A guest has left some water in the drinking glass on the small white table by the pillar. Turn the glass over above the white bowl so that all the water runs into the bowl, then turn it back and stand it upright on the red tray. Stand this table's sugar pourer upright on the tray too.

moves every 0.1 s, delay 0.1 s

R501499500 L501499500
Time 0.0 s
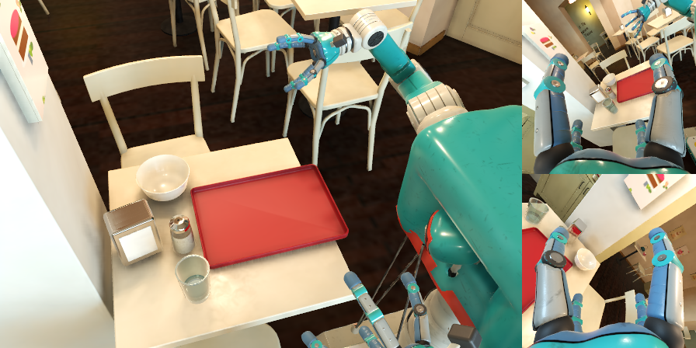C547 R515635458410520462459491591126t500427623i572500623m500572623r428500623e607677502 L533627308460513591587476542126t500573623i573500623m500427623r427500623e583683240

R500499500
R498500499
R496501498500499500500
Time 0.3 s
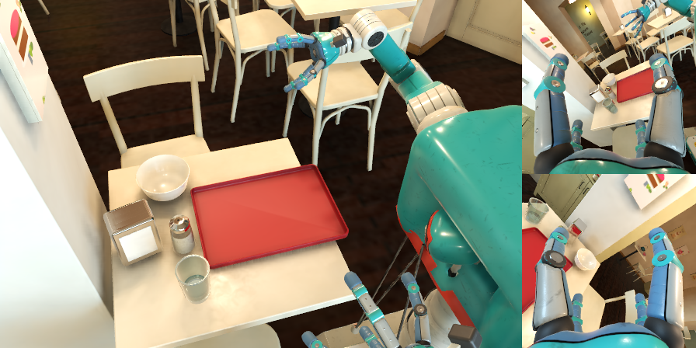C547 R515635458410520462460491591126t500427623i572500623m500572623r428500623e607677502 L533627308460513591587476542126t500573623i573500623m500427623r427500623e583683240

R493503497499498501500e492505498
R489505496499497501500e489508498
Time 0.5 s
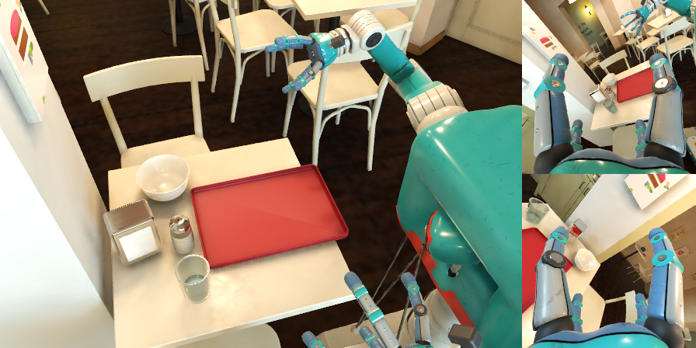C547 R514636457410520461459491591126t500427623i572500623m500572623r428500623e606677502 L533627308460513591587476542126t500573623i573500623m500427623r427500623e583683240

R486507494500497501500e487507498
R484508491500497501500e484508498
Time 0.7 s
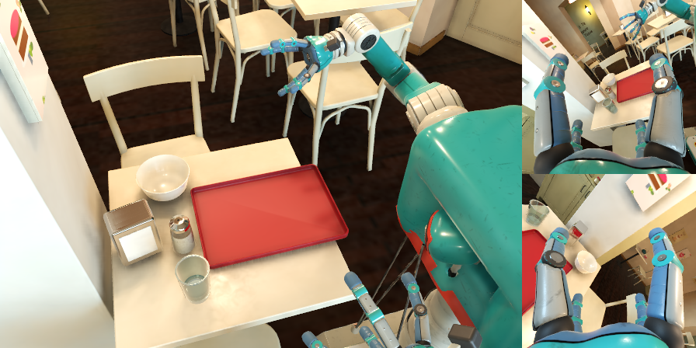C547 R511637456411519459456492590126t500427623i572500623m500572623r428500623e604679502 L533627308460513591587476542126t500573623i573500623m500427623r427500623e583683240

R482510488500496501500e482509497
R479512486500495501500e480509497
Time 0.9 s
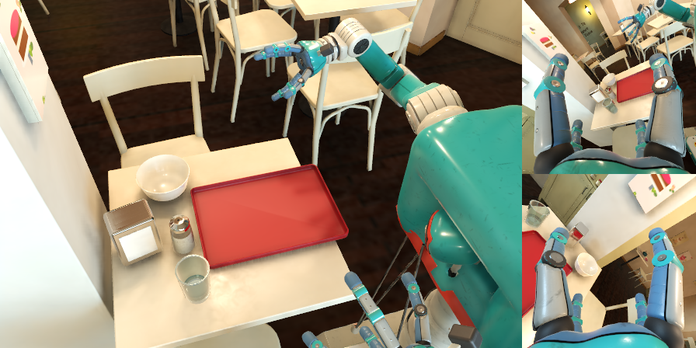C547 R507639454412518456454491589126t500427623i572500623m500572623r428500623e601680501 L533627308460513591587476542126t500573623i573500623m500427623r427500623e583683240

R477514483501494501500e478509496
R476516479502494501500e475509495
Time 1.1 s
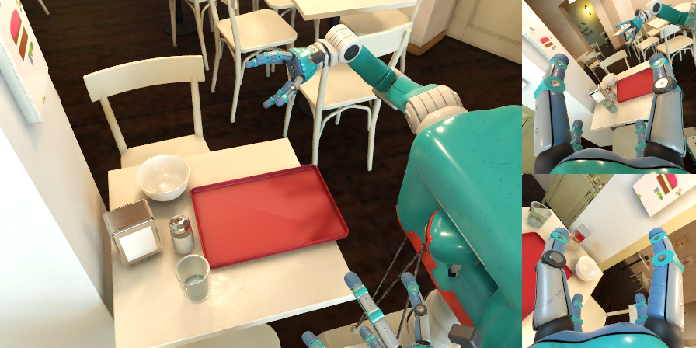C547 R502643450414518453451491587126t500427623i572500623m500572623r428500623e596682501 L533627308460513591587476542126t500573623i573500623m500427623r427500623e583683240

R476517474503493502500e474509494
R475518470503493502500e472508492
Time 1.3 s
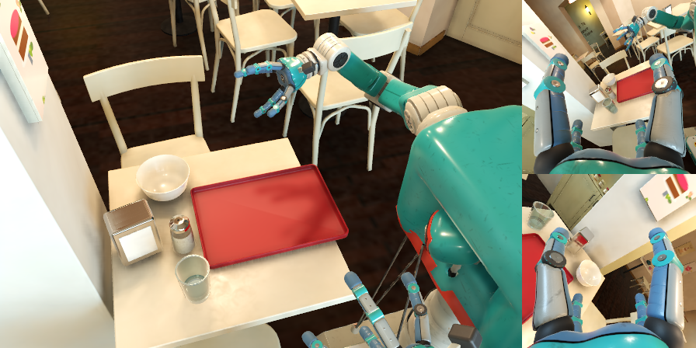C547 R496646445416518449447489584126t500427623i572500623m500572623r428500623e591684499 L533627308460513591587476542126t500573623i573500623m500427623r427500623e583683240

R476519466504492502500e471507491
R478520463505492503500e471506491
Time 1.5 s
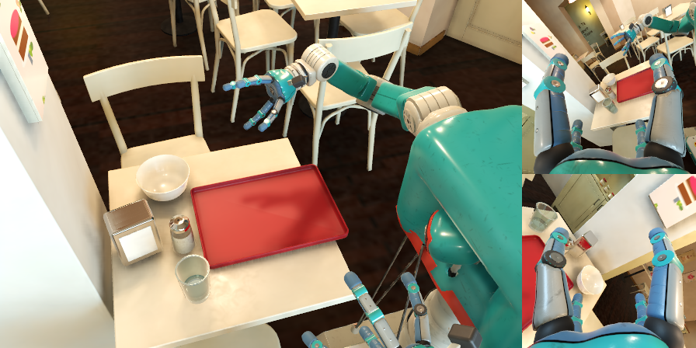C547 R491651438419518445442486580126t500427623i572500623m500572623r428500623e584686498 L533627308460513591587476542126t500573623i573500623m500427623r427500623e583683240

R480521461507491503500e470504491
R482521458508491503500e470502490
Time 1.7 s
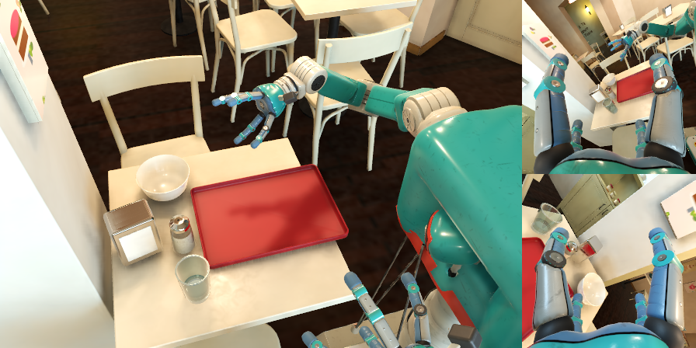C547 R486656429422519440438481576126t500427623i572500623m500572623r428500623e578687496 L533627308460513591587476542126t500573623i573500623m500427623r427500623e583683240

R485521456508491504500e471501489
R488522456509490505500e472500489
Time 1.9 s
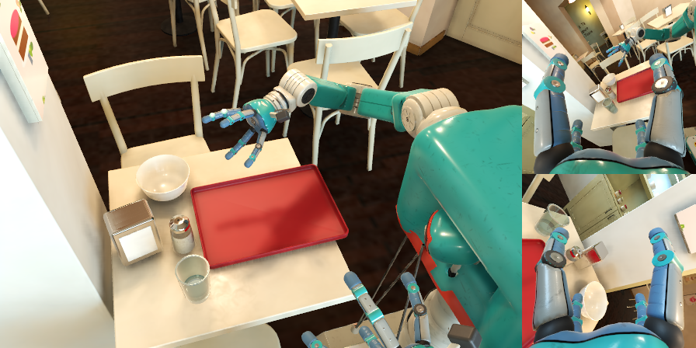C547 R482660420426521436433474570126t500427623i572500623m500572623r428500623e571688493 L533627308460513591587476542126t500573623i573500623m500427623r427500623e583683240

R490522457510490505500e473498489
R493522458510491505500e474497489
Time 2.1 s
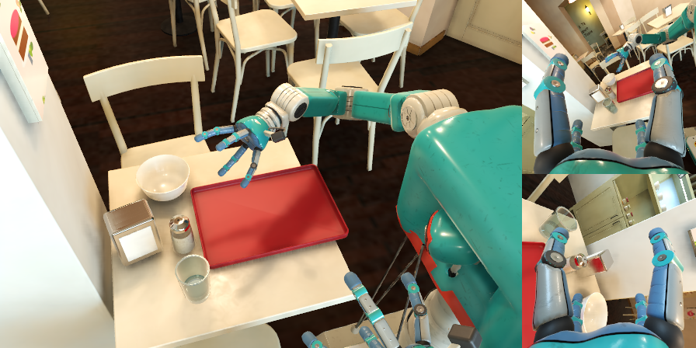C547 R479666410430523432429467562126t500427623i572500623m500572623r428500623e565688491 L533627308460513591587476542126t500573623i573500623m500427623r427500623e583683240

R497522460510491506500e476496489
R499521463510491506500e478495490
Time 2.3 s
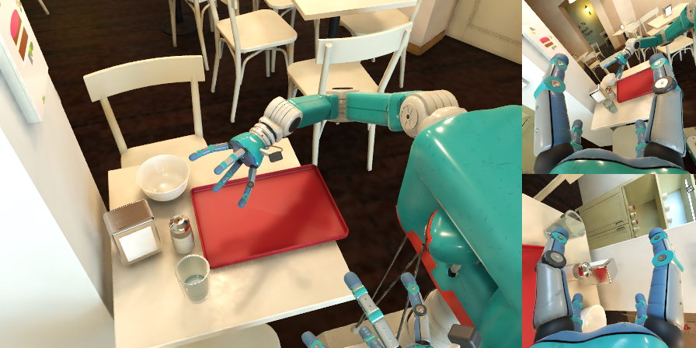C547 R478671400433525430427459555126t500427623i572500623m500572623r428500623e559687488 L533627308460513591587476542126t500573623i573500623m500427623r427500623e583683240

R500520467510491506500e479493490
R502519470510491506500e481493491
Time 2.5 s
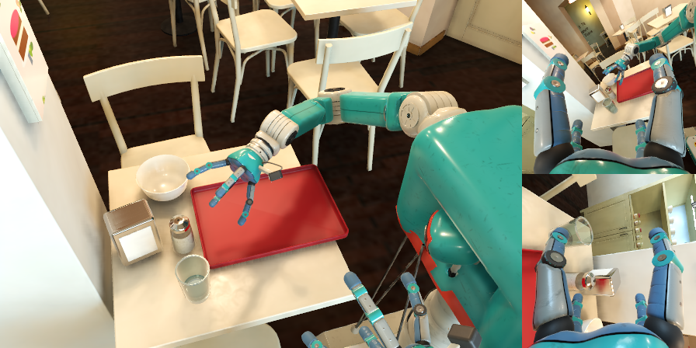C547 R477676392437527428426452546126t500427623i572500623m500572623r428500623e554686486 L533627308460513591587476542126t500573623i573500623m500427623r427500623e583683240

R503518474510492506500e483493492
R504516478509493505500e486494493
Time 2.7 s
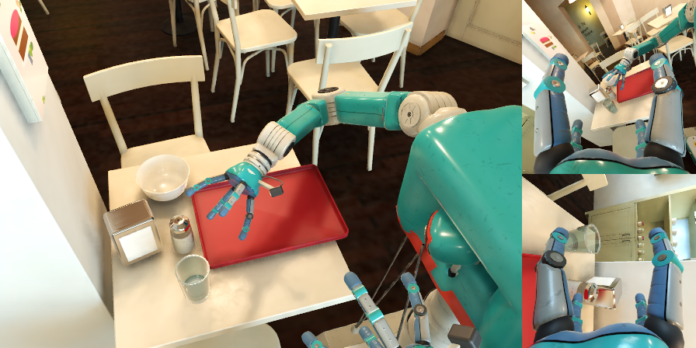C547 R477680386440530426426445537126t500427623i572500623m500572623r428500623e550685484 L533627308460513591587476542126t500573623i573500623m500427623r427500623e583683240

R504514481507494504500e488494494
R504512485506495504500e490495495
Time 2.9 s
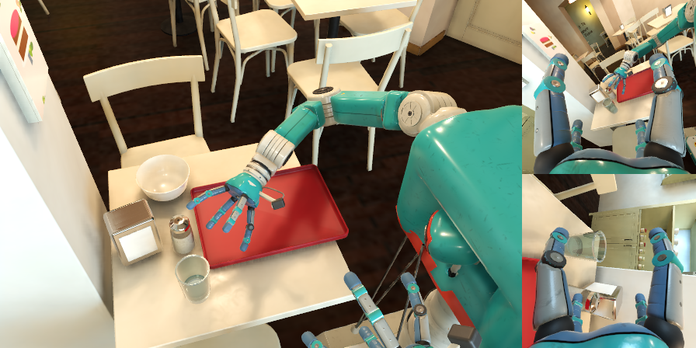C547 R478684381443533425426440530126t500427623i572500623m500572623r428500623e546684482 L533627308460513591587476542126t500573623i573500623m500427623r427500623e583683240

R503509489505496504500e492496496
R502506492504496503500
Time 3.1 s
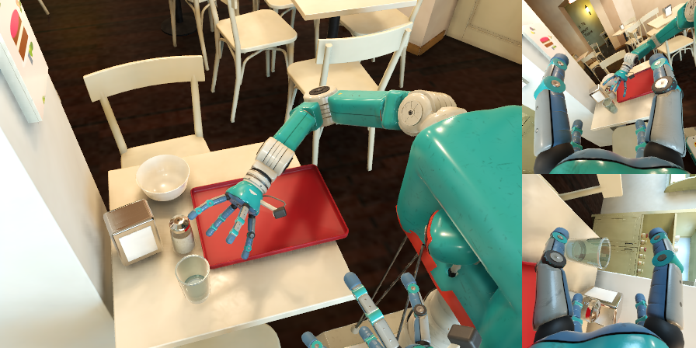C547 R479687378444534425427436525126t500427623i572500623m500572623r428500623e544683481 L533627308460513591587476542126t500573623i573500623m500427623r427500623e583683240

R502504495
R502501498501499500500
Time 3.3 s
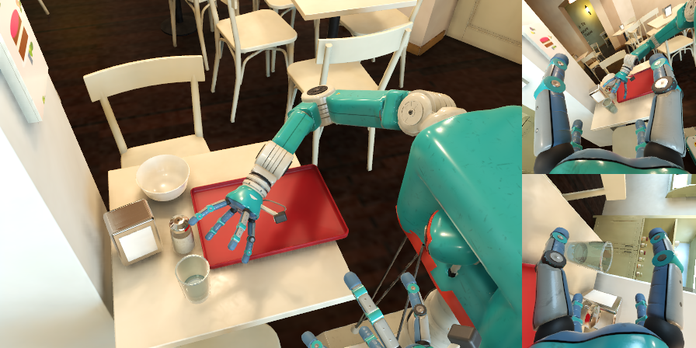C547 R479689376446535424428434521126t500427623i572500623m500572623r428500623e543682480 L533627308460513591587476542126t500573623i573500623m500427623r427500623e583683240

hold
hold
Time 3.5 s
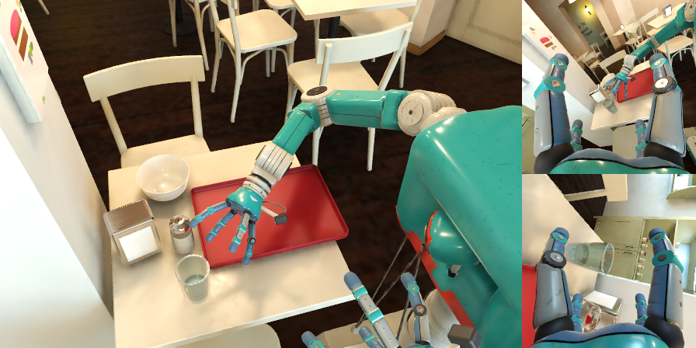C547 R479689376446536424428434521126t500427623i572500623m500572623r428500623e542682480 L533627308460513591587476542126t500573623i573500623m500427623r427500623e583683240

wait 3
R501498500
R501497500
hold
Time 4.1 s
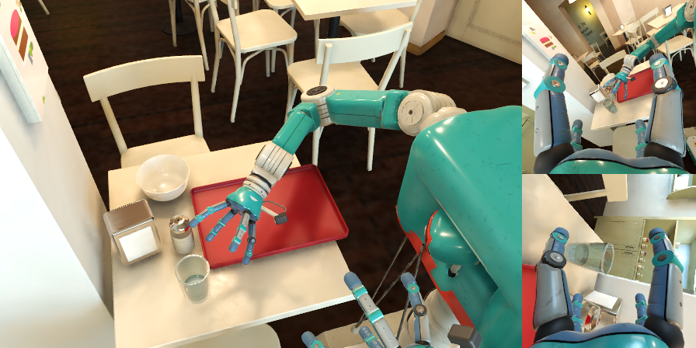C547 R479689376446536424427434521126t500427623i572500623m500572623r428500623e542682480 L533627308460513591587476542126t500573623i573500623m500427623r427500623e583683240

hold
hold
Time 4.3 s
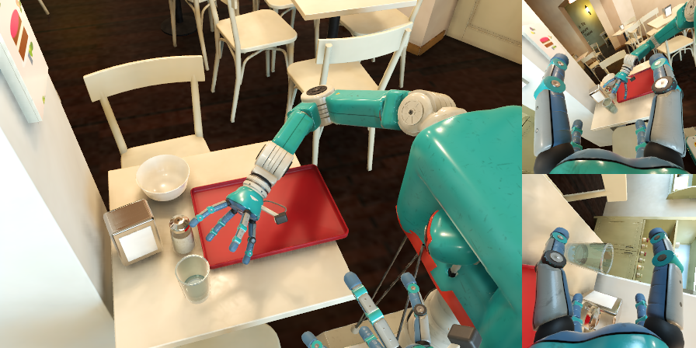C547 R479689376446536424427434521126t500427623i572500623m500572623r428500623e542682480 L533627308460513591587476542126t500573623i573500623m500427623r427500623e583683240

R491508495t500503500i498500500m500498500r502500500
R481517490t500509503i486500504m500486504r514500504
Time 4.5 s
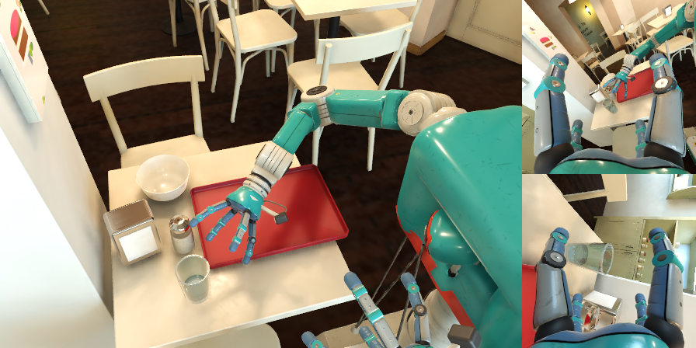C547 R479689376446536424428434521126t500428623i572500623m500572623r428500623e542682480 L533627308460513591587476542126t500573623i573500623m500427623r427500623e583683240

R476524485t500503500i497500500m500497500r503500500 L500499500
R476526481500500501500t500507502i489500503m500489503r511500503
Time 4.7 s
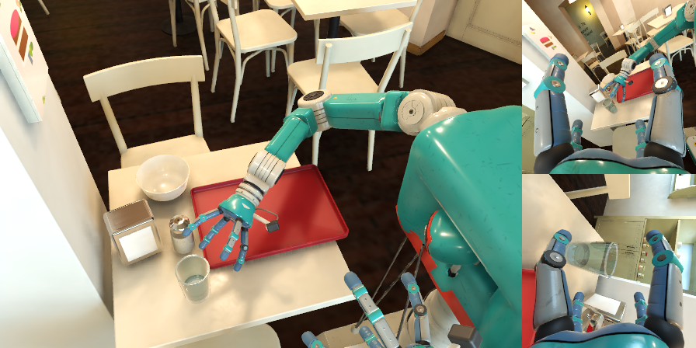C547 R474694373446536424427434521120t500433625i566500625m500566625r434500625e540683477 L533627308460513591587476542126t500573623i573500623m500427623r427500623e583683240

R481523481t500518502i473500502m500473502r527500502
R486519483t500501500i499500500m500499500r501500500
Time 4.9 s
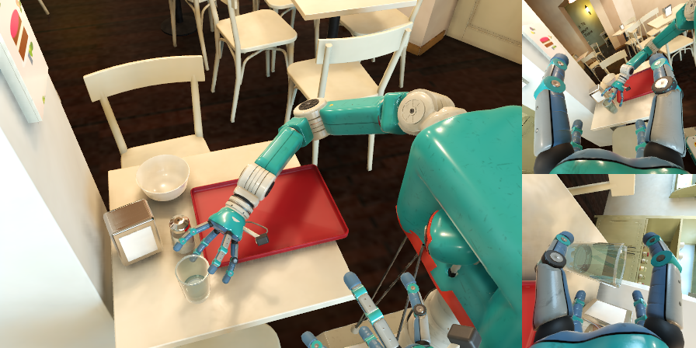C547 R468700369446536424428434521114t500435625i563500626m500563626r437500626e538686471 L533627308460513591587476542126t500573623i573500623m500427623r427500623e583683240

R490514486t500507500i489500500m500489500r511500500
R493513489t500488497i518500495m500517495r482500496
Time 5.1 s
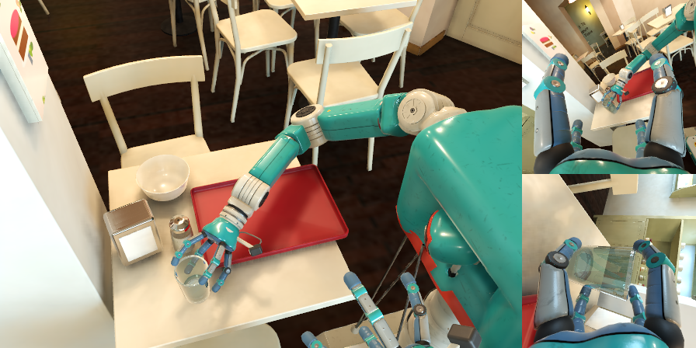C547 R465703365446535424428434521102t500441626i555500627m500556627r447500627e536688467 L533627308460513591587476542126t500573623i573500623m500427623r427500623e583683240

R496506494i514500496m500514495r486500496
Rm500514496
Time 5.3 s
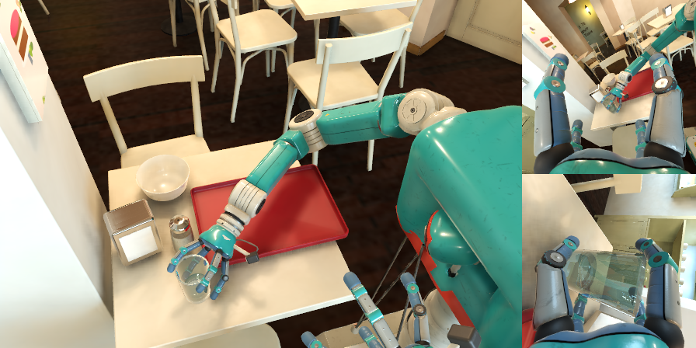C547 R464707363446536424428434521108t500438625i559500626m500559625r442500626e535690463 L532627308460513591587476542126t500573623i573500623m500427623r427500623e583683240

R501498500m500505499
Ri501500499
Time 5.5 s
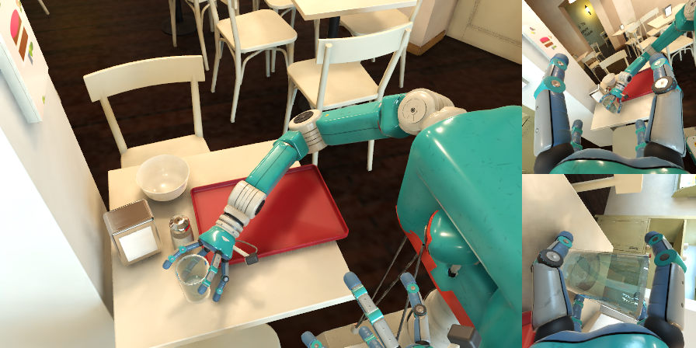C547 R464706363446536424428434521122t500432624i568500623m500568623r433500624e534690463 L533627308460513591587476542126t500573623i573500623m500427623r427500623e583683240

hold
hold
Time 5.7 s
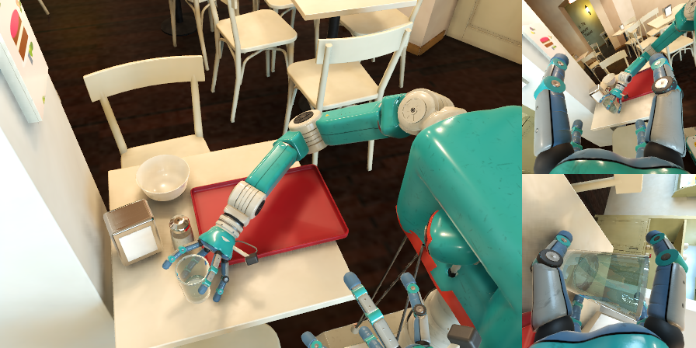C547 R464707363446536424428434521123t500432623i568500623m500568623r432500623e534690463 L533627308460513591587476542126t500573623i573500623m500427623r427500623e583683240

hold
hold
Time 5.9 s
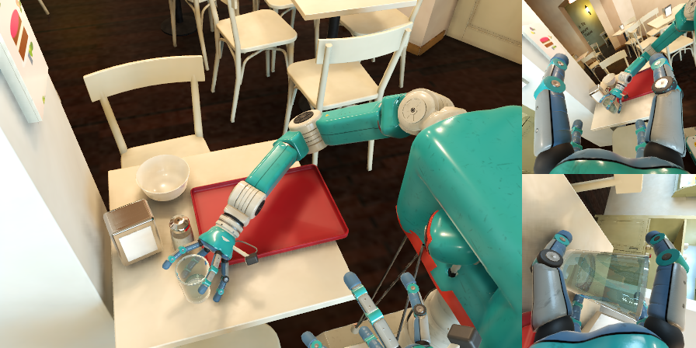C547 R464707363446536424428434521123t500432623i568500623m500568623r432500623e534690463 L533627308460513591587476542126t500573623i573500623m500427623r427500623e583683240

hold
hold
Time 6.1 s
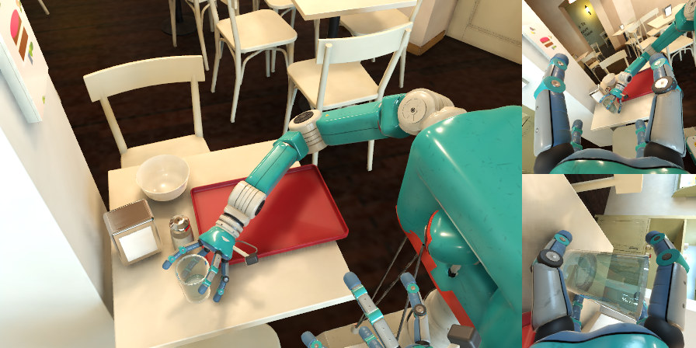C547 R464707363446536424428434521123t500432623i568500623m500568623r432500623e534690463 L533627308460513591587476542126t500573623i573500623m500427623r427500623e583683240

hold
hold
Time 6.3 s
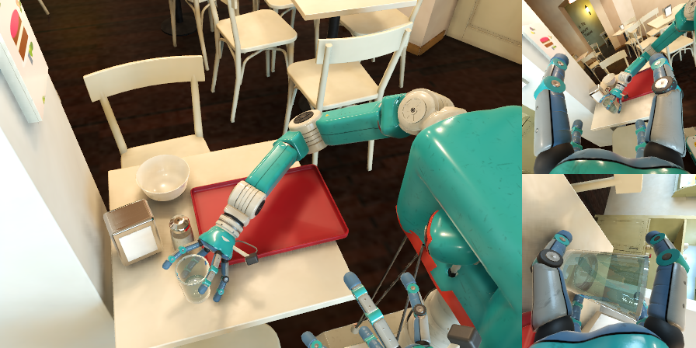C547 R464707363446536424428434521123t500432623i568500623m500568623r432500623e534690463 L533627308460513591587476542126t500573623i573500623m500427623r427500623e583683240

hold
Rt500506500i494500501m500495500r505500500
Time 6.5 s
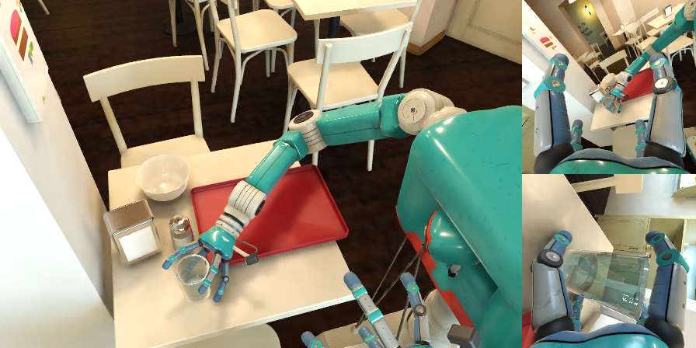C547 R464707363446536424428434521123t500432623i568500623m500568623r432500623e534690463 L533627308460513591587476542126t500573623i573500623m500427623r427500623e583683240

Rt500513500i487500500m500488500r512500500
Ri487500500r512500500
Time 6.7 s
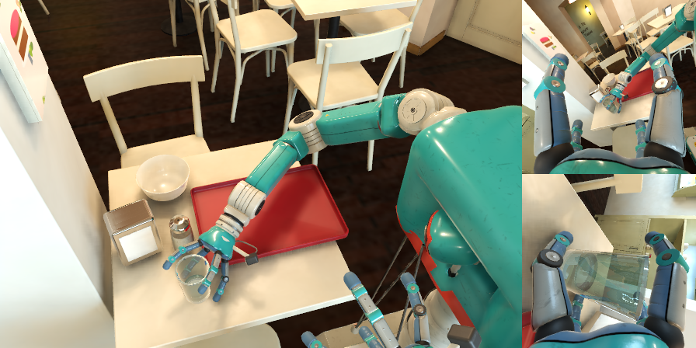C547 R464707363446536424428434521117t500435624i565500623m500565624r435500623e534690463 L533627308460513591587476542126t500573623i573500623m500427623r427500623e583683240

Rt500508500i488500500m500489500r512500500
Rt500505500i488500500m500489500r512500500
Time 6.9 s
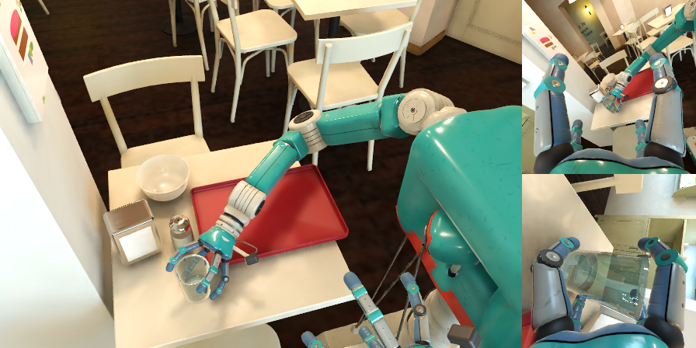C547 R464707363446536424428434521101t500443623i556500623m500557623r443500623e534690463 L533627308460513591587476542126t500573623i573500623m500427623r427500623e583683240

Rt500504500i487500500m500489500r512500500
Rt500505500i488500500m500489500r512500500
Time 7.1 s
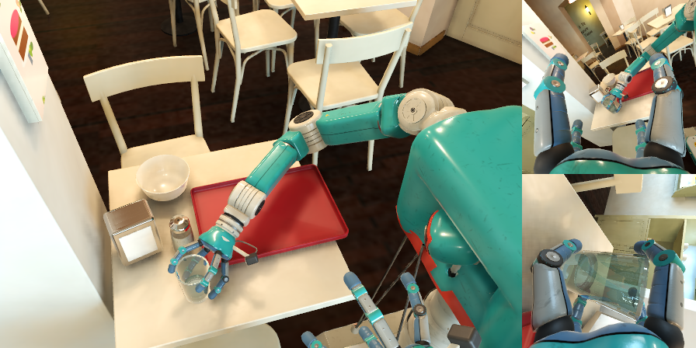C547 R464707363446536424428434521092t500446624i550500623m500551623r450500623e534690463 L533627308460513591587476542126t500573623i573500623m500427623r427500623e583683240

Rt500507500i501500500m500501500r499500500
Rt500508500r499500500
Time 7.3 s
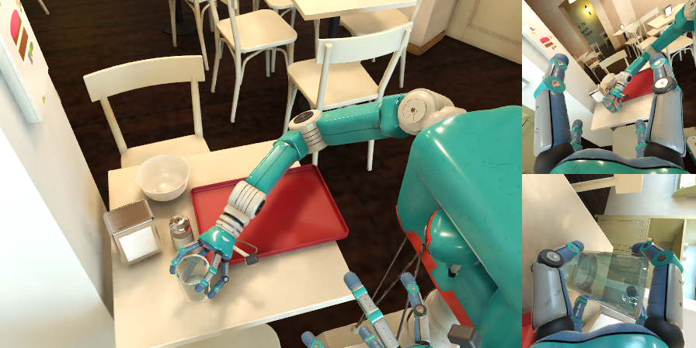C547 R464706363446536424428434521086t500449624i548500623m500548623r451500623e534690463 L533627308460513591587476542126t500573623i573500623m500427623r427500623e583683240

Rt500504500i488500499m500488499r512500499
Rt500517498i467500493m500465492r533500493
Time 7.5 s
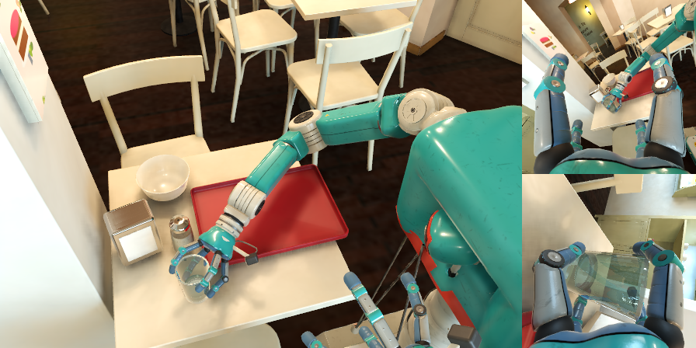C547 R464707363446536424428434521086t500451624i550500623m500551623r450500623e534690463 L533627308460513591587476542126t500573623i573500623m500427623r427500623e583683240

Rt500530493i452500483m500451482r548500483
Rt500533491i451500480m500453481r550500480
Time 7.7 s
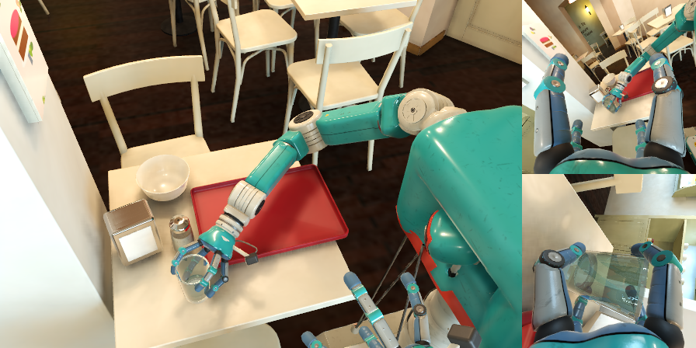C547 R464706363446536424428434521080t500451623i546500623m500545622r453500623e534690463 L533627308460513591587476542126t500573623i573500623m500427623r427500623e583683240

R501499500500500500500m500455482
hold
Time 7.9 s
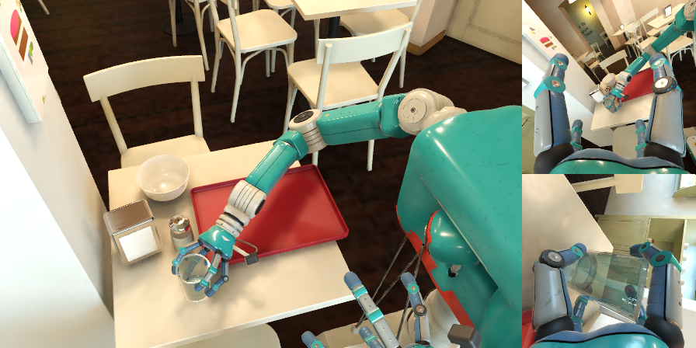C547 R464706363446536424428434520078t500452623i545500623m500544622r454500623e534690463 L533627308460513591587476542126t500573623i573500623m500427623r427500623e583683240

hold
R501493500
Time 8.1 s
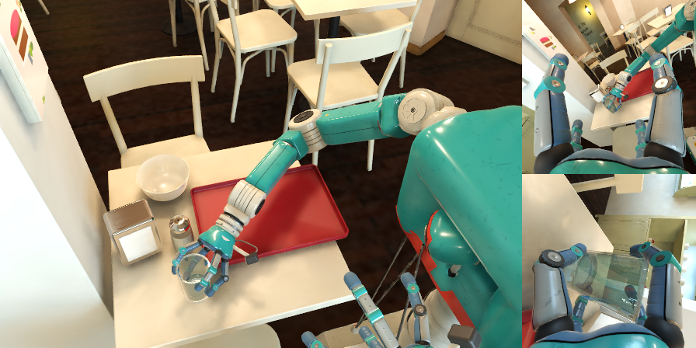C547 R464706363446536424428434520078t500452623i545500623m500544622r454500623e534690463 L533627308460513591587476542126t500573623i573500623m500427623r427500623e583683240

R500485500
R500474499
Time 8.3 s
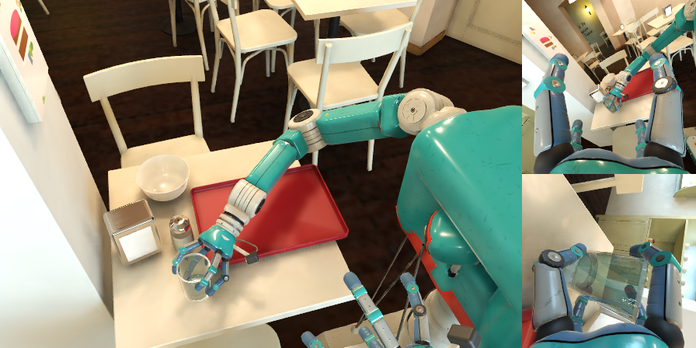C547 R464705363446537424427434520078t500452623i545500622m500543622r454500623e534690463 L532627308460513591587476542126t500573623i573500623m500427623r427500623e583683240

R500467500e492484504
R500459501501500500500
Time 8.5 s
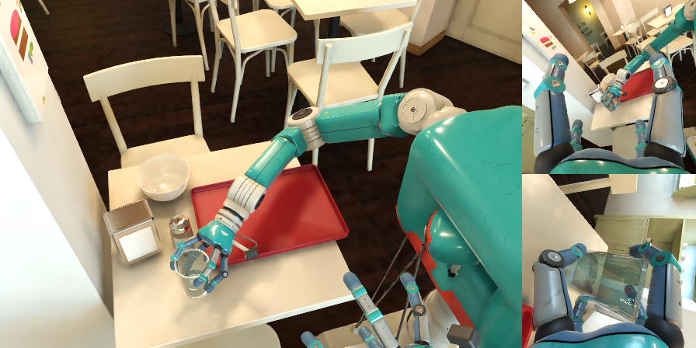C547 R464699363446536424427434520078t500452623i544500622m500543622r454500623e533688463 L532627308460513591587476542126t500573623i573500623m500427623r427500623e583683240

R499453503502500500500
R497451510504500499500
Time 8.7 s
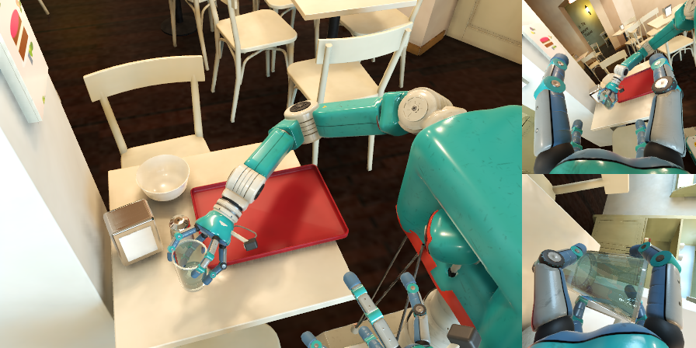C547 R464690363446537424427434520078t500452623i544500622m500543622r454500623e531683464 L532627308460513591587476542126t500573623i573500623m500427623r427500623e583683240

R495452519505500499500
R493459531506500499500
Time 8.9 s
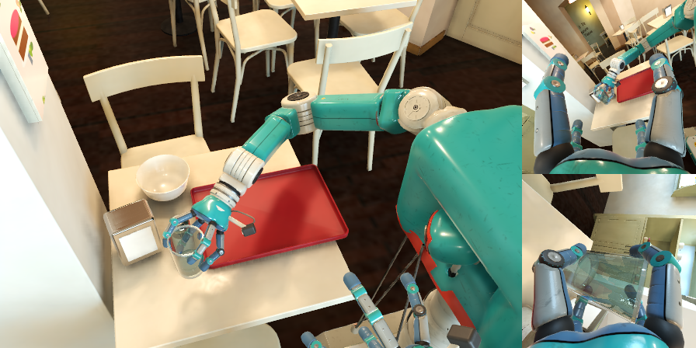C547 R463680366446540426427434518078t500452623i544500622m500543622r454500623e528676466 L532627308460513591587476542126t500573623i573500623m500427623r427500623e583683240

R490470541506499499500
R488482548506499499500
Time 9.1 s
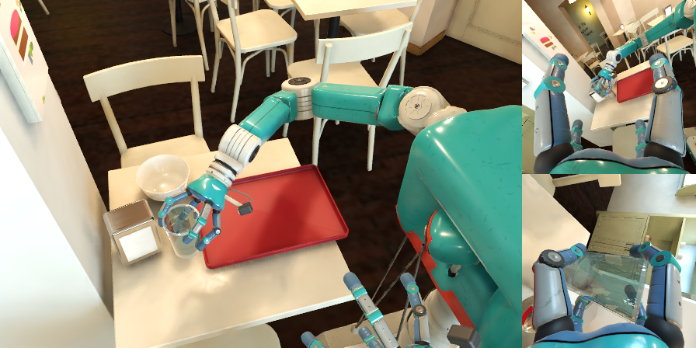C547 R461672373447544428426434514078t500452623i544500622m500543622r454500623e527668470 L533627308460513591587476542126t500573623i573500623m500427623r427500623e583683240

R487491551506500499500
R487496552506500499500
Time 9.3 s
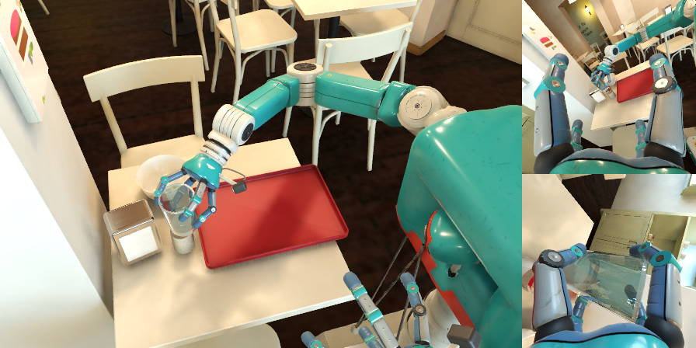C547 R458669384448547429426434511078t500452623i544500622m500543622r454500623e529661476 L532627308460513591587476542126t500573623i573500623m500427623r427500623e583683240

R487498552506500499500
R487498552506500499500
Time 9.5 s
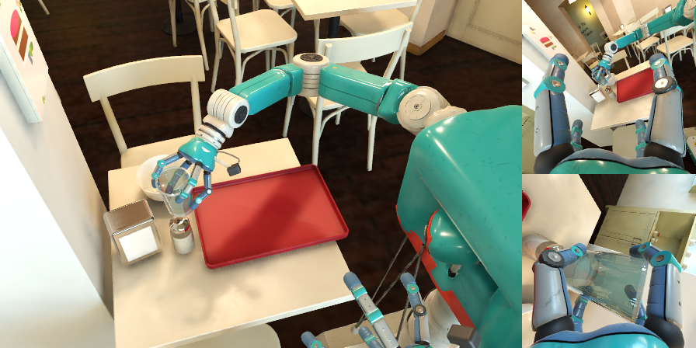C547 R455669396448551431425434508078t500452623i544500622m500543622r454500623e533658481 L533627308460513591587476542126t500573623i573500623m500427623r427500623e583683240

R488498552506500498500
R488498552506500498500
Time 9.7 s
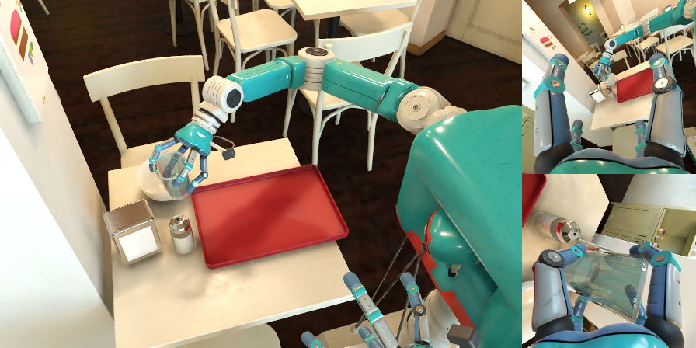C547 R452669407449554434424435505078t500452623i544500622m500543622r454500623e536656485 L533627308460513591587476542126t500573623i573500623m500427623r427500623e583683240

R488498552506500499500i454500481m499456483
R487498552506500499500
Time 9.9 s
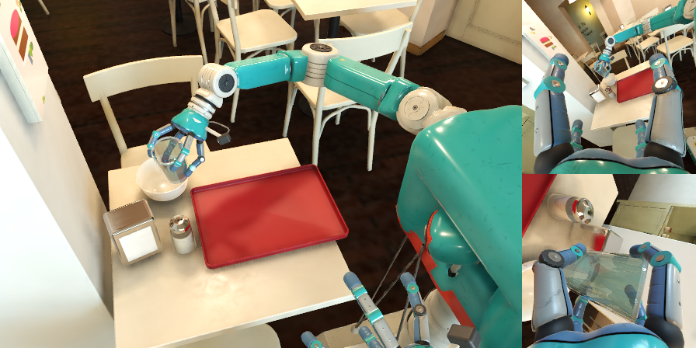C547 R450669418450558436423436502078t500452623i544500622m500543622r454500623e538654487 L533627308460513591587476542126t500573623i573500623m500427623r427500623e583683240

R487498552506500499500
R488499551506500499500
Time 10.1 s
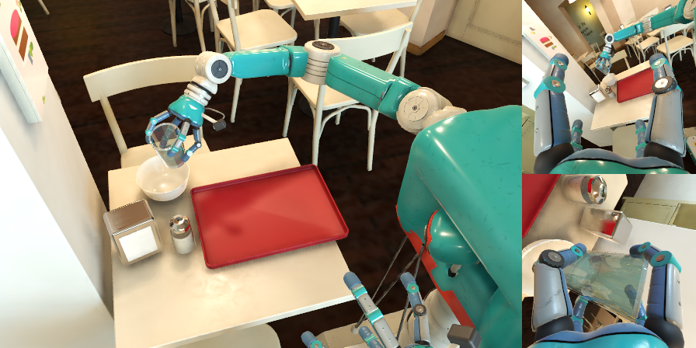C547 R446669430451561438423436499078t500452623i544500622m500543622r454500623e539653488 L533627308460513591587476542126t500573623i573500623m500427623r427500623e583683240

R489500550507500499500
R489505547507500499500
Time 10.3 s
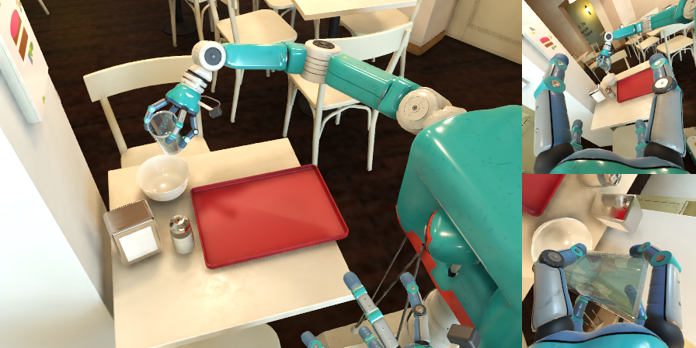C547 R444669441451564441422437496078t500452623i544500622m500543622r454500623e539652488 L533627308460513591587476542126t500573623i573500623m500427623r427500623e583683240

R490510542506500499500
R493517531505500499500i454499481m499456483e494501495
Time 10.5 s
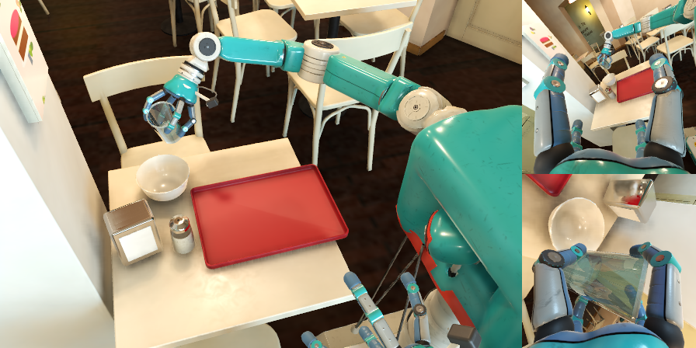C547 R441671451452567444422438493078t500452623i544500622m500543622r454500623e538652487 L533627308460513591587476542126t500573623i573500623m500427623r427500623e583683240

R496521519504500499500i454499481m499456483e498502497
R499519509503501499500i454499481m499456483e499504499
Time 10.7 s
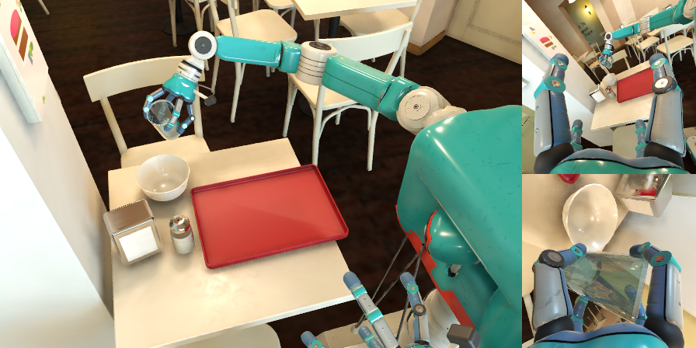C547 R440676457452569446421439491077t500452623i544500622m500543622r454500623e537652486 L532627308460513591587476542126t500573623i573500623m500427623r427500623e583683240

R501514503i454499481m499456483
R502507500501500500500i454499481m499456483r548499479
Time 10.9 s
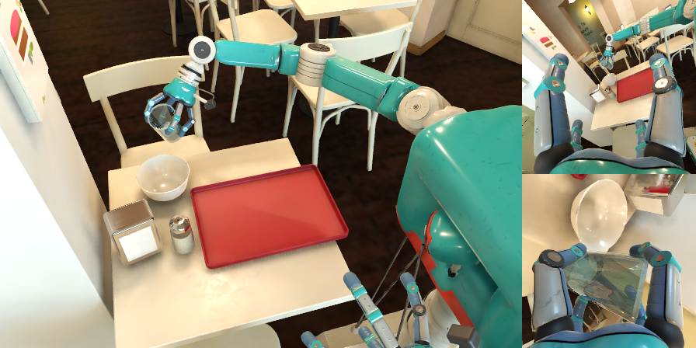C547 R439681459453571447421440490077t500452623i544500622m500543622r454500623e536653485 L532627308460513591587476542126t500573623i573500623m500427623r427500623e583683240

Ri454499481m499456483r548499479
Ri454499481m499456483r548499479
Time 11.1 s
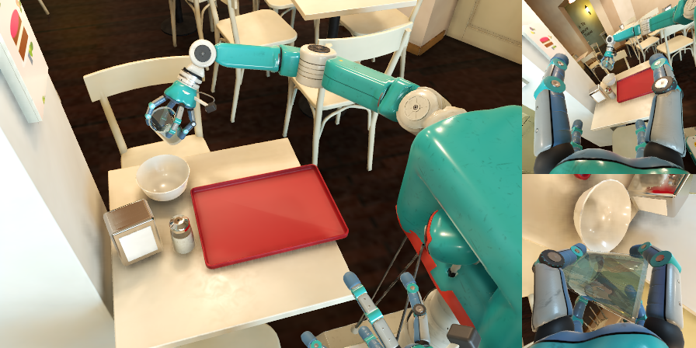C547 R439682459453571447421439490077t500452623i544500622m500543622r454500623e537654485 L532627308460513591587476542126t500573623i573500623m500427623r427500623e583683240

Ri454499481m498456484r548499480
R501498500501500500500i454499481m498456484r548499480
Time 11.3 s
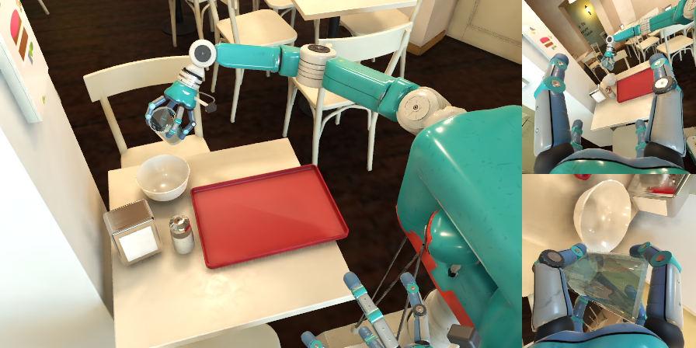C547 R439682459453571448421439489077t500452623i544500622m500543622r454500623e537654485 L533627308460513591587476542126t500573623i573500623m500427623r427500623e583683240

R500499500504499499500i454499481m498456484r548499480
R498500499508497499500i454499481m498456483r548499479
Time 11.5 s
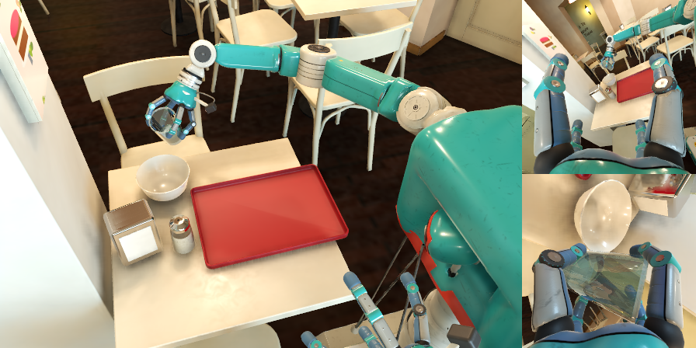C547 R439682459453572448421440489077t500452623i544500622m500543622r454500623e537654485 L533627308460513591587476542126t500573623i573500623m500427623r427500623e583683240

R497501498513495498500i454499481m498456484r548499480
R497502498516494498500i454499481m498456484r548499480
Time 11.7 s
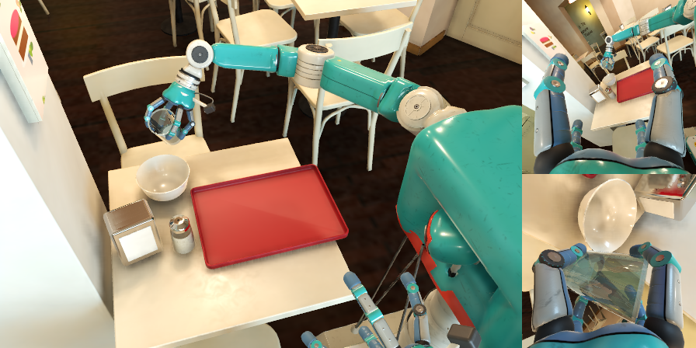C547 R439683458455576453421442482077t500452623i544500622m500543622r454500623e535653484 L532627308460513591587476542126t500573623i573500623m500427623r427500623e583683240

R496501497517494499500i454499481m498456484r548499480
R497502496517494499500i454499481m498456484r548499480
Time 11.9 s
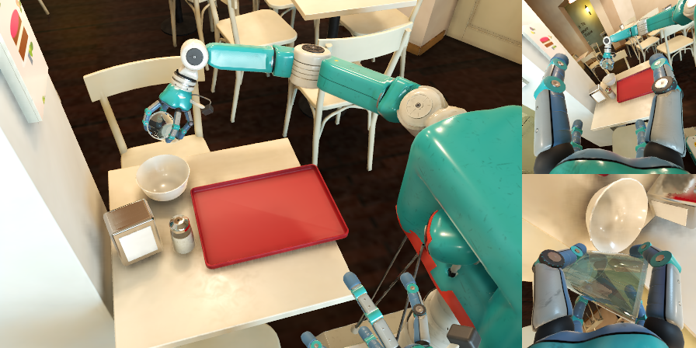C547 R438684458458582461421446471077t500452623i544500622m500543622r454500623e532652482 L532627308460513591587476542126t500573623i573500623m500427623r427500623e583683240

R497502496517494499500i454499481m498456484r548499480
R497501496517494499500i454499481m498456484r548499480
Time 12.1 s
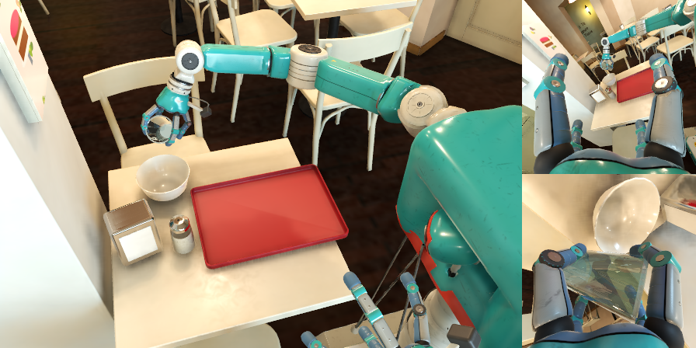C547 R437685457461587470422451461077t500452623i544500622m500543622r454500623e530650479 L532627308460513591587476542126t500573623i573500623m500427623r427500623e583683240

R497500497516495499500i454499481m498456484r548499480
R498499498514495500500i454499481m498456484r548499480
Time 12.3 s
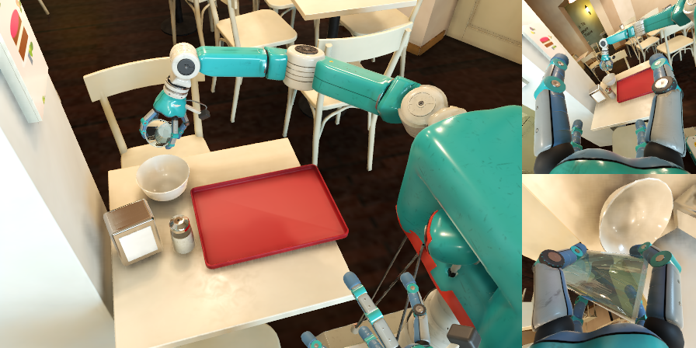C547 R436686457463590480424457452077t500452623i544500622m500543622r454500623e528649477 L532627308460513591587476542126t500573623i573500623m500427623r427500623e583683240

R499499498513495501500i454499481m498456484r548499480
R499499497513495501500i454498481m498456484r548498479
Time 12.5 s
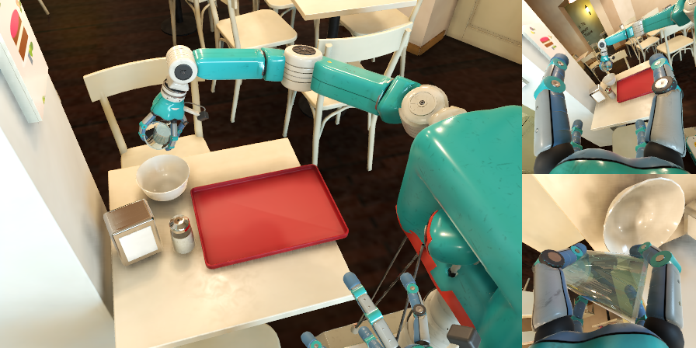C547 R435687457463592488425463445077t500452623i544500622m500543622r454500623e526648475 L532627308460513591587476542126t500573623i573500623m500427623r427500623e583683240

R498498497513495501500i454498481m498456484r548498479
R498498497513496501500i454498481m498456484r548498479
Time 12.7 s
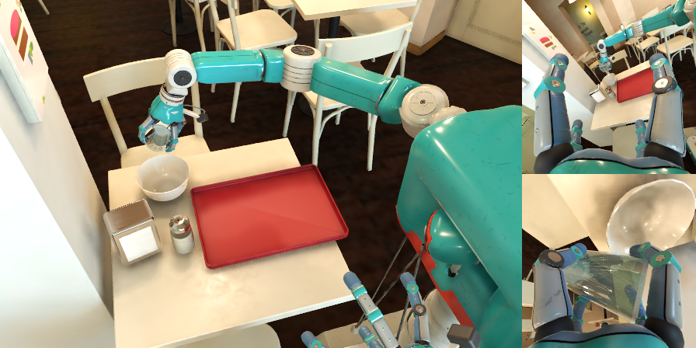C547 R435687456463593496428468438077t500452623i544500622m500543622r454500623e525648474 L533627308460513591587476542126t500573623i573500623m500427623r427500623e583683240

R499498497513496501500i454498481m498456484r548498479
R499498497513495501500i454498481m498456484r548498479
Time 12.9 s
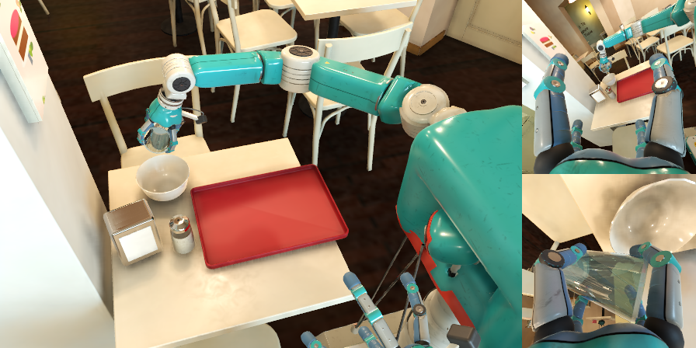C547 R434687456462592504430474434077t500452623i544500622m500543622r454500623e524647472 L532627308460513591587476542126t500573623i573500623m500427623r427500623e583683240

R499497496512495502500i454498481m498456484r548498479
R499496495512495502500i454498481m498456484r548498479
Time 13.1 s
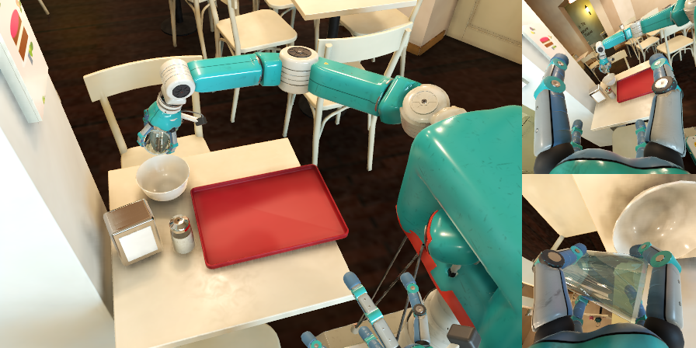C547 R434687455461591511433480429077t500452623i544500622m500543622r454500623e524647471 L532627308460513591587476542126t500573623i573500623m500427623r427500623e583683240

R500497496513496502500i454498481m498456484r548498479
R500496496513496502500i454498481m497456484r548498479
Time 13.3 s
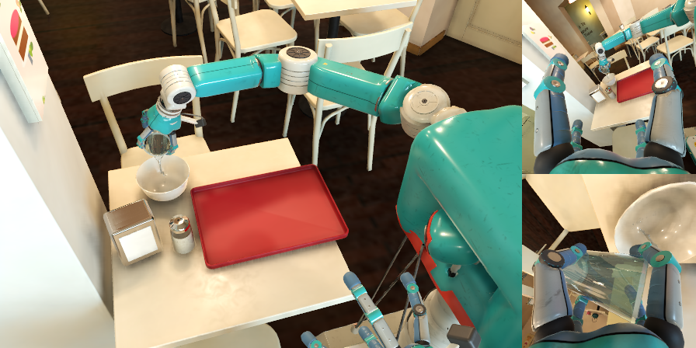C547 R433687454459589518436486425077t500452623i544500622m500543622r454500623e523647470 L532627308460513591587476542126t500573623i573500623m500427623r427500623e583683240

R500496495512495502500i454498481m497456484r548498479
R500496494512495503500i454498481m497456484r548498479
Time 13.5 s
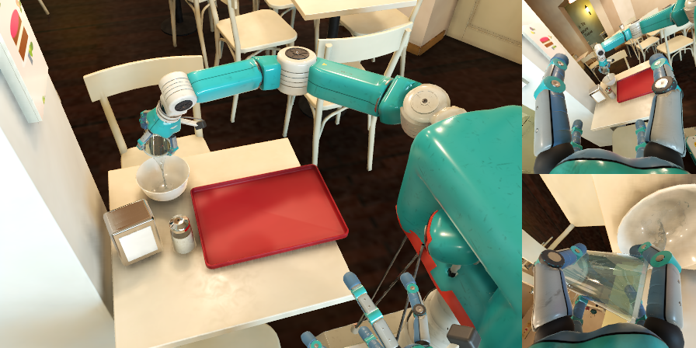C547 R433686454457586526438493422077t500452623i544500622m500543622r454500623e522647469 L532627308460513591587476542126t500573623i573500623m500427623r427500623e583683240

R500495494512496503500i454498481m497456484r548498479
R500494494512496503500i454498481m497456484r548498479
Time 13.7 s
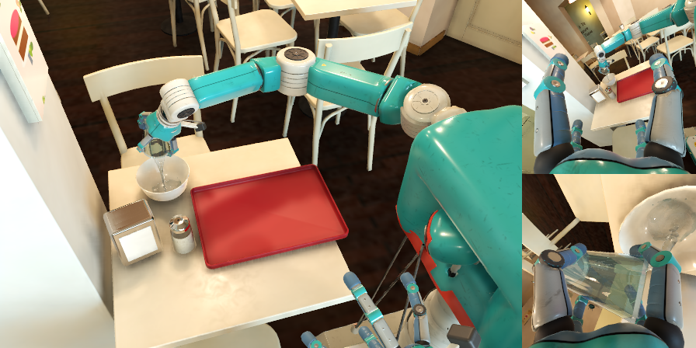C547 R433686453454583532441499419077t500452623i544500622m500543622r454500623e522647468 L532627308460513591587476542126t500573623i573500623m500427623r427500623e583683240

R501494493513495504500i454498481m497456484r548498479e498496497
R502494493514494504500i454498481m497456484r548498479
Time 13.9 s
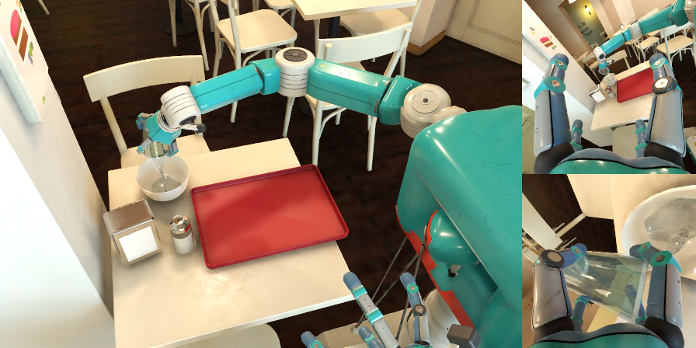C547 R432685451451578538444505417077t500452623i544500622m500543622r454500623e521647467 L532627308460513591587476542126t500573623i573500623m500427623r427500623e583683240

R502494493515494504500i454498481m497456484r548498479
R502495491516494505500i454498481m497456484r548498479
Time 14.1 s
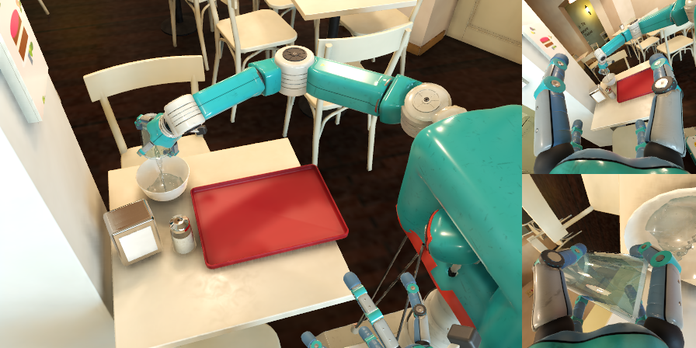C547 R432684450447572544447513416077t500452623i544500622m500543622r454500623e521645467 L533627308460513591587476542126t500573623i573500623m500427623r427500623e583683240

R502495490516494506500i454498481m497456484r548498479
R503495490516494507500i454498481m497456484r548498479
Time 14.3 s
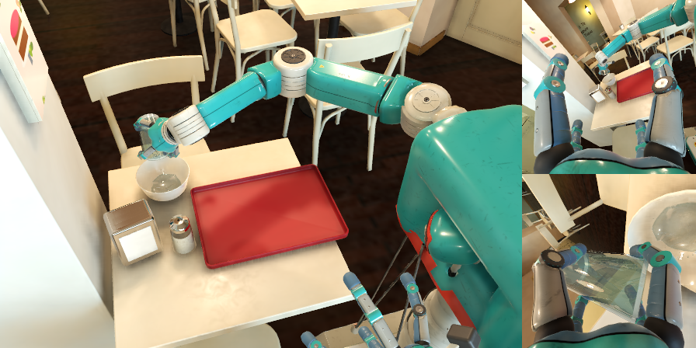C547 R432683448442564550450521416077t500452623i544500622m500543622r454500623e521646466 L532627308460513591587476542126t500573623i573500623m500427623r427500623e583683240

R504494490516494507500i454498481m497456484r548498479
R505493489516493507500i454498481m497456484r548498479
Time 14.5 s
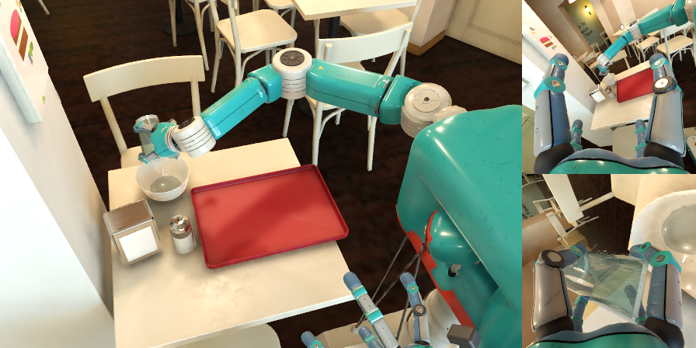C547 R433682446436554555453529417077t500452623i544500622m500543622r454500623e520646466 L533627308460513591587476542126t500573623i573500623m500427623r427500623e583683240

R505493488516493507500i454498481m497456484r548498479
R506494488516494508500i454498481m497456484r548498479
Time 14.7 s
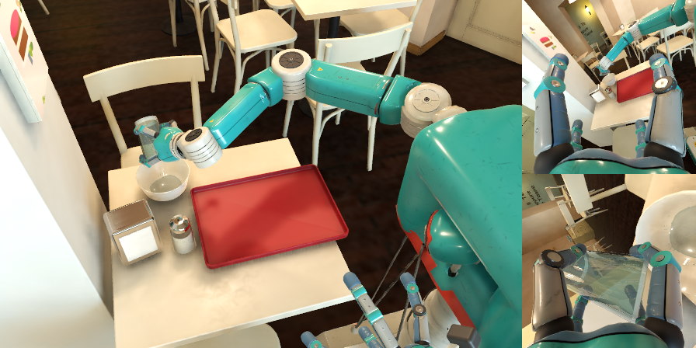C547 R434681444431543557455537418077t500452623i544500622m500543622r454500623e520647465 L532627308460513591587476542126t500573623i573500623m500427623r427500623e583683240

R507494489515494508500i454498482m497456485r548498479
R508495489515494509500i454498482m497456485r548498479
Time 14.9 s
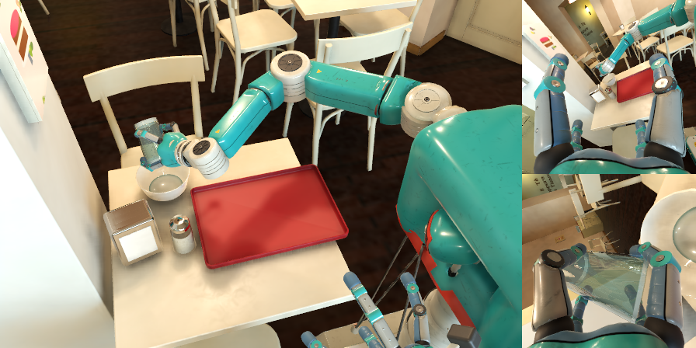C547 R435679441426532559456544421077t500452623i544500622m500543622r454500623e520648464 L532627308460513591587476542126t500573623i573500623m500427623r427500623e583683240

R508495489515494509500i454498482m497456485r548498479
R508496489515493509500i454498481m497456484r548498478e499502498
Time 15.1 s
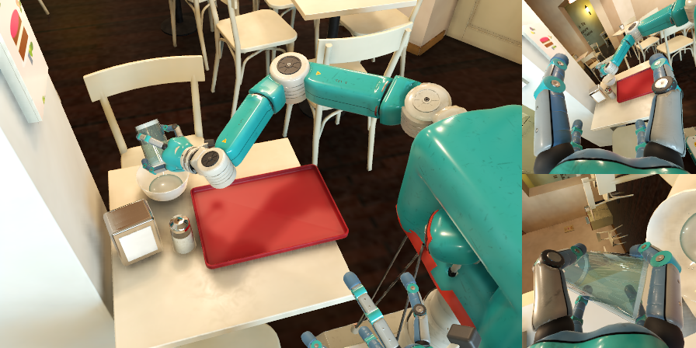C547 R436678439421520559456550425078t500452623i545500622m500543622r454500623e520649464 L533627308460513591587476542126t500573623i573500623m500427623r427500623e583683240

R509496490515493510500i454498481m497456484r548498478e499501498
R509496492514494510500t500532491i454498481m497456484r548498478
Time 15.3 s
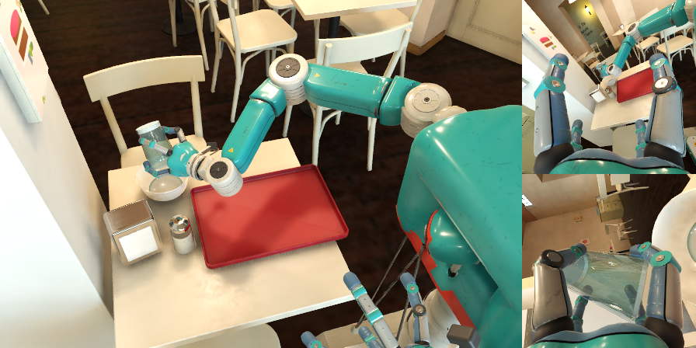C547 R437678436417507556457555429078t500452623i545500622m500543622r454500623e519649463 L532627308460513591587476542126t500573623i573500623m500427623r427500623e583683240

R507498494511495508500i454498482m497456485r548498479
R505499496508496506500i454498482m497456485r548498479
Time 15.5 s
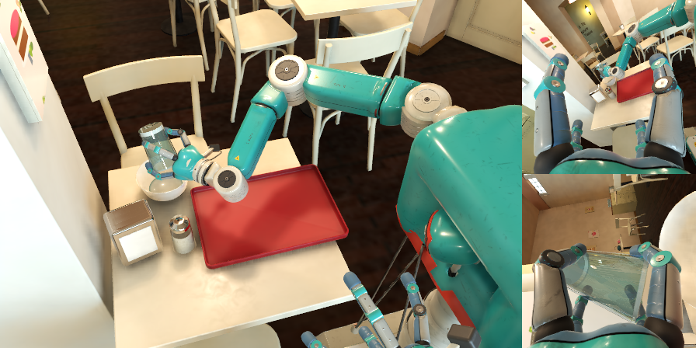C547 R439677434415496552456559433078t500452623i545500622m500543622r454500623e519650463 L533627308460513591587476542126t500573623i573500623m500427623r427500623e583683240

R504499498505498504500i454497482m497456485r548498479
R502498499i454497482m497456485r548498479
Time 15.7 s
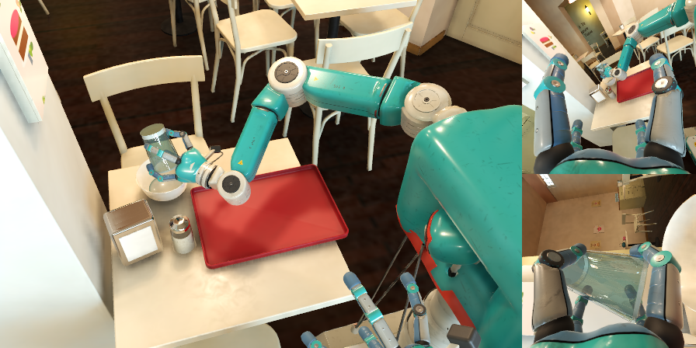C547 R440677434414489550455561435078t500452623i545500622m500543622r454500623e519651463 L532627308460513591587476542126t500573623i573500623m500427623r427500623e583683240

Ri454497482m497456485r548498479
Ri454497482m497456485r548498479
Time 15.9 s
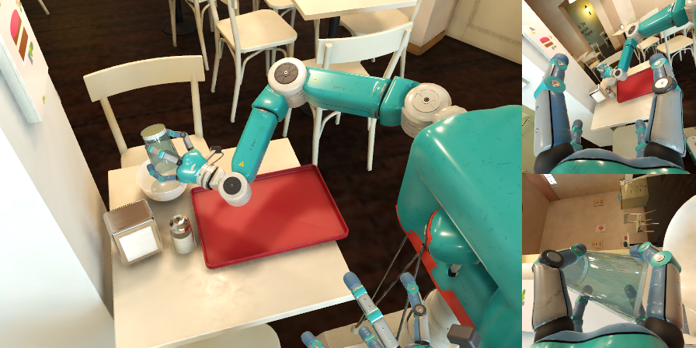C547 R440677433414488550454561435078t500452623i545500622m500543622r454500623e519651463 L532627308460513591587476542126t500573623i573500623m500427623r427500623e583683240

R501498501499500499500i454497482m497456485r548497479
R499498502496502497500i454497482m497456485r548497479
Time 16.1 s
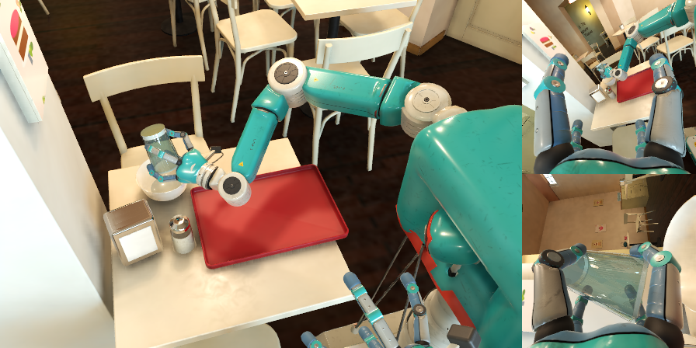C547 R440677433414489550455561435078t500452623i545500622m500543622r454500623e519651463 L532627308460513591587476542126t500573623i573500623m500427623r427500623e583683240

R497497504493504495500i454497482m497456485r548497479
R494497507489505493500i454497482m497456485r548497479
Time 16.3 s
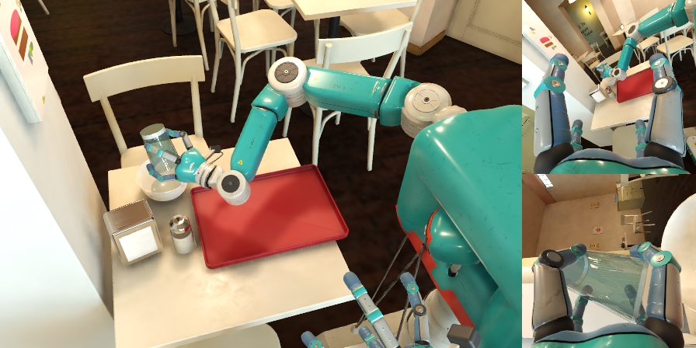C547 R439677434415493552455560434078t500452623i545500622m500543622r454500623e519651463 L533627308460513591587476542126t500573623i573500623m500427623r427500623e583683240

R493499510487506491500i454497482m497456485r548497479
R494500510486506490500i454497482m497456485r548497479
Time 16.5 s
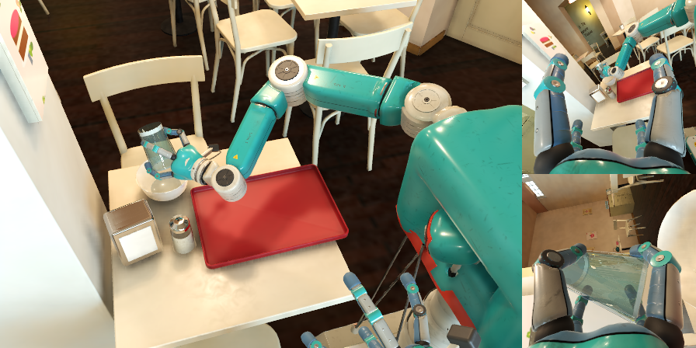C547 R438677436417503555456556430078t500452623i545500622m500543622r454500623e519650463 L532627308460513591587476542126t500573623i573500623m500427623r427500623e583683240

R494500510485506491500i454497482m497456485r548497478
R494500511485506491500i455497482m497456485r548497478
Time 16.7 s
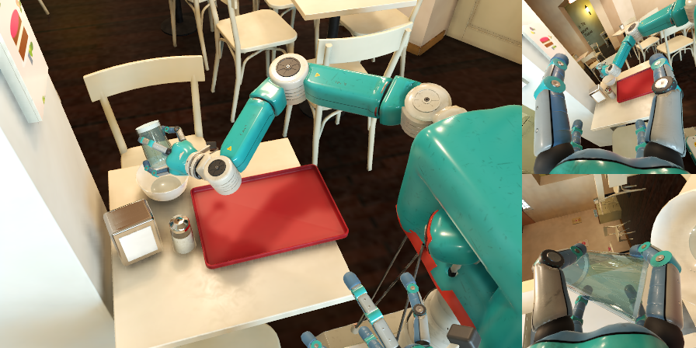C547 R436678438420516558457552426078t500452623i545500622m500543622r454500623e519649464 L532627308460513591587476542126t500573623i573500623m500427623r427500623e583683240

R495501511485506491500i455497482m497456485r548497478
R495501511485507492500i455497482m497456485r548497478
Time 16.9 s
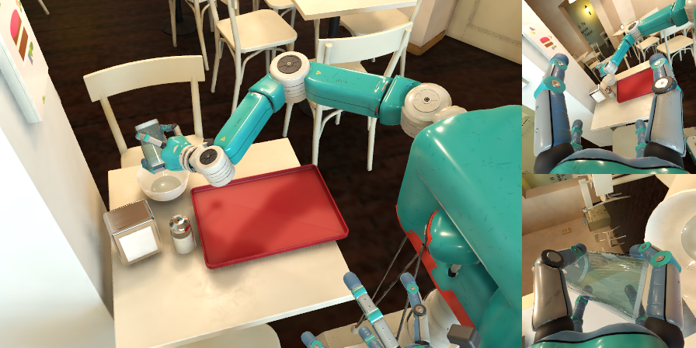C547 R435679441424528559457546422078t500452623i545500622m500543622r454500623e520648464 L532627308460513591587476542126t500573623i573500623m500427623r427500623e583683240

R496502512485507493500i455497482m497456485r548497478
R497502512485506493500i455497482m497456485r548497478
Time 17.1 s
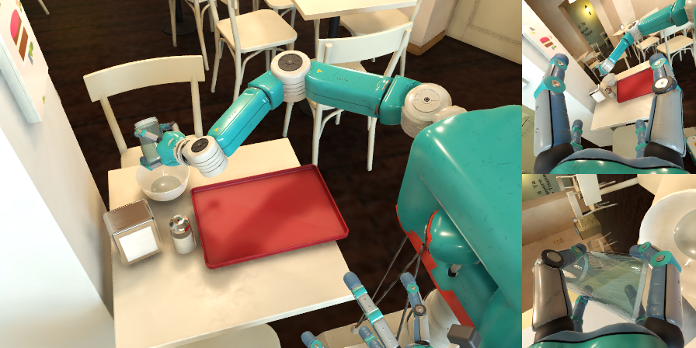C547 R434680443429540559455539420078t500452623i545500622m500543622r454500623e520648464 L533627308460513591587476542126t500573623i573500623m500427623r427500623e583683240

R497502512484506493500i455497482m497456485r548497478
R498501511484506493500i455497482m497456485r548497478
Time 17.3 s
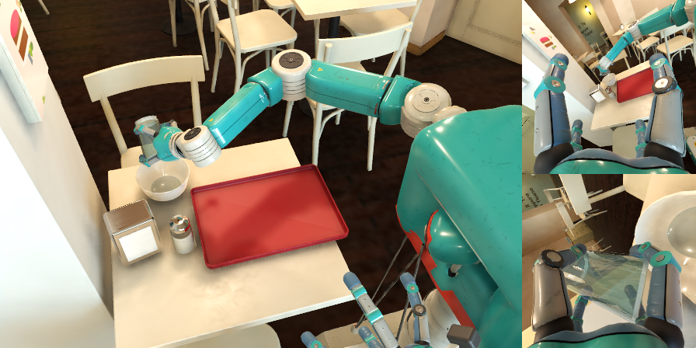C547 R433682446434550556454532417078t500452623i545500622m500543622r454500623e520647465 L532627308460513591587476542126t500573623i573500623m500427623r427500623e583683240

R499501510484506494500i455497482m497456485r548497478e500495502
R499501509484506495500i455497482m497456485r548497478
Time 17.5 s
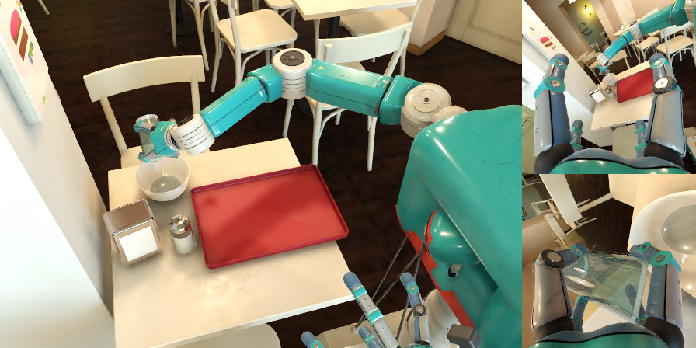C547 R433683448440561552451524416078t500452623i545500622m500543622r454500623e520647466 L532627308460513591587476542126t500573623i573500623m500427623r427500623e583683240

R500501509484506495500i455497482m497456485r548497478
R501502509484506495500i455497482m496457485r548497478
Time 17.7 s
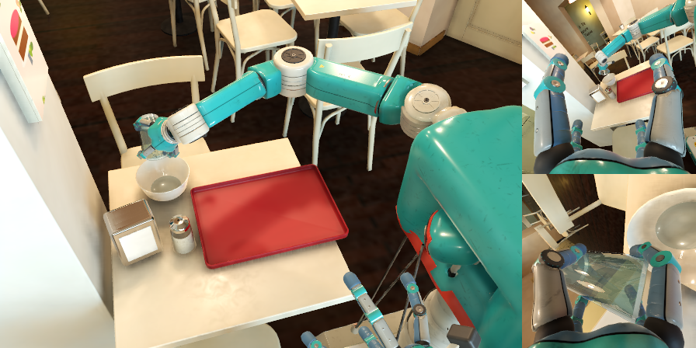C547 R432684449444569547448515416078t500452623i545500622m500543622r454500623e521646466 L532627308460513591587476542126t500573623i573500623m500427623r427500623e583683240

R501502509484507495500i455497482m496457485r548497478
R501502509483507495500i455497482m496457485r548497478
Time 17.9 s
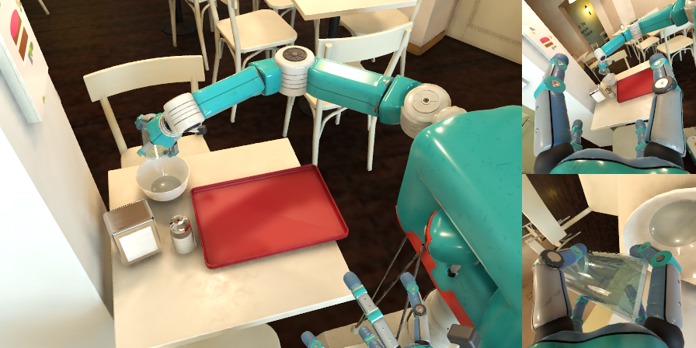C547 R432685451450577540445507417078t500452623i545500622m500543622r454500623e521646467 L533627308460513591587476542126t500573623i573500623m500427623r427500623e583683240

R502501508483506496500i455497482m496457485r548497478
R503494507484506497500i455497482m496457485r548497478
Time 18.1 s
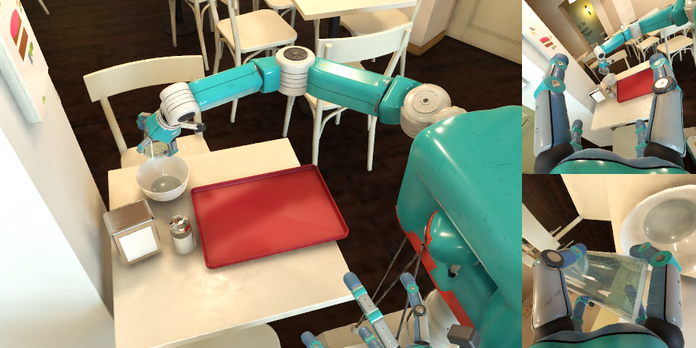C547 R433686453454583532441498420078t500452623i545500622m500543622r454500623e522646468 L532627308460513591587476542126t500573623i573500623m500427623r427500623e583683240

R504486503483506497500i455497482m496457485r548497478
R511482494483505497500i455497482m496457485r548497478
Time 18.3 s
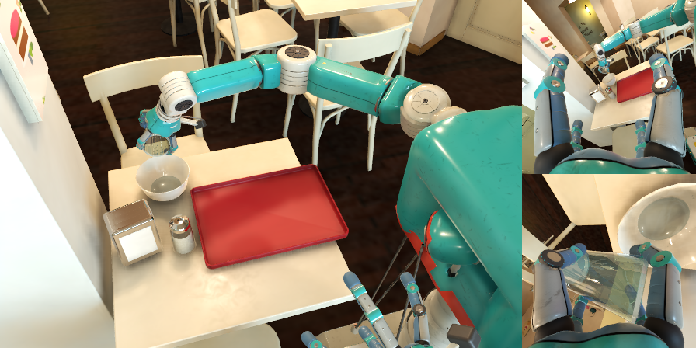C547 R433686454457587525438492422078t500452623i545500622m500543622r454500623e522646469 L532627308460513591587476542126t500573623i573500623m500427623r427500623e583683240

R519483486482504497500i455497482m496457485r548497478
R525489480482502497500i455497482m496457485r548497478
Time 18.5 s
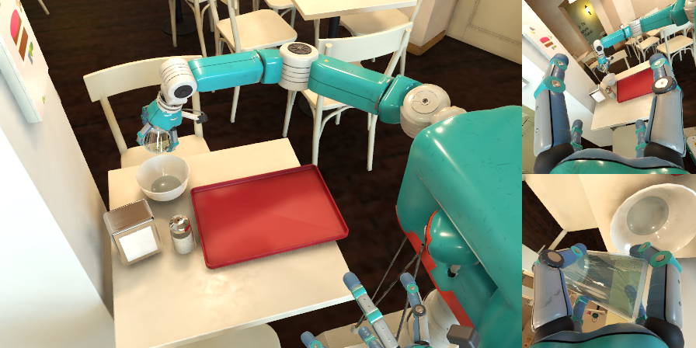C547 R436681451460591512434481427078t500452623i545500622m500543622r454500623e523645471 L532627308460513591587476542126t500573623i573500623m500427623r427500623e583683240

R527496478482501498500i455497482m496457485r548497478
R528501477482500498500t500533491i455497482m496457485r549497478
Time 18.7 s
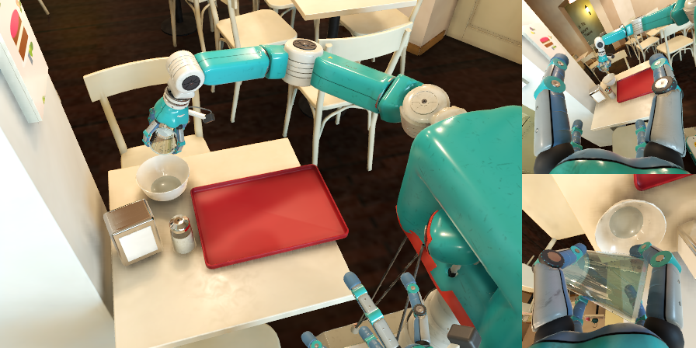C547 R442680446462593500433472431078t500452623i545500622m500543622r454500623e526644474 L533627308460513591587476542126t500573623i573500623m500427623r427500623e583683240

R528503477482499497500i455497483m496457486r549497478e517503519
R528503477481498497500i455497483m496457486r549497478e517503518
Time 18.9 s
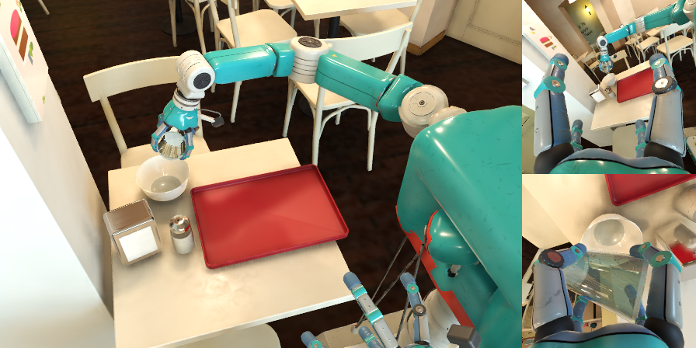C547 R448681441464592487433464435078t500452623i545500622m500543622r454500623e530645479 L532627308460513591587476542126t500573623i573500623m500427623r427500623e583683240

R528503477481498497500i455497483m496457486r549497478e517505517
R527504477482498497500i455497483m496457486r549497478e516506515
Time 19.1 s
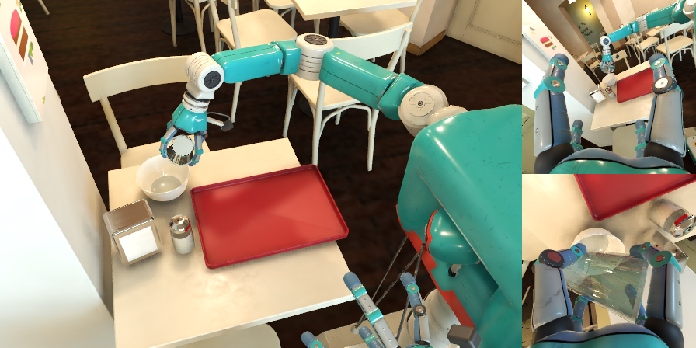C547 R453681436466590473433457440078t500452623i545500622m500543622r454500623e533646483 L533627308460513591587476542126t500573623i573500623m500427623r427500623e583683240

R527504477482497497500i455497483m496457486r549497478e516506514
R528504477482497496500i455497483m496457486r549497478e516507513
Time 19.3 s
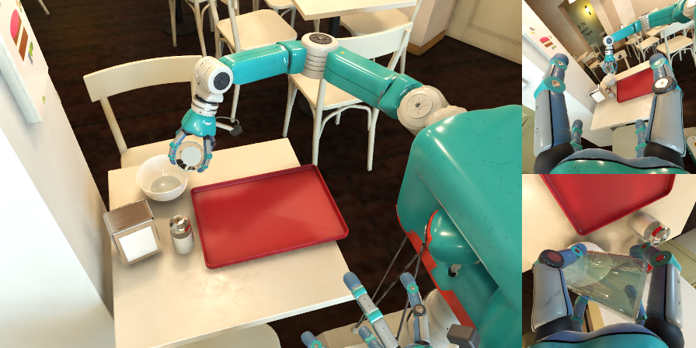C547 R458682432468588464433452444078t500452623i545500622m500543622r454500623e537647486 L532627308460513591587476542126t500573623i573500623m500427623r427500623e583683240

R527503478482497496500i455497483m496457486r549497478e517507513
R527504478481497496500i455497483m496457486r549497478e515508511
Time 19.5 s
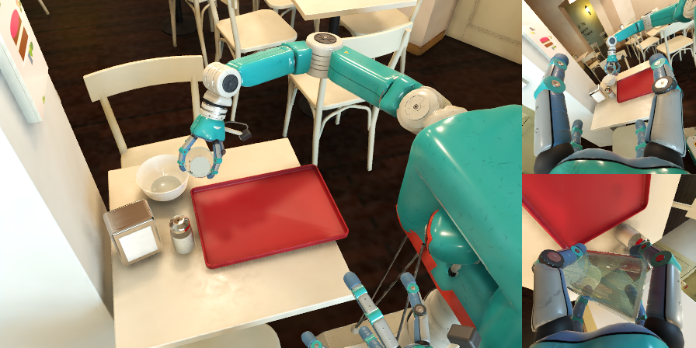C547 R465684425472581449432446450078t500452623i545500622m500543622r454500623e541649489 L533627308460513591587476542126t500573623i573500623m500427623r427500623e583683240

R527504478482498496500i455497483m496457486r549497478
R527503477482499496500i455497483m496457486r549497478
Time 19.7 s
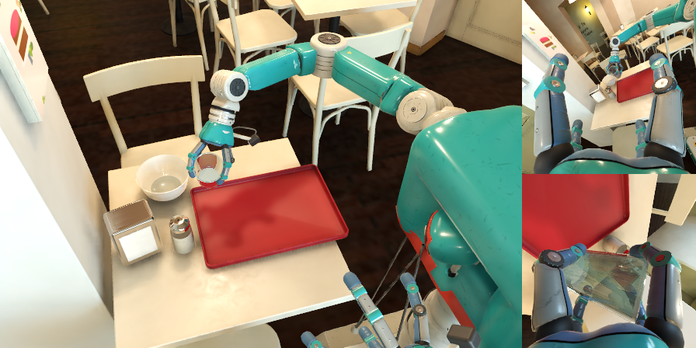C547 R471685419476574437432441457078t500452623i545500622m500543622r454500623e544650492 L532627308460513591587476542126t500573623i573500623m500427623r427500623e583683240

R528504476482499496500i455497483m496457486r549497478
R527505477482500496500i455497483m496457486r549497478
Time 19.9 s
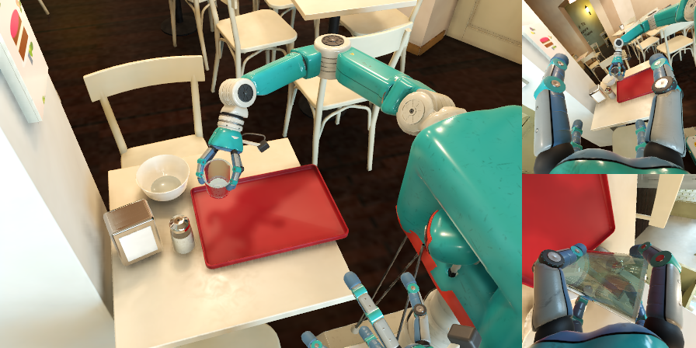C547 R476686415478568430431438463078t500452623i545500622m500543622r454500623e547653494 L533627308460513591587476542126t500573623i573500623m500427623r427500623e583683240

R527507477482502496500i455496483m496457486r549497478
R526510478482503497500i455496483m496457486r549497478
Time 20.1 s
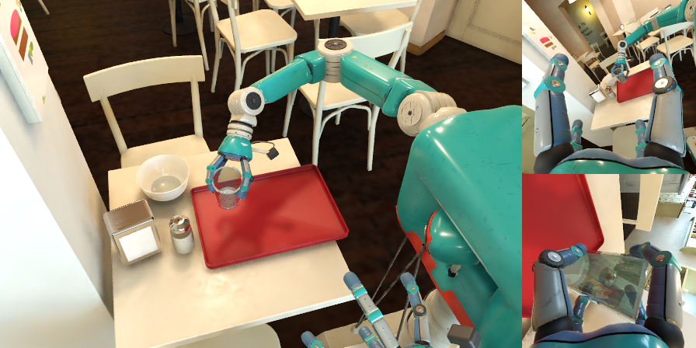C547 R483687409480555419428436474078t500452623i545500622m500543622r454500623e550656496 L533627308460513591587476542126t500573623i573500623m500427623r427500623e583683240

R524514480483503497500i455496483m496457486r549497478
R520521484489503498500i455496483m496457486r549497477
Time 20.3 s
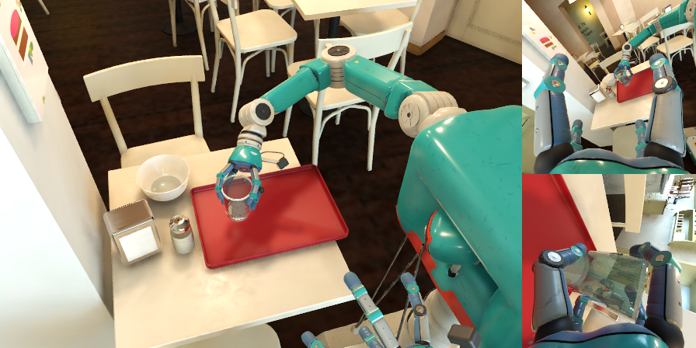C547 R488690404479545413426435484078t500452623i545500622m500543622r454500623e554662497 L533627308460513591587476542126t500573623i573500623m500427623r427500623e583683240

R516526487i455496483m496457486r549497477
R510525492i455496483m496457486r549497477e503513497
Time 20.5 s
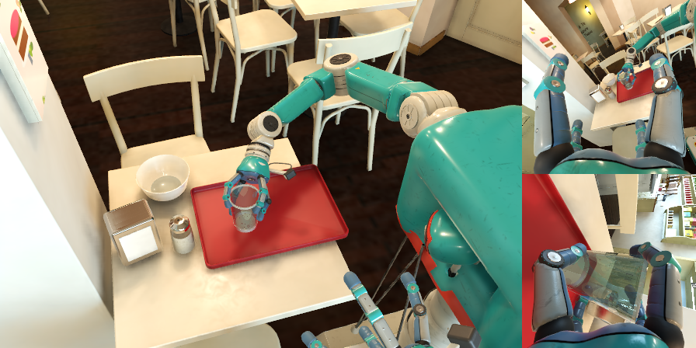C547 R492696400478539411425435490078t500452623i545500622m500543622r454500623e557668497 L533627308460513591587476542126t500573623i573500623m500427623r427500623e583683240

R504520498i455496483m496457486r549497477e502511497
R502515500i455496483m496457486r549497477e502510497
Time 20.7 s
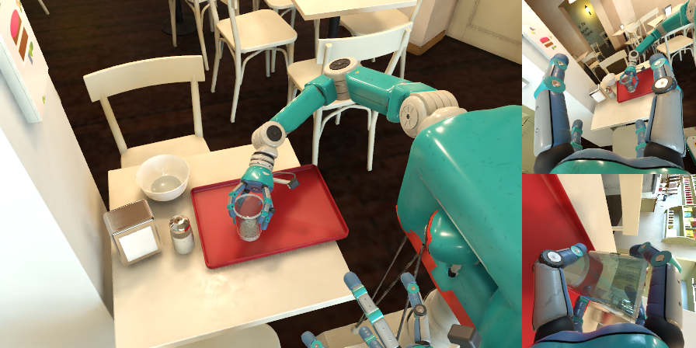C547 R494701399478539411425435490078t500452623i545500622m500543622r454500623e558671496 L533627308460513591587476542126t500573623i573500623m500427623r427500623e583683240

R501510500i455496483m496457486r549497477e501508497
R501505500i455496483m496457486r549497477e500504498
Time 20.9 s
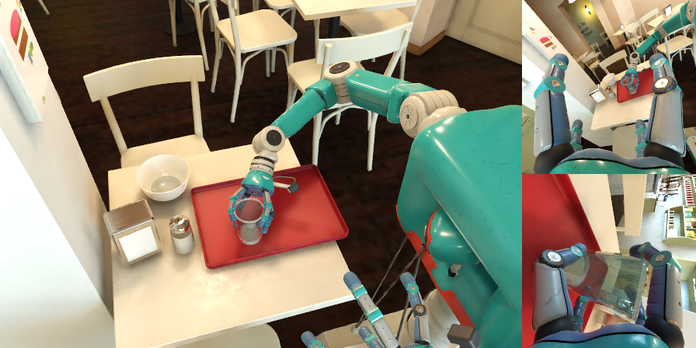C547 R494704399478539411425435490078t500452623i545500622m500543622r454500623e559674495 L533627308460513591587476542126t500573623i573500623m500427623r427500623e583683240

Ri456496483m496457486r549497477e500501500
Ri455496483m496457486r549497477
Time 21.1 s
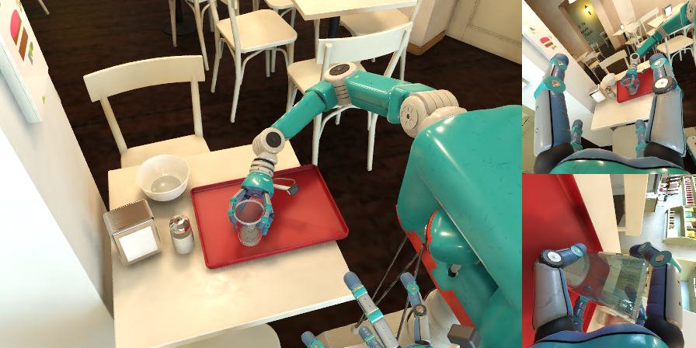C547 R494705399478539411425435490078t500452623i545500622m500543622r454500623e559675495 L533627308460513591587476542126t500573623i573500623m500427623r427500623e583683240

Ri455496483m496457486r548496478
Rt500526495i465498490m498467492r539498487
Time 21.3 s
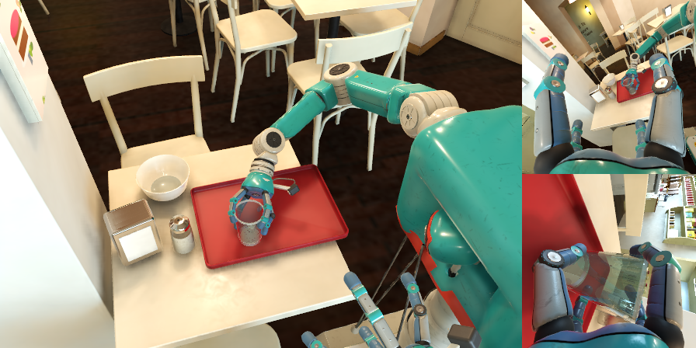C547 R494705399478539411425435490078t500452623i545500622m500543622r454500623e559675495 L533627308460513591587476542126t500573623i573500623m500427623r427500623e583683240

Rt500509499i487499499m499488499r514499498
Rt500499500i501500500m500500501r499500500
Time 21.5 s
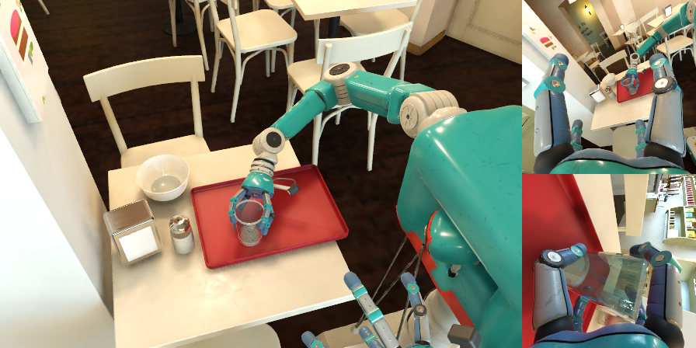C547 R494705399478539411425435490078t500452623i545500622m500544622r454500623e559675495 L533627308460513591587476542126t500573623i573500623m500427623r427500623e583683240

Rt500498500i501500500m500501500r498500500
Rt500497500i502500500m500502500r498500500
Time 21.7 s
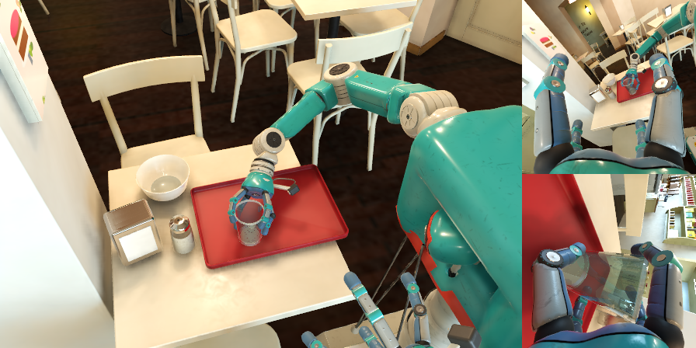C547 R494705399478539411425435490082t500450623i547500623m500546623r452500623e559675495 L533627308460513591587476542126t500573623i573500623m500427623r427500623e583683240

Rt500497500i503500500m500502500r497500500
Rt500489500i513500500m500514500r489500500
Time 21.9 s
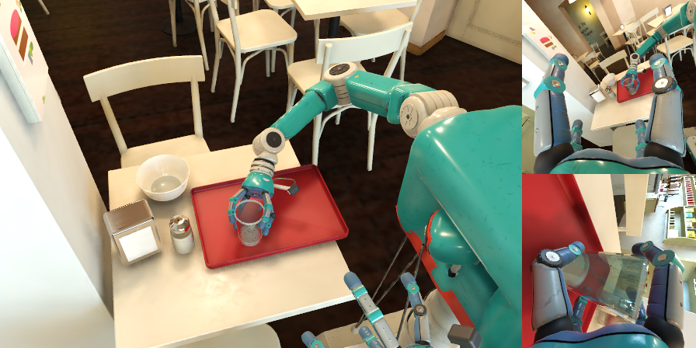C547 R494705399478539411425435490085t500449623i548500623m500547622r450500623e559675495 L533627308460513591587476542126t500573623i573500623m500427623r427500623e583683240

Rt500485500i520500500m500522500r481500500
Rt500489500i516500500m500518500r487500500
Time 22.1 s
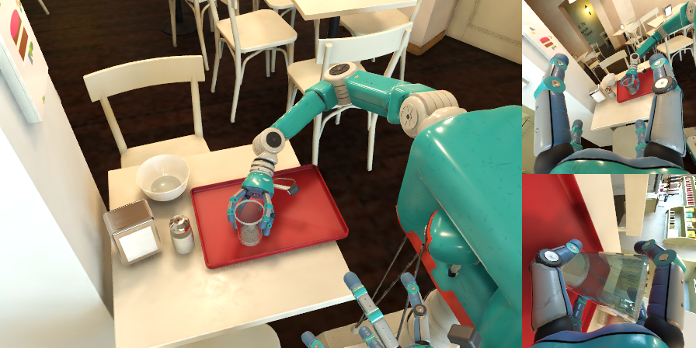C547 R494706399478539411425435490098t500443623i555500623m500554623r445500623e559675495 L533627308460513591587476542126t500573623i573500623m500427623r427500623e583683240

Ri507500500m500507500
R500499500i499500500
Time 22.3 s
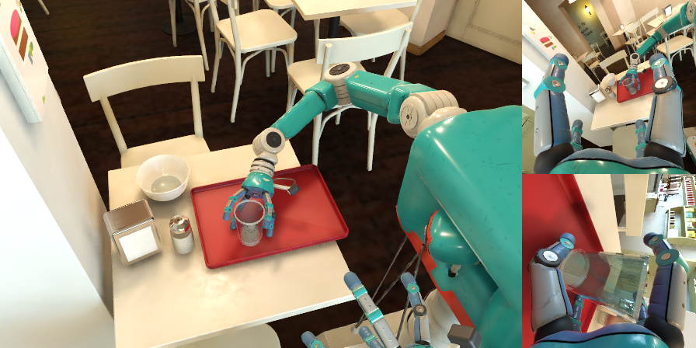C547 R494706399478539411425435490118t500435623i566500623m500567623r435500623e559675495 L533627308460513591587476542126t500573623i573500623m500427623r427500623e583683240

Ri498500500m500498500
Ri499500500
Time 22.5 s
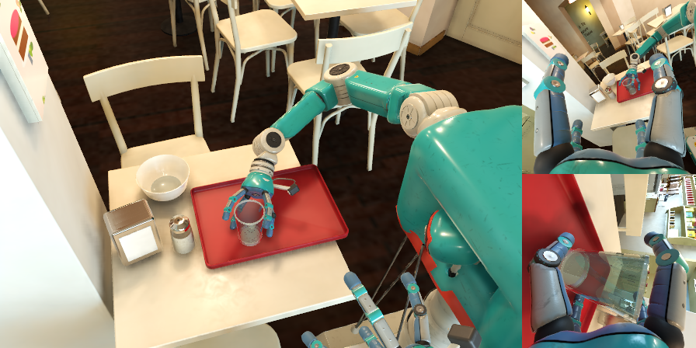C547 R494706399478539411425435490118t500435623i565500623m500566623r435500623e559675495 L533627308460513591587476542126t500573623i573500623m500427623r427500623e583683240

hold
hold
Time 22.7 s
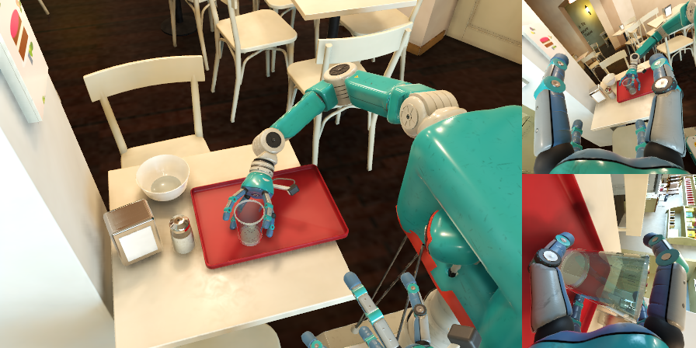C547 R494706399478539411425435490117t500435623i565500623m500565623r435500623e559675495 L533627308460513591587476542126t500573623i573500623m500427623r427500623e583683240

hold
R502490507t500498500i503500500m500502500r498500500
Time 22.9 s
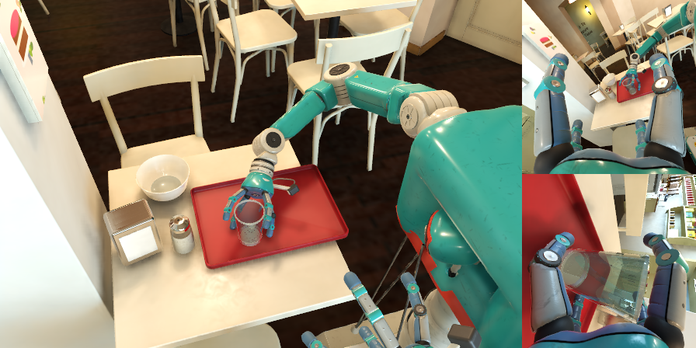C547 R494706399478539411425435490117t500435623i565500623m500565623r435500623e559675495 L533627308460513591587476542126t500573623i573500623m500427623r427500623e583683240

R504480516
R506470524m500502500
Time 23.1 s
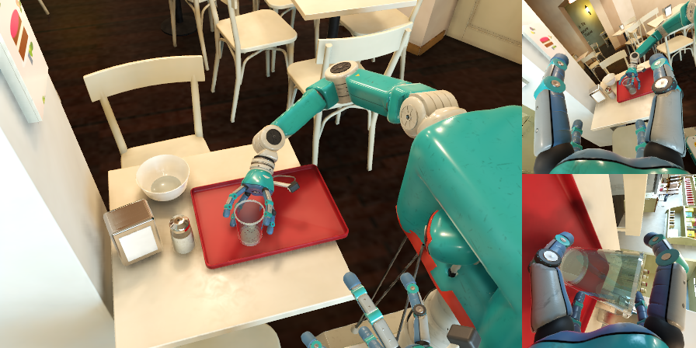C547 R494703401478539411425435490119t500434623i566500623m500566623r434500623e559674496 L532627308460513591587476542126t500573623i573500623m500427623r427500623e583683240

R507464527500500500500
R505465522504503498500e509456513
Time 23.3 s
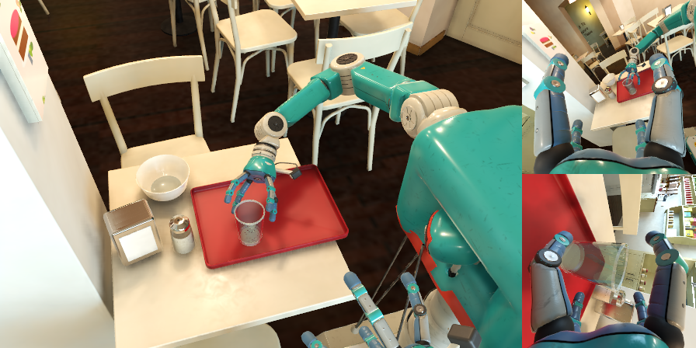C547 R495696407478540411425435490121t500433623i568500623m500567623r433500623e563669499 L533627308460513591587476542126t500573623i573500623m500427623r427500623e583683240

R503470513509505496500e501445509
R501477506512507494500e496440502 Le501501500
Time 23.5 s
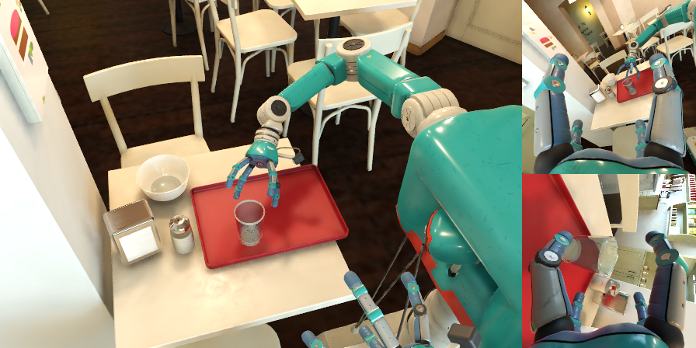C547 R496689411476544413423437489121t500433623i568500623m500567623r433500623e565660502 L533627308460513591587476542126t500573623i573500623m500427623r427500623e583683240

R500482504513509493500e493439496
R499482502513511493500e494446492
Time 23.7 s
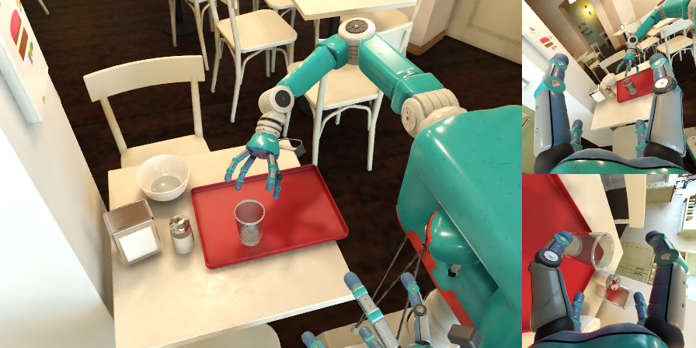C547 R496685412474554420419442488121t500433623i568500623m500567623r433500623e564647503 L533627308460513591587476542126t500573623i573500623m500427623r427500623e583683240

R497481501513511492500
R493482499512512492500
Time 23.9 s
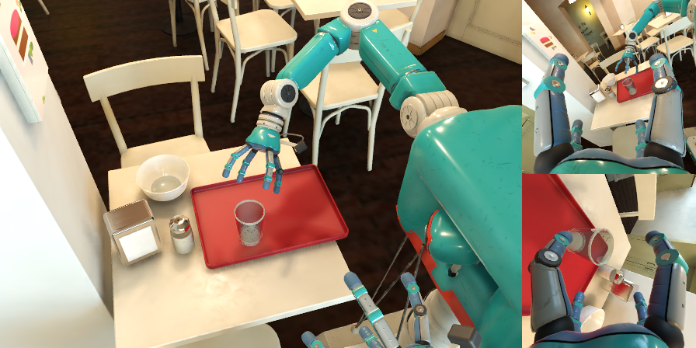C547 R496682412470563428415448489121t500433623i568500623m500567623r433500623e563634501 L533627308460513591587476542126t500573623i573500623m500427623r427500623e583683240

R489483497510514492500
R486485493508516493500
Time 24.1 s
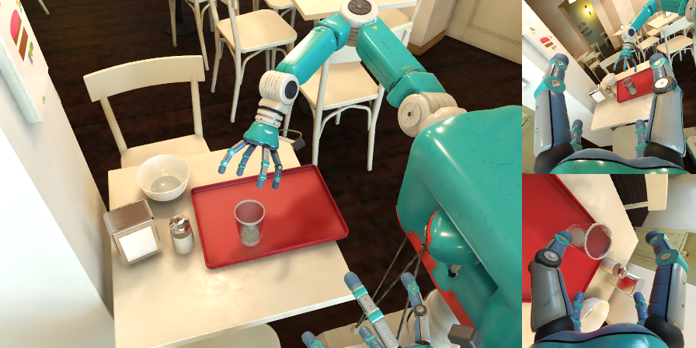C547 R494678412468571437412453493121t500433623i568500623m500567623r433500623e561631499 L533627308460513591587476542126t500573623i573500623m500427623r427500623e583683240

R482488490507517494500
R479491487505517495500
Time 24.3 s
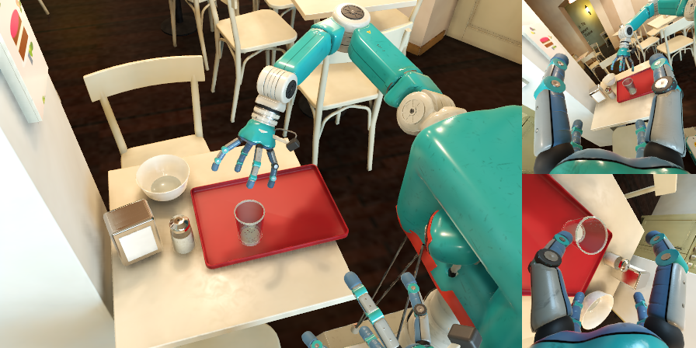C547 R490675411464576446409458502121t500433623i568500623m500567623r433500623e556635498 L533627308460513591587476542126t500573623i573500623m500427623r427500623e583683240

R478494485503518496500
R479497484501519497500
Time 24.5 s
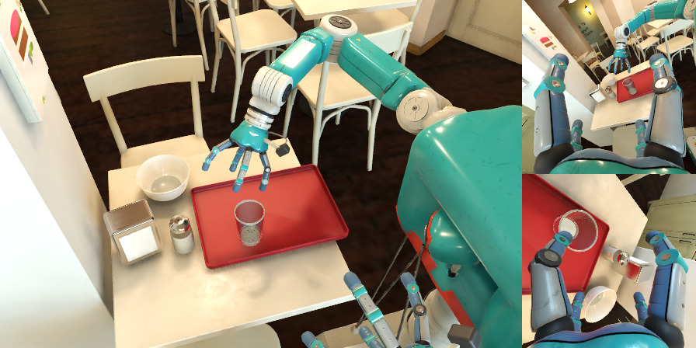C547 R485674408460579453409461513121t500433623i568500623m500567623r433500623e548640494 L533627308460513591587476542126t500573623i573500623m500427623r427500623e583683240

R479499483501519499500
R478501484500519501500
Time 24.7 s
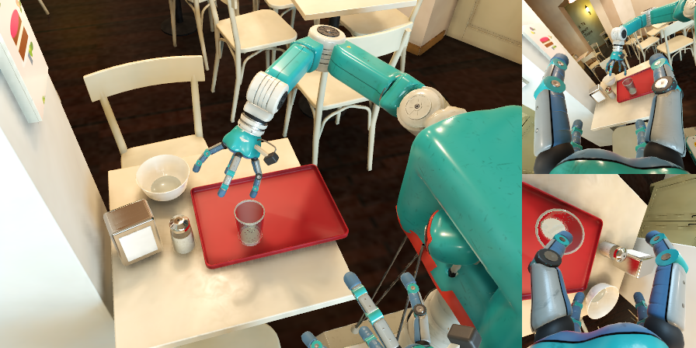C547 R480674405455580460411463526121t500433623i568500623m500567623r433500623e541644490 L533627308460513591587476542126t500573623i573500623m500427623r427500623e583683240

R478503484500519502500
R479505485501519502500
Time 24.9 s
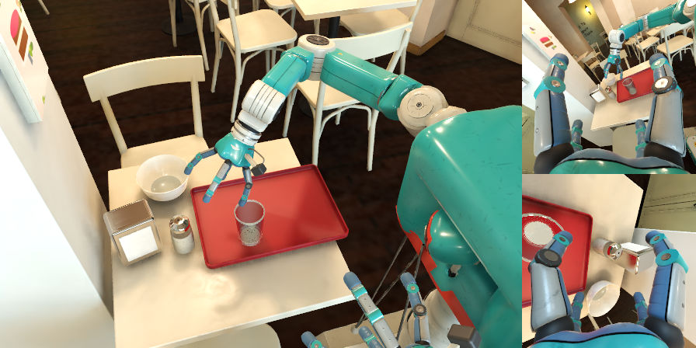C547 R475674402449579467416462538121t500433623i568500623m500567623r433500623e535647484 L533627308460513591587476542126t500573623i573500623m500427623r427500623e583683240

R480508485502519502500
R483513488503518501500
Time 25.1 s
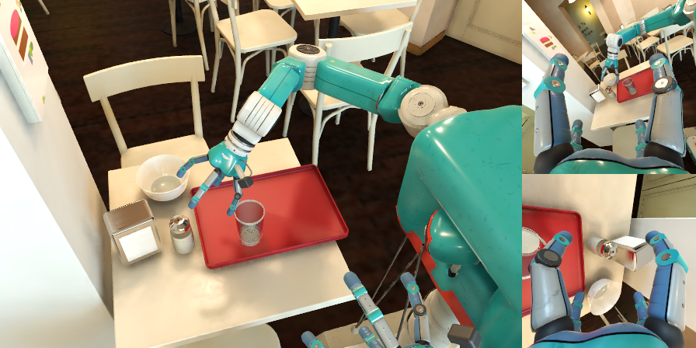C547 R470676398444579476423461550121t500433623i568500623m500567623r433500623e529650478 L533627308460513591587476542126t500573623i573500623m500427623r427500623e583683240

R487517491504517500500
R492516495503514499500
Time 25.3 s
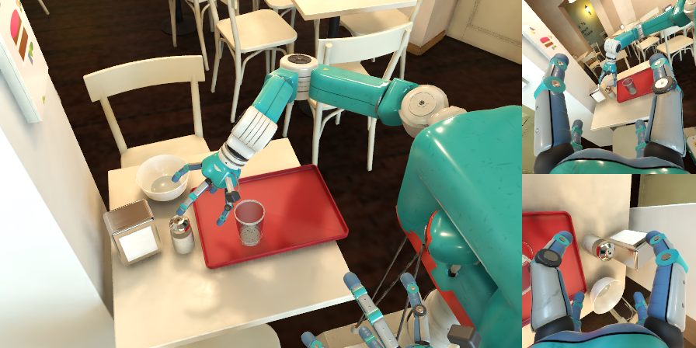C547 R466679396441579485430459559121t500433623i568500623m500567623r433500623e524653471 L533627308460513591587476542126t500573623i573500623m500427623r427500623e583683240

R496513498503510498500
R499506500502506499500
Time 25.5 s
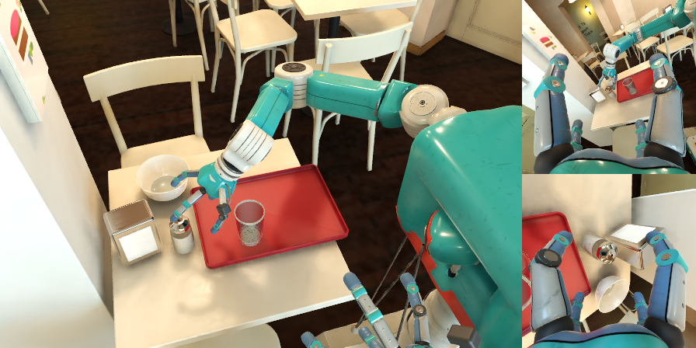C547 R464683395441580493436459565121t500433623i568500623m500567623r433500623e521655466 L532627308460513591587476542126t500573623i573500623m500427623r427500623e583683240

hold
hold
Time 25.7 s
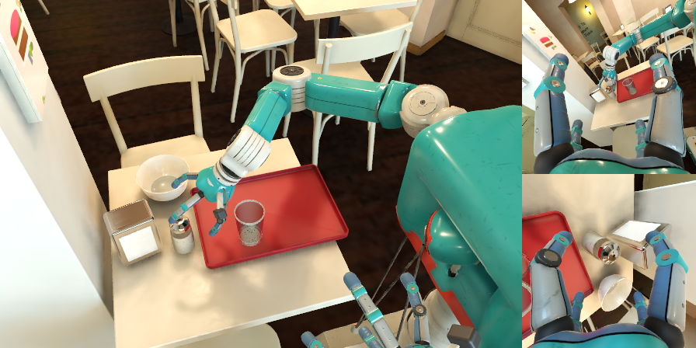C547 R464684395441581496438458567121t500433623i568500623m500567623r433500623e520656464 L533627308460513591587476542126t500573623i573500623m500427623r427500623e583683240

R496510500t500506500i495500500m500495500r505500500
R490523500t500513500i488500500m500488500r512500500
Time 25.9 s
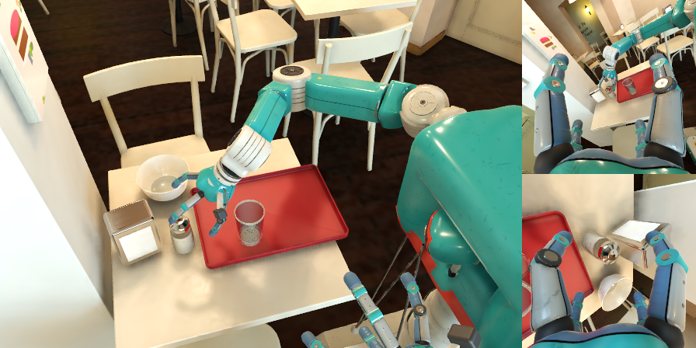C547 R464685395441581496438458567121t500433623i568500623m500567623r433500623e520656464 L533627308460513591587476542126t500573623i573500623m500427623r427500623e583683240

R487531500i488500500m500488500r512500500e501513497
R486533499t500503501i494500501m500494501r506500501e501513496
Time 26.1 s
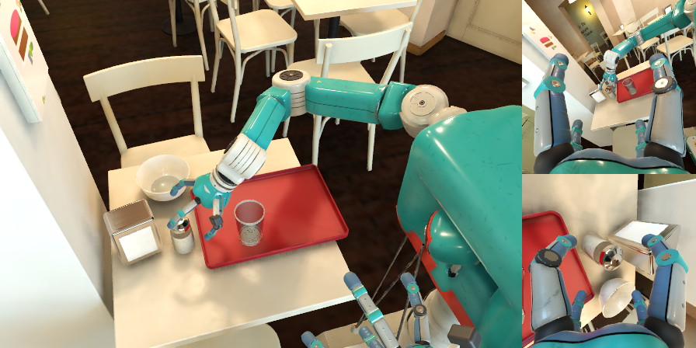C547 R461691395441581496438458567105t500441623i560500623m500560623r440500623e521659463 L533627308460513591587476542126t500573623i573500623m500427623r427500623e583683240

R488529499t500513501i479500501m500479501r521500501
R490524499t500498500i498500500m500498500r502500500
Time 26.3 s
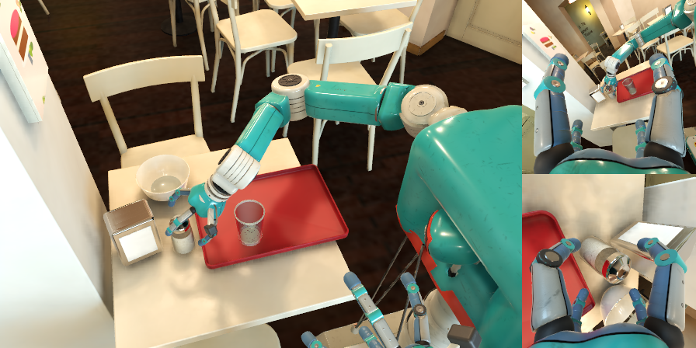C547 R458699395441581496438458567099t500443624i556500624m500556624r444500624e521661462 L533627308460513591587476542126t500573623i573500623m500427623r427500623e583683240

R492519500t500498499
R494514500t500497499i501500499m500501499r499500499
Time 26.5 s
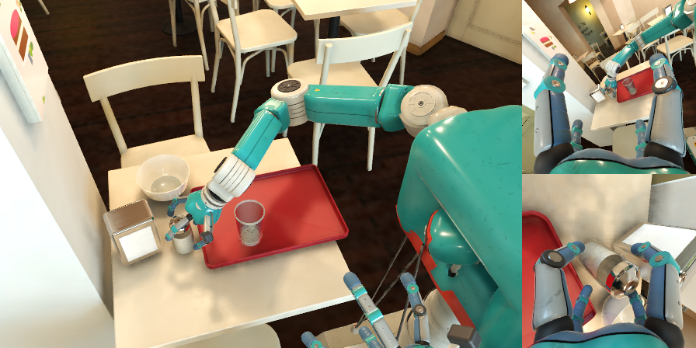C547 R455704395441581496438458567088t500447624i548500624m500548624r452500624e521664461 L533627308460513591587476542126t500573623i573500623m500427623r427500623e583683240

R497507500t500501499i504500499m500504499r496500499
hold
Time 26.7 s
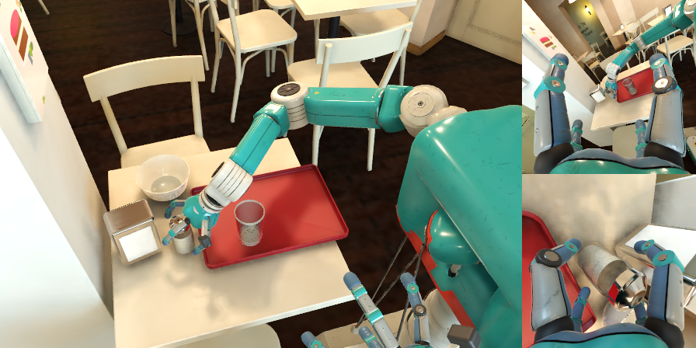C547 R454707395441581496438458567092t500445623i551500623m500551623r449500623e521666460 L533627308460513591587476542126t500573623i573500623m500427623r427500623e583683240

R501498500
hold
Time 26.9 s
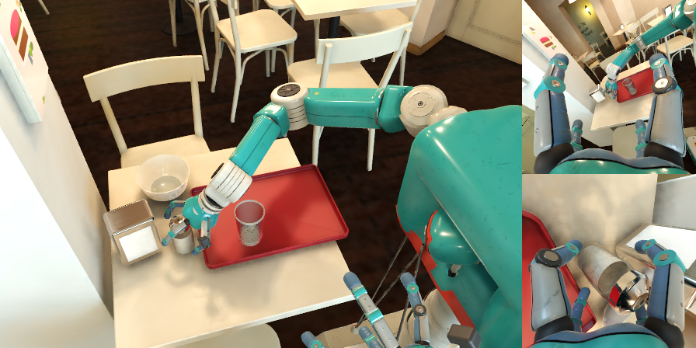C547 R454707395441581496438458567093t500446623i553500623m500553623r447500623e521666460 L533627308460513591587476542126t500573623i573500623m500427623r427500623e583683240

Rt500506500i495500500m500495500r505500500
Rt500514500i488500500m500488500r512500500
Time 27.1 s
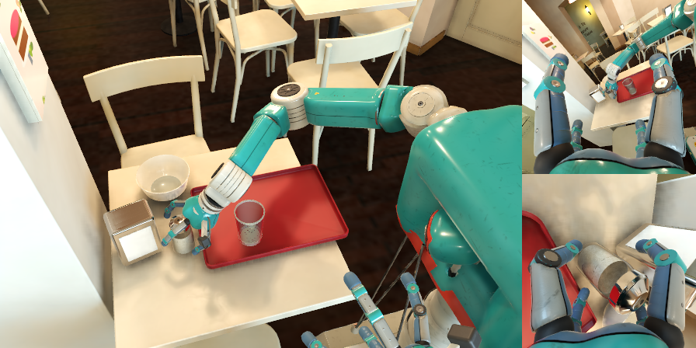C547 R454707395441581496438458567094t500446623i554500623m500554623r446500623e521666460 L533627308460513591587476542126t500573623i573500623m500427623r427500623e583683240

Ri488500500m500488500r512500500
Ri488500500m500488500r512500500
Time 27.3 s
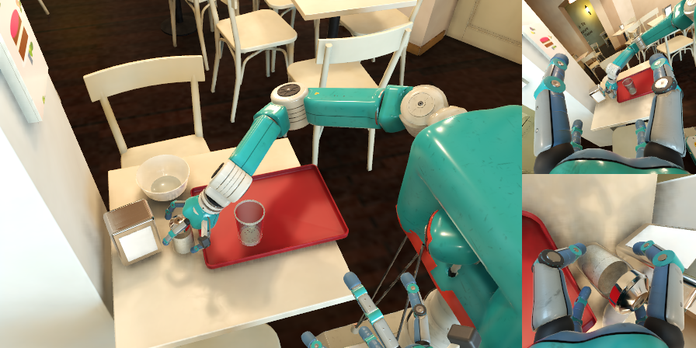C547 R454707395441581496438458567078t500455623i547500623m500547623r453500623e521666460 L533627308460513591587476542126t500573623i573500623m500427623r427500623e583683240

Rt500505500i488500500m500488500r512500500
Rt500511500i488500500m500488500r512500500
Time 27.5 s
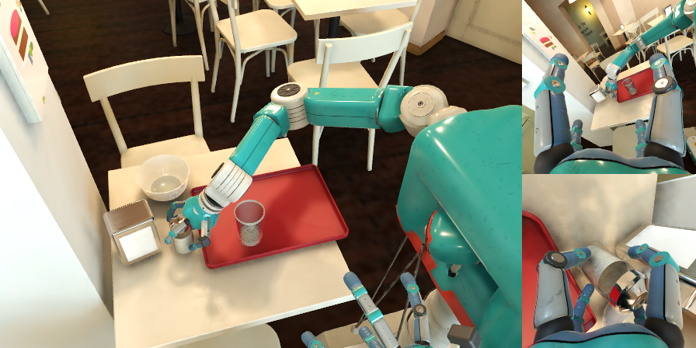C547 R454707395441581496438458567067t500460623i541500623m500540623r460500623e521666460 L533627308460513591587476542126t500573623i573500623m500427623r427500623e583683240

Rt500511500i488500500m500488500r512500500
Rt500505499i493500498m500493498r508500498
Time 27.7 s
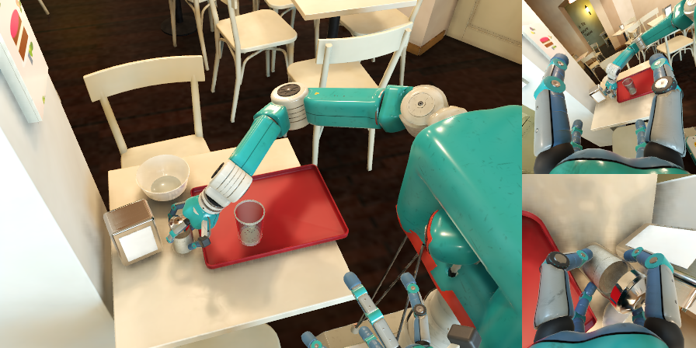C547 R454707395441581496438458567056t500464623i534500623m500533623r465500623e521666460 L533627308460513591587476542126t500573623i573500623m500427623r427500623e583683240

Rt500503498i492500497m500494497r509500497
Rt500505498i491500497m500493497r510500497
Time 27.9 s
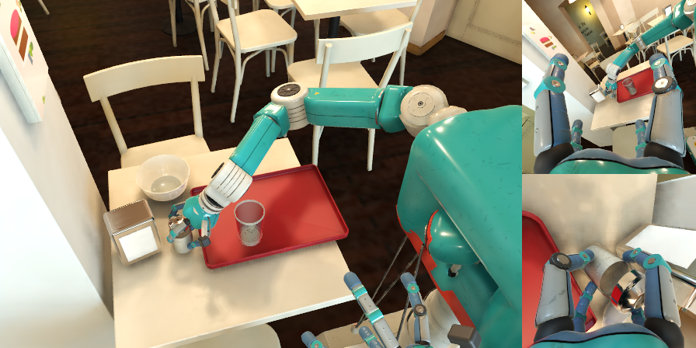C547 R454707395441581496438458567055t500464623i534500623m500532623r466500623e521666460 L533627308460513591587476542126t500573623i573500623m500427623r427500623e583683240

Rt500506498i490500497m500492498r511500497
R501498500t500507498i489500497m500491498r512500496
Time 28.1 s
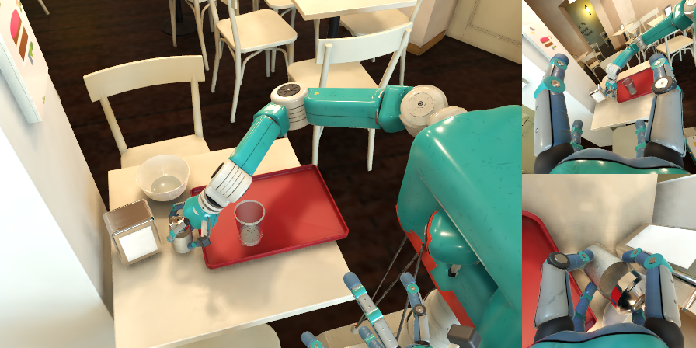C547 R454707395441581496438458567054t500464623i533500623m500532622r466500623e521666460 L533627308460513591587476542126t500573623i573500623m500427623r427500623e583683240

Rt500508498i488500496m500490497r514500496
R501497500t500509498i487500496m500489497r515500496
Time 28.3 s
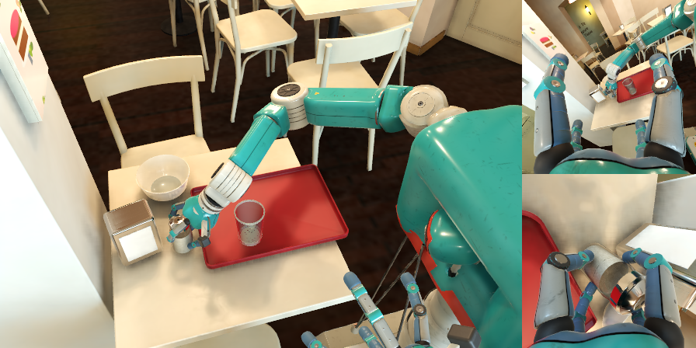C547 R454707395441581496438458567054t500464622i533500623m500531622r467500623e521666460 L533627308460513591587476542126t500573623i573500623m500427623r427500623e583683240

R501489500t500510498i485500496m500487496r516500495
R501478501t500511497i484500495r517500494
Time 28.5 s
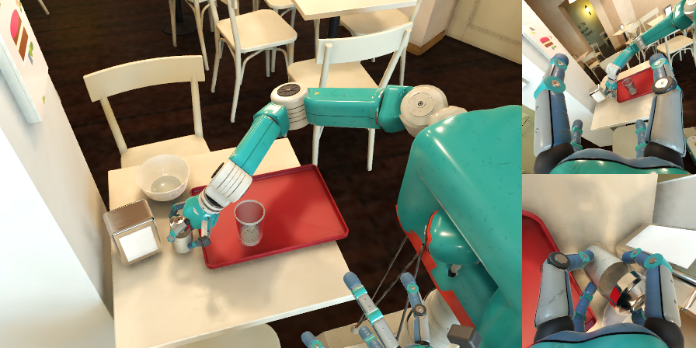C547 R454707395442581496438458567053t500465622i532500622m500531622r467500623e521666460 L532627308460513591587476542126t500573623i573500623m500427623r427500623e583683240

R503467504500500500500t500510497i483500494m500486495r517500494
R507460509500500499500t500509497i482500493m500484494r516500494
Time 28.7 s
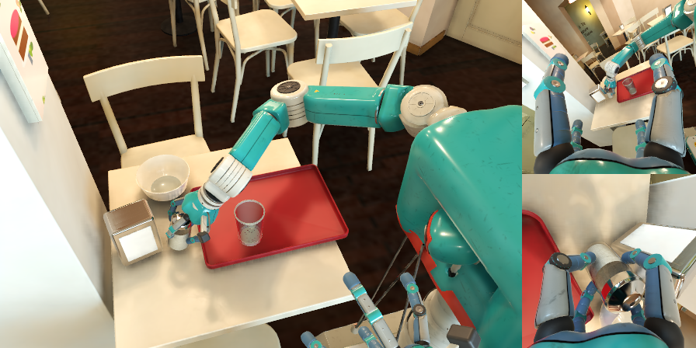C547 R454702395442581496438459567049t500467622i532500622m500530622r470500622e521665460 L532627308460513591587476542126t500573623i573500623m500427623r427500623e583683240

R515463519500501499500t500510497i480500493m500483494r517500494e506477521
R523472529500501498500t500511496i479500492m500482493r519500493
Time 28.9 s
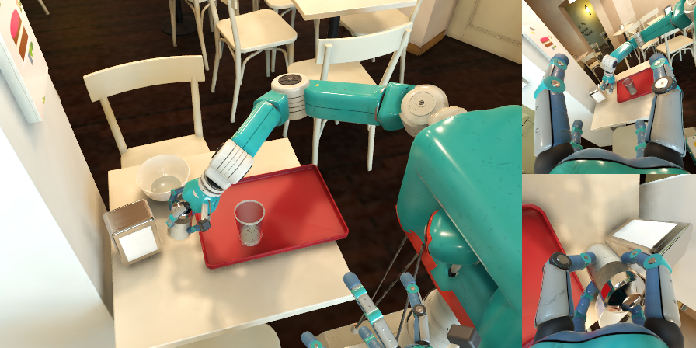C547 R456693398442581496438459567049t500468622i531500622m500530622r470500622e520661462 L532627308460513591587476542126t500573623i573500623m500427623r427500623e583683240

R527482536500501498500t500512496i478500492m500481493r520500492
R529491538500502498500t500513495i477500491m500480492r521500491
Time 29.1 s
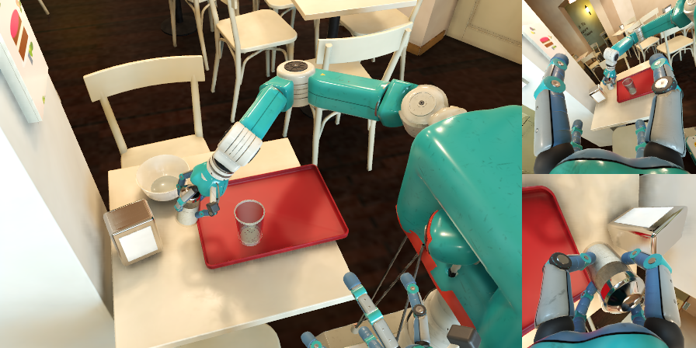C547 R462688405443582496438460567048t500468622i531500622m500530622r470500622e523656469 L533627308460513591587476542126t500573623i573500623m500427623r427500623e583683240

R530498538500502498500i476500491m500479492r522500491
R530503537500501498500t500514495i475500490m500477491r524500490
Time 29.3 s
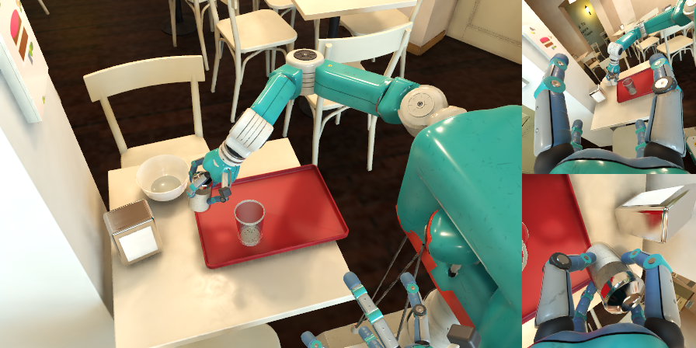C547 R468687413444583497438461568048t500468622i531500622m500530622r470500622e529653477 L532627308460513591587476542126t500573623i573500623m500427623r427500623e583683240

R528511534500501498500t500515495i474500489m500476490
R523518528500501498500t500516494i473500488m500475489r526500489
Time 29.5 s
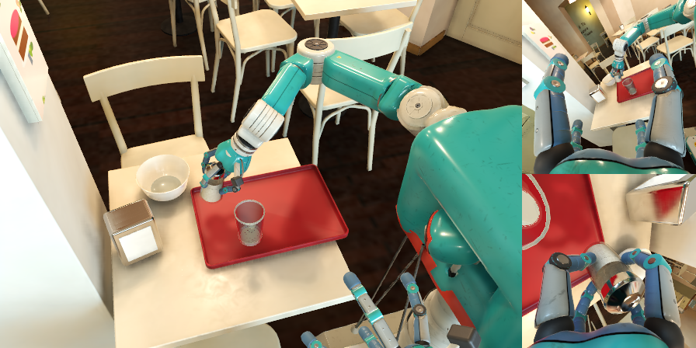C547 R474689421445584498438461568048t500468622i531500622m500529622r470500622e536650485 L533627308460513591587476542126t500573623i573500623m500427623r427500623e583683240

R514521517500501498500t500517494i472500488r527500488
R506520507500501498500t500518493i470500486m500473488r528500487
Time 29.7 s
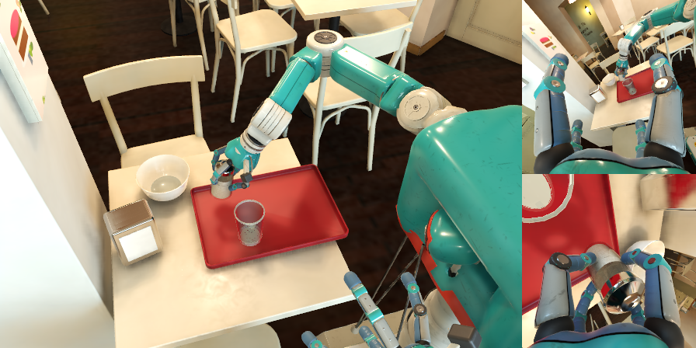C547 R479694427446584498438462569048t500468622i531500622m500529622r470500622e542648490 L533627308460513591587476542126t500573623i573500623m500427623r427500623e583683240

R502512502t500519493m500472487
Rt500519492i468500484m501471486r530500485
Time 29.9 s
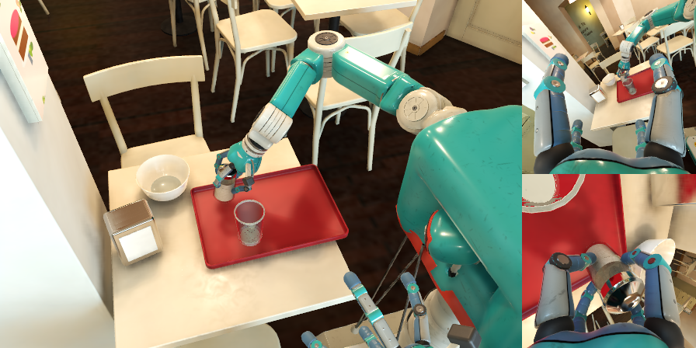C547 R479698428448585498438463569047t500468622i531500622m500529622r470500622e543649491 L532627308460513591587476542126t500573623i573500623m500427623r427500623e583683240

Rt500520491m501470485r531500484
Rt500521491i467500483m501469484r532500483
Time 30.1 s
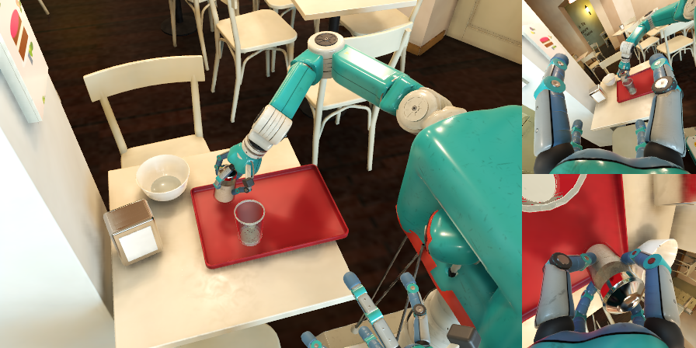C547 R479699428448585499438463569047t500468622i531500622m500529622r470500622e543650491 L533627308460513591587476542126t500573623i573500623m500427623r427500623e583683240

R501499500i466500482r533500483
R501501500500500497500t500522490i465500480m501467482r534500481
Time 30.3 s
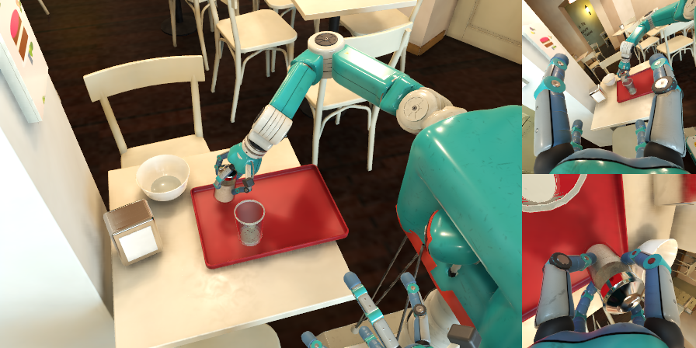C547 R479699428448585499438463569047t500469621i531500622m500529622r470500622e543650491 L533627308460513591587476542126t500573623i573500623m500427623r427500623e583683240

R501505500500500494500t500523490i464500480
R500507500500500492500t500524489i463500479m501465480r536500479
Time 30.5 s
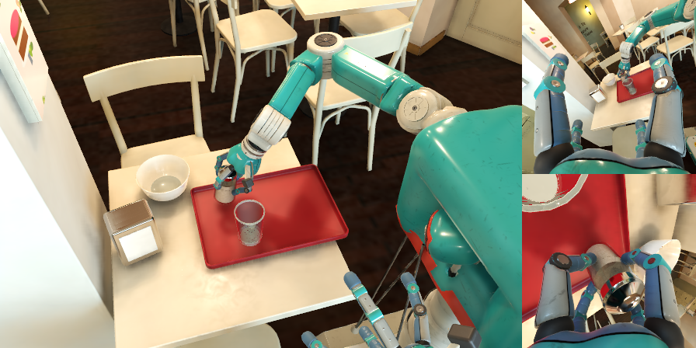C547 R479700428450587499437465569047t500469621i531500622m500529621r470500622e543650491 L533627308460513591587476542126t500573623i573500623m500427623r427500623e583683240

R500508500500500491500
R501507500501500493500t500525488i461500477m501464478r537500477
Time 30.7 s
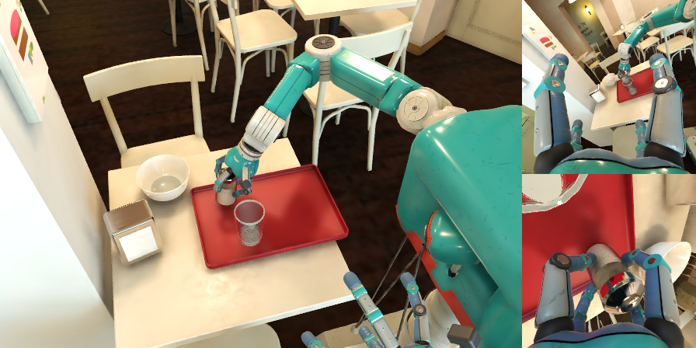C547 R479702428456590499435469569047t500469621i531500622m500529621r470500622e542651490 L533627308460513591587476542126t500573623i573500623m500427623r427500623e583683240

R502507500501500496500
R501505500
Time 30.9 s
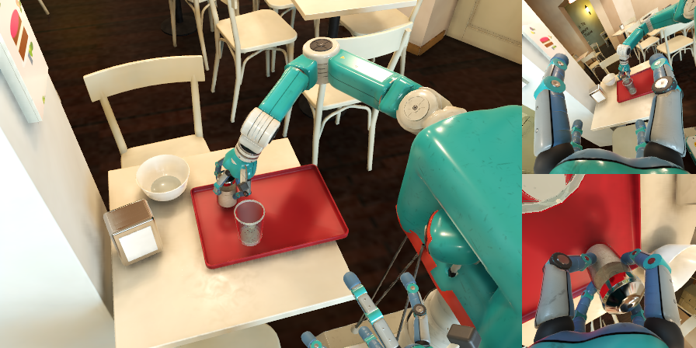C547 R479704427461592499433472569047t500469621i531500622m500529621r470500622e540652489 L532627308460513591587476542126t500573623i573500623m500427623r427500623e583683240

R501504501
hold
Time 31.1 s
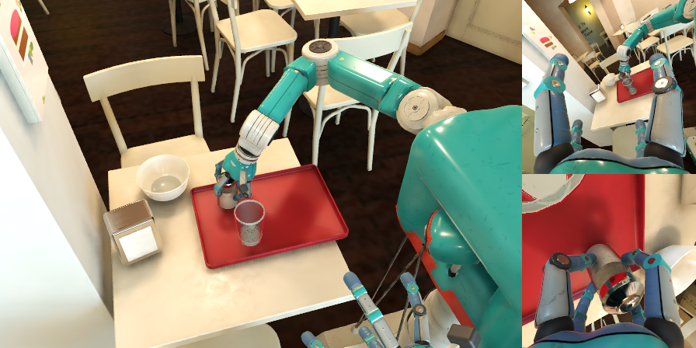C547 R479706428461592499433472569047t500469621i531500622m500529621r470500622e540653488 L533627308460513591587476542126t500573623i573500623m500427623r427500623e583683240

hold
Rm501464479
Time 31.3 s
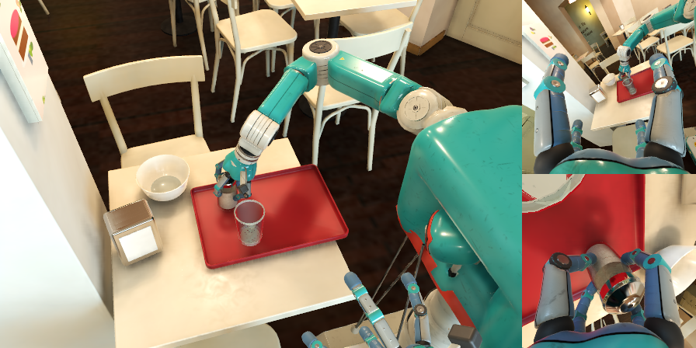C547 R479706428461592499433472569047t500469621i531500622m500529621r471500621e540653489 L533627308460513591587476542126t500573623i573500623m500427623r427500623e583683240

hold
R501501500t500519492i469500485m501471486r530500485
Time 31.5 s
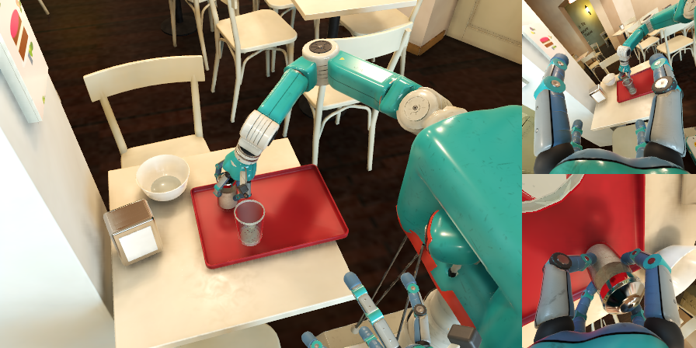C547 R479706428461592499433472569047t500469621i531500622m500529621r471500621e540653489 L533627308460513591587476542126t500573623i573500623m500427623r427500623e583683240

Rt500507498i488500497m500489497r511500497
Rt500499500i501500500m500501500r499500500
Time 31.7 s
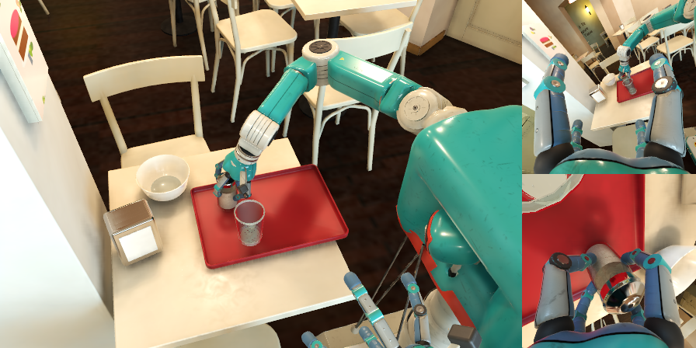C547 R479706428461592499433472569047t500469621i531500622m500529621r470500622e540653489 L533627308460513591587476542126t500573623i573500623m500427623r427500623e583683240

Rt500498500i502500500m500502500r498500500
Rt500497500i502500500m500502500r497500500
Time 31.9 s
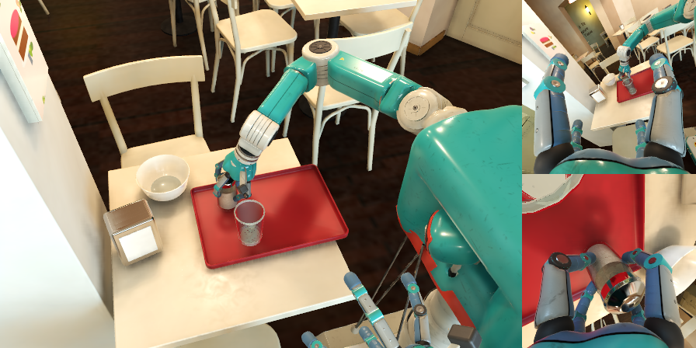C547 R479706428461592499433472569050t500467622i533500622m500531622r469500622e540653488 L533627308460513591587476542126t500573623i573500623m500427623r427500623e583683240

Rt500496500i503500500m500503500r497500500
Rt500486501i513500501m500515501r486500501
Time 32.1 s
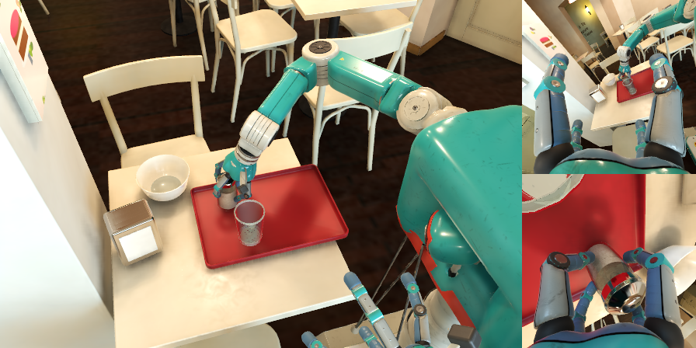C547 R479706428461592499433472569053t500466621i534500622m500532622r468500622e540654488 L533627308460513591587476542126t500573623i573500623m500427623r427500623e583683240

Rt500486501i517500501m500518501r483500501
Rt500489501i513500501
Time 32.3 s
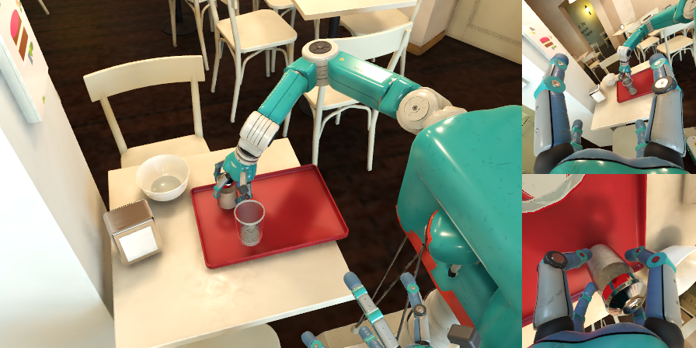C547 R480706428461592499433472569068t500458622i540500623m500539623r461500623e540654488 L533627308460513591587476542126t500573623i573500623m500427623r427500623e583683240

Rt500495501i507500500
Rm500503500
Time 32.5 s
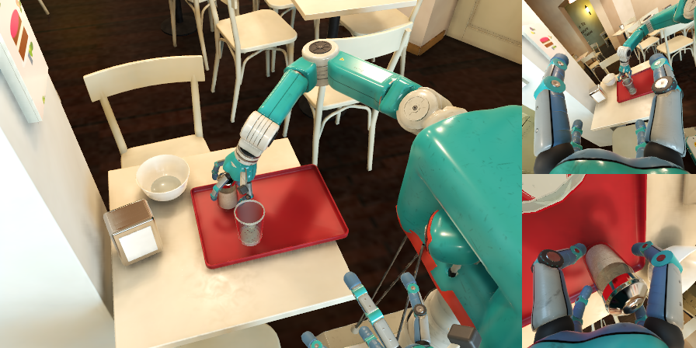C547 R480706428461592499433472569084t500452623i549500623m500549623r452500623e540654488 L533627308460513591587476542126t500573623i573500623m500427623r427500623e583683240

Rt500499500
hold
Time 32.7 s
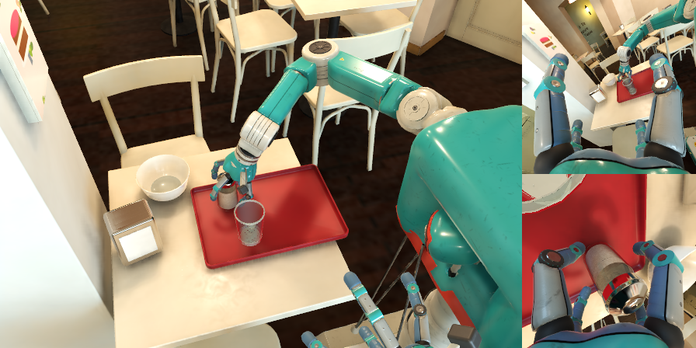C547 R480706428461592499433472569086t500450623i550500623m500550623r451500623e540654488 L533627308460513591587476542126t500573623i573500623m500427623r427500623e583683240

hold
R503489500t500492500i508500500m500508500r492500500
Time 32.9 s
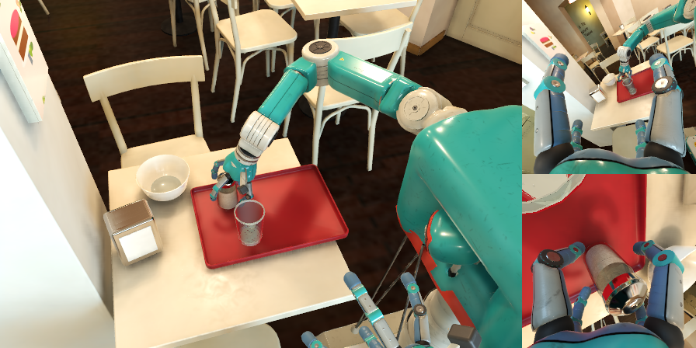C547 R480706428461592499433472569087t500450623i550500623m500550623r451500623e540654488 L533627308460513591587476542126t500573623i573500623m500427623r427500623e583683240

R507477500t500486500i516500500m500516500r483500500
R510465501t500486500r485500500e505478506
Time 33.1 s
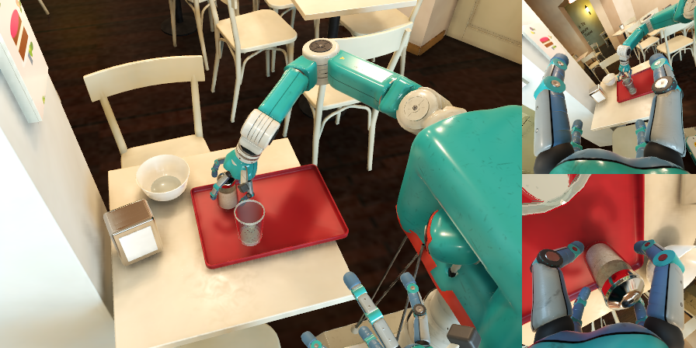C547 R480703427461592499433472569094t500446623i554500623m500554623r447500623e540653489 L532627308460513591587476542126t500573623i573500623m500427623r427500623e583683240

R511457501t500490500
R511452501t500496500
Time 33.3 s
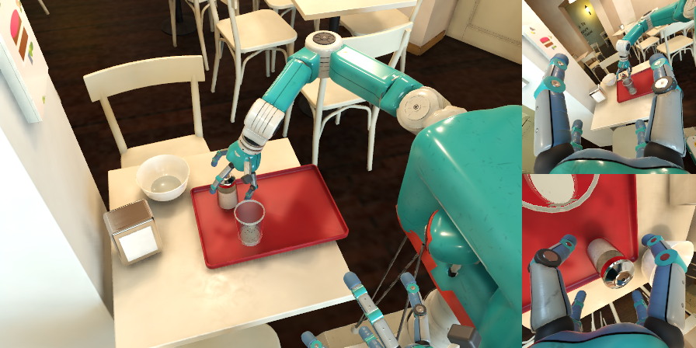C547 R483695428461592499433472569114t500436623i564500624m500564623r436500623e541648490 L533627308460513591587476542126t500573623i573500623m500427623r427500623e583683240

R510451500
R509451500
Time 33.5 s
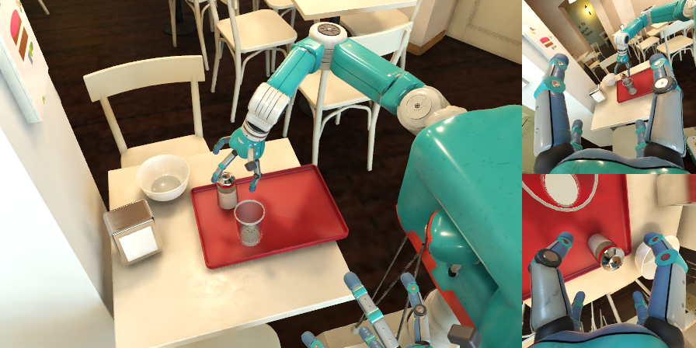C547 R485685428461592499433472569118t500434623i566500623m500566623r435500623e542643491 L533627308460513591587476542126t500573623i573500623m500427623r427500623e583683240

R508454500
R505462501
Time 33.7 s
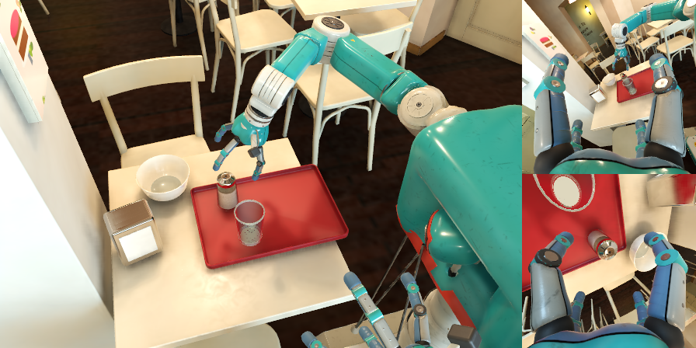C547 R487674428461592499433472569119t500434623i566500623m500566623r434500623e543639491 L533627308460513591587476542126t500573623i573500623m500427623r427500623e583683240

R503472500
R502485500
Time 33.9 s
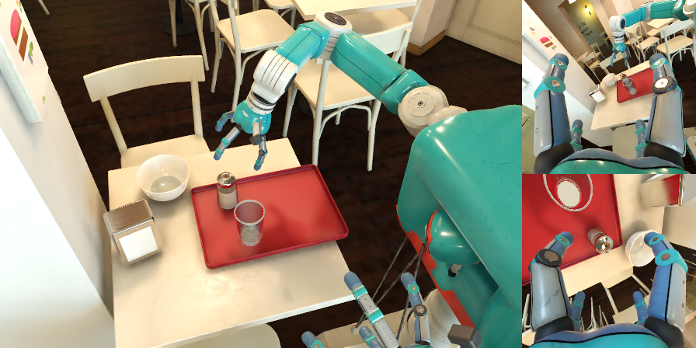C547 R488667428461592499433472569119t500434623i566500623m500566623r434500623e543636490 L533627308460513591587476542126t500573623i573500623m500427623r427500623e583683240

R501494500
hold
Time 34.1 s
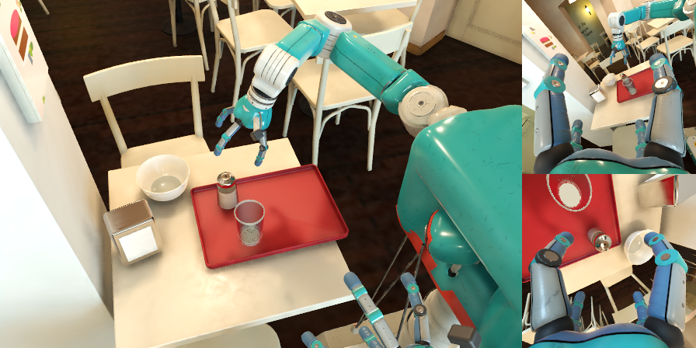C547 R489665428461592499433472569119t500434623i566500623m500566623r434500623e542635490 L533627308460513591587476542126t500573623i573500623m500427623r427500623e583683240

hold
hold
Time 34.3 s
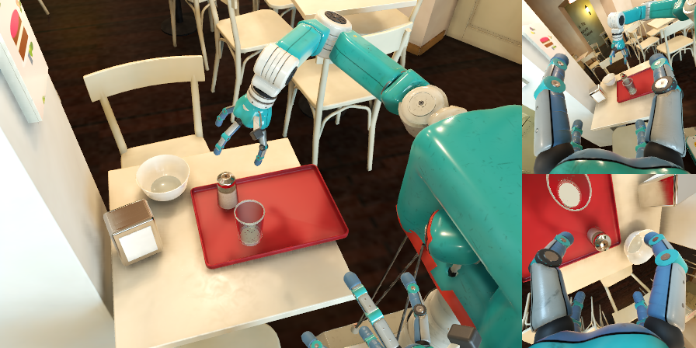C547 R488665428461592499433472569119t500434623i566500623m500566623r434500623e542634490 L533627308460513591587476542126t500573623i573500623m500427623r427500623e583683240

hold
hold
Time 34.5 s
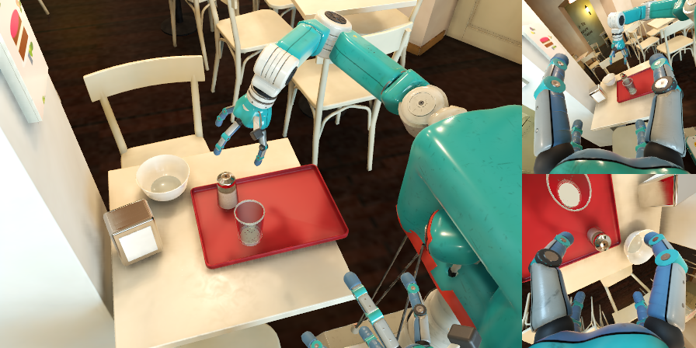C547 R488665428461592499433472569119t500434623i566500623m500566623r434500623e542634490 L533627308460513591587476542126t500573623i573500623m500427623r427500623e583683240

hold
hold
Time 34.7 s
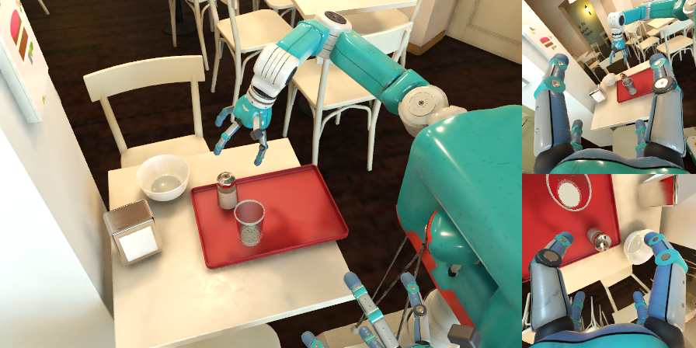C547 R488665428461592499433472569119t500434623i566500623m500566623r434500623e542634490 L533627308460513591587476542126t500573623i573500623m500427623r427500623e583683240

hold
hold
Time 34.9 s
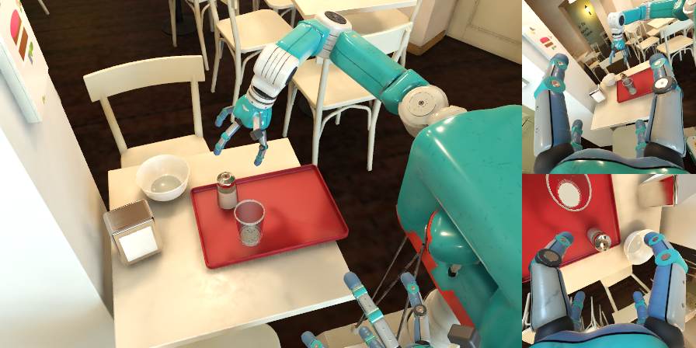C547 R488665428461592499433472569119t500434623i566500623m500566623r434500623e542634490 L533627308460513591587476542126t500573623i573500623m500427623r427500623e583683240

hold
hold
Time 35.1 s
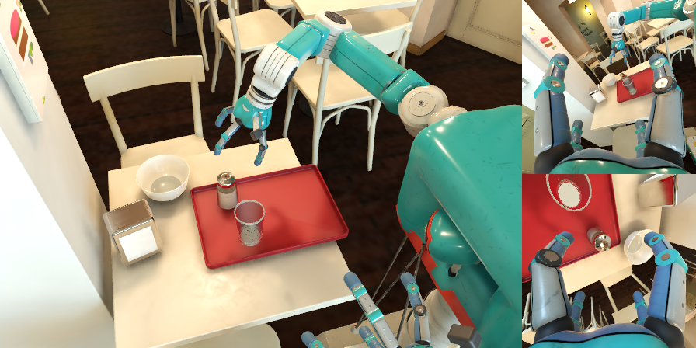C547 R488665428461592499433472569119t500434623i566500623m500566623r434500623e542634490 L533627308460513591587476542126t500573623i573500623m500427623r427500623e583683240

hold
hold
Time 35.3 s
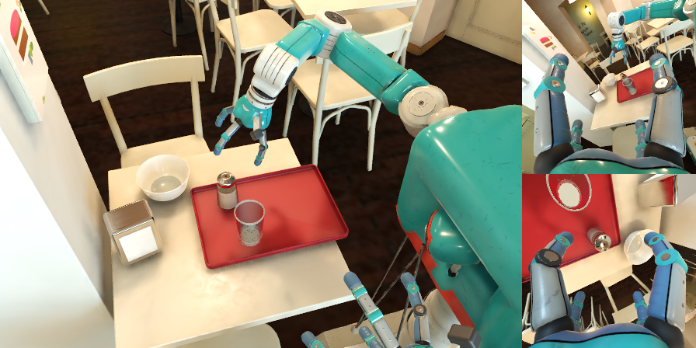C547 R488665428461592499433472569119t500434623i566500623m500566623r434500623e542634490 L533627308460513591587476542126t500573623i573500623m500427623r427500623e583683240

hold
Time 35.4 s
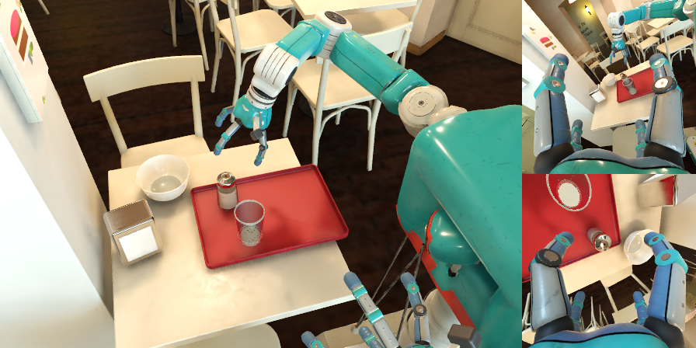C547 R488665428461592499433472569119t500434623i566500623m500566623r434500623e542634490 L533627308460513591587476542126t500573623i573500623m500427623r427500623e583683240

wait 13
R501499500
done
